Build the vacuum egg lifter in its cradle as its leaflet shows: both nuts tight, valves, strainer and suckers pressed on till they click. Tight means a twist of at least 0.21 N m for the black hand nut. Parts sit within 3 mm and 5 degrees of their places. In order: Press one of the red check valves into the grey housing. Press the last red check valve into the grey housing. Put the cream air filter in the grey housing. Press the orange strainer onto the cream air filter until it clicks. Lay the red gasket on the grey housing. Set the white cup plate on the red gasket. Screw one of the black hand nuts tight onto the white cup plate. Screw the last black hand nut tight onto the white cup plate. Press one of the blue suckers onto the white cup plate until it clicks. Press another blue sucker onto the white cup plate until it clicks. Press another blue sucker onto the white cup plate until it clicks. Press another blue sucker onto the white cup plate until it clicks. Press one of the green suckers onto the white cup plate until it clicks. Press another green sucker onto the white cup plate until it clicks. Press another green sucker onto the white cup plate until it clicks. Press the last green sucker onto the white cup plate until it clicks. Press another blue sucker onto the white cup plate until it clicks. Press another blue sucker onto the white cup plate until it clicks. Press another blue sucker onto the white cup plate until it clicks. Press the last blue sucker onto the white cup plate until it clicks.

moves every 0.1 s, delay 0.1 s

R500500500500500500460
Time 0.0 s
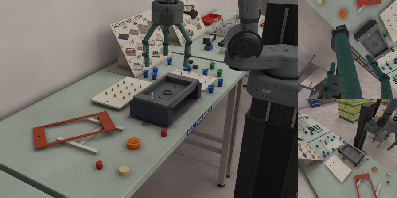C527 R514601516499600501415499552128e571511511

R500506501500502500460
R500516502500505500460
R500528504500509500460
R500539506500513500460
R500545507500515500460
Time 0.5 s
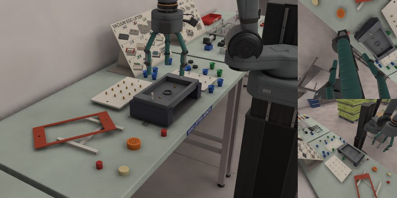C527 R514610517500600501420499560104e568511511

R500546508500516500460
R500547508500516501460
R501548507500516501460
R500547507500516501464
R500547508501516501500
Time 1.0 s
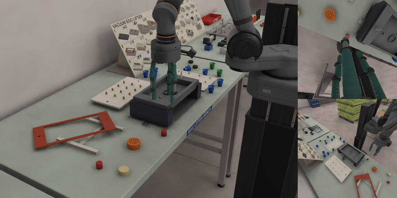C527 R514637521501600500442500581059e551515513

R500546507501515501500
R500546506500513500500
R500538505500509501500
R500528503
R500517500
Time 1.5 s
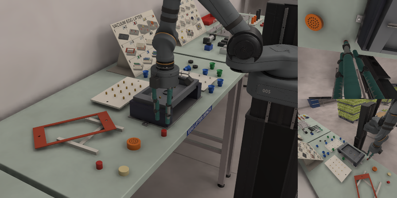C527 R514660524500600500461500592037e530528520

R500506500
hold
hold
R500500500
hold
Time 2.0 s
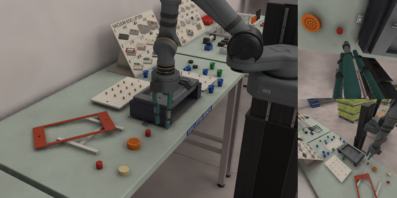C527 R514663524499600500461500592037e527532520

hold
R495499495
R488498489500500499500
R477498480
R469500472
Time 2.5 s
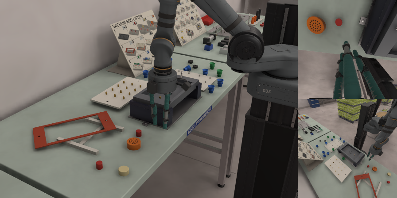C527 R510662521500600500461500592037e527532518

R464501468
R462501466
R462501466
R463500466
R462500466
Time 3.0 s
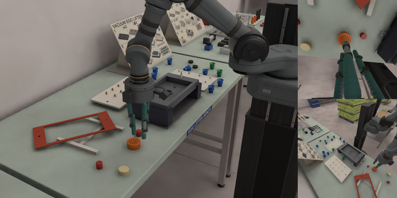C527 R490662503501600500461500592037e521538504

R462501466
R462501466
R461501466
R462501466
R463500468
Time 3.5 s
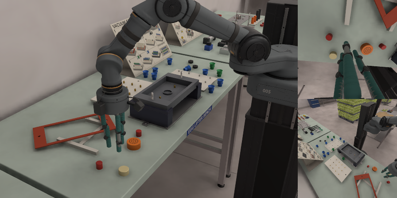C527 R470663485501600501461500592037e514549492

R470500474
R479501483
R488500491
hold
hold
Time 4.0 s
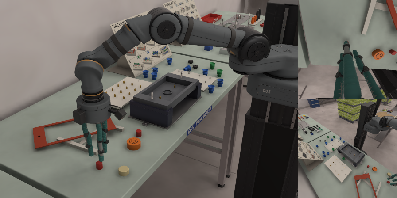C527 R459663474501600501461500592037e509563486

hold
R499511500
R499522501500499500500
R499526501
R498522500
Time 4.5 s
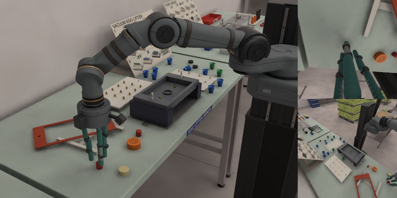C527 R458669475501600500461500592037e508566486

R499513500
hold
hold
R501500500500500501474
hold
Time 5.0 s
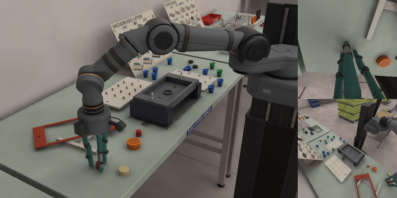C527 R458673475500600500461500592037e507570486

R500500499
hold
hold
hold
hold
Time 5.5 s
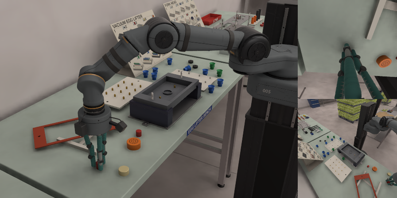C527 R458673474500600500460500592021e508570486

hold
R500498501
R500489501
R501479503
R506471511
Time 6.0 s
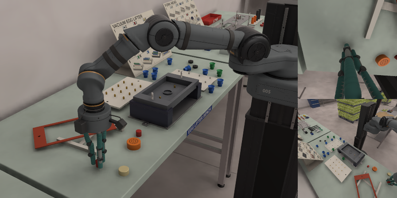C527 R458672475499600500461500592020e508568486

R512469520
R519474531
R523481540
R525485544
R525487544
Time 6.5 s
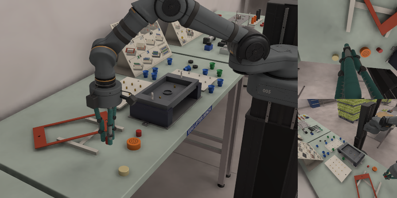C527 R467657490499600500460500592020e514549494

R525487544
R525487544
R525487544500500499500
R525487544
R525487544
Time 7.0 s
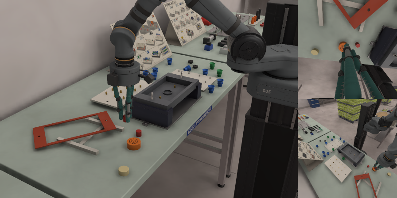C527 R480650514499600500460500592020e522535509

R525487543
R524487544
R524487544
R524487544
R524488544
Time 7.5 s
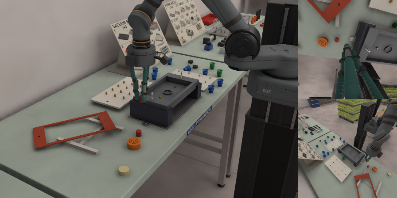C527 R494642538499600500460500592020e532526524

R524490543
R524495542
R523507539
R520518535
R515519527
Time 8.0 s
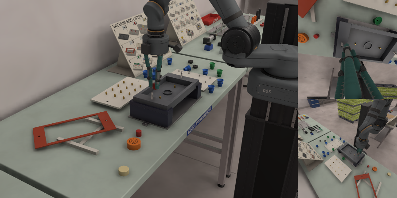C527 R507641561500600500460500592020e540523538

R510515520
R506508510
hold
hold
hold
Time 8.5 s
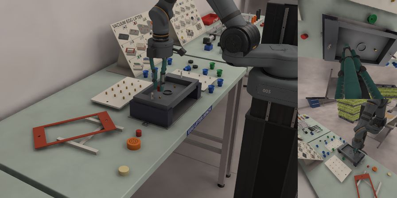C527 R511647568500600500460500592020e539526546

R500509500
R501517501
R501518501
R501515500
R501512499
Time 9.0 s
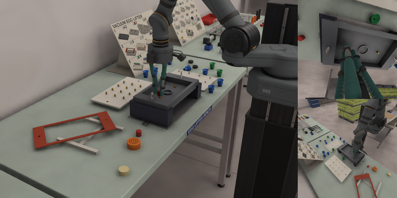C527 R511653568500600500460500592020e536529548

R500510500
R500511500
R500512500
R500508500
R500502500
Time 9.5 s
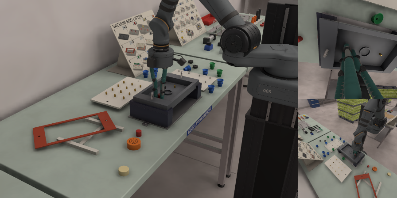C527 R511657568499600500460500592020e534532550

hold
hold
R500500500
hold
hold
hold
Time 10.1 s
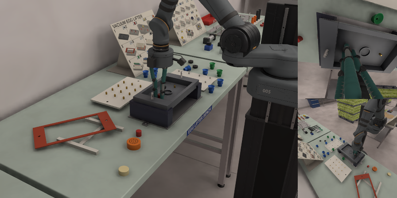C527 R511657568500600500460500592020e534532550

R500500500500500500513
hold
hold
hold
hold
R500492500
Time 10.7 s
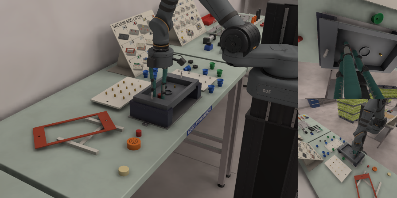C527 R511657568500600500460500592034e534532550

R500483500
R500471500
R500461500
R500463500
R500473500
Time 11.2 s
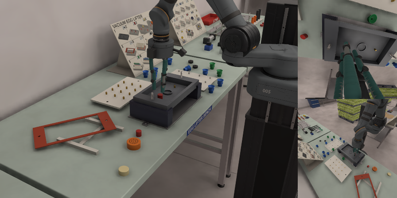C527 R511645568499600500460500592033e541525545

R499486500
R499495500
hold
hold
B500500498
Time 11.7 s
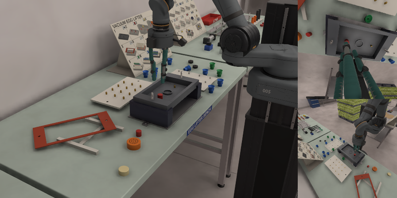C527 R511637568500600500460500592034e544522543

B499500492
B498500482
B496500470
R501500501 B495500460
B494500451
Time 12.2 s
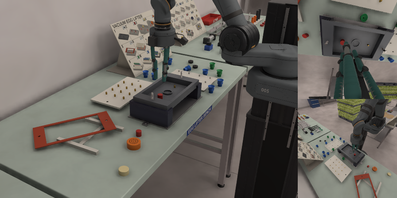C527 R513637574500600500465500594033e546522547

B493499442
B492499434
B492499430
B491498426
B491497422
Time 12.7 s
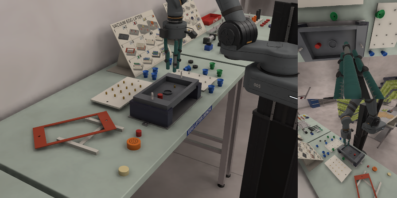C527 R529637601500600500487500599034e554522567

B491497421
B491497421
B491495424
B492495428
B493496433
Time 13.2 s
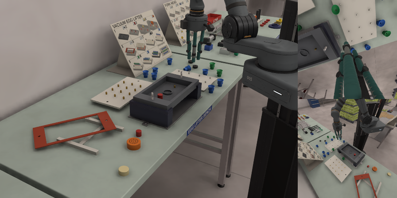C527 R553637628500600500514500599034e570522591

B495496439
B495496447
B496497457
B497497466
B498498476
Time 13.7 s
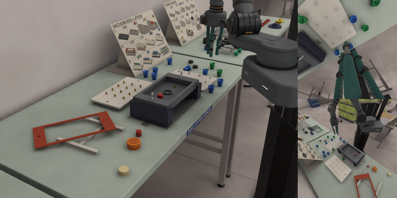C527 R579637647500600500537500593034e585522605

B499499487
hold
hold
hold
hold
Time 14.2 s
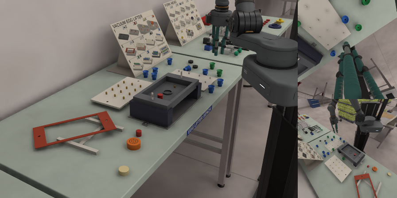C527 R585637649500600500542500591034e588522608

hold
R493500490500498500503
R485501479500496500500
R476501468500494500500
R470501461500493500500
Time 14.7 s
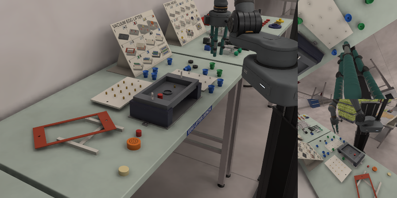C527 R583637647500600500540500592035e586520605

R468501458500492500500
R468501456500492500500
R468501456499492500500
R468502456499492500500
R468502457499491500500
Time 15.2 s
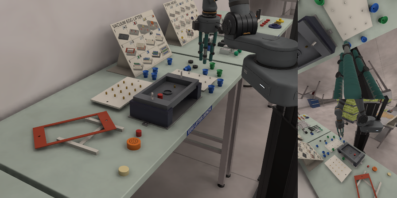C527 R564638623500600501525499597036e576516589

R468502457499491500500
R468501457499492500500
R468501457499492500500
R468501457500492500500e478501466
R468502457500492501500e477503462
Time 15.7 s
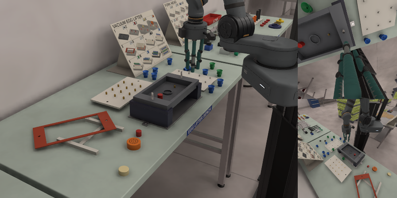C527 R546639599500600500509500600036e565515574

R468502456499492501500e479504463
R468501456499491500500e481504465
R468501458500491500500e483504468
R469502458500492500500
R468502458500492500500
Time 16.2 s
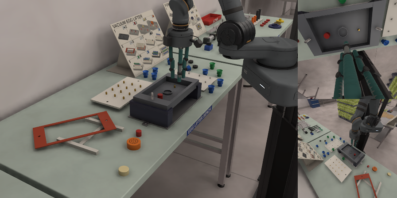C527 R529640575500600500493500600036e553517554

R468502457500492501500
R468502457499492501500
R468504457499492501500
R468510459499492501500
R470518461499492500500
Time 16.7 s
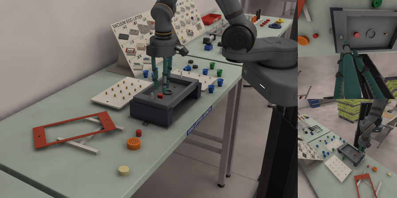C527 R511641552500600500479500598037e544520540

R472525463500492501500
R473530465500493501500
R474532467499494501500
R476532470499494501500
R481526476499495502500
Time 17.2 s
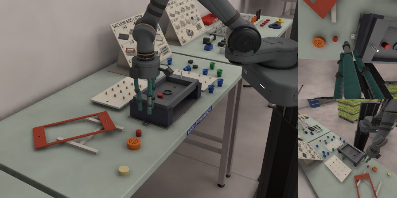C527 R497653533501600501467500594037e527532528

R486519483500497502500
R493509492500498501500
R498503498
R499500501499500501500
hold
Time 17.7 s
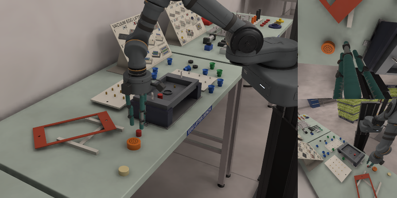C527 R490664523501600501460500592037e521540523

hold
R500510500
R499520500
R498523500
R499521500
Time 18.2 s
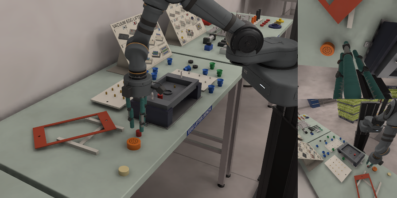C527 R489668523500600500460500592036e518543523

R500512500
R500504500
hold
R501500500500500500474
hold
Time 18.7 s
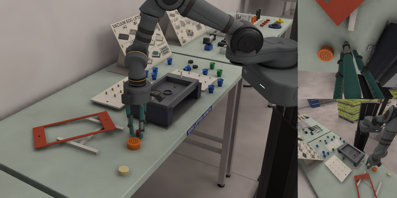C527 R489674523500600500460500592037e516547523

hold
hold
hold
hold
hold
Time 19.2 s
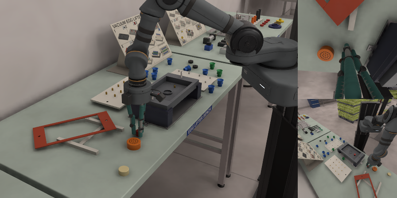C527 R489674523500600500460500592021e516547523

hold
R500498500
R500489501
R501477503
R505466509
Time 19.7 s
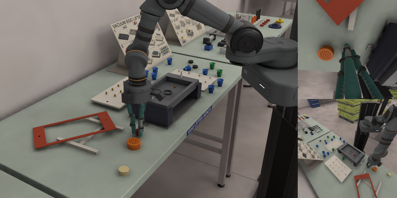C527 R489672523500600500460500592020e517546523

R510460517
R515460527
R518465534
R519467536
R520468537
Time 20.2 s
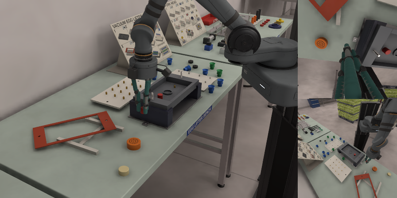C527 R495652534499600500460500592020e529530531

R520473536
R520479537
R521490540
R523501544
R524508545
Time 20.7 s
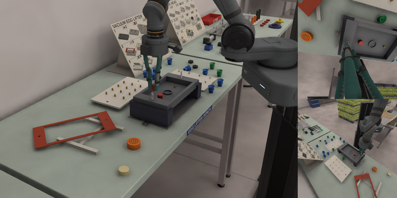C527 R506639555500600500460500592020e542520543

R524509546500500500500
R525509546
R525509546
R524510544
R523509543
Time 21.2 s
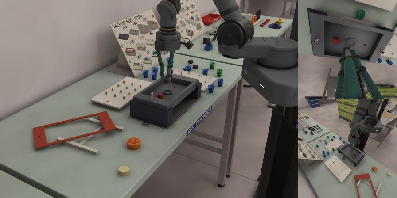C527 R520644580500600499460501592020e546521561

R518507535
R513505524
R507502512
hold
hold
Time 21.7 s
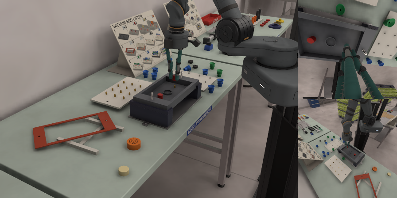C527 R529647596500600499460501592020e549523575

hold
R499509500
R499518500
R499519500
R500515500
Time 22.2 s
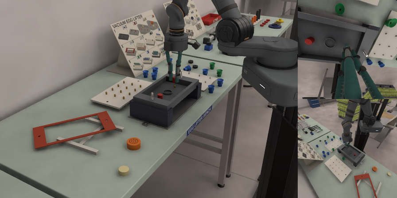C527 R528650596500600500460500592020e547525577

R501511500
R500510501
R500512501
R500513501
R500507501
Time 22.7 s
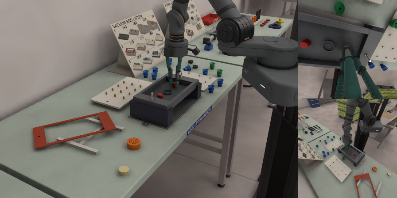C527 R528656596500600500460500592020e544529580

R500504501
hold
R500503501
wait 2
R499500501
hold
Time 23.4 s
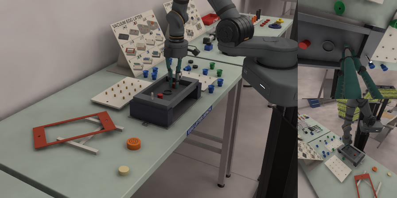C527 R528657596500600500460500592020e544529580

hold
hold
R500500500500500500500
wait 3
R500502500500500500513
R500501500
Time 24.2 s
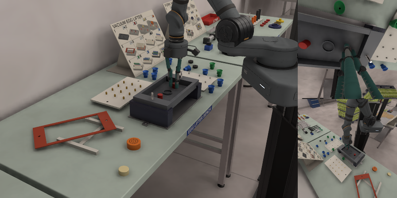C527 R528657596500600500460500592020e544529580

R499492500
R499479499500500500522
R497472491
R493473480
R487481466
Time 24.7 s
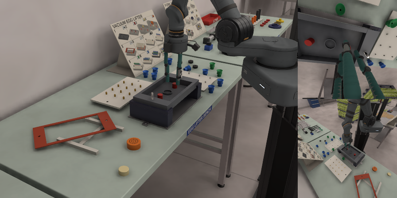C527 R528650595500600500460500592047e547524575

R483490455
R481494450
R481494448
R481494449500500500500
R481495450
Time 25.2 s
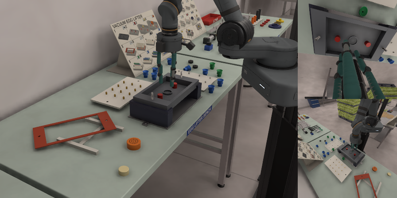C527 R519643571500600500460500592047e546520555

R481498450
R481501450
R481506450
R481509451
R481512452
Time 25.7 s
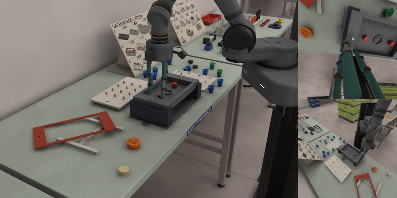C527 R508643544500600501460500592047e541521536

R481513452
R481514452
R481513452
R481513452
R481514451
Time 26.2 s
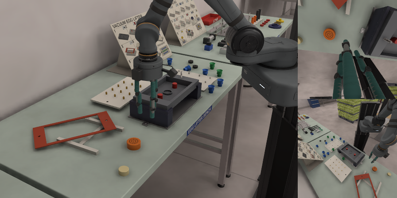C527 R498650517500600500460500592047e532528519

R481514452
R481513452
R481513452
R481513452
R481514452
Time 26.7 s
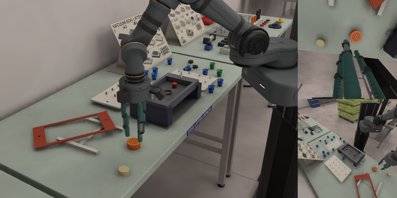C527 R488657490500600500460500592047e525540501

R481513453
R485510462
R489507474
R494504487
hold
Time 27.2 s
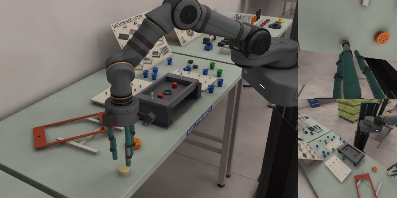C527 R479663468500600501460500592047e522554488

hold
R499500501500500500500
hold
R500500500
R500501500
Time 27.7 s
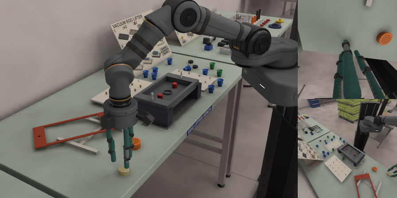C527 R479664467500600500460500592047e522555488

R499509500
R499518500
R499522499
R499520499
R500512500
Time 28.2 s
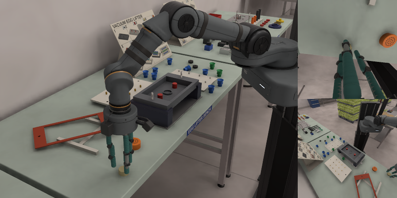C527 R478670467500600500460500592047e520560487

hold
hold
R500499500500500500475
hold
hold
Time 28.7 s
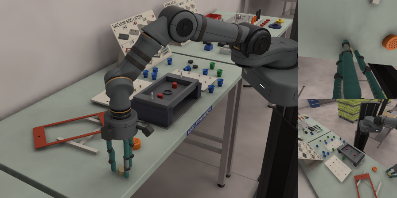C527 R478673467500600500460500592047e519562487

hold
hold
hold
hold
hold
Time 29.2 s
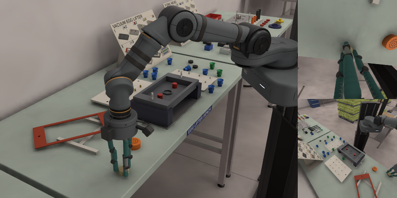C527 R478673467500600500460500592033e519562487

R500499500
R500490501
R501479503
R504471512
R508469523
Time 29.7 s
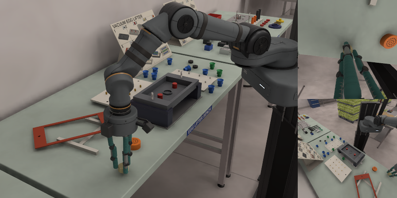C527 R478668468500600500460500592033e520558488

R513475535
R516482544500500499500
R517486547
R518487547
R517488547
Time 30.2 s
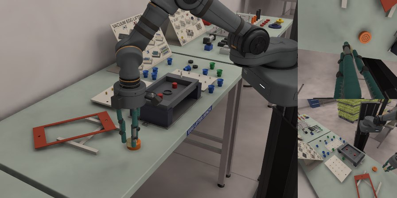C527 R485656487499600499460500592033e525540500

R517488547
R517487548
R517487548
R517487547
R518488548e515486527
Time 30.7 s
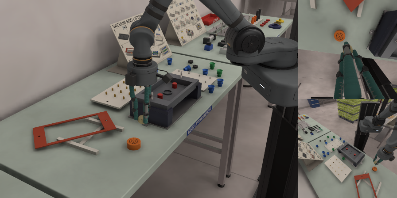C527 R495649513499600499460500592033e531529517

R517488547
R517487546
R517488547
R517490548
R517494549
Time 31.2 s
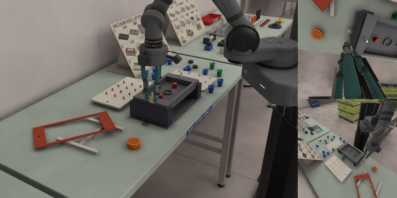C527 R503643536499600500460500592033e540522533

R517499549500500500500
R517504548
R516508548
R517510547
R516510544
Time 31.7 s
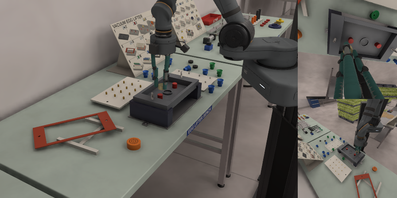C527 R514642565499600499460500592032e544520551

R512508536
R508505525
R504503512
R502501504
hold
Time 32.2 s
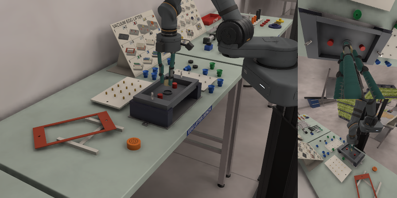C527 R519646582500600499460500592032e544522564

hold
R499509499
R499517499
R500519500
R500516500
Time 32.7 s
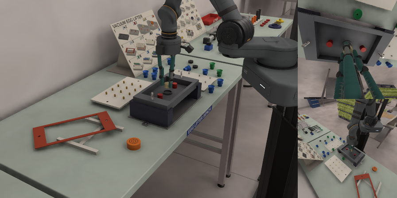C527 R520650582500600500460500592032e542524565

R500512500
R500509499
R500506500
hold
hold
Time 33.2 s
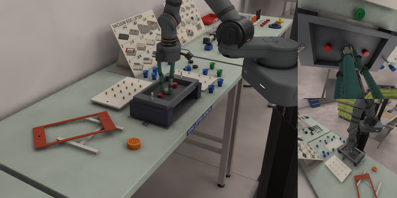C527 R519656582500600500460500592032e538528568

R500500500500500500512
hold
hold
hold
R500499500
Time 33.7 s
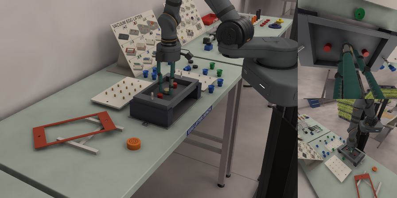C527 R519656582500600500460500592043e538528568

R500490499
R499481497500500500520
R495477488
R490479478
R485484467
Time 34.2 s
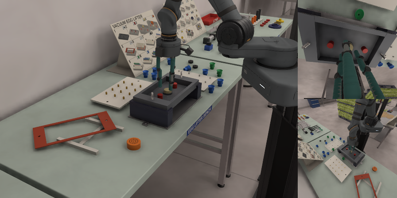C527 R519650580500600500460500592049e542524563

R481488458
R479491455
R480493455
R480497455
R480503454
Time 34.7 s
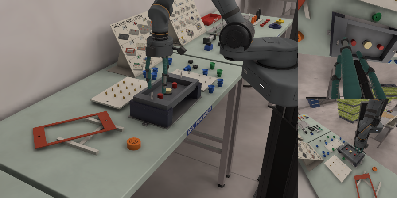C527 R509643558500600500460500592065e541521546

R480510455
R480515456
R480519458
R481521458
R482521459
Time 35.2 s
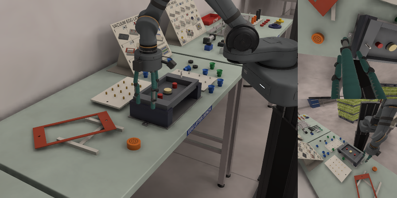C527 R498649533500600500460500592065e532527530

R481521459
R481521459
R482520461
R486516469
R490511479
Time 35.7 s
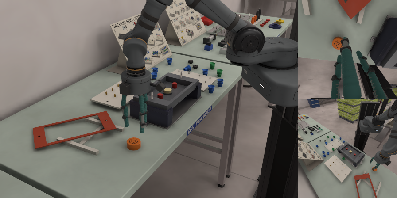C527 R488660511500600500460500592065e522539515

R494505490
R498502497500500500500
R500500500
hold
R500501501
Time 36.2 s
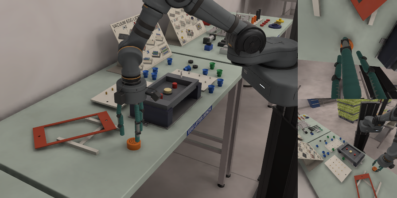C527 R485663505500600500460500592065e520543511

R500510500
R500520500
R499524500
R499522500
R500513500
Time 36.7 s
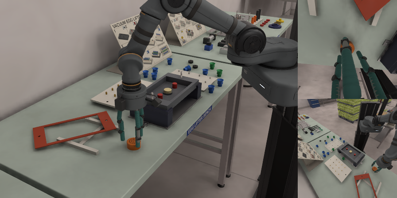C527 R485670505501600500460500592065e517548510

hold
hold
R500500500500500501475
R500500500
hold
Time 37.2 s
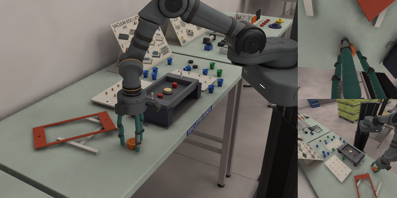C527 R485674505500600500460500592064e516550510

hold
hold
hold
hold
hold
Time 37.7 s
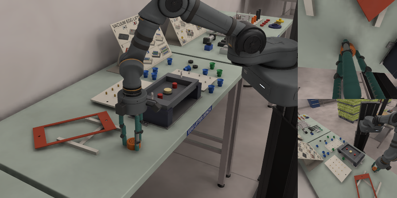C527 R485674505500600500460500592049e516550510

R500498500
R500489501
R501479503
R505469511
R510464520
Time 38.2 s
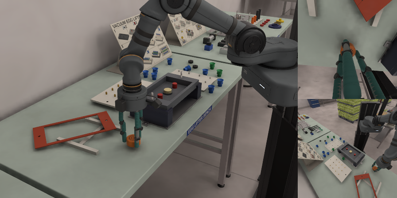C527 R485669505499600500460500592049e518546511

R514467531
R517473538
R519476541
R519477543
R519477542500500499500
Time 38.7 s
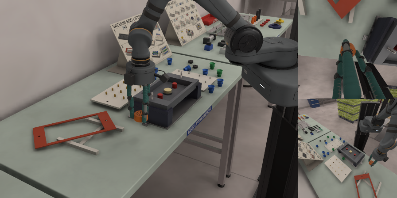C527 R493652522499600500460500592049e528531523

R519477542
R520478543
R520482544
R520490545
R521498547
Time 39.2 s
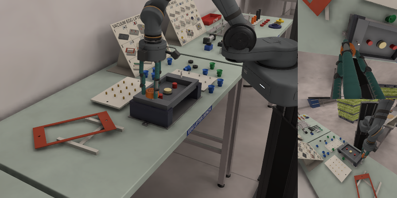C527 R503640545499600500460500592049e541521538

R520505547500500499500
R520510546
R520513545
R519512543
R516510534
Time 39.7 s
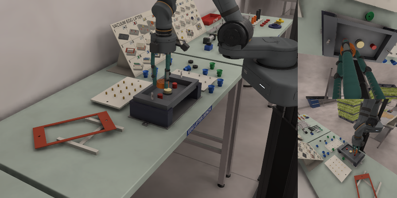C527 R513642568500600499460501592049e544520556

R511507523
R505503511
R501501503
R500500500
hold
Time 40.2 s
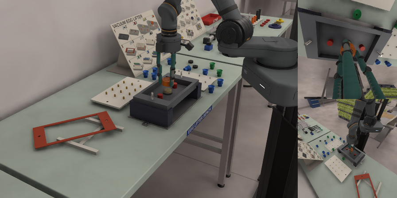C527 R520647582500600500460500592049e544522565

R500501500
R500509500
R500517500
R500517500
R500514500
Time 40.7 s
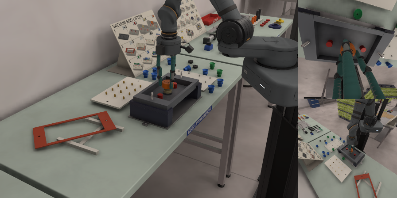C527 R520650582500600500460500592049e542524566

R500512500
R500510500
R500506500
hold
hold
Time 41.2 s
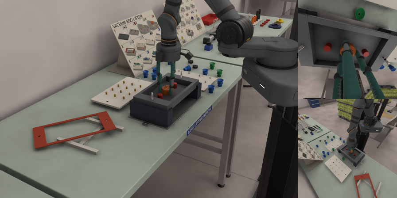C527 R520656582500600500460500592049e538528569

hold
R500503500
R500506500
R500508500e496507501
R500510500e496508500
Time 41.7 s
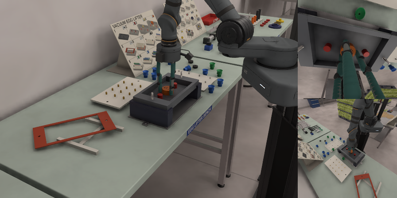C527 R520657582500600500460500592049e537528569

R500506500e498505501
R500503500
R500502500
hold
hold
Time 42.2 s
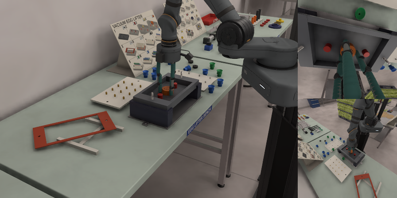C527 R520657582500600500460500592049e538529568

R500500500500500500500
hold
hold
hold
R500500500500500500512
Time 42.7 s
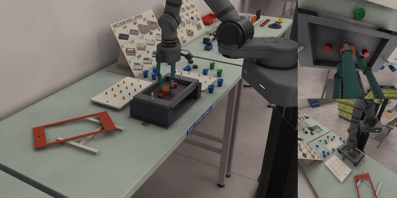C527 R520657582500600500460500592049e538529568

hold
hold
hold
R500496500
R500486500
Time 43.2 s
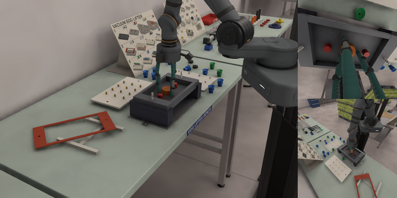C527 R520657582500600500460500592061e538529568

R497478498500501500515
R489473493500503499500
R478475487500505499500
R466482479500508499500
R458490474500510498500
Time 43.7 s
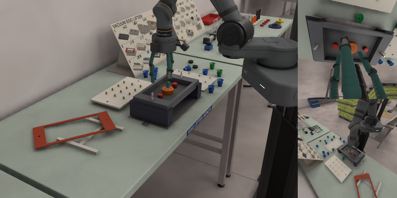C527 R513645578500600500466500594076e542523561

R454496472500511498500
R453500472500512499500
R454505472500511499500
R455509472500511499500
R456512473500511500500
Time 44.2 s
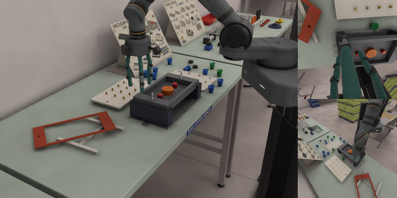C527 R489644563505600500486500599076e529530550

R455515473500511500500
R456517473499510500500
R456518473499510500500
R456519475500510500500
R460518477500509500500
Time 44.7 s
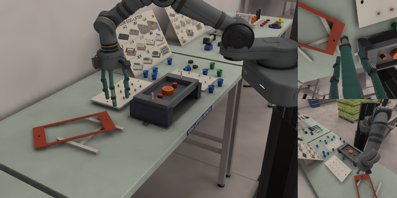C527 R465652548508600499507501600076e513549543

R468515482499507501500
R479511489499505502500
R490505496
hold
R498500502500500501500
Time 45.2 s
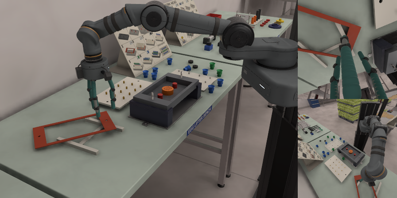C527 R453658540508600498517501599076e505568539

R499500501
hold
R500503500
R502510500
R502517500
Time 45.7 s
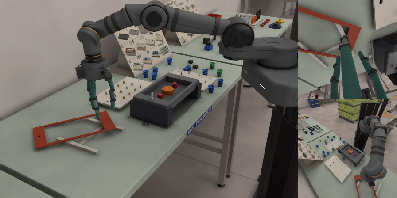C527 R453659541507600498517501599076e505568539

R502520499
R501520499
R501518500
R501513500
hold
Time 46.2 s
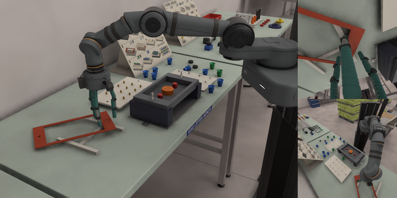C527 R454668540507600498517501599076e504573539

R500501500
hold
R499500500500500500469
hold
R500500500
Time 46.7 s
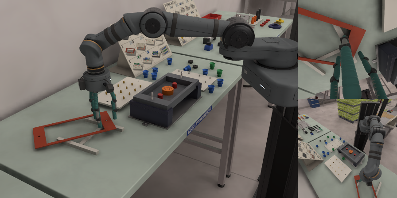C527 R454670540507600498517501599075e504574539

hold
hold
hold
hold
hold
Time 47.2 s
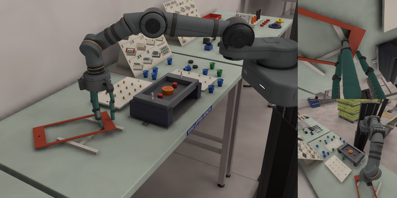C527 R454670540507600498517501598061e504574539

hold
hold
R501496500
R501486501
R504474504500499501500
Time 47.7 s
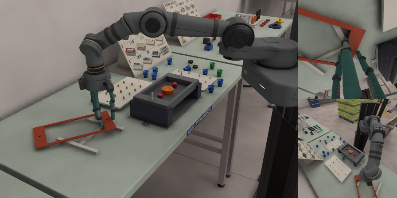C527 R455669540507600498517501599060e504574539

R513466511500497501500
R522465518500495501500
R530472524500493500500
R534477527500492500500
R534480529500492500500
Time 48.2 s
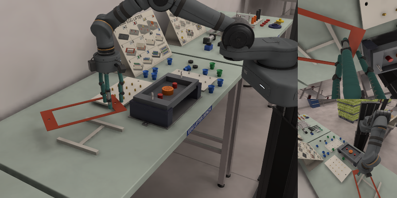C527 R465653549505600499508501600060e511552542

R534480529500493500500
R535481529500493500500
R536483529501492500500
R537486530500492500500
R537490531500492500500
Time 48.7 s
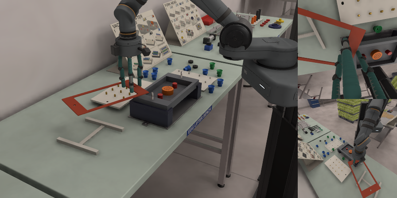C527 R484643565504600500492500600060e524534550

R537494532500492500500
R537497531500491500500
R537498531500491500500
R537498531500492501500
R537498531500492501500
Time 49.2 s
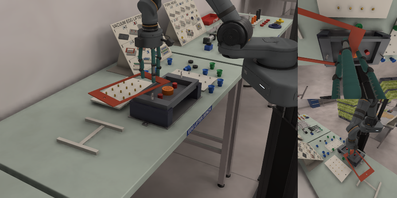C527 R504640582502600501475500597060e537525560

R537499531500492501500
R537500531499492500500
R537500531499492500500
R537501530499492501500e520497519
R534501528500492501500e519498517
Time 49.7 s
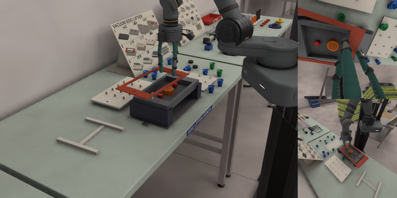C527 R523640597501600500461500592060e549521571

R527500521500494501500
R518500515500496500500
R509500507
hold
hold
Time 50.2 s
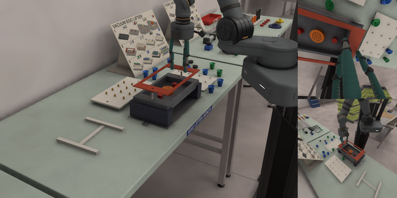C527 R536641607500600500452500588060e557520578

R499500500
R499501501
R499504501
R500506501
R500507500
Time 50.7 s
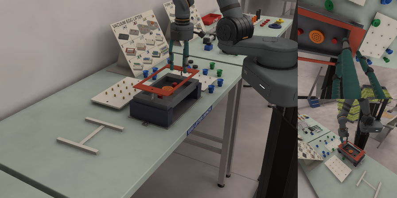C527 R535642608500600500452500588060e556521579

R500507500
R500506500
R500505499
hold
R500500500
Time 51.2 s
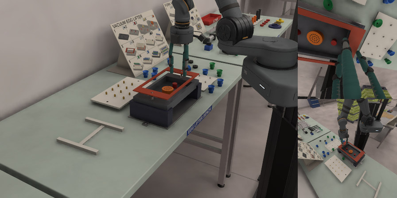C527 R535646608500600500452500588060e554522581

hold
R500500500
R500503500
R500509500
R500513500
R500512500
R500509500
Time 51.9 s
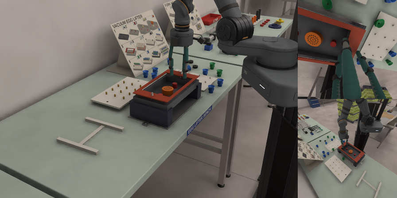C527 R535648608500600500452500588060e553524583

hold
hold
hold
hold
R500500500500500500512
hold
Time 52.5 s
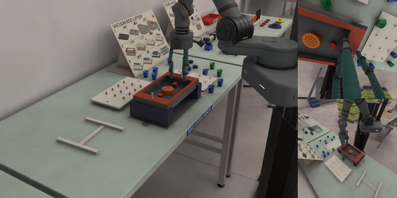C527 R535652608500600500452500588060e552526585

hold
hold
hold
hold
R499497500500500500540
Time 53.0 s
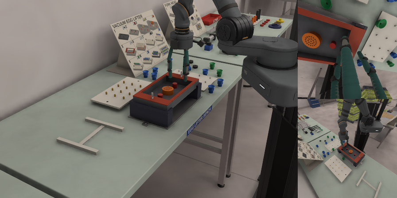C527 R535652608500600500452500588072e552526585

R497491500500501500540
R490488500500503501540
R477491501500506501540
R465497501500510501540
R456500501500512502532
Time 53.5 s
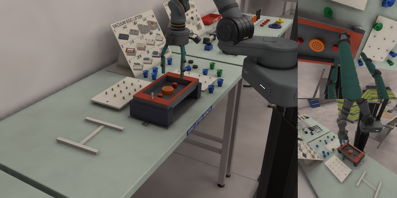C527 R530647608499600500457499590096e551525582

R451500502501513503500
R450500502501514503500
R452503502501514503500
R456508502501512503500
R460515502501511503500
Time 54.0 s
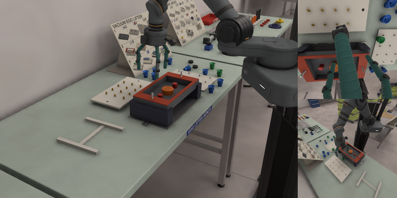C527 R505648609496600502481497598128e539532580

R463524502501510503500
R468528502501509503500
R475524501501507503500
R484515501501504502500
R493506501
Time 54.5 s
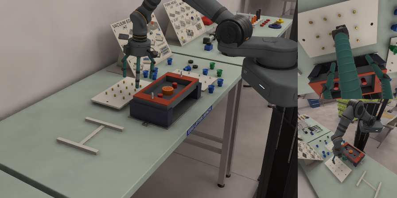C527 R485660609493600504500496600128e526545581

hold
hold
hold
R501508501
R501516501
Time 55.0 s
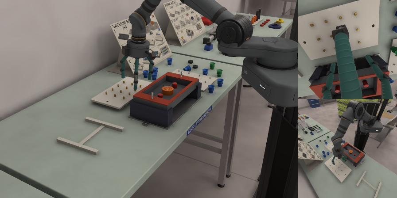C527 R484661610492600504500496600128e525547581

R501520501
R501520501
R501518500
R501515500
R500508500
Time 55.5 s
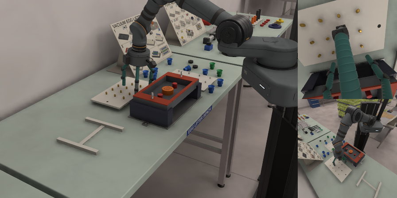C527 R485671610493600504500496600128e523553583

hold
R500500500
R501500500501500500468
hold
R500500500500500500500
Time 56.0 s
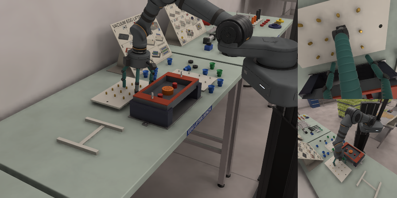C527 R485673610493600505500495600125e522555584

hold
hold
hold
hold
hold
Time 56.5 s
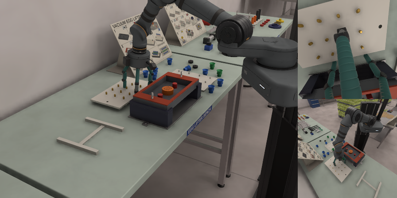C527 R485673610492600505500495600117e522555584

R501499499
R501491499
R503480498
R506467496
R513459492
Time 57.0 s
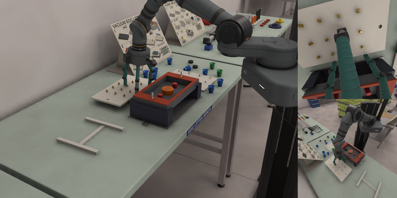C527 R486669609494600505500495600117e523552583

R520459488500501501500
R524464485
R528470483499502500500
R531474481
R535479480
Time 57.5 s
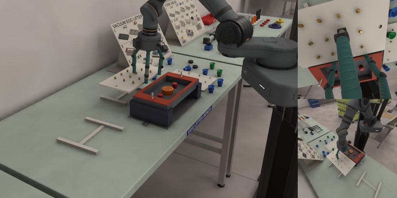C527 R497650603493600505502495600117e534533575

R535483479
R529487483
R521491488
R510495494
R503497498500501500500
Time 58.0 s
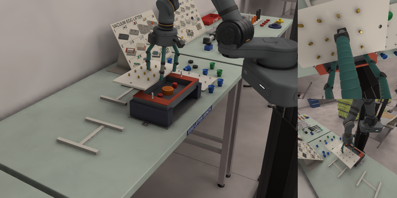C527 R514642593493600504502496600117e546523566

hold
hold
R507498496501499502500
R516499491
R524499485501500502500
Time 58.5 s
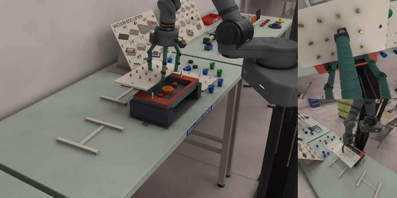C527 R516642592493600505502495600117e547522565

R529499482
R532500481e516493485
R531500482e515496484
R525499485e513498486
R518499489e510498489
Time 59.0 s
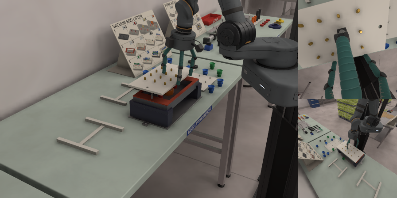C527 R531643582492600505503495600117e555518558

R509502495e503502496
R503505499e498504502
R500506500e497505503
R499504500e498504502
R500502500e499502500
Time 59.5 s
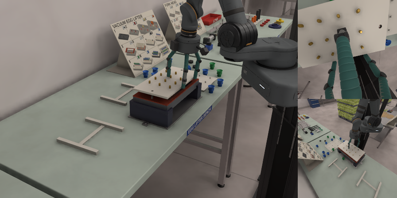C527 R535646580493600505502495600117e556519557

Re501501499
hold
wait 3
R499497499
hold
hold
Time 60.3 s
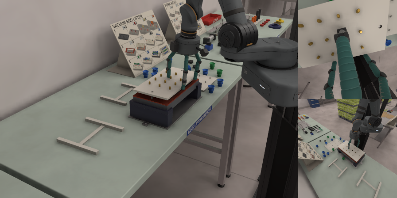C527 R535646580493600505502495600117e556519557

hold
R500504500
R500510500e496509504
R500511500e496510504
R500506500e498507502
R500502500e500503500
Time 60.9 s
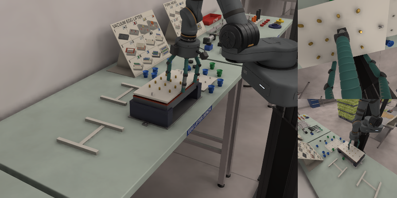C527 R535651580493600505503495600117e554522559

Re502501498
hold
hold
R499499500500500500510
R500499500500500500509
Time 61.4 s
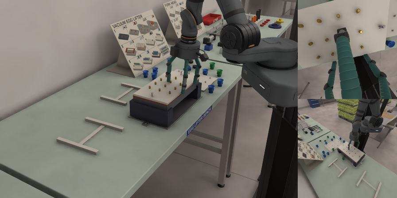C527 R535652580492600505503495600117e553523559

R500499500
R500500499500500500500
R499498499500500500460
R499488501500500500460e507494490
R501479505500499500460e514490484
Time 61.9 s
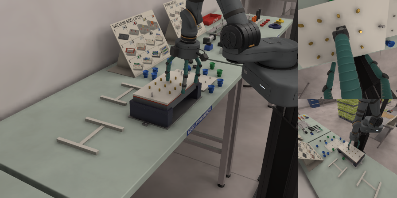C527 R535651580493600505503495600123e553523559

R504477515500498500460e515492490
R507481527499496500460e513496503
R509489541499494499460
R511496550499493499460
R513500553499493499463
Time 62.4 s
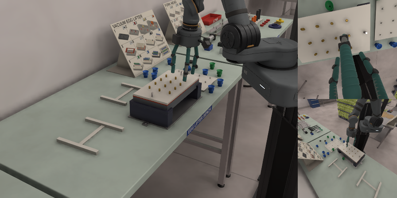C527 R537641592493600505497495600080e560520558

R513502554500493499500
R513506553500493499500
R513509552500493499500
R513512553501493499500
R513513553501493500500
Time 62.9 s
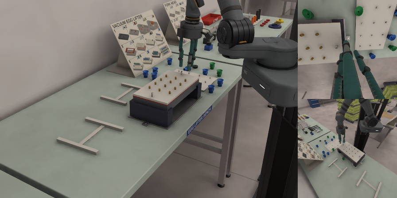C527 R545643620495600502483498599043e561526582

R512513552501493500500
R512514552501493500500
R512514552501493499500
R513514553501493499500
R513513553500493500500
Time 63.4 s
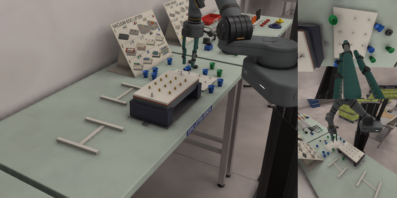C527 R552651649497600501470498595043e565538605

R513513552501493500500
R512514553501493500500
R512514553501493500500
R512514553501493500500
R511513551501493500500
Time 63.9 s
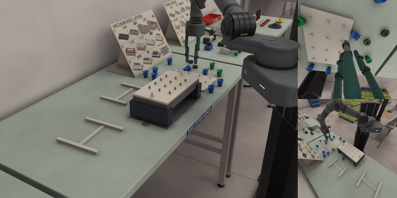C527 R559658677499600499457500590043e571555628

R509510541501494500500
R506507529502496500500
R502504515
R499501505
hold
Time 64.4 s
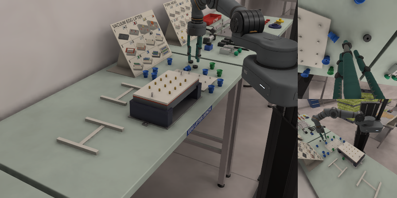C527 R564663696500600499449501586043e577573641

hold
R500500501500500500500
hold
R502506500
R505517501
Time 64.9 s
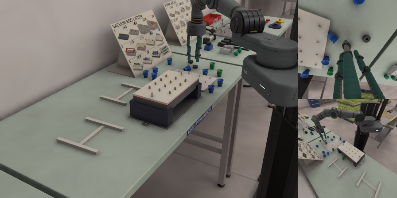C527 R564663696500600500449500586043e577573641

R505525501
R503526502
R501519501
R500509501
R500501500
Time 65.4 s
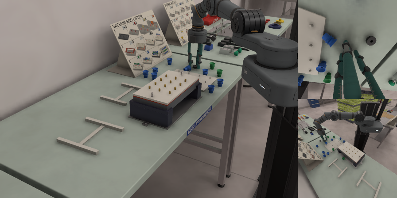C527 R566674697500600500449500586043e578581643

hold
R500500500500500500474
hold
hold
hold
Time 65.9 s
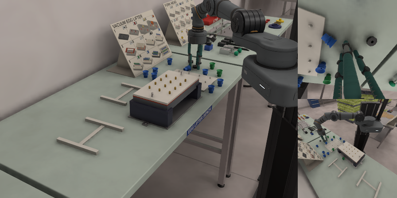C527 R566674697500600500449500586038e578581643

hold
hold
hold
hold
hold
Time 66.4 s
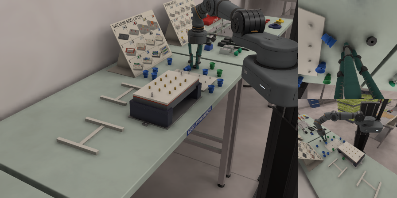C527 R566674697500600500449500586027e578581643

hold
R500493500
R499482499
R497473491500497500500
R493469479500494500500
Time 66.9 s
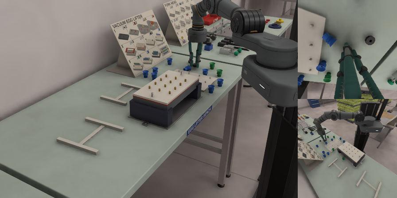C527 R565671697500600500449500586027e578578642

R488470466500490500500
R485478455499487499500
R483484449499486499500
R483486449499485499500
R483486448498485499500
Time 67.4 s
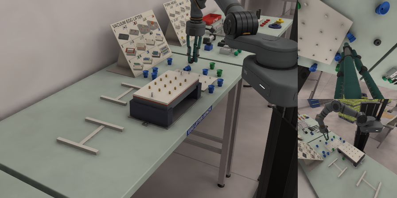C527 R560658681499600501435499576027e571552628

R483486449498485499500
R482486449499485499500
R482486449499485499500e485477462
R483486449499485499500
R483486449499485499500
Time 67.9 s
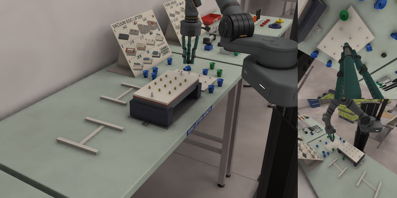C527 R549650650499600501415499553027e563536608

R482486450499485500500
R482487450498485500500
R483487450498485499500
R483487450499485499500
R484490456499487500500
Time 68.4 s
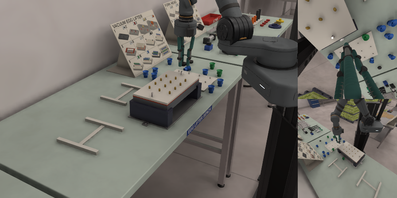C527 R540642623500600501404500527027e558525587

R488494465499490500500
R493498479499494500500
R496500492499497500500
hold
R500500501
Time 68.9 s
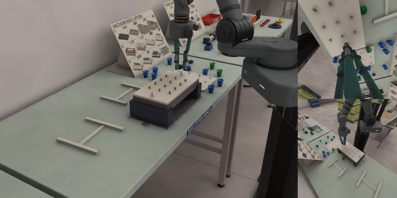C527 R534639607500600500401500511027e556521575

hold
hold
hold
R500501501
hold
hold
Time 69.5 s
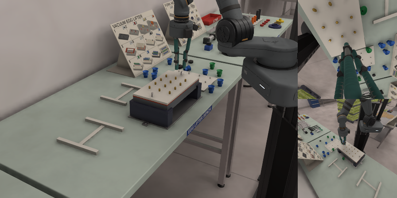C527 R534639607500600500401500511027e556521575

hold
R504502502
R507505504
R508507506
R506507506
R504507503
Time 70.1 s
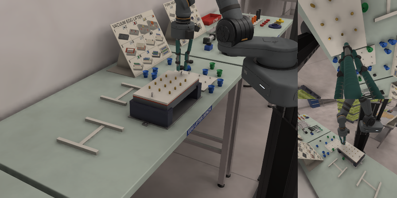C527 R536641609500600500401500511027e556522577

R501507500
R500507500
R500507500
R500505500
hold
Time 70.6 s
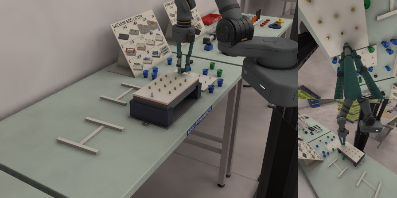C527 R537645610500600500401500511027e555524580

hold
hold
R500502500
R500504500
R500506500
R500505499500504500500
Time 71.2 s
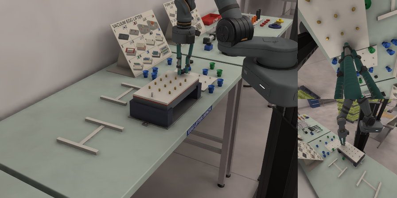C527 R537646610500600500401500511027e555524581

R500504499500525500500
R500504499500547500500
R500504499500557499500
R500504499500559499500
R500504500500559499500
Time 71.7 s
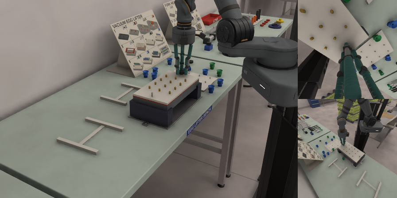C527 R537647610500600500423500564027e554525580

R500504500499559499500
R500504500499559499500
R500504500499559499500
R500504500499559499500
R500504500499559499500
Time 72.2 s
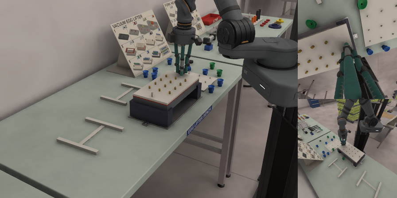C527 R537647610499600501522499598027e555526578

R500504500499559499500e499507496
R500504500499560499500
R500504500499560499500
R500504500499560499500
R501504500499560499500
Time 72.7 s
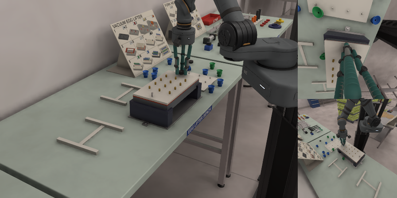C527 R537647610500600501597500524027e555528575

R501504500499560500500
R501504500499560500500
R501504500499559499500
R501504500499559499500
R501504500499559500500
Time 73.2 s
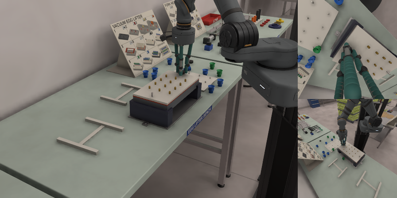C527 R537647610500600501564501423027e555530573

R501504499499560500500
R501504499499560500500
R501504499499559500500
R501504499499555500500
R500504499499535500500
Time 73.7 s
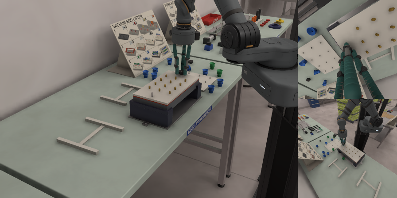C527 R537647610500600501460501408027e555531572

R500504499499513500500
hold
hold
R499500500500500500500
hold
hold
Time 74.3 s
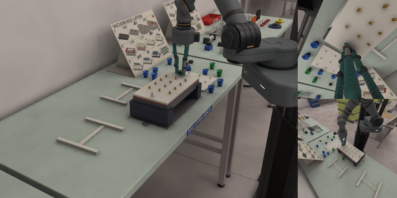C527 R537647610500600501434501425027e555531572

hold
R500502500499476500510
R500503499499451500509
R500503499499441500500
R500501500500440501500
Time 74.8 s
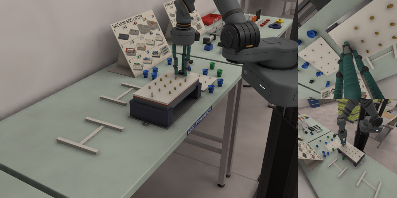C527 R537648610501600500465500406035e555531573

R501500500500440501500
R501500500500441501500
R500500500500441501500
R500500500500441500500
R500500500500440500500
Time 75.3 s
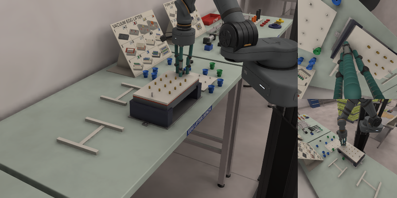C527 R537648610500600500577500436036e555530574

R500500500500441500500
R500500500500441501500
R500500500499441501500
R500500500499441500500
R500501500500441500500
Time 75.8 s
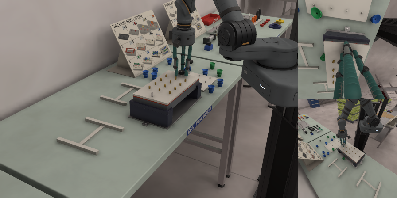C527 R537648610500600500591500542036e554528576

R500500500500441501500
R500500500500441501500
R500500501500441500500
R500500500500440500500
R500500500500441500500
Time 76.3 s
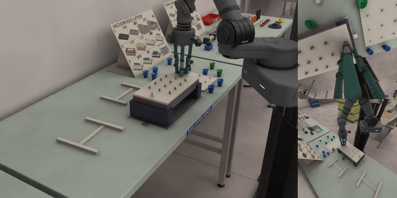C527 R537648610500600500501500600036e554527578

R500500500500441500500
R500500500499441500500
R500500500499441500500
R500500500500441501500
R500500500500448501481
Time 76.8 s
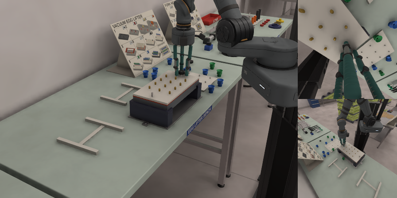C527 R537648610500600500410500544036e554525581

R500500500500491500500
R500500500500536500500
R500500499500556500500
R500500499500559499500
R500500499499560499500
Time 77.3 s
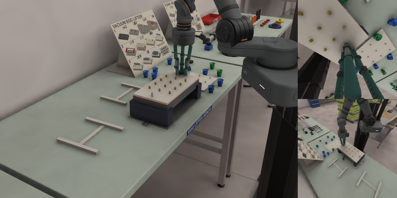C527 R537648610500600500426500567028e554525581

R500500499500560500500
R500500499500560500500
R500500499500559500500
R500500499500559500500
R500500499500560500500
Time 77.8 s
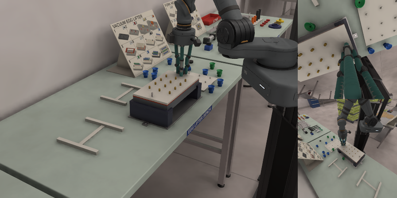C527 R537648610500600500529500596027e554526579

R500500499500559499500e499505494
R500500500499559499500
R500500500500559499500
R499500500500560499500
R500500500499559500500
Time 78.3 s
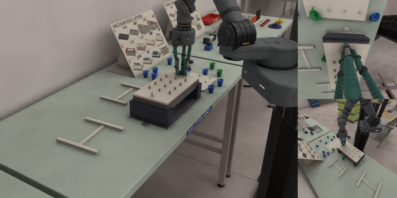C527 R537648610500600501599500515027e554528576

R500500500499559500500
R500500500499560499500
R500500500499560499500
R500500500499560499500
R500500500499560499500
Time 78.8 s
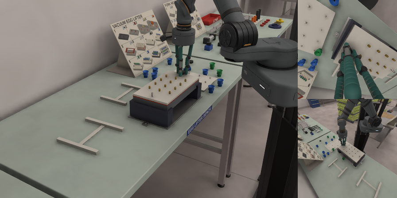C527 R537648610500600501556501417027e555530574

R500500500499559499500
R500500500499559499500
R500500500499559499500
R500500500499556499500
R501500500499535499500
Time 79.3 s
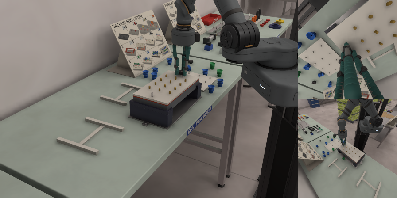C527 R537648610500600501451500413027e555531573

R501499500499512500500
hold
hold
R501499500499475500510
R501499500499450500509
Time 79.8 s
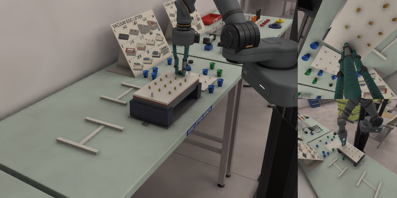C527 R537648610500600501434500425027e555531573

R500500500500441500500
R499501500500440500500
R500500499500440500500
R500499500500440501500
R500500500499441501500
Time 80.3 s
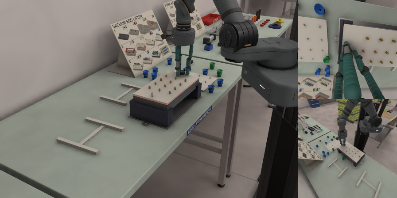C527 R537648610501600501542500409036e554530574

R500500500499441500500
R500500500500441500500
R500500500500440501500
R500500500500440501500
R500500501500441501500
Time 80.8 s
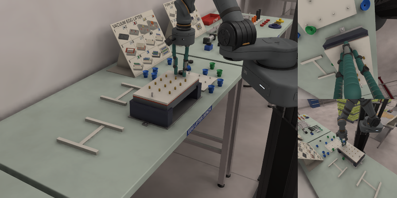C527 R537648610500600501600500499036e554528576

R500500500499441500500
R500500500500441500500e500500501
R500500500500440500500
R500500499500441500500
R500500500500440500500
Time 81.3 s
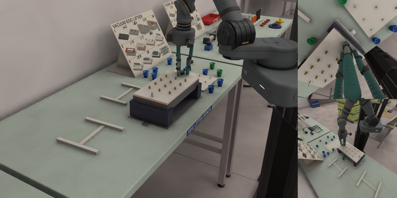C527 R537648610500600501545499589036e554528577

R500500501499440501500
R500500500499441500500
R500500500500441500500
R500500499500441501500
R500500500500441501500
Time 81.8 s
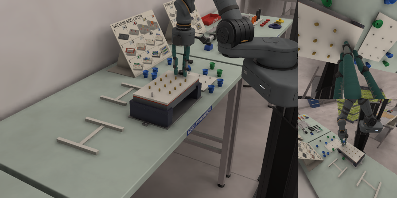C527 R537648610500600500439500579036e554526580

R501500500500440500500
R500500501500449500481
R500500500500491500500
R500500500500536500500
R500500500500556500500
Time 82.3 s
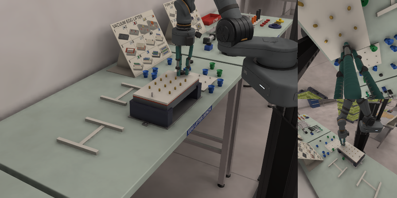C527 R537648610500600500404500529029e554525582

R500500500500560500500
R500500500500560500500
R500500500500560500500
R500500500500559499500
R500500500500560499500
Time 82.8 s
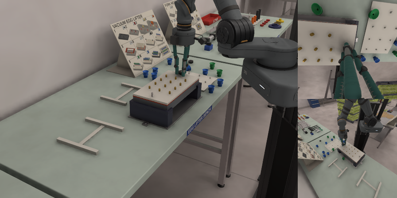C527 R537648610500600500485500599027e554526580

R500500500500559500500
R500500500500559500500
R500500500499560499500
R501500500499559499500
R501500500500559499500
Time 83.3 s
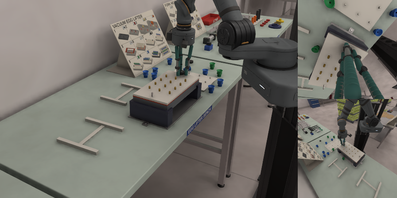C527 R537648610500600500583500556027e554528577

R501500500500559499500
R501500500499560499500
R501500500499560499500
R501500499499560499500
R501499499499560499500
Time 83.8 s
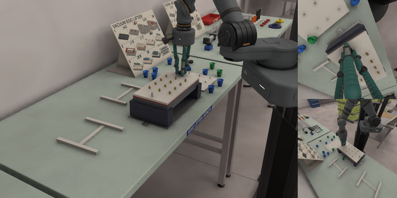C527 R537648610500600501592501461027e554529575

R500499499499559499500
R500499499499560499500
R500499499499560499500
R500499499499559500500
R500499499499559500500
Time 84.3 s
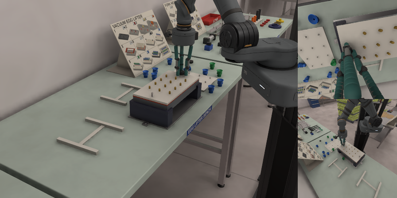C527 R537648610500600501493501400027e555530574

R500499499499556500500
R499499499499535500500
hold
hold
hold
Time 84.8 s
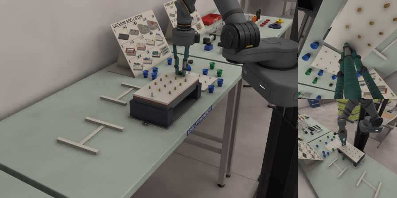C527 R537648610500600501434501425027e555531573

R499499500499475500510e500501500
R499499500499450500509
R499499500499440500500
R500500500499440500500
R500501501500441501500
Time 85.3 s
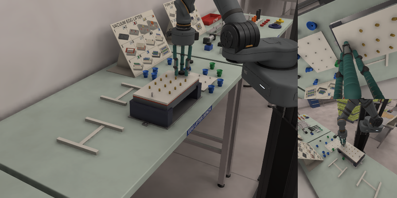C527 R537648610501600500487500401036e555531573

R500500500500440501500
R501499500500440501500
R500500500500440501500
R500501500500441500500
R500500500500441500500
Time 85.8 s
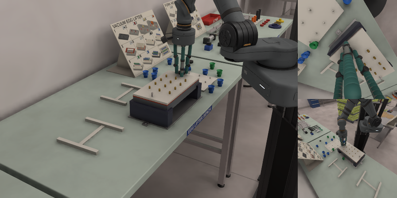C527 R537648610500600501584501445036e555529575

R500500500500441500500
R500500500499441500500
R500500500499441500500
R500500500500441501500
R500500500500441501500
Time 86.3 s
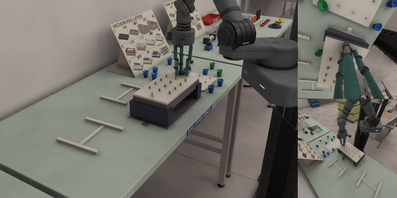C527 R537648610500600500579500561036e554528577

R500499500500440500500
R500500500500441500500
R500501500499441500500
R501500500499441500500
R500500500500441501500
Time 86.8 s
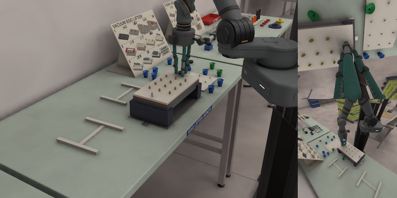C527 R537648610500600500479500598036e554526579

R500500500500441501500
R500500500500441500500
R500500500500440500500
R500500500500449500481
R500500500500491500500
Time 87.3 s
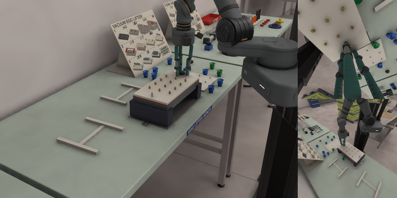C527 R537648610500600500403500525036e554525582

R500500500500535500500
R500500499500556500500
R500500499500560500500
R500500500500560500500
R499500500499560500500e500505494
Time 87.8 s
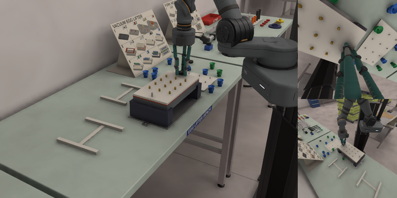C527 R537648610500600500443500582027e554525581

R499500500499559500500
R499500500500559500500
R499499500500559499500
R499499500500560499500
R499499500500560499500
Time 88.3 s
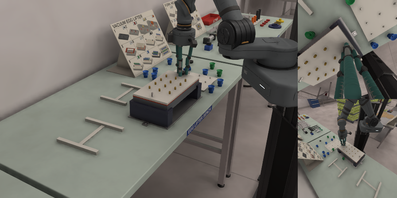C527 R537648610500600500550500587027e554527578

R500499500500559500500
R500499500500559499500
R500499500500560499500
R500499500500559499500
R500499500500559499500
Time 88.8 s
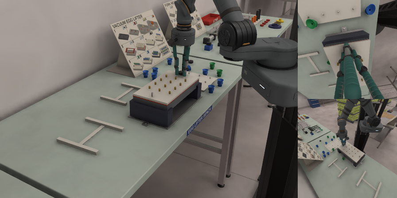C527 R537648610500600500600500493027e554529576

R500499500500560499500
R500499500499559499500
R500499500499560499500
R500499500499560499500
R500499500499560499500
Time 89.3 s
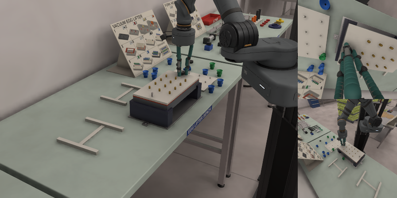C527 R537648610500600501537501407027e555530574

R501499500499560499500
R501499500499560499500
R501499500499556499500
R500499500499535499500
hold
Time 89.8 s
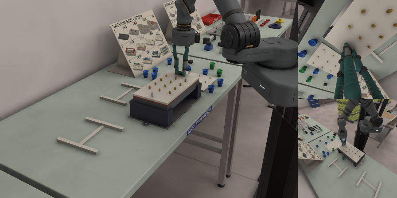C527 R537648610500600501442500418027e555531573

hold
R500499499499500500500
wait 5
R500498498
hold
hold
R500498499499477500510
R500498499499454500509
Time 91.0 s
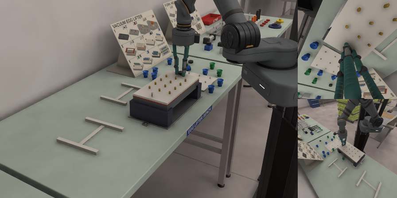C527 R537648610500600501437500422027e555532572

R501498499499444500500
R501500500500444500500
R500500500500444501500
R500500500500445501500
R500500500500445500500
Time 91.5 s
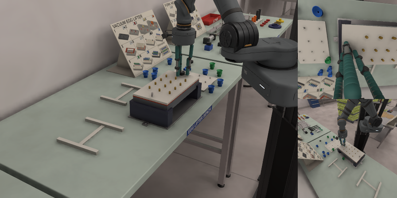C527 R537648610500600500535500406036e555530574

R500500500500445500500
R500500500499445500500
R500500500499445500500
R500500500500444501500
R500500500500444501500
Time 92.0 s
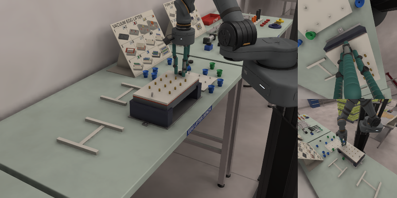C527 R537648610500600500599500484036e554529575

R500500500500445501500
R500500500500445500500
R500500500500445500500e500499501
R500500500499445500500
R500500500499445500500
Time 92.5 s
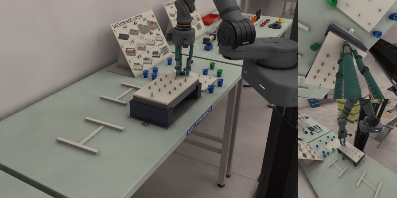C527 R537648609500600501563500577036e554527577

R500500500500445500500
R500500500500444501500
R500500500500445501500
R500500500500444500500
R500500500500444500500
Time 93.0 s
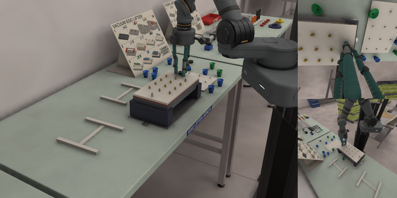C527 R537648609500600500465500594036e554526579

R500500500499444500500
R501500500499445500500
R500500500500445501500
R500500500500453501481
R500500500500493500500
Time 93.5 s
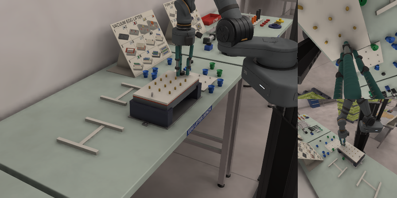C527 R537648609500600500401500517036e554525582

R500500500500535500500
R500500500500555500500
R500500500500559499500
R500500500500559499500
R500500499500558500500
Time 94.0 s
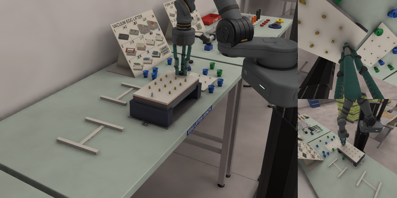C527 R537648610500600500437500577028e554525581

R500500499500559500500e500504492
R500500499500558499500
R500500499500558499500
R500500499500558499500
R500500499499559499500
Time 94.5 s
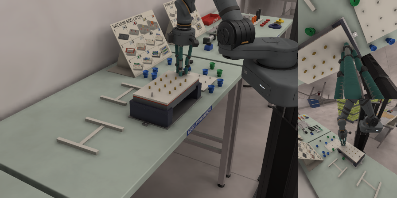C527 R537648610500600501541500591027e554527578

R500500499499558500500
R500500499499558499500
R500500499499558499500
R500500499499558500500
R500500499499559500500
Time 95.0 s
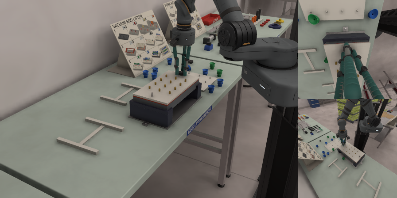C527 R537648610500600501600500505027e554528576

R500500498499558500500
R500500498499558500500
R500500498499559500500
R500499499499559500500
R500499499499559500500
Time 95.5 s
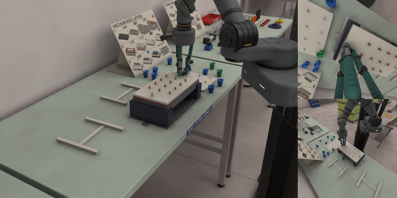C527 R537648610500600501550501413027e555530574

R499499499499554500500
R499499499499534500500
R499499499499512500500
hold
hold
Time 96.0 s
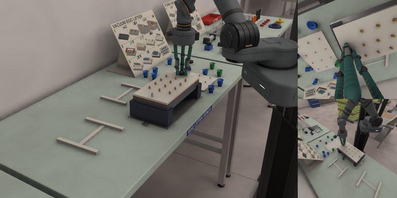C527 R537648610500600501488501401027e555531573

R499499499499510500500
R499499499499521500500
R499499499499525500500
R499499499499525500500
R499499499499525500500
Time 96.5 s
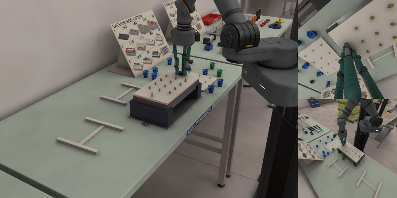C527 R537648610500600500464500407027e555531573

R499499499499525500500
R499499499499526500500
R499499499499525500500
R500500500500500500500
hold
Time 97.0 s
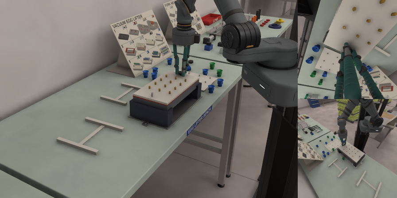C527 R537648610500600501426500433027e555531572

hold
hold
hold
R500500500500499500512
hold
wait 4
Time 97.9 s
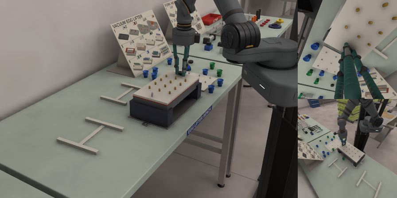C527 R537648610500600500432500427027e555531572

hold
hold
hold
R500494500
R500484500
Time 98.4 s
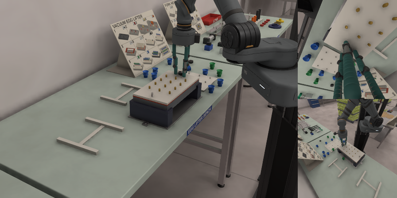C527 R537648610500600500432500426039e555531572

R500478500
R500477500
R500484500
hold
hold
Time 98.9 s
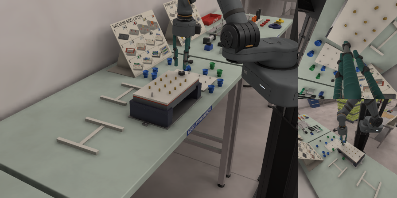C527 R537638610500600501432501426039e557526568

hold
hold
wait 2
R500501501
hold
hold
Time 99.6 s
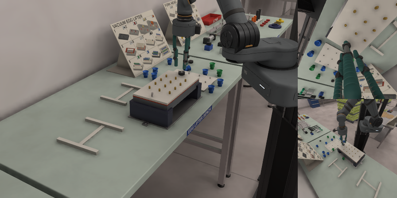C527 R537638610500600500432500427039e557527568

hold
B498497496
B491490485
B482480471
R502500503 B474470458
B468461447
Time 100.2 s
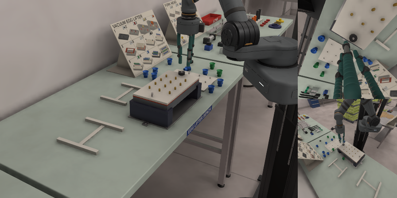C527 R545638621500600501428501431039e561527576

B465455440
B465451436
B468448436
B472450439
B477454445
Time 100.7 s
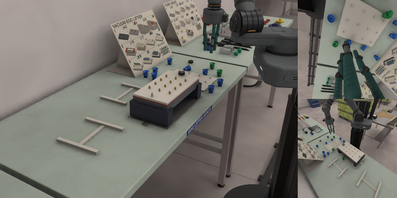C527 R582638667500600500414500449039e586527618

B483462455
B488471466
B494484480
hold
hold
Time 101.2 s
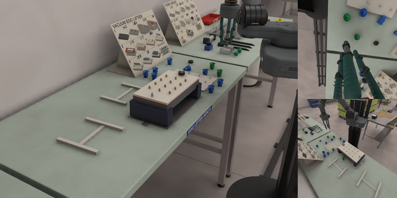C527 R604638691500600500408500461039e605527644

hold
hold
hold
hold
hold
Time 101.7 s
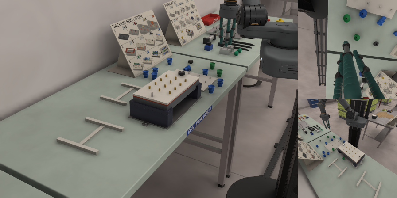C527 R604638690500600500408500461039e605527644

R496502502500486500504
R492505505500470500500
R489507508500460500500
R488507508500454501500
R488507508500453501500
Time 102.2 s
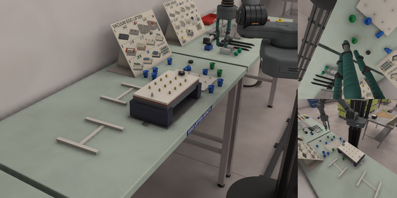C527 R600640692500600500435500424043e603528647

R488507508501452501500
R488507508501453501500
R487507508500452501500
R488507508500452501500
R488507508501453501500
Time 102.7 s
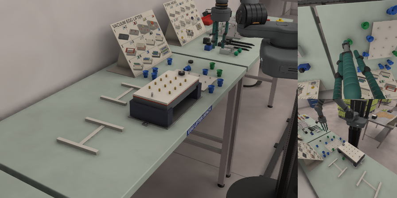C527 R593644696500600500521500402043e600531653

R488508508501452501500
R487507508500453501500
R487507508500452501500
R488508509501452501500
R488507508501453501500
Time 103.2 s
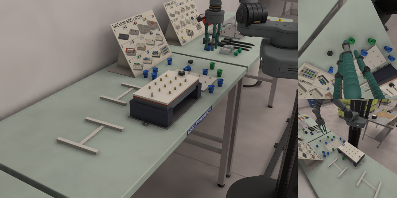C527 R586648701500600499590500456043e597534659

R487507508500452500500
R488507508500452500500
R488507508500453501500
R488507508500453501500
R488507508500453501500
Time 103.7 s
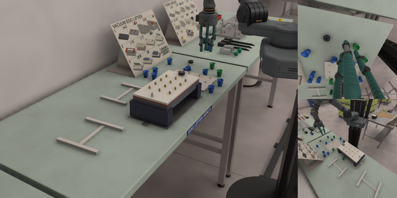C527 R579652705500600499590500543043e593537665

R487508508500452501500
R487507509500452501500
R488507508500452501500
R488507508501453501500
R488508508501452501500
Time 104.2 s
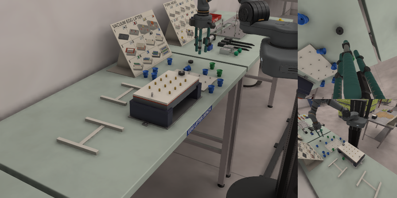C527 R573656709501600499530501595043e590542670

R487508508500452501500
R487507509500453501500
R488507509500452501500
R488507508500452501500
R488507508500453501500
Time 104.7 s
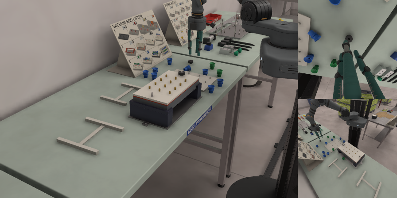C527 R566660714501600500436501577043e587547675

R489506507500459501500
R491505505500467501500
R495503503501481501500
hold
hold
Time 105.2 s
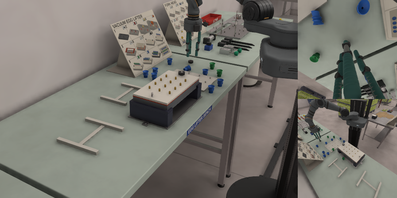C527 R561663717501600500404501529043e585552678

hold
R499512500
R499523500
R499527500
R499523500
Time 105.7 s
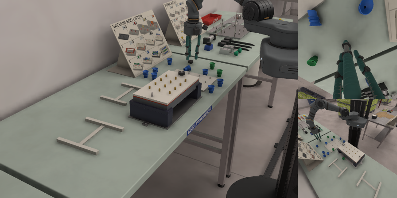C527 R561669717500600500404500529043e584555679

R500514500
hold
hold
R500499500500500500474
hold
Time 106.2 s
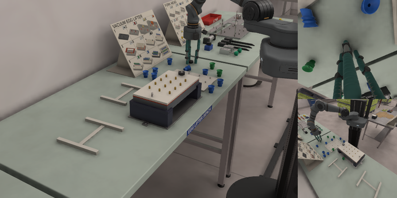C527 R561674717500600500404500529043e583560681

R500500500
hold
hold
hold
hold
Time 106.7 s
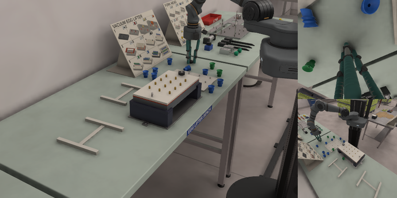C527 R561674717500600500404500529028e583560681

hold
R500498499
R499489499
R498479497500499500500
R496471487500496500500
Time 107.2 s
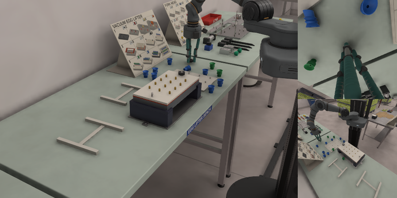C527 R561673717500600500404500529027e583558680

R492470475499494500500
R487476462499491500500
R484485454499489499500
R484489450500488499500
R483490450500487499500
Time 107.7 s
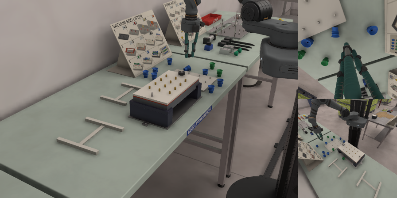C527 R555659699500600500401500514027e581543668

R483490449499487500500
R484489450499488500500
R484490450499488500500
R483490450499487499500
R483490450499487499500
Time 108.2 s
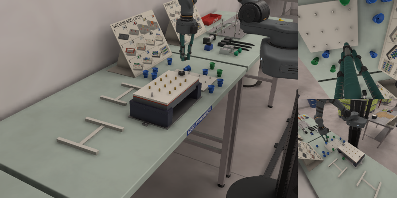C527 R546653671499600501400499490027e574533650

R483490450499488500500
R484490450499488500500
R484490450500488500500
R484490451500488500500
R483490450499487499500
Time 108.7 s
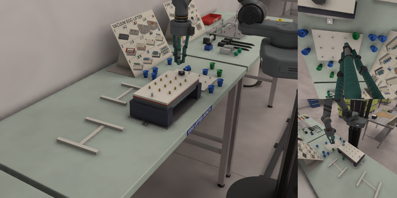C527 R537648647499600501405500470027e569527631

R483490450499487499500
R483491451499488500500e493496464
R483492450499488500500e493497464
R482492450500488500500
R482493449500487500500
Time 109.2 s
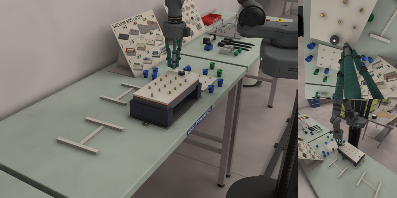C527 R527643616500600500416500446027e566525612

R483495450500487500500
R483497450499487501500
R483498449499487501500
R483498449499487500500
R483498450500488500500
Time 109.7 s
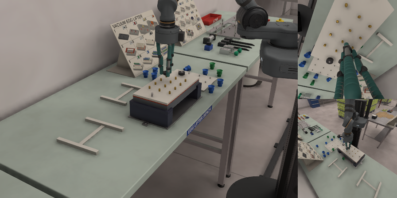C527 R517640589500600500431500427027e561527594

R482499449500488500500
R483499449499487501500
R483499450499487501500
R483499453499488501500
R486499462499491500500
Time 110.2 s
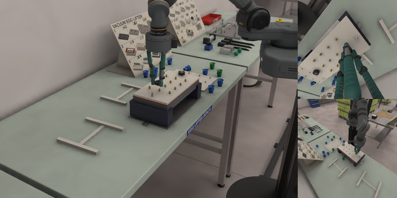C527 R508640561500600500451500413027e556533577

R490499472500493501500
R495499486
hold
R500500501499500500500
hold
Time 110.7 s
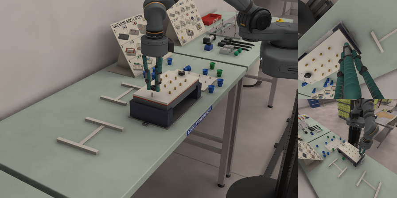C527 R505639551500600500458500409027e553538569

hold
hold
hold
R496504505
R493509509
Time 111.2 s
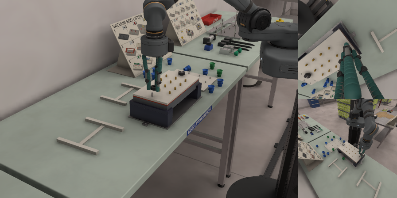C527 R504639551500600500458500409027e553538570

R495510508
R498509503
R500508500
R501507499
R500504500
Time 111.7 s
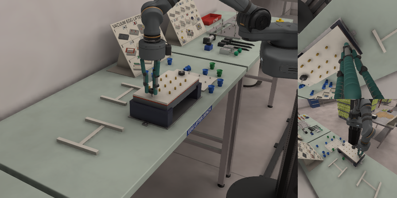C527 R503644554500600500458500409027e551541571

hold
hold
hold
R500503500
R500505500
R500506500
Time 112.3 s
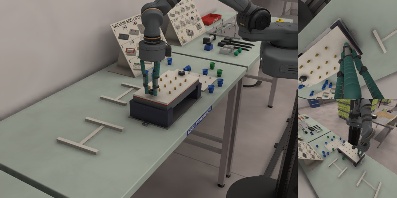C527 R503645554500600500458500409027e550541571

R500505500500504500500
R501503500500524500500
R501503500500547499500
R501503500500557499500
R501503500501559499500
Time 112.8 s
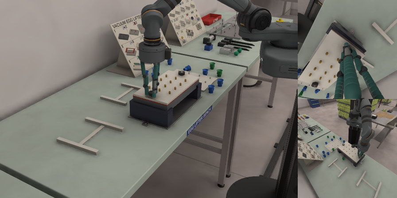C527 R502647554500600500429500430027e550542570

R500503500501559499500
R500503500501560499500
R500503500501560499500
R500503500501560499500
R500503500500560499500
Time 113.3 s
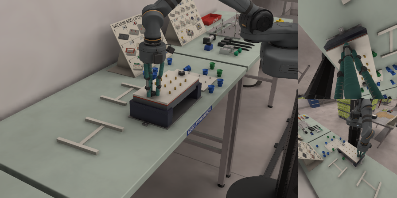C527 R503647554499600500405499532027e550541568

R500503500500560499500
R500503500500560499500e501503492
R500503500500559499500
R500503500500559499500
R500503500500560499500
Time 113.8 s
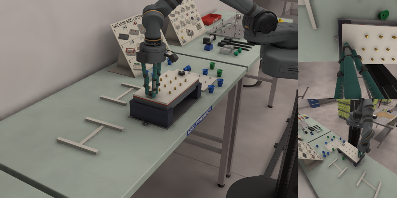C527 R503647554499600500486500599027e551541565

R500503500500560498500
R500503500500559498500
R500503500500560499500
R500503500500559499500
R500503501500559499500
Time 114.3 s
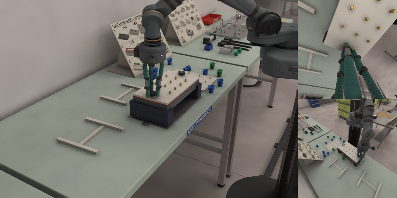C527 R503647554499600500583501556027e552542563

R500503501500559499500
R500503501500559499500
R500502501500559499500
R501502501500560499500
R501502501500556499500
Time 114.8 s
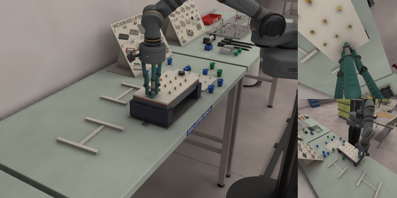C527 R502647553499600500592501461027e553544561

R501502500500535499500
R501502500500513499500
hold
hold
R500500500500500500500
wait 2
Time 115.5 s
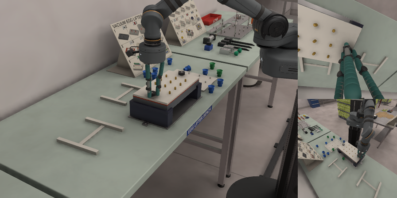C527 R502647554499600500550501413027e554545560

hold
R500501500499475499510
R501502500499450499509
R501502500500442500500
R501502500500441500500
R500502500499440499500
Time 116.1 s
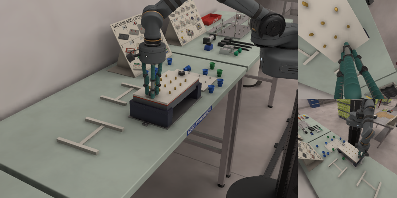C527 R503647553499600501594501465032e553543561

R499500500499440499500
R500500501499441500500
R500500500499441500500
R500499500499440500500
R500500500499441500500
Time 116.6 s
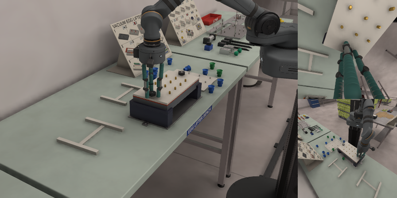C527 R503647553500600500571500570036e551542563

R500500500499441500500
R500500500499441500500
R500500500499440500500
R500500500499441500500
R500500500499441500500
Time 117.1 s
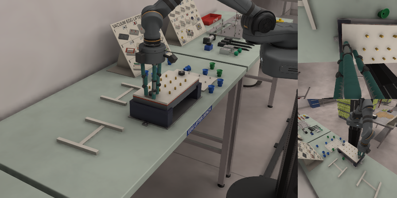C527 R503647553500600500467500595036e550541566

R500500500499441500500
R500501500500441500500
R500501500500441500500
R500500500499440500500
R500500501499441500500
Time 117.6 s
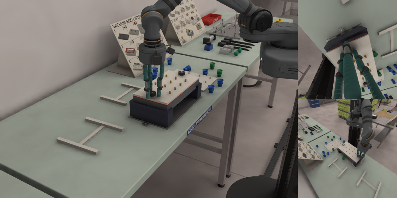C527 R503648553500600500401500512036e550542568

R500500501499441500500
R500500500499441500500
R499500499499440500500
R500500500500449500481
R500500501500491500500
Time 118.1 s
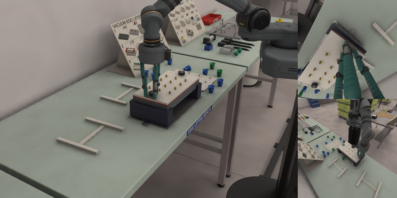C527 R503648553500600500437500422036e549543571

R500500500500535500500
R500500500500556500500
R500500499501559500500e501497492
R500500499501560500500
R500499499501560500500
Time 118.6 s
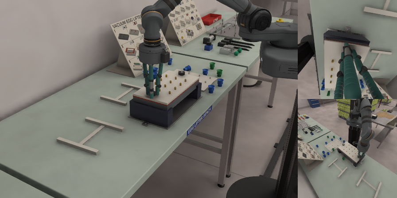C527 R503648554500600500407500462028e550542570

R500499499500560499500
R500499499500559499500
R500499499501560499500
R500499499501559499500
R500499499500559499500
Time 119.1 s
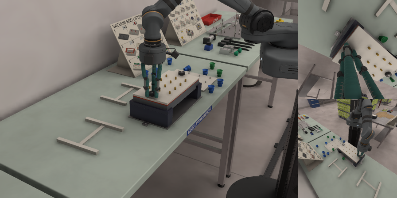C527 R503648554500600500434500575027e550541567

R500499500500560499500
R500499500500560499500
R500499500500560499500
R500499500500560499500
R500499500500559499500
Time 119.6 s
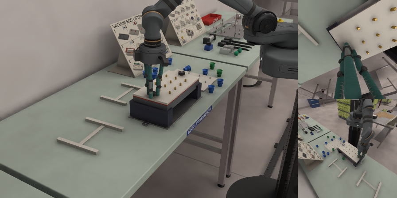C527 R503648554499600500539500592027e551541565

R500499500500559499500
R500499500500559499500
R500499500500560499500e503505493
R500499500500560499500
R500499500500559499500
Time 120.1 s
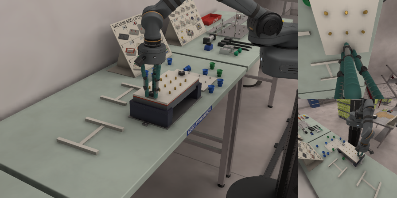C527 R502648554499600500600501504027e552542562

R501499500500559499500
R501499500500559499500
R501499500500556498500
R501499500500534499500
R501499500500512499500
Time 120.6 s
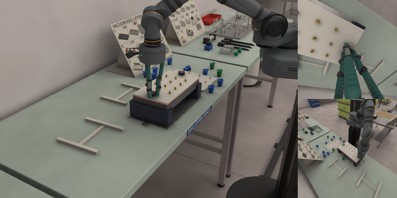C527 R502648554499600500559501419027e554544560

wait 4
R501498499
R502498499
hold
hold
R501498500500475499510
R501498500500450499509
R501498500499441499500
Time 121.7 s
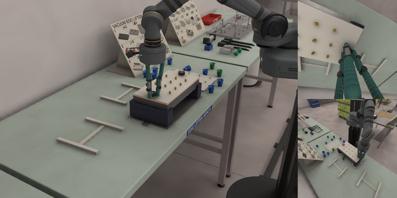C527 R502648554499600500553501415027e554544560

R501499501499441500500
R500500501499440500500
R500500500500440500500
R500500500500441500500
R500500500499440500500
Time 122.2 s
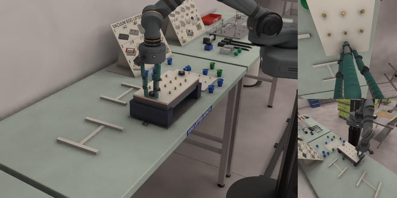C527 R503647553500600500598500521036e552542562

R500500501499441500500
R500500501499442500500
R500500500499441500500
R500500500499440500500
R500500500500440500500
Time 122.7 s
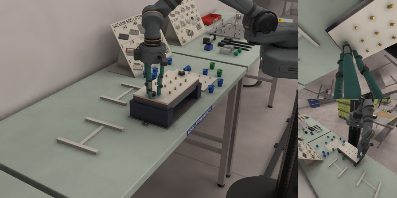C527 R503647554500600500534500594036e551541565

R500500500500441500500
R500500499499441500500
R500500500499441500500
R500500501500441500500
R500500500500440500500
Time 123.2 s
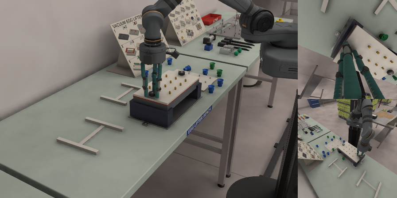C527 R503647553499600500422500563036e550541568

R500500499499440499500
R500500500499441499500
R500501501499441500500
R500500500499441501500
R500500500500441501500
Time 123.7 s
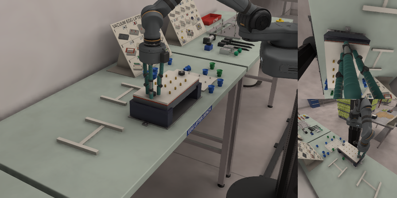C527 R503647554500600500410500457036e550542570

R500500500500449500481
R499500500500490499500
R499500500500535500500
R500500500500556500500
R501500500501560500500e501497493
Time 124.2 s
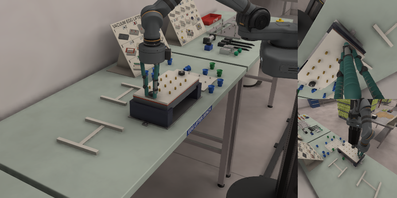C527 R503647553500600500433500426029e549542571

R501500500501560500500
R501500500501559500500
R501500500500559499500
R501499500500559499500
R500499499501560499500
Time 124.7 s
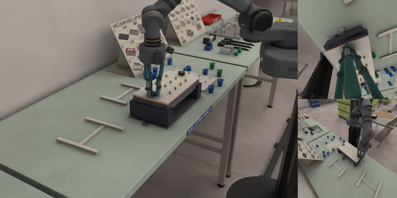C527 R503647554500600500404500528027e550541568

R500499499501560499500
R500499499501559499500
R500499499500559499500
R500499500501560500500
R500499500501559499500
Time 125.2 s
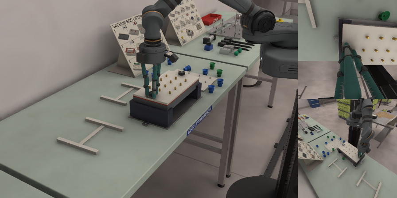C527 R503647554500600500484500599027e551541566

R500499500500559499500
R500499500501560499500
R500499500501559499500e503504493
R500499500500560499500
R500499500501560499500
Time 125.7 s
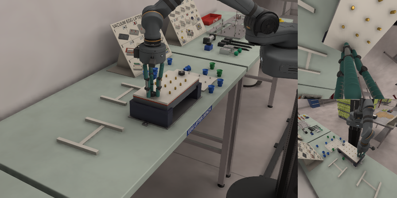C527 R503647553500600500582500557027e552542563

R500499500501559499500
R500499500501559499500
R500499500501560499500
R500499500501559499500
R501499500501555499500
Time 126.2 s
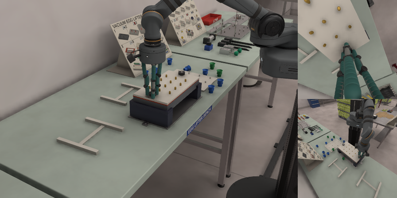C527 R503648553499600500587500450027e553543561

R501499500500535499500
hold
hold
R501499500500500499500
hold
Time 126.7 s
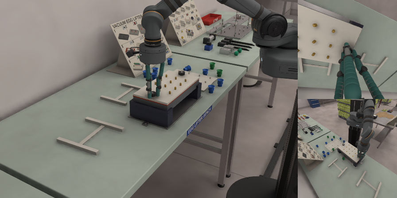C527 R503648553499600500550500413027e554544560

R501499500500496499510
R501499500500475499509
R501499500500453499500
R500500500500442500500
R500500501500441500500
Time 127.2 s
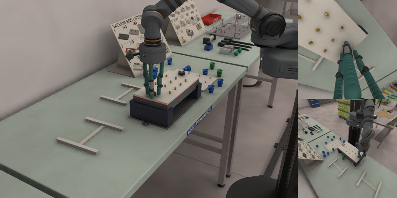C527 R503647553500600500578500437036e553544561

R501500501499441500500
R500500500499441500500
R499500500499441500500
R500500500500441500500
R500500500499441500500
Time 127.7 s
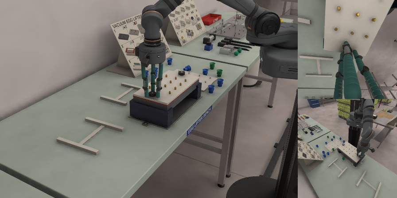C527 R503647553500600500590500543036e552542563

R500500500499440500500
R500500501499440500500
R500500500499441500500
R500500500499441500500
R500500500500440500500
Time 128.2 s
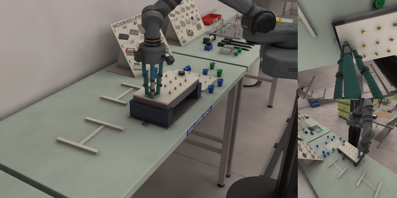C527 R503647554500600500501500600036e551541566

R500500500500441500500
R500500500499441500500
R500500500499441500500
R500500500499441500500
R500500500499441500500
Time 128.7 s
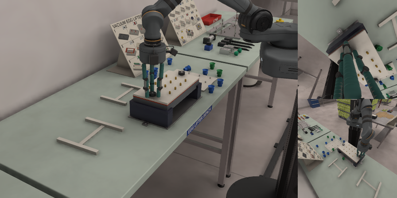C527 R503647553500600500406500533036e550541568

R500500500500441500500e499501501
R500500500500441500500
R500500500500440500500
R500500501499440500500
R500500501499449500481
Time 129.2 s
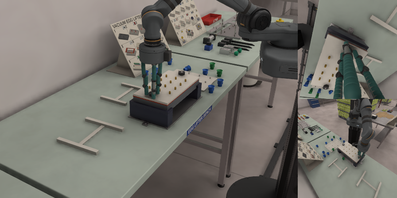C527 R503647553500600500429500430036e550542570

R500500500500490500500
R500500499500535500500
R500500499500556500500
R499500499501560500500
R499500500501560500500
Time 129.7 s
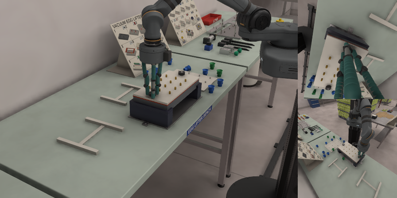C527 R503647554500600500412500452028e550542570

R499500500500560500500
R499500500500560500500
R500500500501559500500
R500500500501560499500
R500500501501559499500e502500492
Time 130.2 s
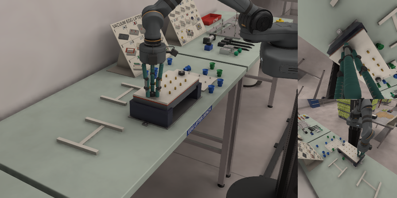C527 R503647553500600500419500559027e550541568

R500500501501559499500
R500500501501560499500
R500499501501560499500
R501499501501560499500
R501499501501560499500
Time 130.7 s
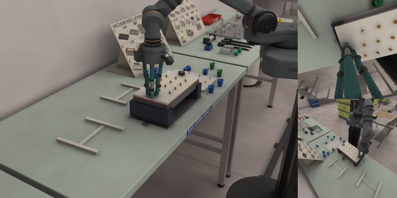C527 R503647553499600500517500598027e551541565

R501499500500560498500
R501499500500559498500
R501499500500559499500
R502499500500559499500
R502499500500560499500
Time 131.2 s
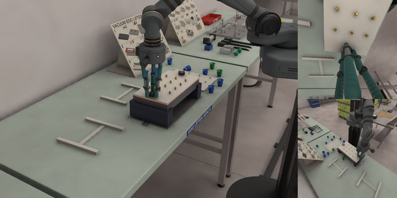C527 R502647554499600500596501527027e552542563

R502499500500560499500
R502499499500560499500
R502499499500559499500
R501499499500555499500
R501499499500535499500
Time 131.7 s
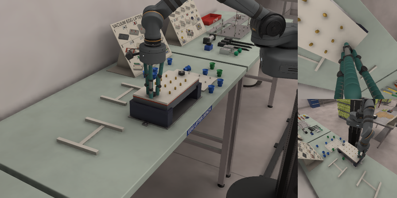C527 R502647554499600500566501425027e554543561

hold
R501499499500502499500
hold
hold
R501499499499475499510
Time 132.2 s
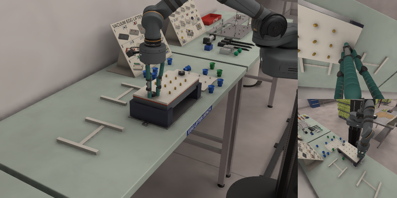C527 R502647554499600500549501413027e554544560

R501499499499450499509
R501499499500440499500
R500500500500441500500
R500500501499440500500
R500500501499441500500
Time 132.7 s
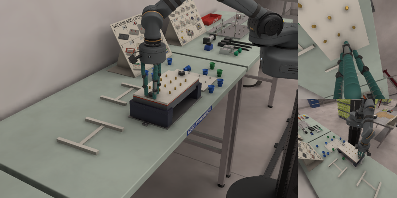C527 R503647553500600500597500476036e553543562

R500500501499441500500
R500500500499441500500
R500500500500441500500
R500500500500441500500
R500500500499441500500
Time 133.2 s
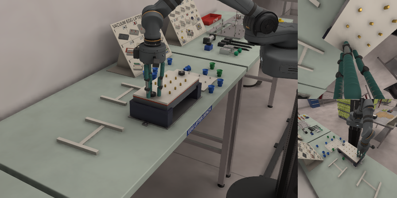C527 R503647553500600501554500584036e551541564

R500500500499441500500
R500500500499441500500
R500500500499441500500
R500500500499441500500
R500500500500441500500
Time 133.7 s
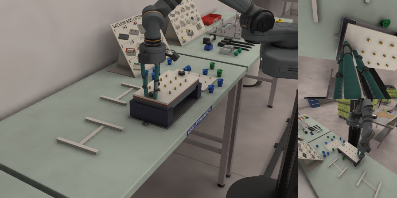C527 R503647553500600500448500585036e550541567

R499500500500441500500
R499500500499441500500
R500500501499441500500e499501501
R500500501500441500500
R501500499500441500500
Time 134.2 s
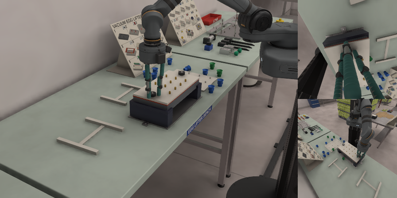C527 R503647554500600500400500490036e550541569

R500500499500441500500
R500500501499440500500
R500500501499449500481
R500500500500491500500
R500500499500534500500
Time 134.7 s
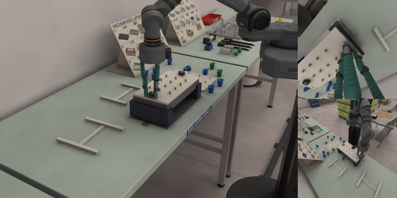C527 R503647554500600500452500412032e550542571

R501500500501555500500
R501500500501558499500
R501500500500558499500
R501500500500559500500
R501500499500559500500
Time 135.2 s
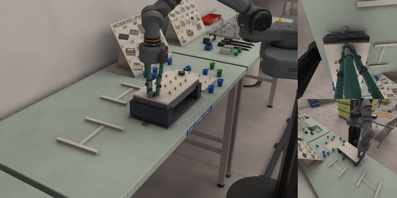C527 R503647554500600500400500494027e550542569

R501500499500558500500
R500500499501558499500
R500500499501558499500
R500500499501558500500
R500500499501559500500
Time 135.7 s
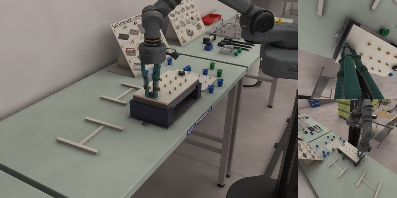C527 R503647554500600500449500586027e550541567

R500500499501558499500
R500500500501558499500
R500500500501559499500
R500500500501558499500
R500500500501558499500
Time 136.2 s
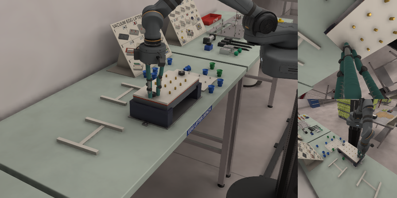C527 R503647554500600500554500584027e551541565

R500500500501558499500
R500499500501558499500
R500499500501559499500e503504493
R500499500500558499500
R501499500500554499500
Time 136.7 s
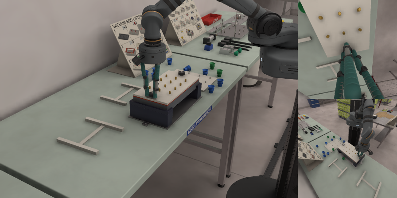C527 R503647553499600500599500490027e552542562

R501499500500533499500
R501499500500512499500
hold
hold
R501499500500509499500
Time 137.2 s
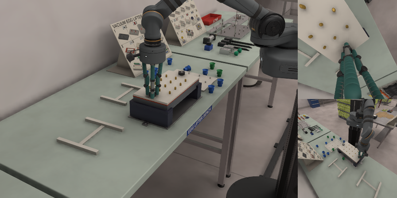C527 R503647553499600500587501451027e553543561

R501499500500518499500
R501499500500521499500
R501499500500521499500
R501499500500521499500
R501499500500521499500
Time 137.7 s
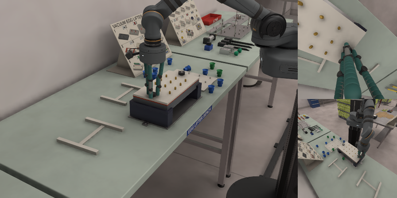C527 R502647553499600500566501425027e554544561

R501499500500521499500
R501499500500521499500
R501499500500521499500
R501499500500521499500
R501499500500521499500
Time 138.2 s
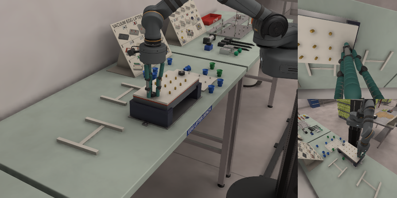C527 R502647554499600500535500406027e554544560

R501499500500520499500
R501499500500513499500
hold
hold
R501499500500501499510
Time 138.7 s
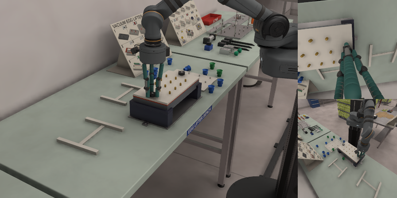C527 R502647554499600500510500400027e555545560

R501499500500501499509
hold
R501500500500500499500
R500501500500496499500
R500500500500475500500
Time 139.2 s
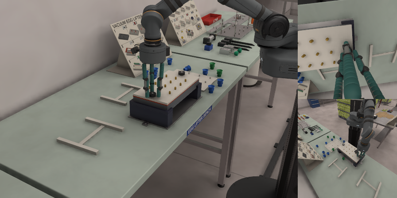C527 R503647553500600500510500400036e554545560

R500500500499452500500
R500500500499443500500
R499500501499442500500
R500500500499441500500
R500500500499440501500
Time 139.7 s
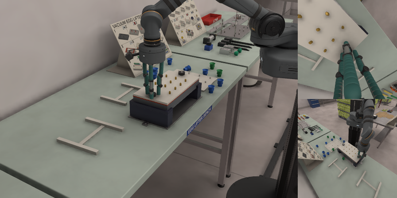C527 R503647554500600500578500438036e553544561

R500500500499440501500
R500500501500446500481
R500500500500476500500
R500500500500508500500
R500499500500523500500
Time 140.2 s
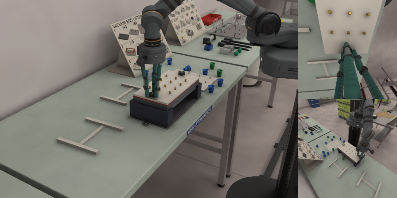C527 R503647554500600500598500522029e552542563

R500499500500525500500
R500499500500526500500
R500499500500525500500
R500499500500519500500
R500500500500496500500
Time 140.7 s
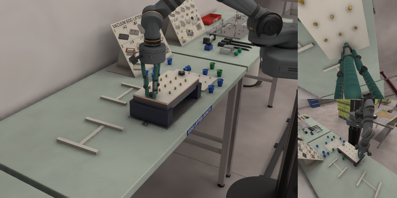C527 R503647553500600500598500479027e552543562

R501500500500490500500
hold
hold
hold
R501500500500498500512
hold
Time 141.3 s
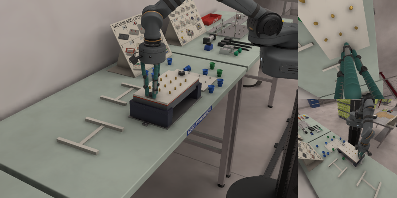C527 R503647553500600500599500484027e552542562

hold
R501500500
hold
hold
R499498500
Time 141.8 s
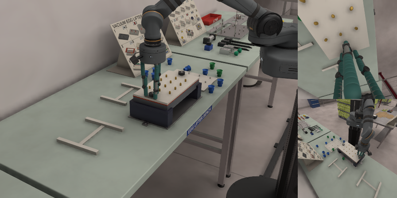C527 R503647553500600500599500486039e552542562

R501491501500499500500
R504484504500497500505
R513484511500490500500
R521489519500483500500
R529495528500476500500
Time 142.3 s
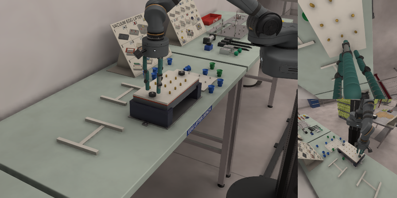C527 R507642557499600500600501496044e556538564

R536499533500470500500
R539500535500468499500
R539500534500468499500
R538501534500468499500
R538501534500469499500
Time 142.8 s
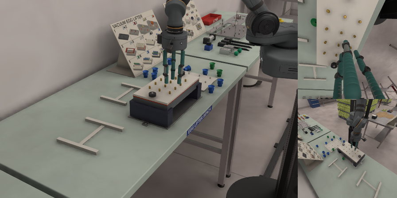C527 R526641574499600500586501551044e567525574

R538502534501469499500
R538503534501468499500
R538505534500468499500
R537506533500469499500
R530506527500475499500
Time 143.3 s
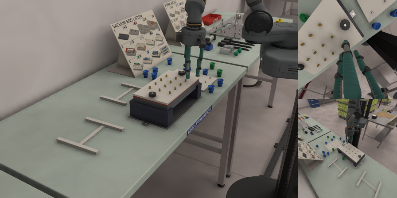C527 R545643591499600500548501588044e576518587

R523507521500480499500e504500511
R520507518501483499500e504503503
R521509517501483499500e504506504
R525516521501479499500e501510511
R529522526501476499500e499514521
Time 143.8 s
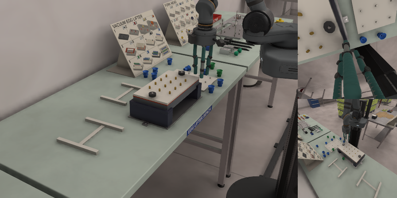C527 R559647605499600499506501600044e580518594

R530526527500475499500e500518529
R528527525500477500500e503521531
R522523519501482500500
R516516513502487500500
R508510506
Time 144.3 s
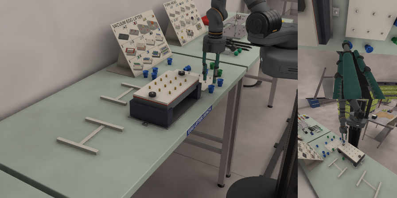C527 R573659617500600499469501595044e581528608

R502505502
R500501500500500500500
hold
R500502500
R497511499
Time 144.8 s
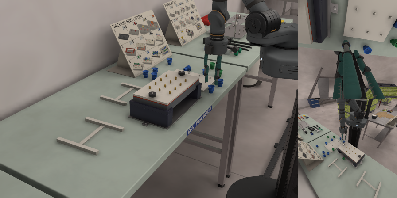C527 R575662618500600500463500593044e580529612

R496520499
R498523499
R500520499
R501511500
hold
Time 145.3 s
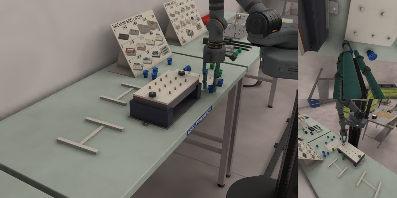C527 R574672618500600500463500593044e575538617

hold
R500499500500500500479
hold
hold
hold
hold
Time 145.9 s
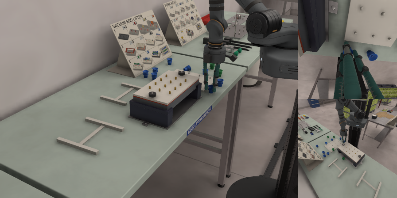C527 R574672618500600500463500593031e575539617

hold
R500498499
R499488499
R496475498
R490464494
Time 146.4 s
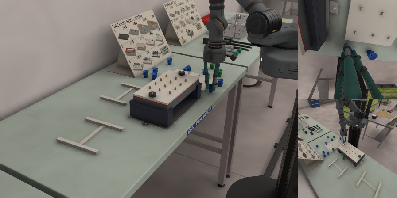C527 R574669618500600500463500593026e576537616

R483459489
R475459484499499500500e525480443
R469463481
R465466476
R460474476500499500500
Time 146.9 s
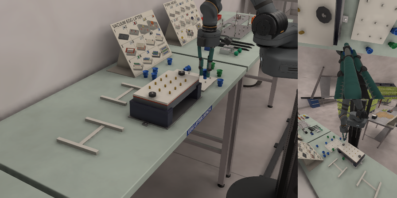C527 R564649611500600500463500593025e585523593

R456483476
R455488473
R456492471
R454494472500499501500
R453495472499498501500
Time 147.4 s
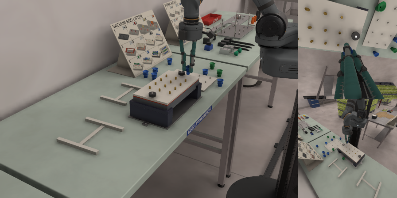C527 R541639597500600500462500592025e579523581

R454495472499497500500
R454495472
R454496472
R454496472
R457495475
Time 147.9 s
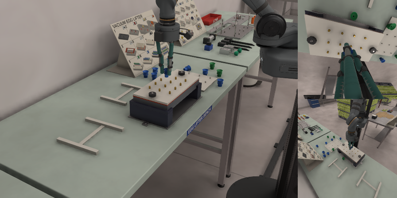C527 R516635582501600500459501591025e565531575

R465496480
R475498486
R488499493
R496500498
hold
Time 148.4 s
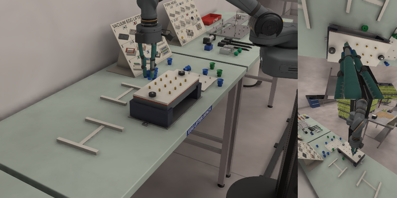C527 R500634572501600500459500591025e555539572

hold
R500500501500500501500
hold
R500504501
R500512502
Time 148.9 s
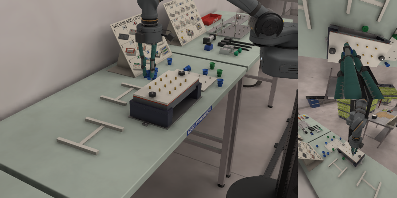C527 R500634572500600500459500591025e555538572

R500517502
R499517501
R500513501
R500509500500500500508
R500506500
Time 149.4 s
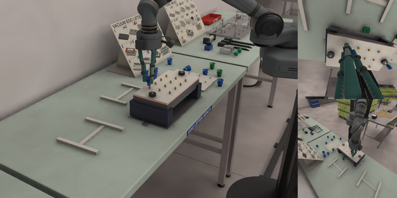C527 R500641573500600500459500591025e553541572

hold
hold
hold
R500501500
R500504500500500500486
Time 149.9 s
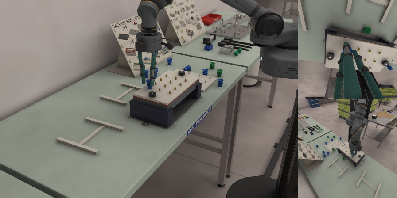C527 R500643573500600500459500591033e553542572

R500505500
hold
hold
hold
hold
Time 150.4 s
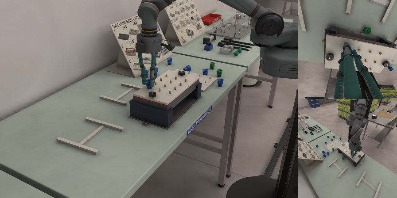C527 R500644573500600500459500591030e552543572

hold
hold
hold
R500503500
R500507500
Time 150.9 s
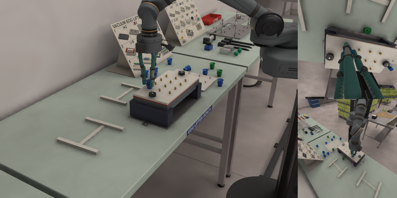C527 R500644573500600500459500591029e552543572

R500510500e499508498
R500513500
R499510500
R499505500
R499503500
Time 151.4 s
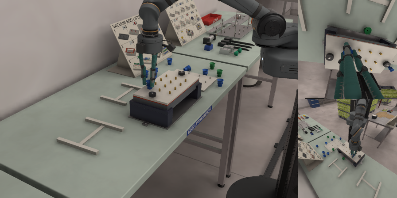C527 R500644573499600500459500591029e553544571

hold
hold
R499501500500500500500
hold
hold
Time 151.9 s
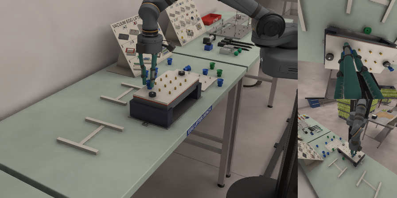C527 R500644573499600500459500591029e553543571

hold
R500500500
hold
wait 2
R499502500500500500512
R499501500500500499500
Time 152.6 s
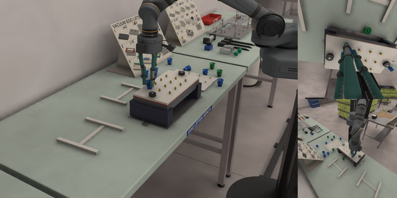C527 R500644573499600500459500591029e553543571

R499491500
R499480501500500500510
R501474506
R502477514
R502491528
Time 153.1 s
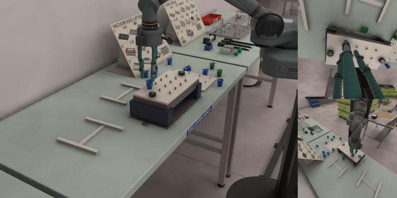C527 R500636574499600500459500591045e555540572

R502505540
R503513548
R504516549
R504518550
R504518550
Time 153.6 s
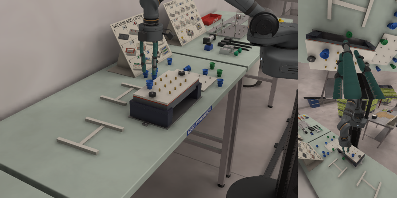C527 R502640598500600500459500591045e554539585

R503518551
R503518550
R503518550e496515532
R504518550e497517532
R504518550
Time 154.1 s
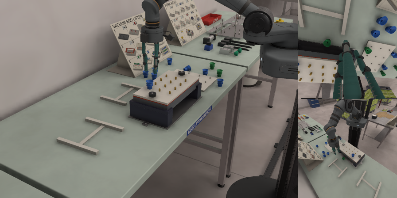C527 R504650625500600500459500591044e551546603

R503518551
R502518551
R503517547
R503514537
R502509526
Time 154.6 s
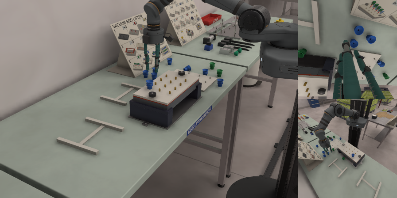C527 R506660652501600500459501591045e549556623

R500504513
hold
hold
hold
R500500500
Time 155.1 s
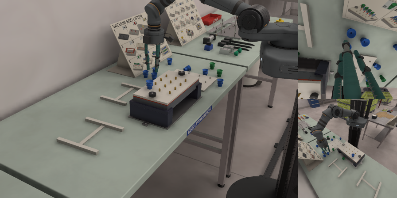C527 R506661657500600500459500591045e549559628

hold
R500501500
R499501500
hold
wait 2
R501510500
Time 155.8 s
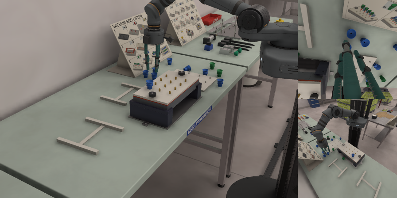C527 R506662657500600500459500591044e549559628

R502520500
R501523500
R500520500
R500512500
hold
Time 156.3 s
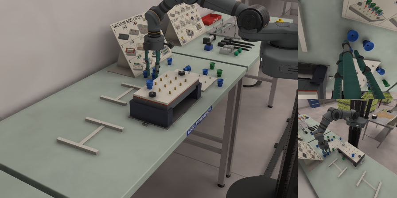C527 R506671657500600500459500591045e547565629

R500499500500501501500
R500500500500501501479
R500500500500500500500
R500500500
hold
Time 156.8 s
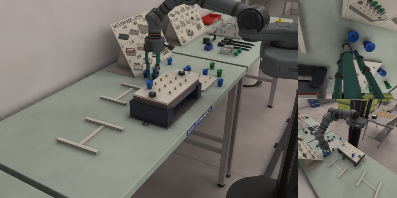C527 R506672657500600500460500592040e548565629

hold
hold
hold
hold
R500498500
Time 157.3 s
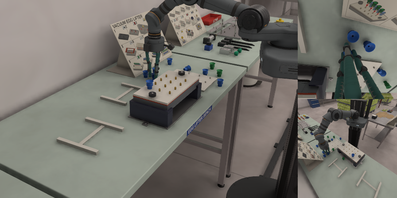C527 R506672657500600500460500592027e547565629

R500490499
R500479497
R500470488
R500467477e506476478
R500472464
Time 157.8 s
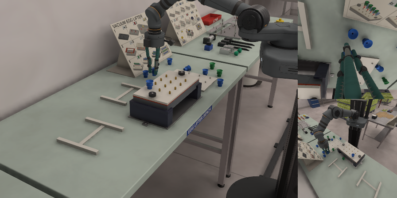C527 R506663655499600500460500592026e549559627

R501478455
R500482452
R500483452
R500484452
R501484451
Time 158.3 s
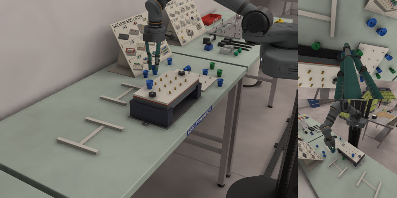C527 R506651632499600500460499592026e552547609

R501483451
R500483451
R500483452
R500483452
R500483452
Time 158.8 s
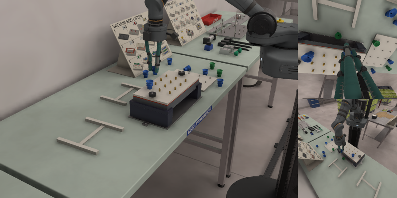C527 R506642605499600500460499592025e556538591

R500484454
R500488464
R500492475
R500496489e502502491
R500499496
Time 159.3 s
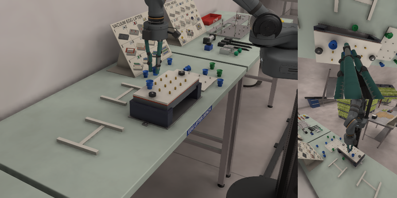C527 R506634584499600500460500592025e559534578

hold
hold
R500507501
R500514501
R500517500
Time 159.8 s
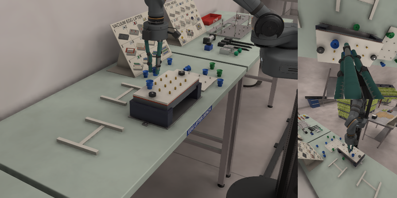C527 R506635583499600500460500592025e559536576

R500516500
R500512500
R500507500500500500508
R500504500
hold
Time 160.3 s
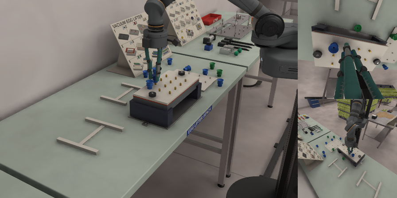C527 R506642583500600500460500592026e557539577

hold
hold
R501502500
R500505500500500500486
R500504500
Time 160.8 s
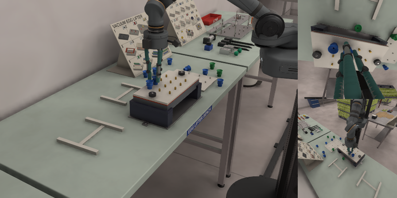C527 R506643583500600500460500592034e557539577

hold
hold
hold
hold
hold
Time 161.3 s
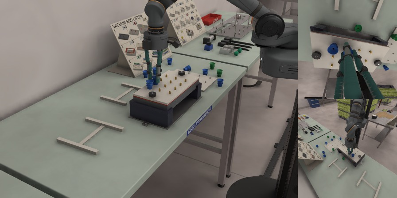C527 R506644583500600500460500592029e556539577

hold
R500501500
R500504500
R500508500
R500511500
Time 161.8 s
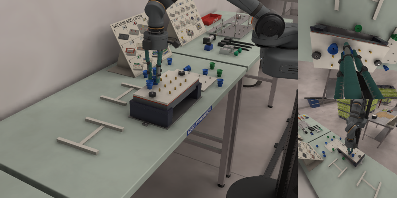C527 R506644583499600500460500592029e556540577

R500512500
R500508500
R500504500
R500503500
hold
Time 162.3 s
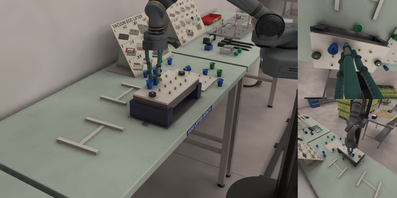C527 R506644583499600500460500592029e556540577

hold
R500500500
hold
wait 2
R500501500500500500512
R500502500
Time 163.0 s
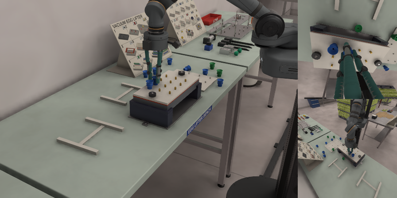C527 R506644583499600500460500592029e556539577

R500503500
hold
R499496500
R500485500
R500477503500500500503
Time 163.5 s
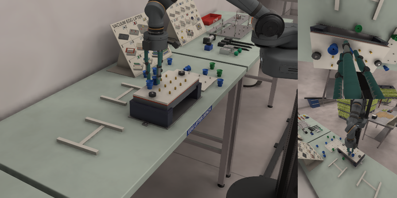C527 R506645583499600500460500592041e556540577

R499475508
R497481517
R495495530500500499500
R494507541
R493514547
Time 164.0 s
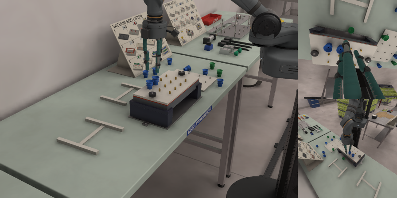C527 R505635593500600500460500592044e558536581

R493517549
R493518549
R493518548
R493518549
R492518549500500501500
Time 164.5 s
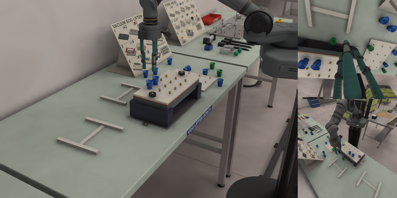C527 R501645619501600500460500592044e551544599

R492518549
R493518549
R493518549e494528534
R492518548
R492518547
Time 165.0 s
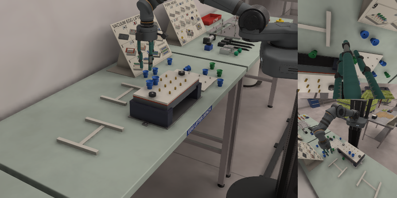C527 R498654644501600500460501592044e546557619

R493517544
R495513535
R496508523
R497503509
hold
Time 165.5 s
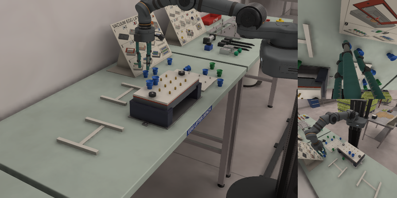C527 R495662665501600500460501592044e544572636

hold
hold
R501510500
R502520499
R501524499
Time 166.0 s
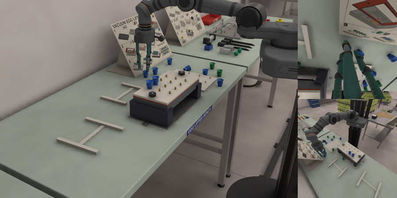C527 R495664665500600500460500592044e544573636

R500520500
R500512501
hold
hold
R500500499500500500480
R500500499
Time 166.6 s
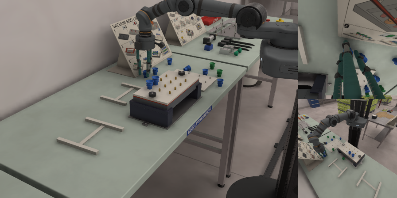C527 R495671665500600500460500592044e544579636

hold
hold
hold
hold
R500498500
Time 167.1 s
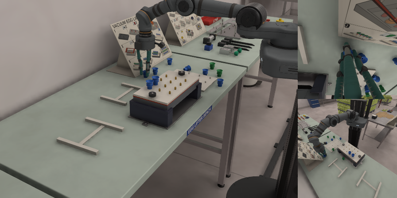C527 R495671664500600500460500592029e544578636

R500490500
R501480497
R503471488
R505467478
R509471466e506464469
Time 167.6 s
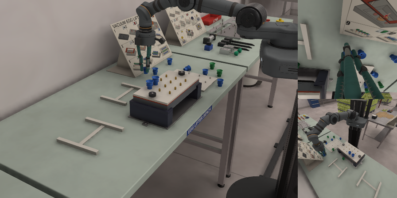C527 R496665663500600500460500592026e544571634

R511478457
R512482452
R512483453
R513483454
R513483454
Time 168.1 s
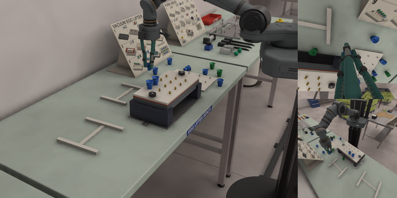C527 R501651640499600500460500592026e549552615

R512483453
R511483453
R511483453
R512483453
R512484454
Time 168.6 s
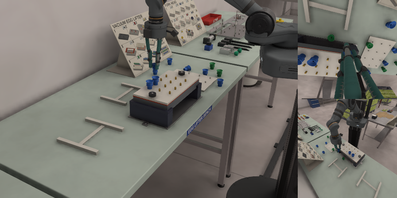C527 R507642615499600500460500592026e556539596

R511484457
R508487466
R506492476
R503496487
hold
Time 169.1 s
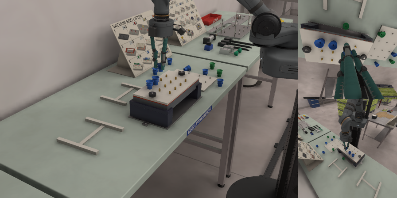C527 R512634594499600500460500592026e563532583

hold
R500501501
R500502500
R500507500
R500514501e498509498
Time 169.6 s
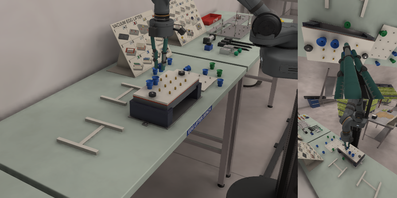C527 R512634593500600500460500592026e563532582

R500517501e496510499
R500515500
R500512500
R500508500500500500507
hold
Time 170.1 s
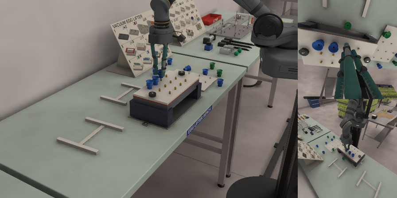C527 R512642594500600500460500591026e560536582

R500501499
hold
hold
R500502500
R501505500500500500486
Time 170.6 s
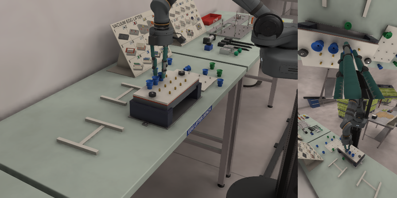C527 R512643593500600500460500591033e560536582

hold
hold
hold
hold
hold
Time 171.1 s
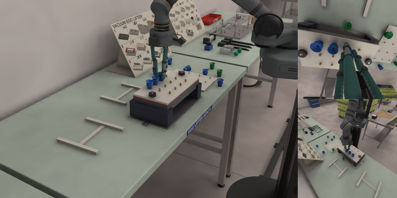C527 R513644593500600500460500591030e560537582

hold
hold
R500501500
R500504500
R500507500
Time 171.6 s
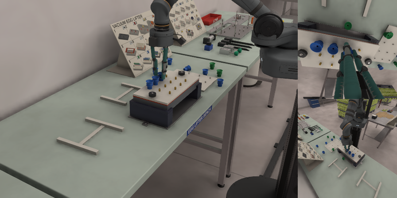C527 R513644593500600500460500591029e560537582

R500511500
R500512500
R500508501
R500504501
R500503500
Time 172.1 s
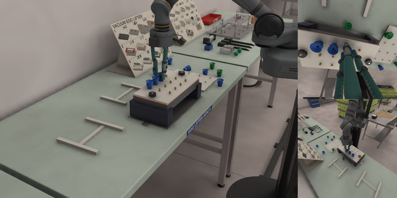C527 R513645593500600500460500591029e559537582

hold
hold
R500500500
hold
hold
hold
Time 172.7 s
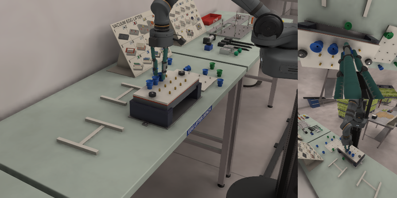C527 R513645593500600500460500591029e560537582

R500501500500500500512
R500502500
R500502500
hold
R500496500
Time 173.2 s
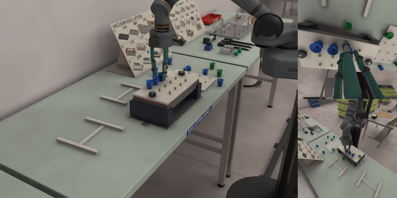C527 R513645593500600500460500591041e559537582

R500486500
R500478502500500500503
R499475508
R499481517
R498494530
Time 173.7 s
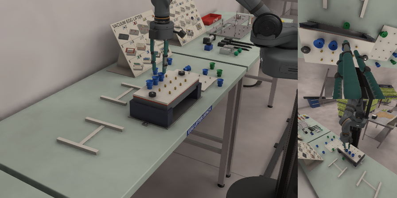C527 R512636596499600500460500591044e562533583

R497506541
R496514547
R496517549
R497518549
R497518549
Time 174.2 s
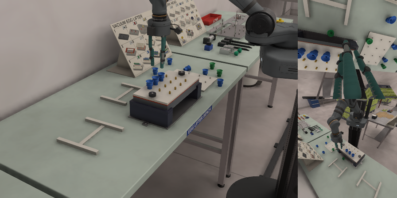C527 R511640616500600499460501591044e558537597

R497518548
R497519549
R497518549
R497518549e495524533
R497518549
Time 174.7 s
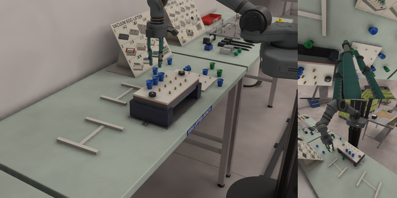C527 R510650643501600499460501591044e553547617

R496518548
R496518548
R497517545
R498513534
R498508521
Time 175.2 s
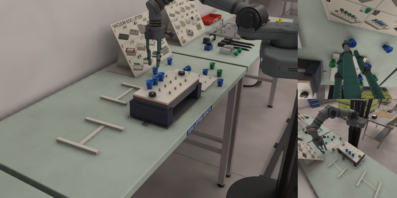C527 R508660671501600499460501592044e551562637

R498503509
hold
hold
hold
R500509500
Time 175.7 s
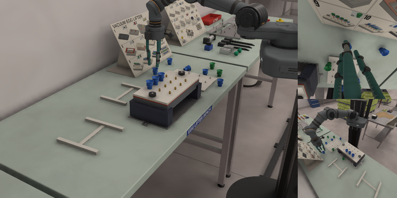C527 R508662674500600500460500591044e551565641

R501519500
R501524501
R500521501
R500512500
hold
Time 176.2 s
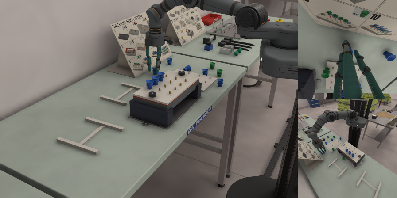C527 R508671675500600500460501592044e550571642

hold
R500500500500501501480
hold
R500500500500500500500
hold
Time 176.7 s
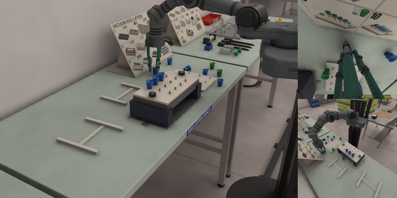C527 R508671675499600500460500592033e550571642

hold
hold
R500498500
R500490499
R501480497
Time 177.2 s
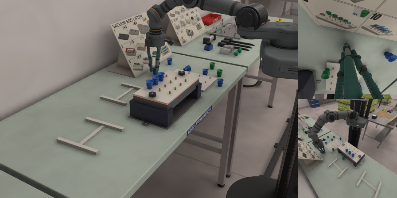C527 R508671675500600500460500592026e550571642

R502471488
R504467478
R505471466
R507478457e506472464
R507482453
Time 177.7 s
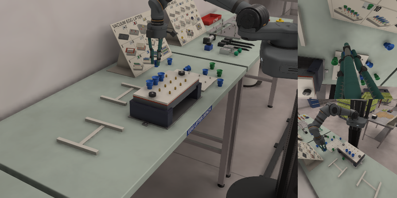C527 R510656663499600500460499592026e552557634

R507482452
R508483453
R508483454
R508483453
R507483453
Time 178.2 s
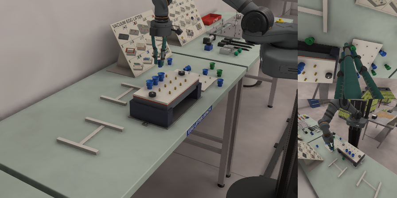C527 R514646638498600500460499592026e557543613

R507483452
R507484453
R507484454
R507484457
R506487465
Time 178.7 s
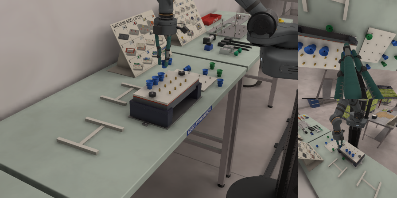C527 R517637613499600500460499592026e564532595

R504491475500500499500
R502496487
hold
hold
hold
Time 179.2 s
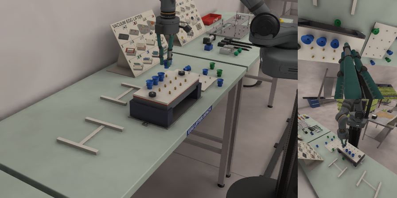C527 R519634603499600500460499592026e567529587

R500507500
R500515500
R500518501
R500516500
R500511500e497508499
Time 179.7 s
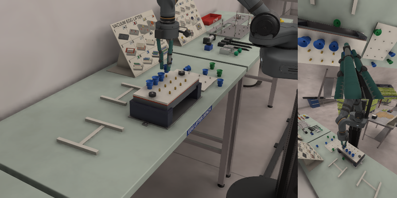C527 R519640604500600500460500592026e565531588

R500508500500500500507
hold
hold
hold
R501500500
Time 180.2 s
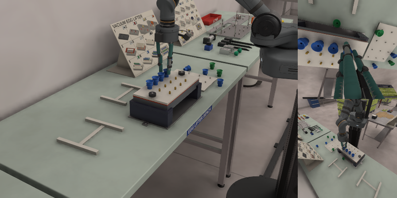C527 R519643604500600500460500592033e564534588

R501503500
R500505500
hold
R499501500
R500500500500500500486
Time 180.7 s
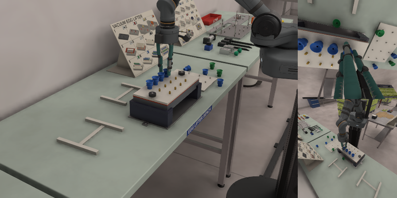C527 R519644604500600500460500592033e563534588

hold
hold
hold
hold
hold
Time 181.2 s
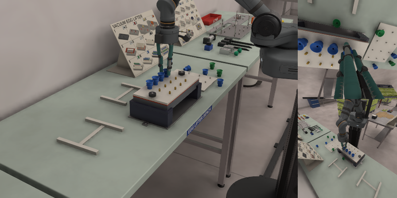C527 R519644604500600500460500592029e563534588

R500501500
R500504500
R500508500
R500511500
R500512500
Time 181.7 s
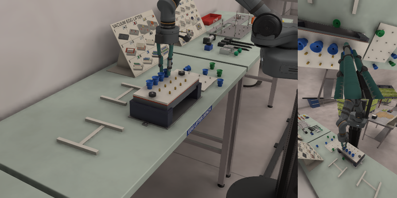C527 R519644604499600500460500592029e563535588

R500508501
R500504500
R500503500
hold
hold
R500500500
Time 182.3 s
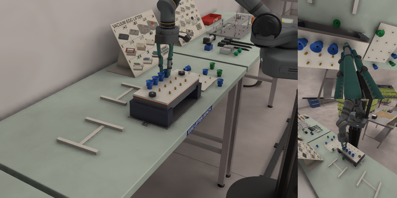C527 R519644604500600500460500592029e563535588

hold
hold
hold
R500500500500500500512
hold
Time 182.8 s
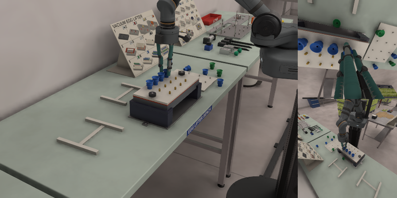C527 R519644604500600500460500592029e563534588

hold
hold
hold
hold
R500497500
R500488500
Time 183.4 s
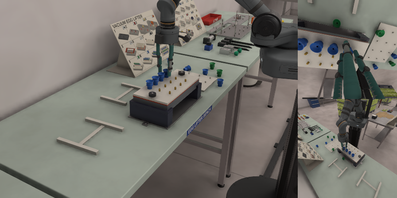C527 R519644603500600500460500592041e563534588

R500481502500500500503
R501481506500499500500
R501486514500498500500
R503495528500496500500
R504504540500494500500
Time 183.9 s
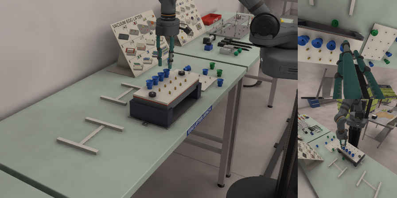C527 R519636608499600500458499591044e566531589

R505514545499494500500
R505521545499494500500
R506526543500494500500
R506529540501494500500
R505532537501494500500
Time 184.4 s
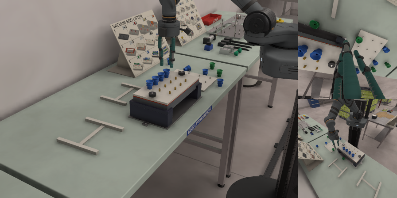C527 R523646632500600499448501585044e563535606

R503531531501495501500
R503525523500497501500
R502516515
R501507507501499500500
R500501501
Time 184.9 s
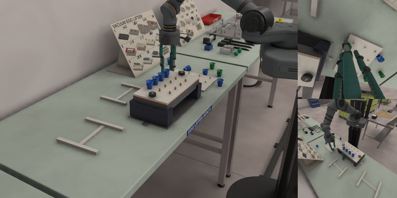C527 R524659645500600499442501582044e559545619

hold
hold
R501510500
R501519499e497514500
R500523499
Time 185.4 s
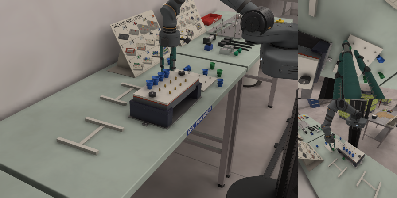C527 R524661645500600500442500581044e558546619

R500520499
R500512501
hold
hold
R500499499500500501480
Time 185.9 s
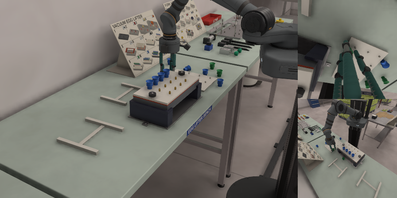C527 R524669645500600500442500581044e556552620

R500500499
hold
hold
hold
hold
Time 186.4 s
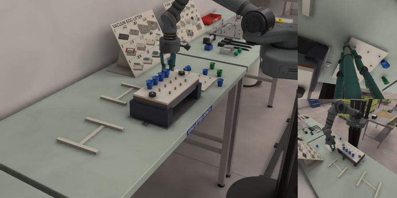C527 R524669645499600500442500581030e556552620

hold
hold
R500498500
R500488499
R499476496
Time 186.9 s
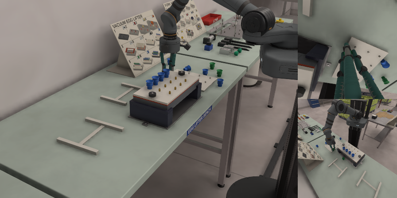C527 R524668645500600500442500581027e557552620

R497464487
R496458476
R495458467
R493461462500500499500
R492465458
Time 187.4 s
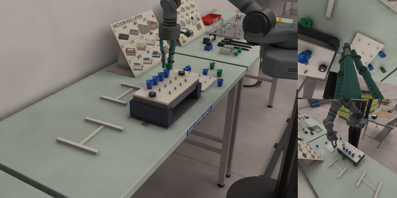C527 R522648633499600500442499581026e561538610

R492469454
R491475451
R491481449
R490488448
R490494446
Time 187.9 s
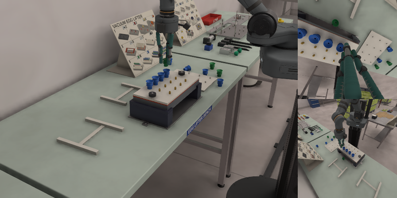C527 R518634610499600500442499582026e566530592

R490498445
R491500445e498506468
R490501446
R491503448
R492503458
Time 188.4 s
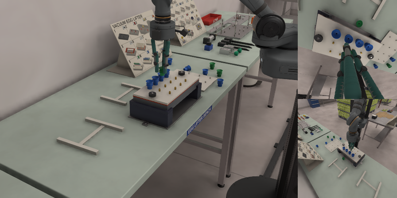C527 R512633578500600500442500582026e565531574

R495503470
R497502485
hold
hold
hold
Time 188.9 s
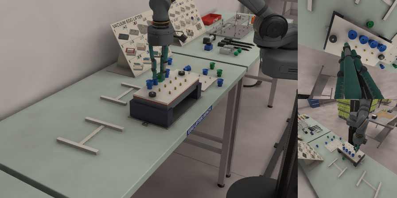C527 R510634566500600500442500582026e563533567

hold
R500507499
R499514499
R499517499
R500515500
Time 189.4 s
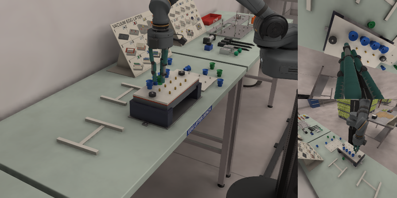C527 R510638566499600500442500581026e562535567

R501511501
R500507500500500500507
R500504500
hold
R500500500
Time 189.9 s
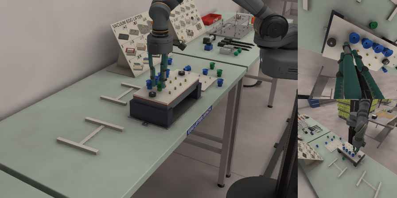C527 R510643567500600500442500581033e560537567

hold
R500503500
R500505500500500500486
R500504500
hold
hold
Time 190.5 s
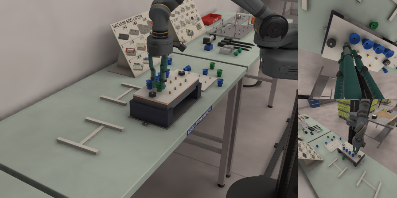C527 R510644566500600500442500582030e560538567

hold
hold
R500501500
R500505500
R500508500
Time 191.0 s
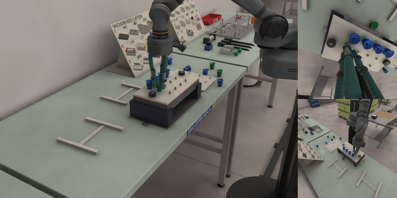C527 R510644566500600500442500581029e560538567

R500511500
R500513500
R499509500
R499505500
R500504500
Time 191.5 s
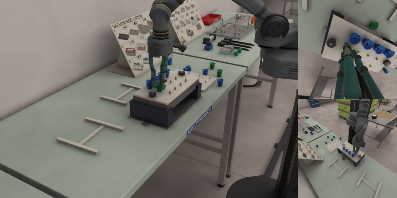C527 R510644566499600500442500581029e559538567

hold
hold
R499500500500500500500
hold
hold
hold
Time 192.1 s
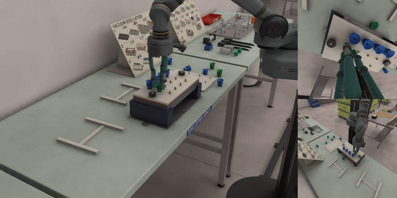C527 R510644566499600500442500581029e560538567

R499501500500500500512
R499502500
R500503500
R500502500
R500497500
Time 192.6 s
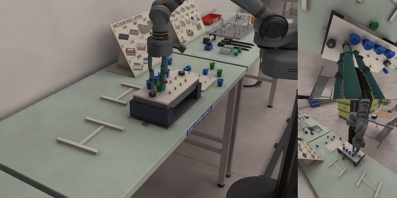C527 R510645566499600500442500581041e559538567

R500486500
R501478502500500499503
R505479505
R510485513500500500500
R520495524
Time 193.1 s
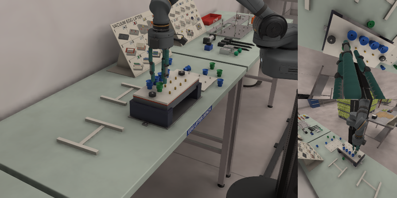C527 R511637568500600500442500581044e562534568

R528501534
R533504539
R534504541
R533504540
R533504541
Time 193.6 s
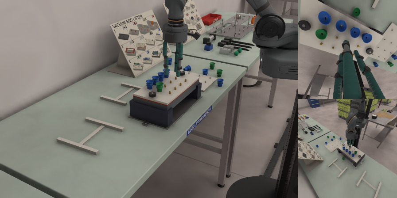C527 R526637585499600499442500581044e571527577

R533504541
R534505541
R534506540
R532508539e511499521
R532511539
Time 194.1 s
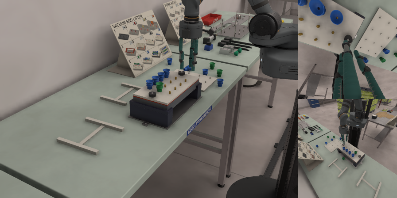C527 R546640610499600499442500581044e579522589

R533513539
R532514540
R531515540
R532515539
R532514538
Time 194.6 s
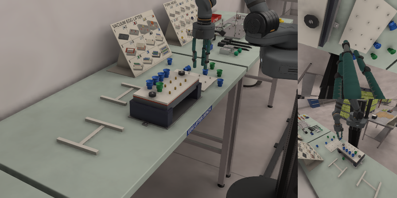C527 R563648632500600499442500581044e583524606

R531514539
R532515539
R532515540501500500500
R531514540
R531514539e517514532
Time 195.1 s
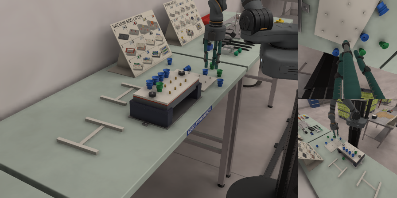C527 R581656653500600499442500581044e589529627

R529514535e517513529
R523510526
R514506518
R506503508
hold
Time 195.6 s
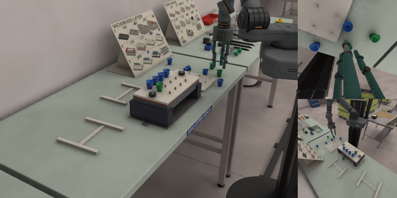C527 R593662668500600499442500581044e597535642

hold
R500500500
hold
R501508501
R502517501
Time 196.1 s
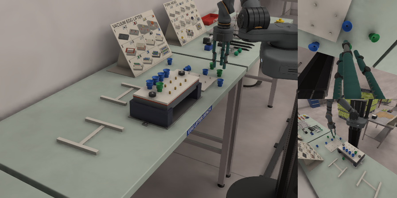C527 R593662668500600500442500581044e597535642

R501522500
R500521500
R500514500
hold
R500500500
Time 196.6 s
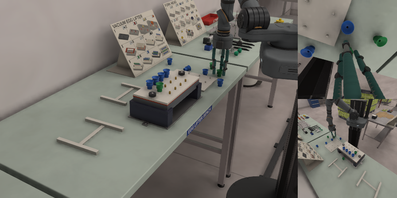C527 R594672668500600500442500581044e597542648

R500500500500500500480
hold
R500500500
hold
hold
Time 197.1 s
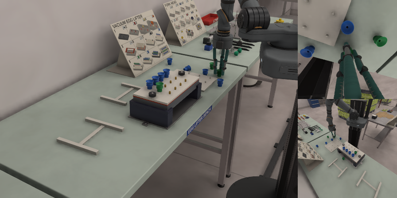C527 R594672668500600500442500581030e597542648

hold
hold
R499491500
R498479498
R492470490
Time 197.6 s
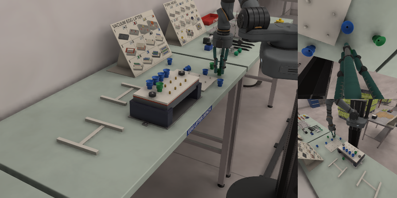C527 R593669668500600500442500581026e597541647

R484467480
R475472470
R469479463
R466484459
R466485459
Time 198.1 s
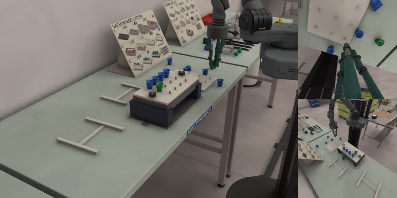C527 R581654654500600500442500581026e592529629

R466485459
R466485459
R466485460
R466485460
R466485460
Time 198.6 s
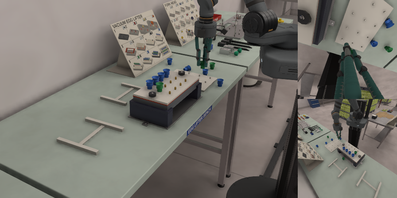C527 R564646633500600501442500581026e584523608

R466485460
R465486460
R465487459
R465490459
R465493459
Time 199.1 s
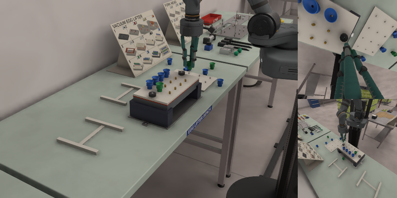C527 R544638609500600501442500581026e580521590

R464495458e486509476
R464495458
R465496458
R465496460
R470497467
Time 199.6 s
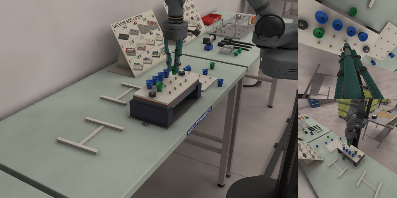C527 R524635586500600500442500581026e572526578

R478498475
R488499487
R496499497
hold
R500500501
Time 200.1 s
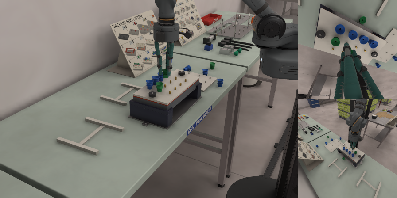C527 R516634576500600500442500581026e567529572

hold
R500506500
R500513500
R500517500
R500516501
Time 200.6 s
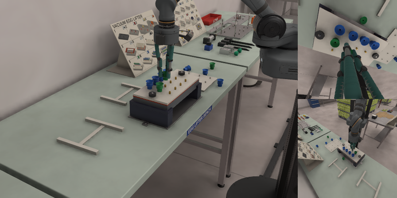C527 R516637577499600500442500581026e566530572

R500512501
R500508500500500500506
R501505500
hold
R500500500
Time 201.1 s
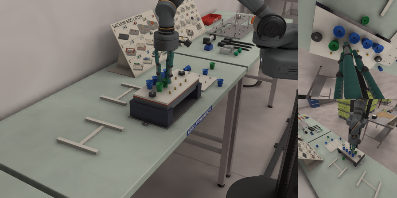C527 R516643577500600500442500581033e563533573

hold
R500502500
R500505500500500500486
R500504500
hold
hold
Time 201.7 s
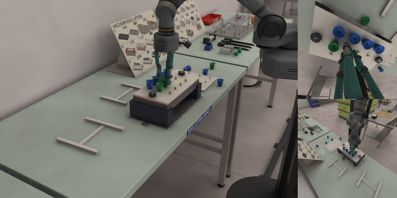C527 R516644577500600500442500581030e563534573

hold
hold
R500501500
R500504500
R500507500
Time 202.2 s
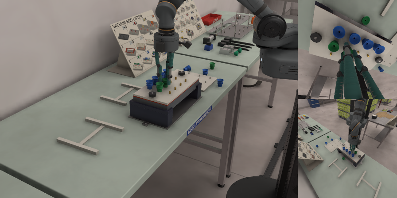C527 R516644577500600500442500581029e563534573

R500511500
R500513500
R500509501
R500505501
R500504501
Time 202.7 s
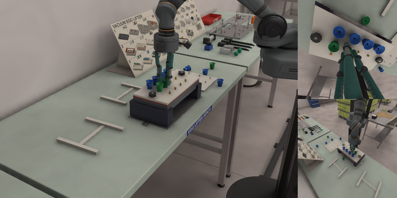C527 R516644577499600500442500581029e562534573

hold
hold
R500500500
hold
hold
hold
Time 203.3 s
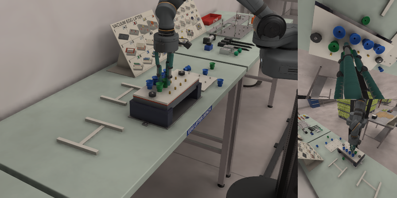C527 R516644577500600500442500581029e563534572

R500501500500500500512
R500502501
R500503501
hold
R500498500
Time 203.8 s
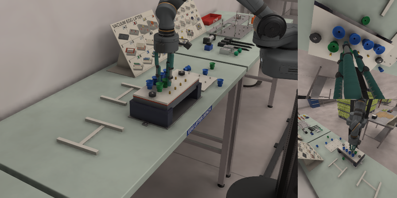C527 R516645577500600500442500581041e562534573

R500487500
R501477502500500500503
R506474508
R511477518
R518488530
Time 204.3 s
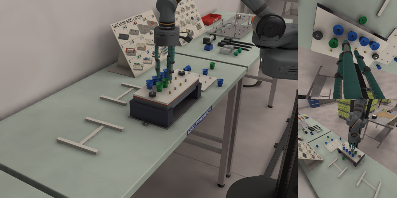C527 R517637578499600500442499581044e566530573

R524499540
R527505544
R528506546
R528508546
R528510545
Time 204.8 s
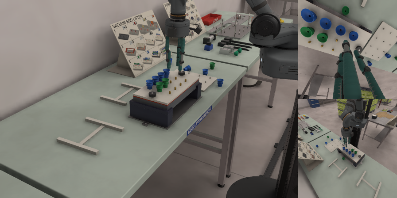C527 R530635599499600500442500581044e574524585

R528512545
R527512545
R527512545e505504529
R527512545e505506530
R528513545e505506533
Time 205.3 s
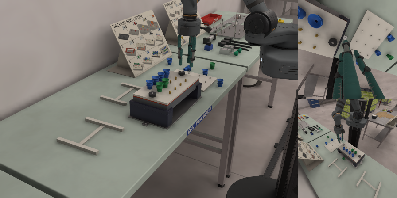C527 R544641622499600500442500581044e577524600

R528513545e506506534
R527513545
R527512545
R527512545
R527513546
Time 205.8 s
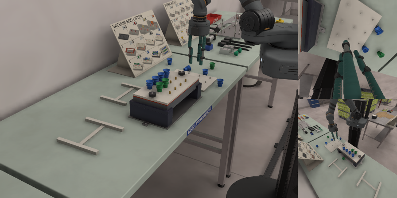C527 R560649649500600500442500581044e581528620

R527513545
R527513545
R527513545
R527513545
R527512545
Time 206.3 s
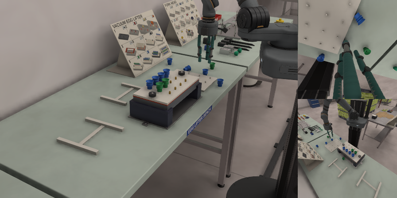C527 R576656673500600500442500581044e587534642

R526511542
R521509534
R514507523501500501500
R506503511
hold
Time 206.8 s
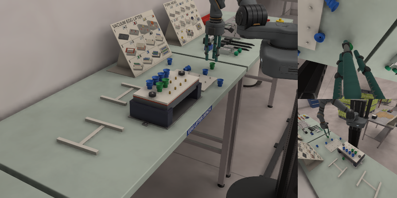C527 R587661693500600499442501581044e595541658

hold
hold
R501510500
R501520500
R501523500e499517506
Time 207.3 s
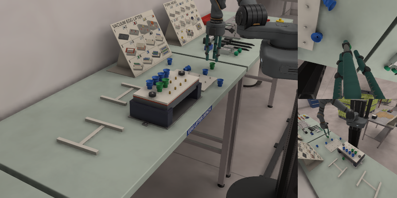C527 R588663694500600500442500581044e595542659

R500520500
R500512499
hold
hold
R500500500500500500480
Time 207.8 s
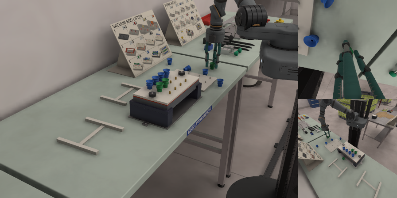C527 R589671694500600500442500581044e595548662

hold
hold
hold
hold
hold
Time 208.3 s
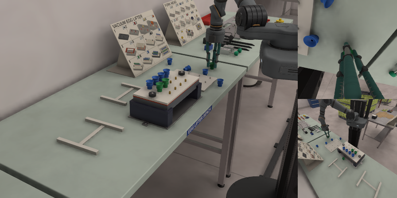C527 R589671694500600500442500581030e595548662

hold
hold
R500498500
R500489499
R498479497
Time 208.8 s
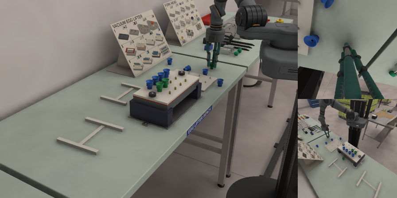C527 R589671694500600500442500581026e595548662

R493471489
R486469478
R480474467
R476483460
R474487457
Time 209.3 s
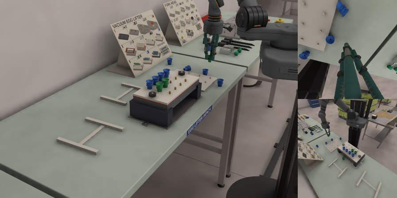C527 R582656683499600501442499581026e592537650

R473488456499500499500
R473488456
R473487455
R473487456
R473488456
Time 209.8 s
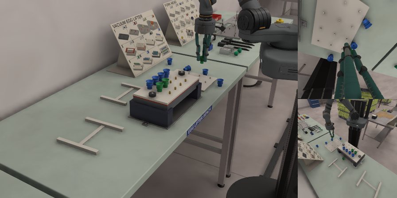C527 R567649659500600501442499581026e585529629

R473488455
R473488456
R473488456
R473488456
R473487456
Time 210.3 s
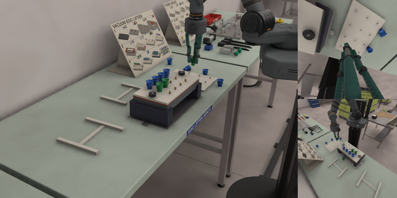C527 R552643635500600501442500581026e580524609

R474487457
R473489456
R472491456
R473492456
R473494455e491505472
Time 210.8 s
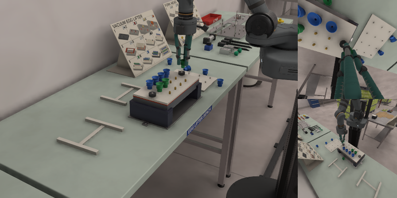C527 R537637610500600501442500581026e577523593

R473495455
R474495457
R479497467
R485498477
R492499488
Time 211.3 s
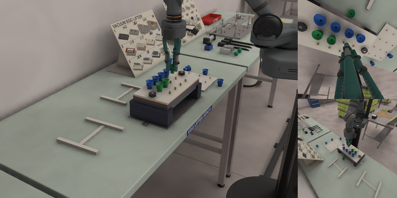C527 R524634589500600500442500581026e571526579

hold
hold
hold
hold
R500507501
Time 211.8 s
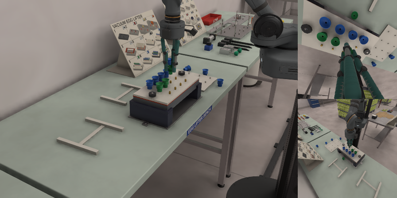C527 R523634587499600500442500581026e571526578

R500514501
R500517500
R500515500
R500512500
R500508500500500500507
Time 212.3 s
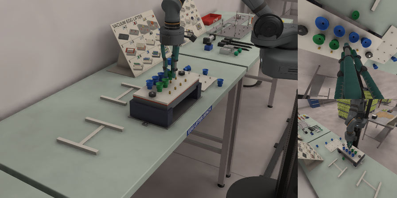C527 R523641587500600500442500581026e567529578

hold
R501502500
hold
hold
R500502500
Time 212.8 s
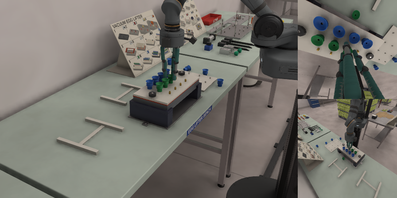C527 R523643587500600500442500581033e566530579

R500505500500500500486
R500504500
hold
hold
hold
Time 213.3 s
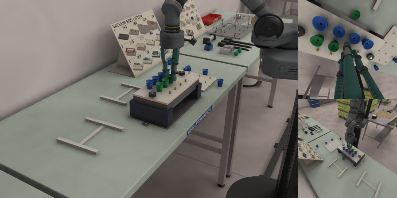C527 R523644587500600500442500581030e566530579

hold
hold
hold
R500501500
R500504500
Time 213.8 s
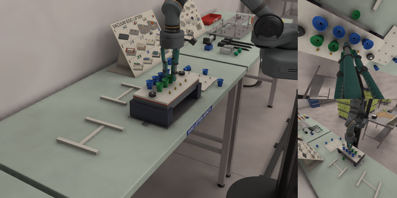C527 R523644587500600500442500581029e566530579

R500508500
R500511500
R500512500
R499508500
R499504500
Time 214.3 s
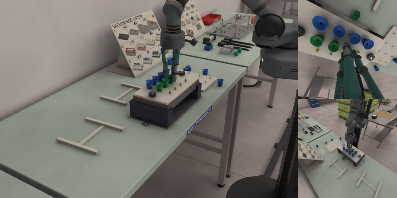C527 R523644587498600500442499581029e566531578

R499503501
hold
hold
R499500500500500500500
hold
hold
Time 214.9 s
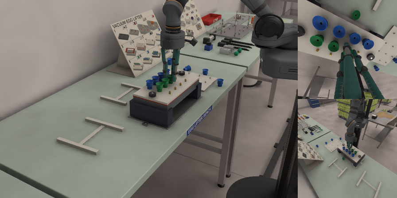C527 R523644587499600500442499581029e566530578

hold
R499500500500500500512
hold
hold
hold
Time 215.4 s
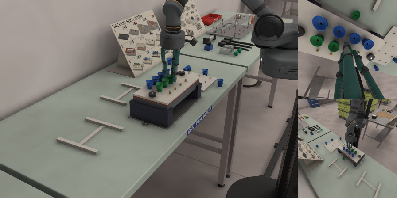C527 R523644587498600500442499581037e566530578

hold
hold
R501497500
R500487500500500499500
R499479501500499499503
R497476502500495499500
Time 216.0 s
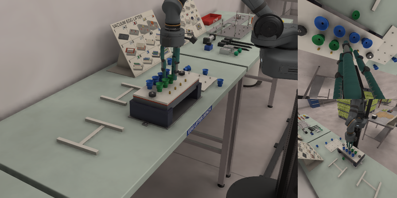C527 R523641587499600500442499581041e567529578

R492481505500485499500
R482490510500470500500
R474498514499458500500
R471502516499453500500
R471503517499453500500
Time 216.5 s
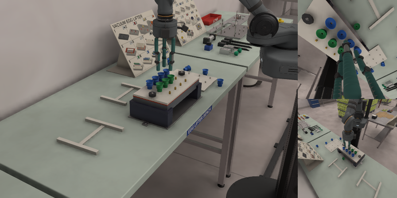C527 R514634592500600500410500543044e565528582

R472505516500452501500
R473512515500453501500
R475526514499458501500
R480539512499467501500
R489548507500481501500
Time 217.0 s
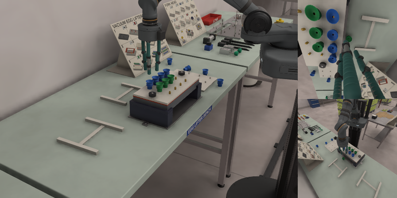C527 R501640599501600500406501467044e551538592

R496547502500493502500
R500537499500498502500e491520498
R501523500
R501511499
R500503500
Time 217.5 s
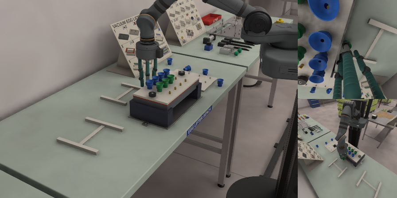C527 R498661601500600500413500450044e543550594

hold
hold
R499510499
R499519498
R499523498
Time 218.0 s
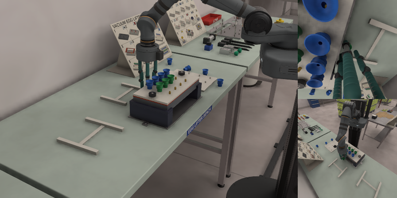C527 R498664601500600500413500451044e543552594

R499520499500500500480
R500512500
hold
hold
hold
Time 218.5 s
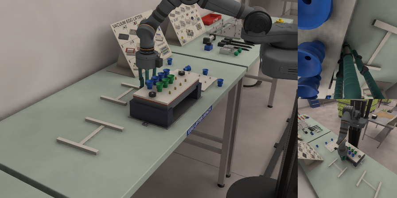C527 R498671600500600500413500451030e540557594

hold
hold
hold
R500498500
R500488500
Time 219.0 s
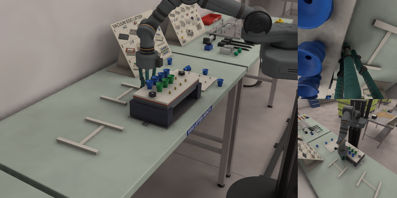C527 R498671600500600500413500451026e540557594

R500475500
R500460500
R502450500500502500500
R508447499500510500500
R514449498500519499500
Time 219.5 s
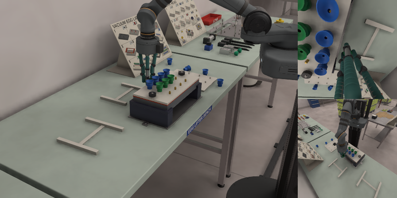C527 R498655601499600500412499452026e546546593

R521454497500528499500
R527462497500535499500
R532477496500542498500
R535491496500548498500e525485487
R537499496500550498500e525488486
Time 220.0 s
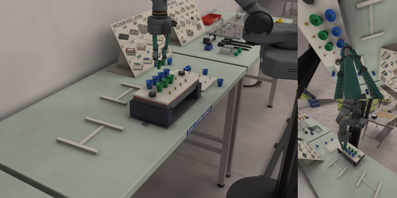C527 R510633599499600500400499506026e561530590

R538501495500550498500
R533503496500544499500
R526504498500535499500
R515503499500520499500
hold
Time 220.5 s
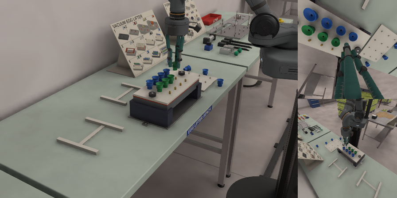C527 R528634597499600500438500578026e573524584

hold
hold
R501508500500500499500
R501515500
R500517500
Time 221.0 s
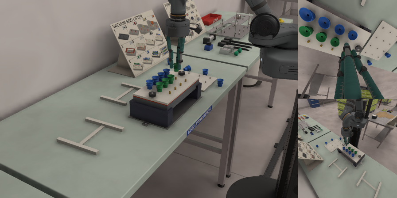C527 R529635597500600500442500582026e573524584

R500515500
R500511500
R500508500500500500510
R500504500500500500505
hold
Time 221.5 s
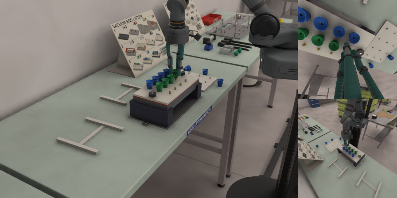C527 R529642597500600500442501582029e569527585

hold
hold
R500503500
R500505500500500500486
R500504500
hold
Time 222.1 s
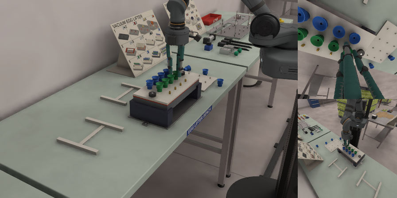C527 R529644597501600500442501582032e568528585

hold
hold
hold
R500502500
R500505500
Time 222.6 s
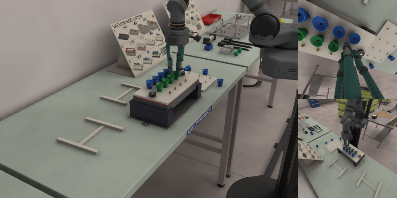C527 R529644597500600500442501582029e568528585

R500509500
R500512500
R500513500
R500509500
R500505500
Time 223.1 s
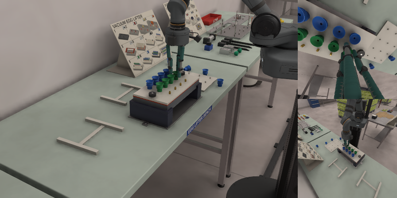C527 R529644597500600500442500582029e568528585

hold
R500504500
hold
hold
R499501500
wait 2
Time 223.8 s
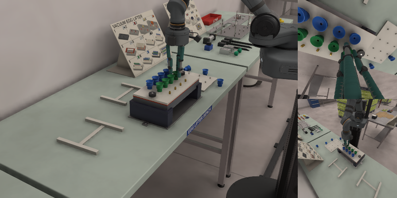C527 R529644597500600500442500582029e568528585

hold
R500500500
hold
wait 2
R500502500500500500512
hold
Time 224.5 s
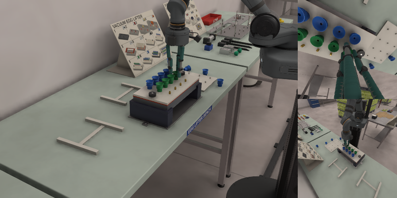C527 R529644597500600500442500582029e568528585

R500493500
R501481500501500500511
R506477504
R513481508
R524493516
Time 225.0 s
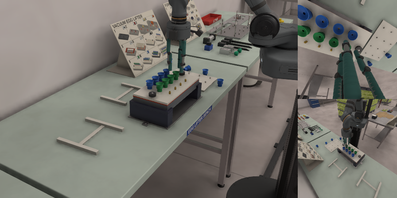C527 R531637598500600501442499582045e572525584

R534505523499500499500
R539513526
R541516527
R541518527
R541520527
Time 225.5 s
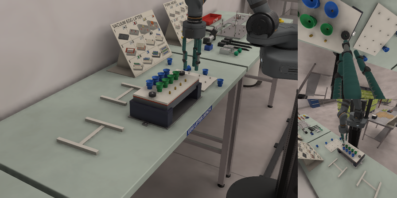C527 R550642611500600499442500581045e580521591

R540521526e506506525
R540521526e509510524
R541521526e513514523
R540521526
R540522526
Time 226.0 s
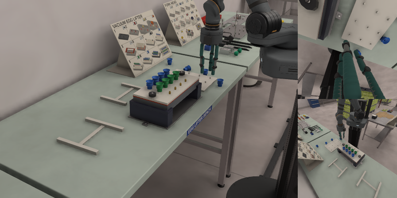C527 R570652624500600499442501581045e586524606

R537521526e519516527
R530517521e519515516
R522511514e514511510
R511505508e507505503
R503502503e501502500
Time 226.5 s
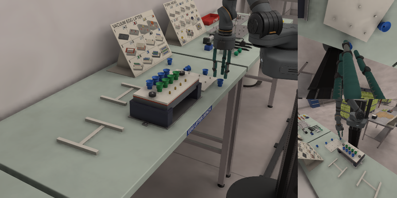C527 R589662636500600499442501581045e595532619

hold
R500500500501500500500
hold
hold
R499509501
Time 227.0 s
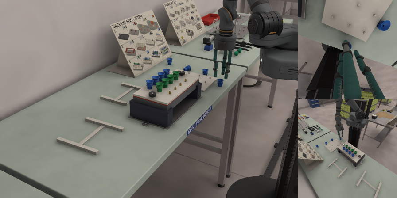C527 R589662637500600500442500581045e595532619

R498518501
R499522500
R500519500
R500511500
Re502505498
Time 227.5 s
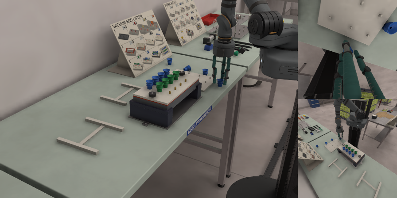C527 R589671637500600500442500581045e593539624

R500500500
R500500499500500500479
hold
hold
hold
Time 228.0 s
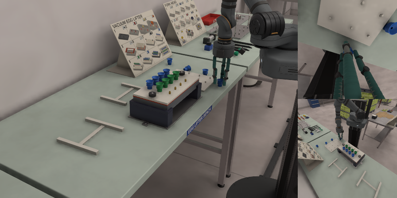C527 R588672637500600500442500582035e593540624

hold
hold
R500498500
R500489500
R498478498
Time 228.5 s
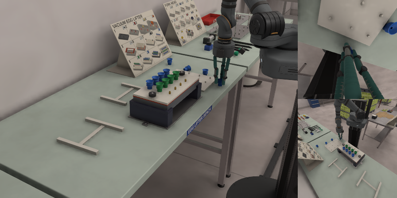C527 R589671637500600500442500582026e593540624

R491469490
R483464481
R475469472
R470476465
R468479463
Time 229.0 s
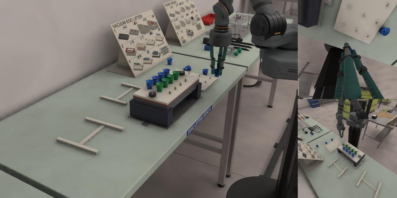C527 R582656629500600501442499582026e593528608

R467480462
R466480462
R466481462
R465484461
R465488461
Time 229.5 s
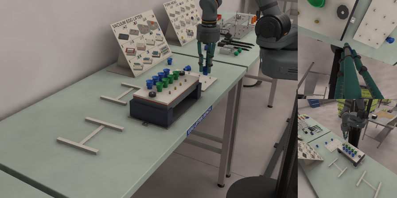C527 R562643607501600501442499582026e589522587

R465490460
R464492460
R464494460
R464494459
R464494460
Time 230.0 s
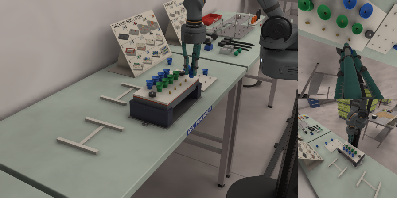C527 R543638585501600501442500582026e584523574

R464494460
R464494460e484513480
R465494462
R472495469
R480497479
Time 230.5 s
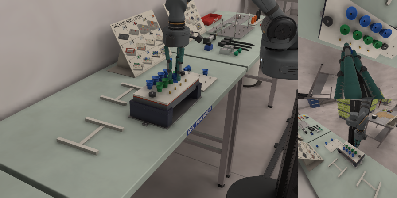C527 R524635564501600501442500582026e575529564

R489499489
hold
hold
hold
R499507500
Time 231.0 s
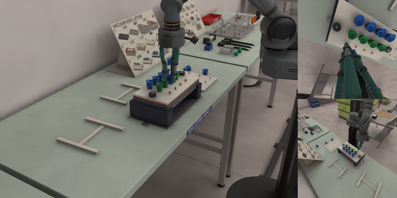C527 R521634560500600500442500582026e572531561

R499514500
R500516500
R500515500
R500512500
R500508500500500500510
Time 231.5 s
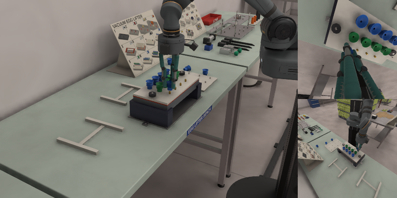C527 R520641560500600500442500582027e569533561

R500504500500500500506
hold
hold
hold
R500502500
R500505500500500500486
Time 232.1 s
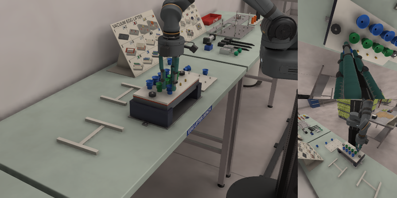C527 R520643560500600500442500582034e568534561

hold
R500502500
hold
hold
hold
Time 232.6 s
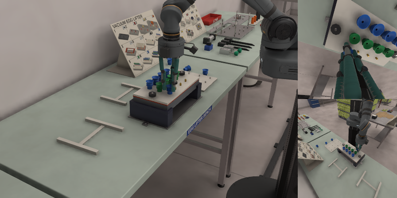C527 R520644560500600500442500582029e568535561

hold
R500505500
R500509500
R500512500
R500513500
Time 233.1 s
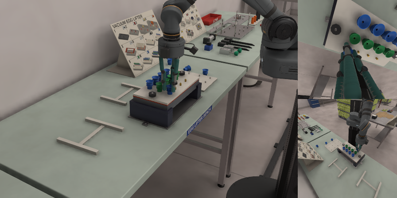C527 R520644560499600500442499582029e568535561

R500509501
R500505501
R500504501
hold
hold
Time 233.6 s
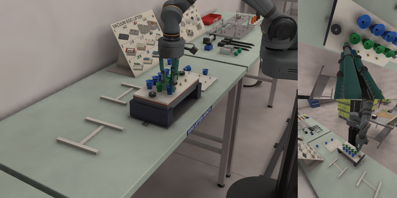C527 R520644560499600500442499582029e568535561

R499500500500500500500
hold
hold
hold
R500500500500500500500
hold
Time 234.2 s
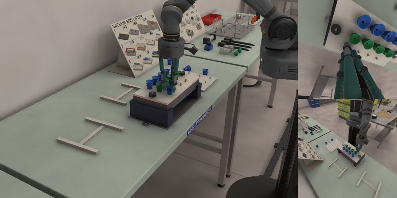C527 R520644560499600501442499582029e568535560

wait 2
R500500500500500500512
R500502501
R500504501499500499500
hold
R500498500
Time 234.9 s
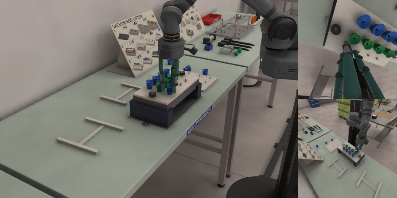C527 R520644560500600501442499582038e567535561

R501488500
R502479503500500500503
R506477512
R511481522
R516489534
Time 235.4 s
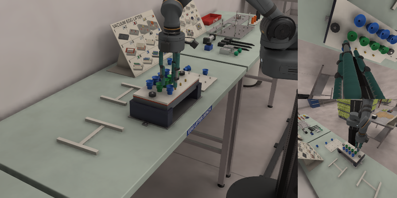C527 R521638562500600500442500582044e571531562

R521497542
R523501546
R523501547
R524501547
R524503547
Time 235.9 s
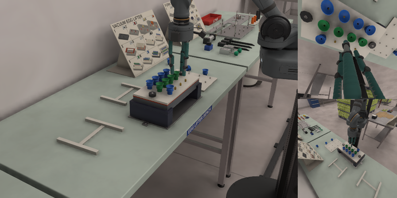C527 R532635585500600500442500582044e578525574

R523506546
R523509547e505500525
R522512546e502505526
R523515545500500500500
R522516545
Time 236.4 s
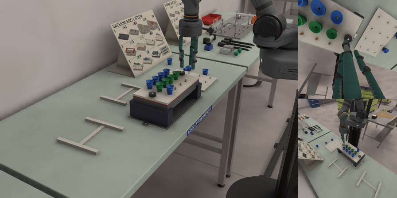C527 R545639610500600499442500582044e581524588

R521516545
R522517544
R523517544
R522516544
R521516545
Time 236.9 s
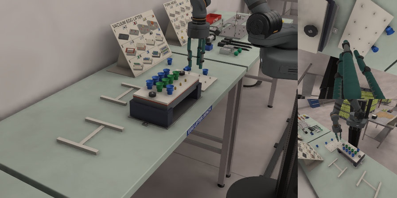C527 R558648635500600499442501581044e581528608

R522517545
R522517545
R522516544
R520515542
R516512533e508513524
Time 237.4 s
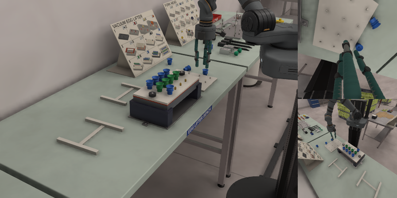C527 R570657659500600499442501581044e584535629

R511508523e506510515
R505503511
hold
hold
R500500499
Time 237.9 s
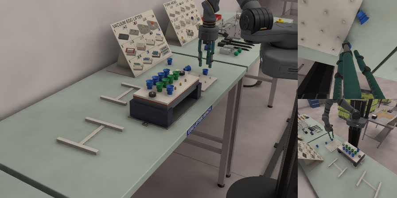C527 R575661670500600499442501581044e587540638

R500502499
R500511500
R500520500
R500523500
R500520501
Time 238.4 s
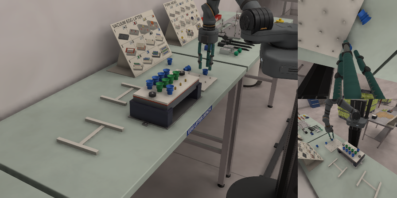C527 R575664670500600500442501581044e586543640

R500512500
hold
hold
R500499500501500500480
hold
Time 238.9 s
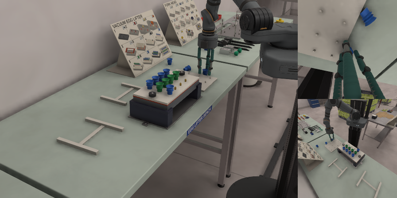C527 R575671670500600500442501581044e585547642

R500500500
hold
hold
hold
R500498500
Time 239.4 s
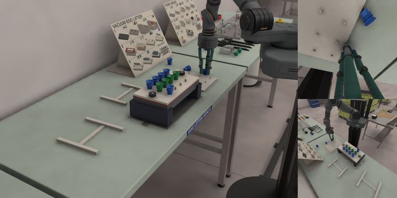C527 R575671670500600500442500581028e585547642

R500489500
R498478497
R494470488
R489468476
R483473465
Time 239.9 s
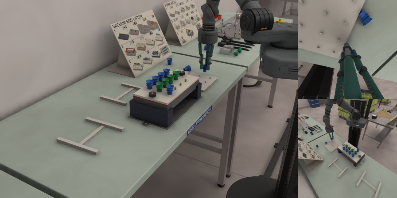C527 R574663668500600501442500582026e586540636

R480481458
R479484455
R478485455
R478485455e495490461
R479485456e498491461
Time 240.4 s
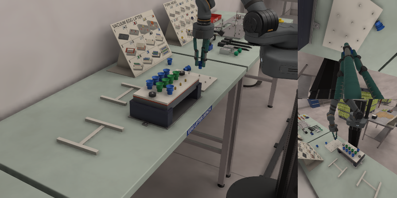C527 R563651646500600501442499582026e582530616

R479485456
R479485455
R479485456
R479485456
R478485455
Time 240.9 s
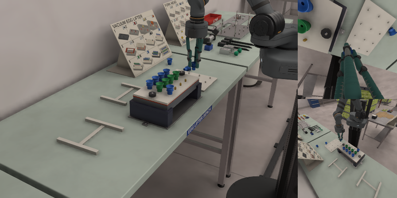C527 R551643621500600501442499582026e582525595

R478486455
R478488455
R478490455
R478492454
R477494454
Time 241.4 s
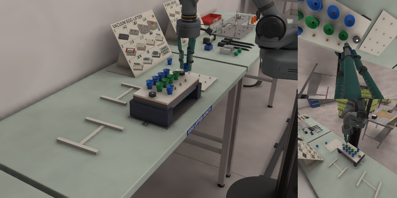C527 R539636597500600501442499582026e581523579

R477497454
R479499457
R484500465
R489500476
R494499489
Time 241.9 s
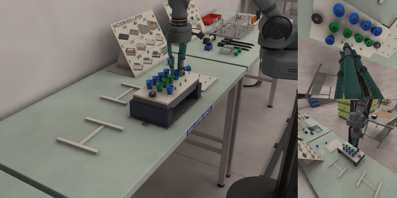C527 R528634573500600501442499582026e576526568

hold
hold
hold
R500508501
R500515501e494509499
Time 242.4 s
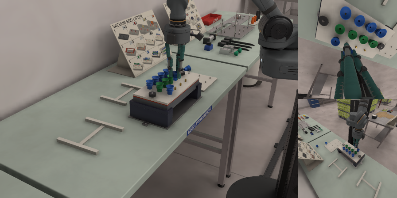C527 R527634570500600500442500582026e575526566

R500517500
R500515500
R501512500
R500508500500500500507
R500504500
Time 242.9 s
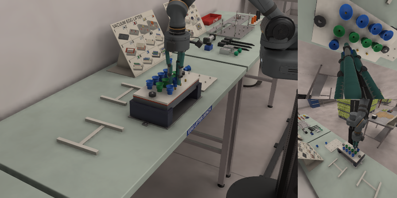C527 R527642570500600500442500582026e572530566

hold
hold
hold
R500502500
R500505500500500500486
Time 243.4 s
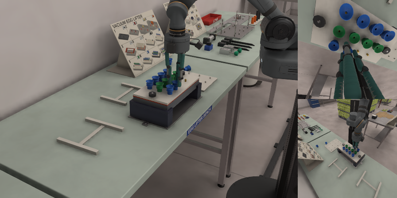C527 R527643570500600500442500582033e572531566

hold
hold
hold
hold
hold
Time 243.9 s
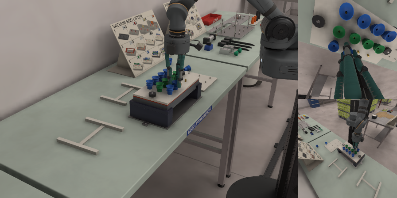C527 R527644570500600500442500582029e571531566

hold
hold
R500501500
R500504500
R500508500
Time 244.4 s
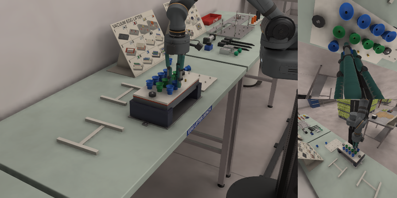C527 R527644570500600500442500582029e571531566

R500510500
R500512500
R499508501
R499504501
R499503501
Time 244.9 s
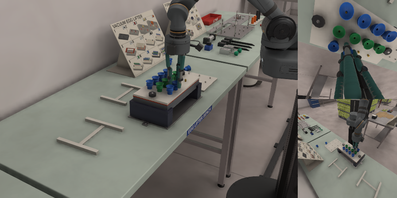C527 R527644570499600500442499582029e571532566

hold
hold
R499500500500500500500
hold
hold
hold
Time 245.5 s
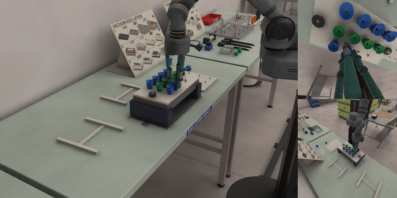C527 R527644570499600500442499582029e571531566

R499501500500500500512
R499502501
R499502501500500499500
hold
R500496500
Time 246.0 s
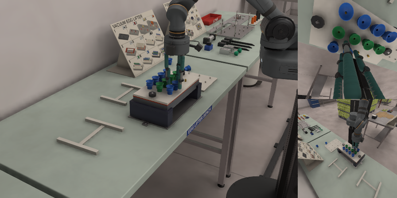C527 R526645571500600500442500582041e571532566

R501485499
R501475503500500500503
R500474512
R500480525
R500491540499500500500
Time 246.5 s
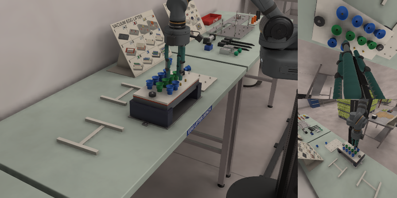C527 R527635574500600501442499582044e574528568

R500500551
R500504555
R501505556
R501506555
R501507555
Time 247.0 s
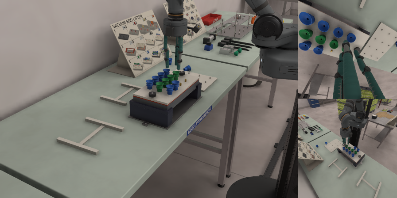C527 R527635602500600499442501582044e572527583

R500509554
R500512554e492513533
R501513554
R501513553
R500513554
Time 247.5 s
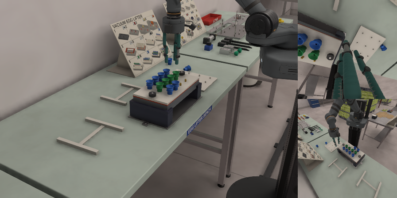C527 R528641632501600499442501582044e567532603

R500514554
R500514553
R500513552
R501513554
R501514554
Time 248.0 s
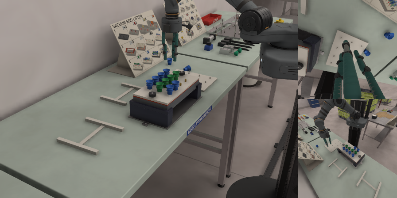C527 R528648661501600499442501582044e563542625

R500514554
R500514554
R500514554
R500514554501500502500
R500514554
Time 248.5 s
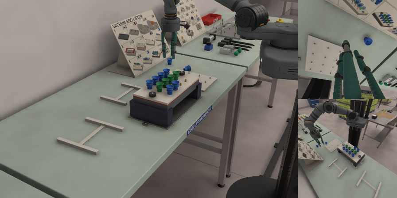C527 R529656691502600499442501582044e562555648

R500512550
R499509539
R498506525
R498503511
hold
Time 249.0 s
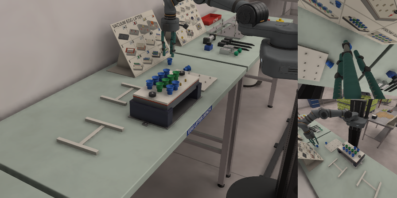C527 R529661711501600500442501582044e565572667

hold
hold
R502510500
R504520500e500512498
R503524499
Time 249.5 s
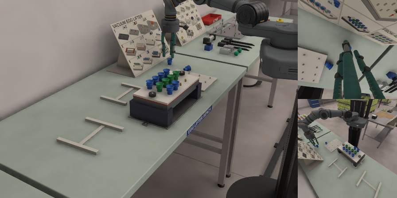C527 R530664711500600500442500582044e565573667

R500521500500499500500
R500513500
hold
hold
R500499499500500500480
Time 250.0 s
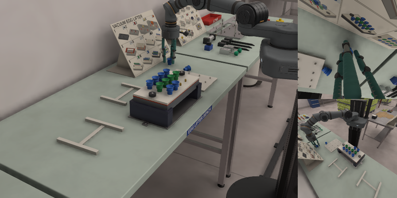C527 R530671711500600500442500581044e565579667

R500500500
hold
hold
hold
hold
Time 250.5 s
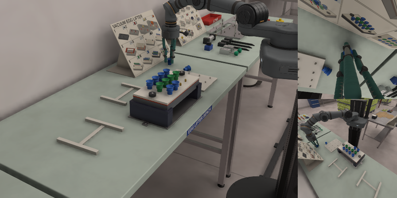C527 R530671711500600500442500581029e565579667

R500498500
R500489499
R500478496
R501470484
R500468471
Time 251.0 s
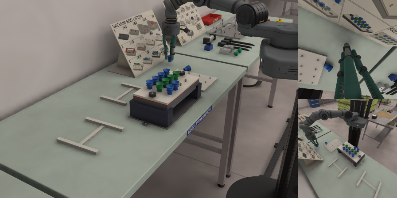C527 R530666711500600500442500581026e565574666

R501474457
R502482449
R502486445
R502486445e500473455
R502486445
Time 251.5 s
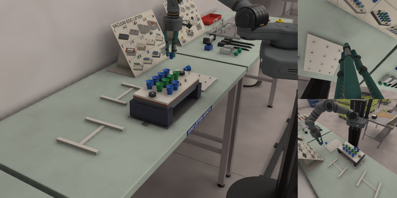C527 R531653685499600500442499581026e564553647

R502486445
R501487446
R501487446
R502487445
R502486446
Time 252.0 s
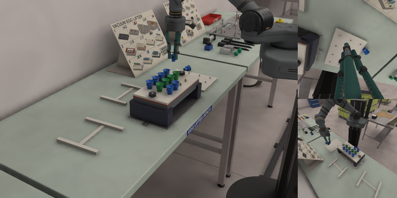C527 R531646656499600500442499581026e566540624

R502486446
R501487446
R501487446
R502487447
R502487447
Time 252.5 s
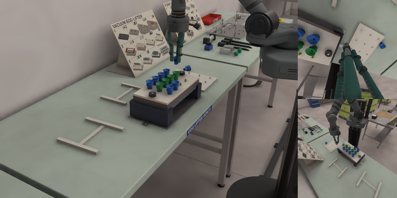C527 R532639630499600500442499581026e571530602

R501487446500500499500
R501488446e511494463
R501491447
R502496447
R502501448
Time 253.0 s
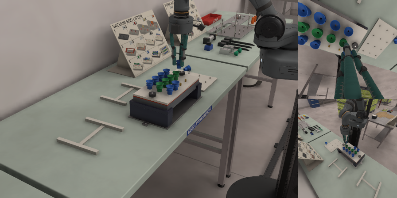C527 R532632597500600501442499581026e577525582

R501504458
R500504470
R501503485
hold
hold
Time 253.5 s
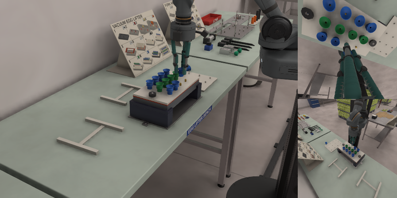C527 R533634580500600501442499581026e579524571

hold
R499507500
R499514500
R500517500
R500516500
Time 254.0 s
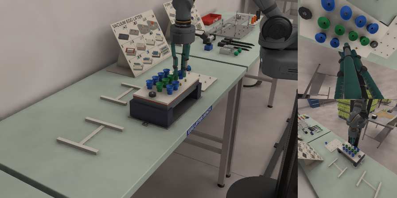C527 R533638581500600500442500581026e578526572

R500512500
R500507500500500500507
R501503500
hold
hold
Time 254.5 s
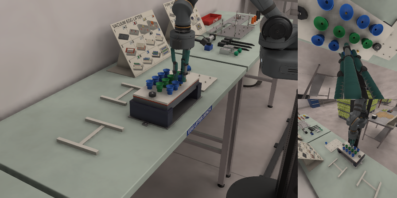C527 R533642581500600500442500581026e575528572

hold
R500500500
R500501500
R500503500
R500505500
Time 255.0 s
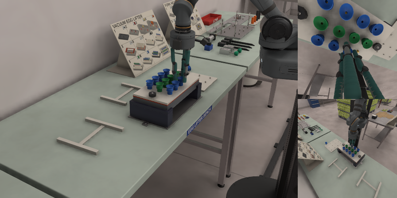C527 R533643581500600500442500581033e575528572

hold
R500501500
R500500500500500500486
hold
hold
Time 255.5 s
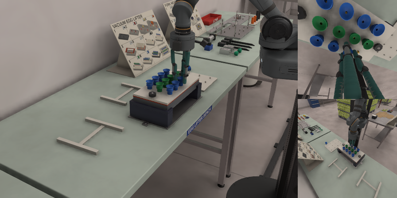C527 R533644581500600500442500581031e574529572

hold
hold
hold
hold
hold
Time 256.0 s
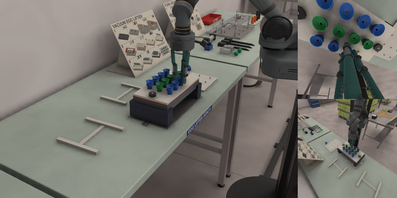C527 R533644581500600500442500581029e574529572

R500501500
R500504500
R500507500
R500510500
R500512500
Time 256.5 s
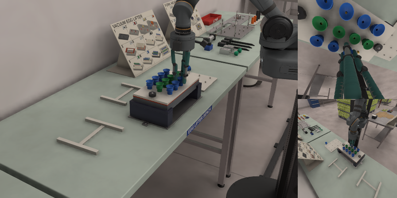C527 R533644581500600500442500581029e574529572

R500508501
R500504501
R500503500
hold
hold
R500500500
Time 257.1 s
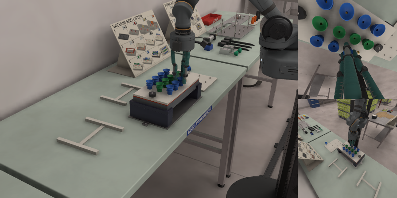C527 R533644581500600500442500581029e574529572

hold
hold
hold
R500500500500500500512
hold
hold
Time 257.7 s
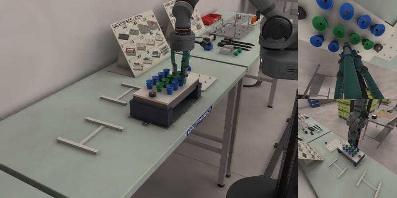C527 R533644581500600500442500581032e574529572

hold
R500496500
R500487501
R500479504500501500505
R502476511500502500500
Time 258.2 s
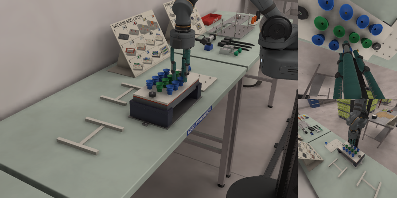C527 R533640581500600500442500581041e575527572

R505481521499504500500
R508493534499506500500
R509504545499508500500
R510509550499508500500
R511512551499509501500
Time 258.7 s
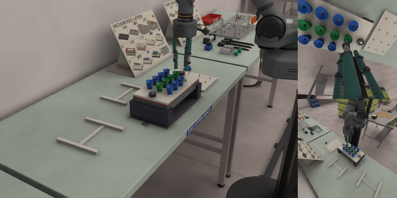C527 R537636598499600499451501587046e579523580

R511514550499509501500
R511514550499509501500
R510514550499508501500
R510514550499508501500e498511536
R510514550500509501500e499512535
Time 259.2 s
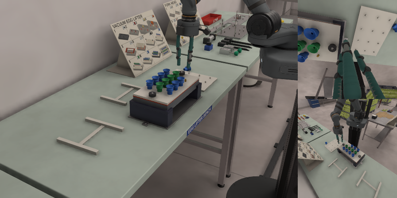C527 R543643625497600496465503594046e577527600

R511514549500509501500e500513536
R511515550500508501500
R511515551500509501500
R510514550500509502500
R510514550500509502500
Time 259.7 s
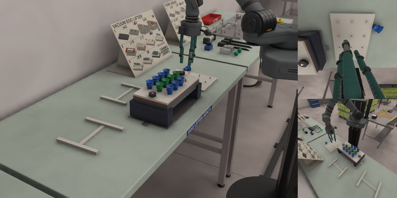C527 R549651653495600495481504598046e577534621

R511514550500509501500
R510515550500508501500
R510515550500508502500
R510513545500508502500
R508509535500506501500
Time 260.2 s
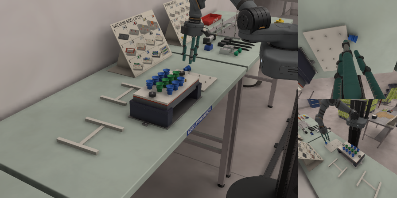C527 R555659680492600495497505600046e579544643

R504506523500504501500
R501503510
hold
hold
hold
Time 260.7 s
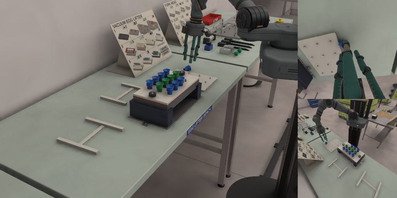C527 R556661688491599495502506600046e581549652

R499506500500495500500
R498512500500491500500
R498518499500492500500
R498522498500495500500
R498521498
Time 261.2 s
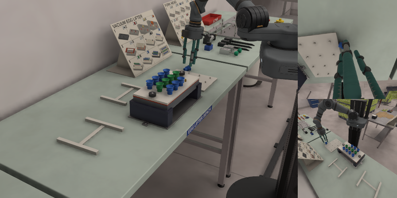C527 R556667688492599493492506599046e580552653

R499516500501500500500
R500508500
R500502500
hold
R500500500500500500478
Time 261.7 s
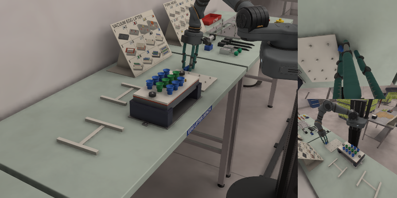C527 R555673688492599494491505599046e578557655

hold
hold
hold
hold
hold
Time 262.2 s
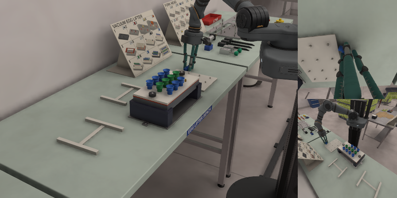C527 R555673688492599494491505599029e578557655

R500498500
R499490500501500499500e500495491
R499482500503499497500
R498484500506498493500
R497492502510497488500
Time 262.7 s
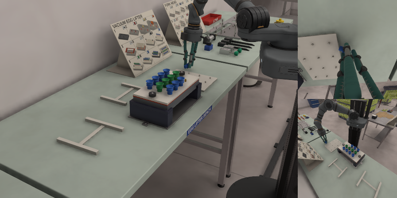C527 R555668688495600497490502600026e578554652

R496498503512497486500
R495499503513497486500
R496499504513496485500
R496500504513496485500
R495500504513497486500
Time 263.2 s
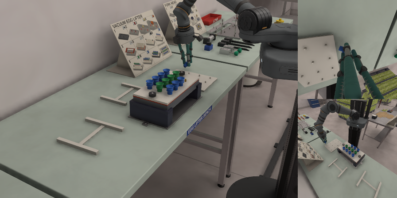C527 R553666690519596519482484597026e567555641

R495500504514497486500
R496499503514496485500
R495499503514496485500
R495499504513496486500
R495499504513496486500
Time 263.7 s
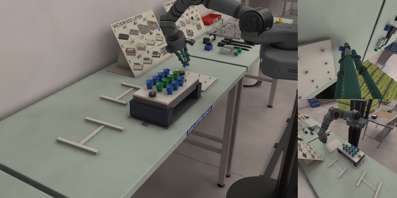C527 R551666691538583541472469591026e555566631

R496499504513497486500
R495499503514497486500
R495498503514496486500
R495499503513496486500
R495502503513496485500
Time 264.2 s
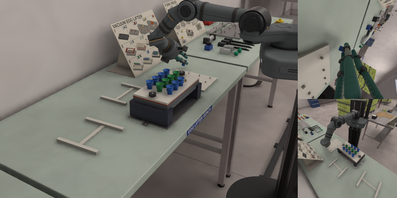C527 R548665693553559561457457579026e545581625

R496506503512497486500
R497511502508498492500
R499514501
R501509500
hold
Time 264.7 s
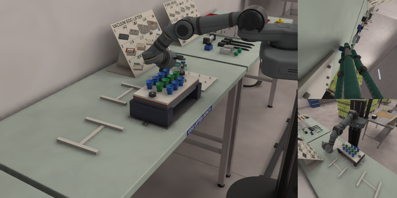C527 R546669694560537571446453570026e542601623

hold
hold
R500501500499500500522
hold
R500500501500500500500
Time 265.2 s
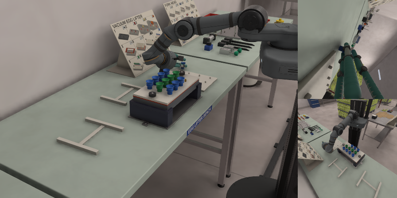C527 R546670694559538571446454570030e542602623

hold
hold
hold
R500498500
R500488499
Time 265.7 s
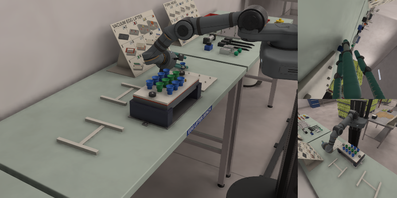C527 R546669694559538571446454570048e542602623

R500479500499500501496
R500477500491500507500e504454500
R501482500482500515500
R502491499472501523500
R501500499466502528500
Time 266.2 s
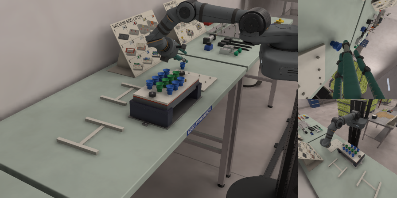C527 R546660694551559562452460578044e544582623

R499504500464502530500
R498503500465501530500
R497501501469500527500
R497500502473500524500
R497500501482500516500
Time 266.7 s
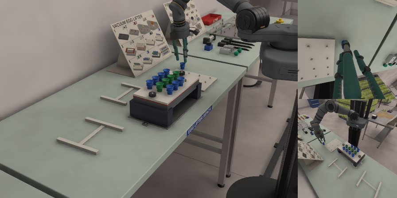C527 R547661694511599512465492593044e565554644

R498501500491500508500
hold
hold
R502510501
R504520502
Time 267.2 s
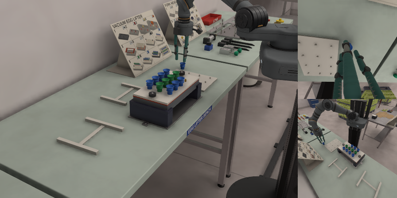C527 R546662694500600500465500594044e571553653

R503523501
R500520501
R500512500
hold
hold
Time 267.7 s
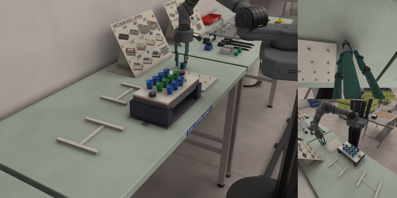C527 R547671694500600500466500594044e571559656

R500500500501500500480
hold
hold
hold
hold
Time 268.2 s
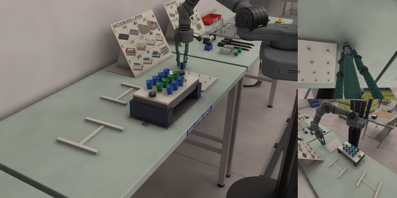C527 R547671694500600500466500594030e571559656

hold
R500498500
R500489499
R500478496
R499470486500499500500
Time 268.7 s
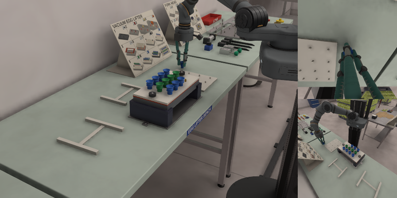C527 R547668694500600501466499594026e571557655

R498468473499498500500
R497474461499497499500
R497481452500496499500
R496485448500496499500e499478456
R497485448499497499500
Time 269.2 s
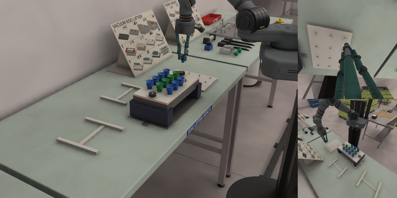C527 R545654675499600501461499592026e572543641

R497485448499496499500
R497486449499496499500
R496486448499496499500
R496486448499496499500
R496485448499496500500
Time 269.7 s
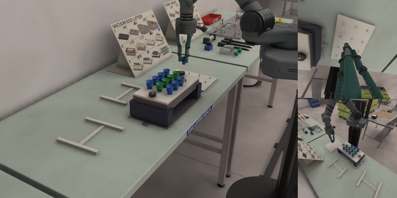C527 R543646647500600501454499589026e573532618

R497485448499496500500
R497486448499497499500
R496487448500496499500
R496488448500496499500
R497489448499496499500
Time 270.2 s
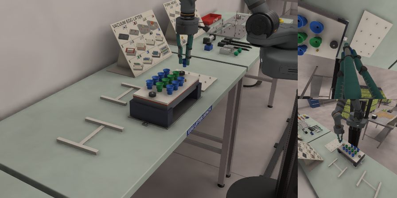C527 R541638618500600501448499585026e577524597

R497491449499496500500
R496492451499496500500
R497494459499497500500
R498496472499498500500e505501482
R499498486
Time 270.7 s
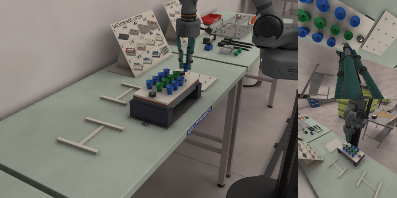C527 R539634593500600501443499582026e581521580

hold
hold
hold
R500508500
R500515500
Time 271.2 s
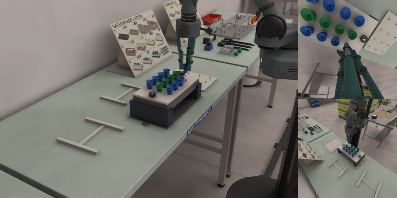C527 R539634591500600500442500582026e582521577

R500517501
R500515501
R500512500
R501508499500500500510
R500504500501500500506
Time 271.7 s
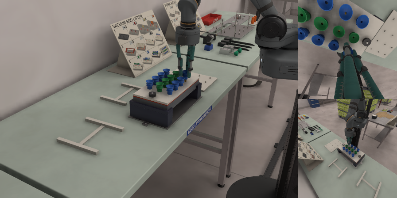C527 R539642591500600500442500582028e577525579

R500501500
R500500500500500500500
hold
R500503500
R500505500
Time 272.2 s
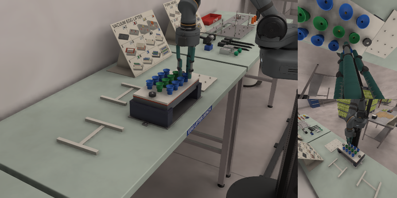C527 R539643591500600500442500582034e577525579

R500504500500500500485
hold
hold
hold
hold
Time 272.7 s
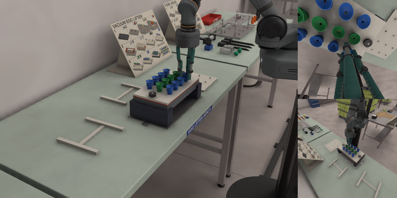C527 R539644591500600500442500582030e576526579

hold
hold
hold
R500502500
R500505500
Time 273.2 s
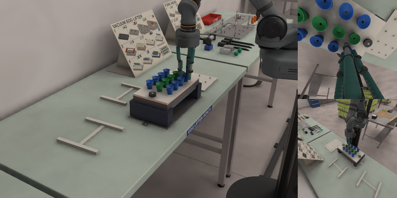C527 R539644591500600500442500582029e576526579

R500508500
R500511500
R500509500
R500504500
R500502500
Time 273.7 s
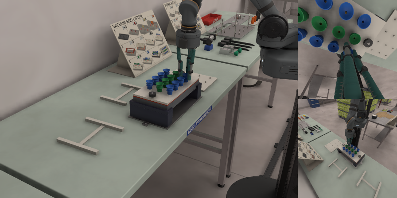C527 R539645591499600501442499582029e576526579

hold
hold
R500500500500500500500
hold
hold
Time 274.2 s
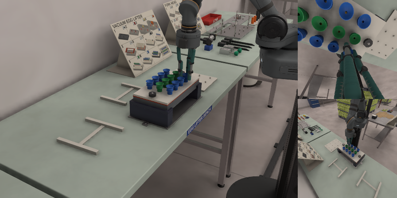C527 R539645591499600501442498582029e576526578

hold
R500500500499500500512
hold
hold
hold
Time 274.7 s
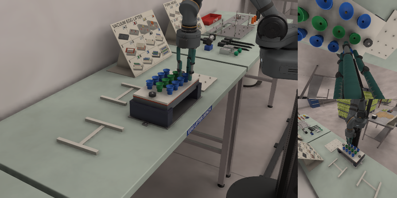C527 R539645591499600501442499582041e577526578

R500500500
R500493500500500499500
R500483500499500499539
R504471497
R510463494
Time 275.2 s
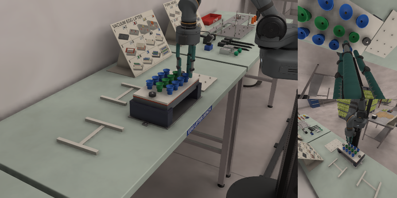C527 R539641591500600500442500582042e578524578

R519462488
R527464483
R530467481
R530469482
R525474485
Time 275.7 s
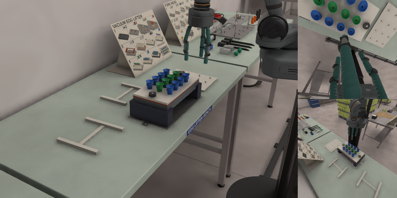C527 R552620583498600500442499582080e598515571

R518481489
R510490494500499498500
hold
hold
R500501500
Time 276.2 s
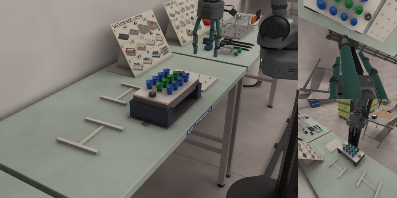C527 R558612579499600500442500581080e610513566

hold
hold
hold
hold
hold
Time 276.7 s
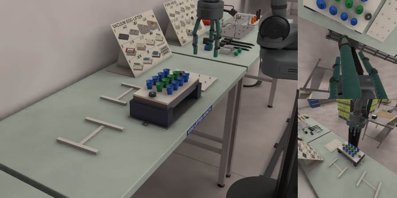C527 R558613579500600500442500581080e610513566

hold
hold
hold
hold
hold
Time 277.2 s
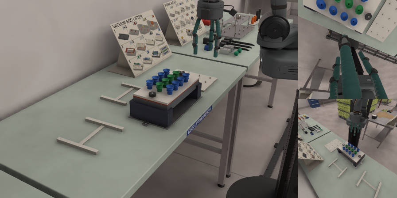C527 R558613579500600500442500581080e610513566

done
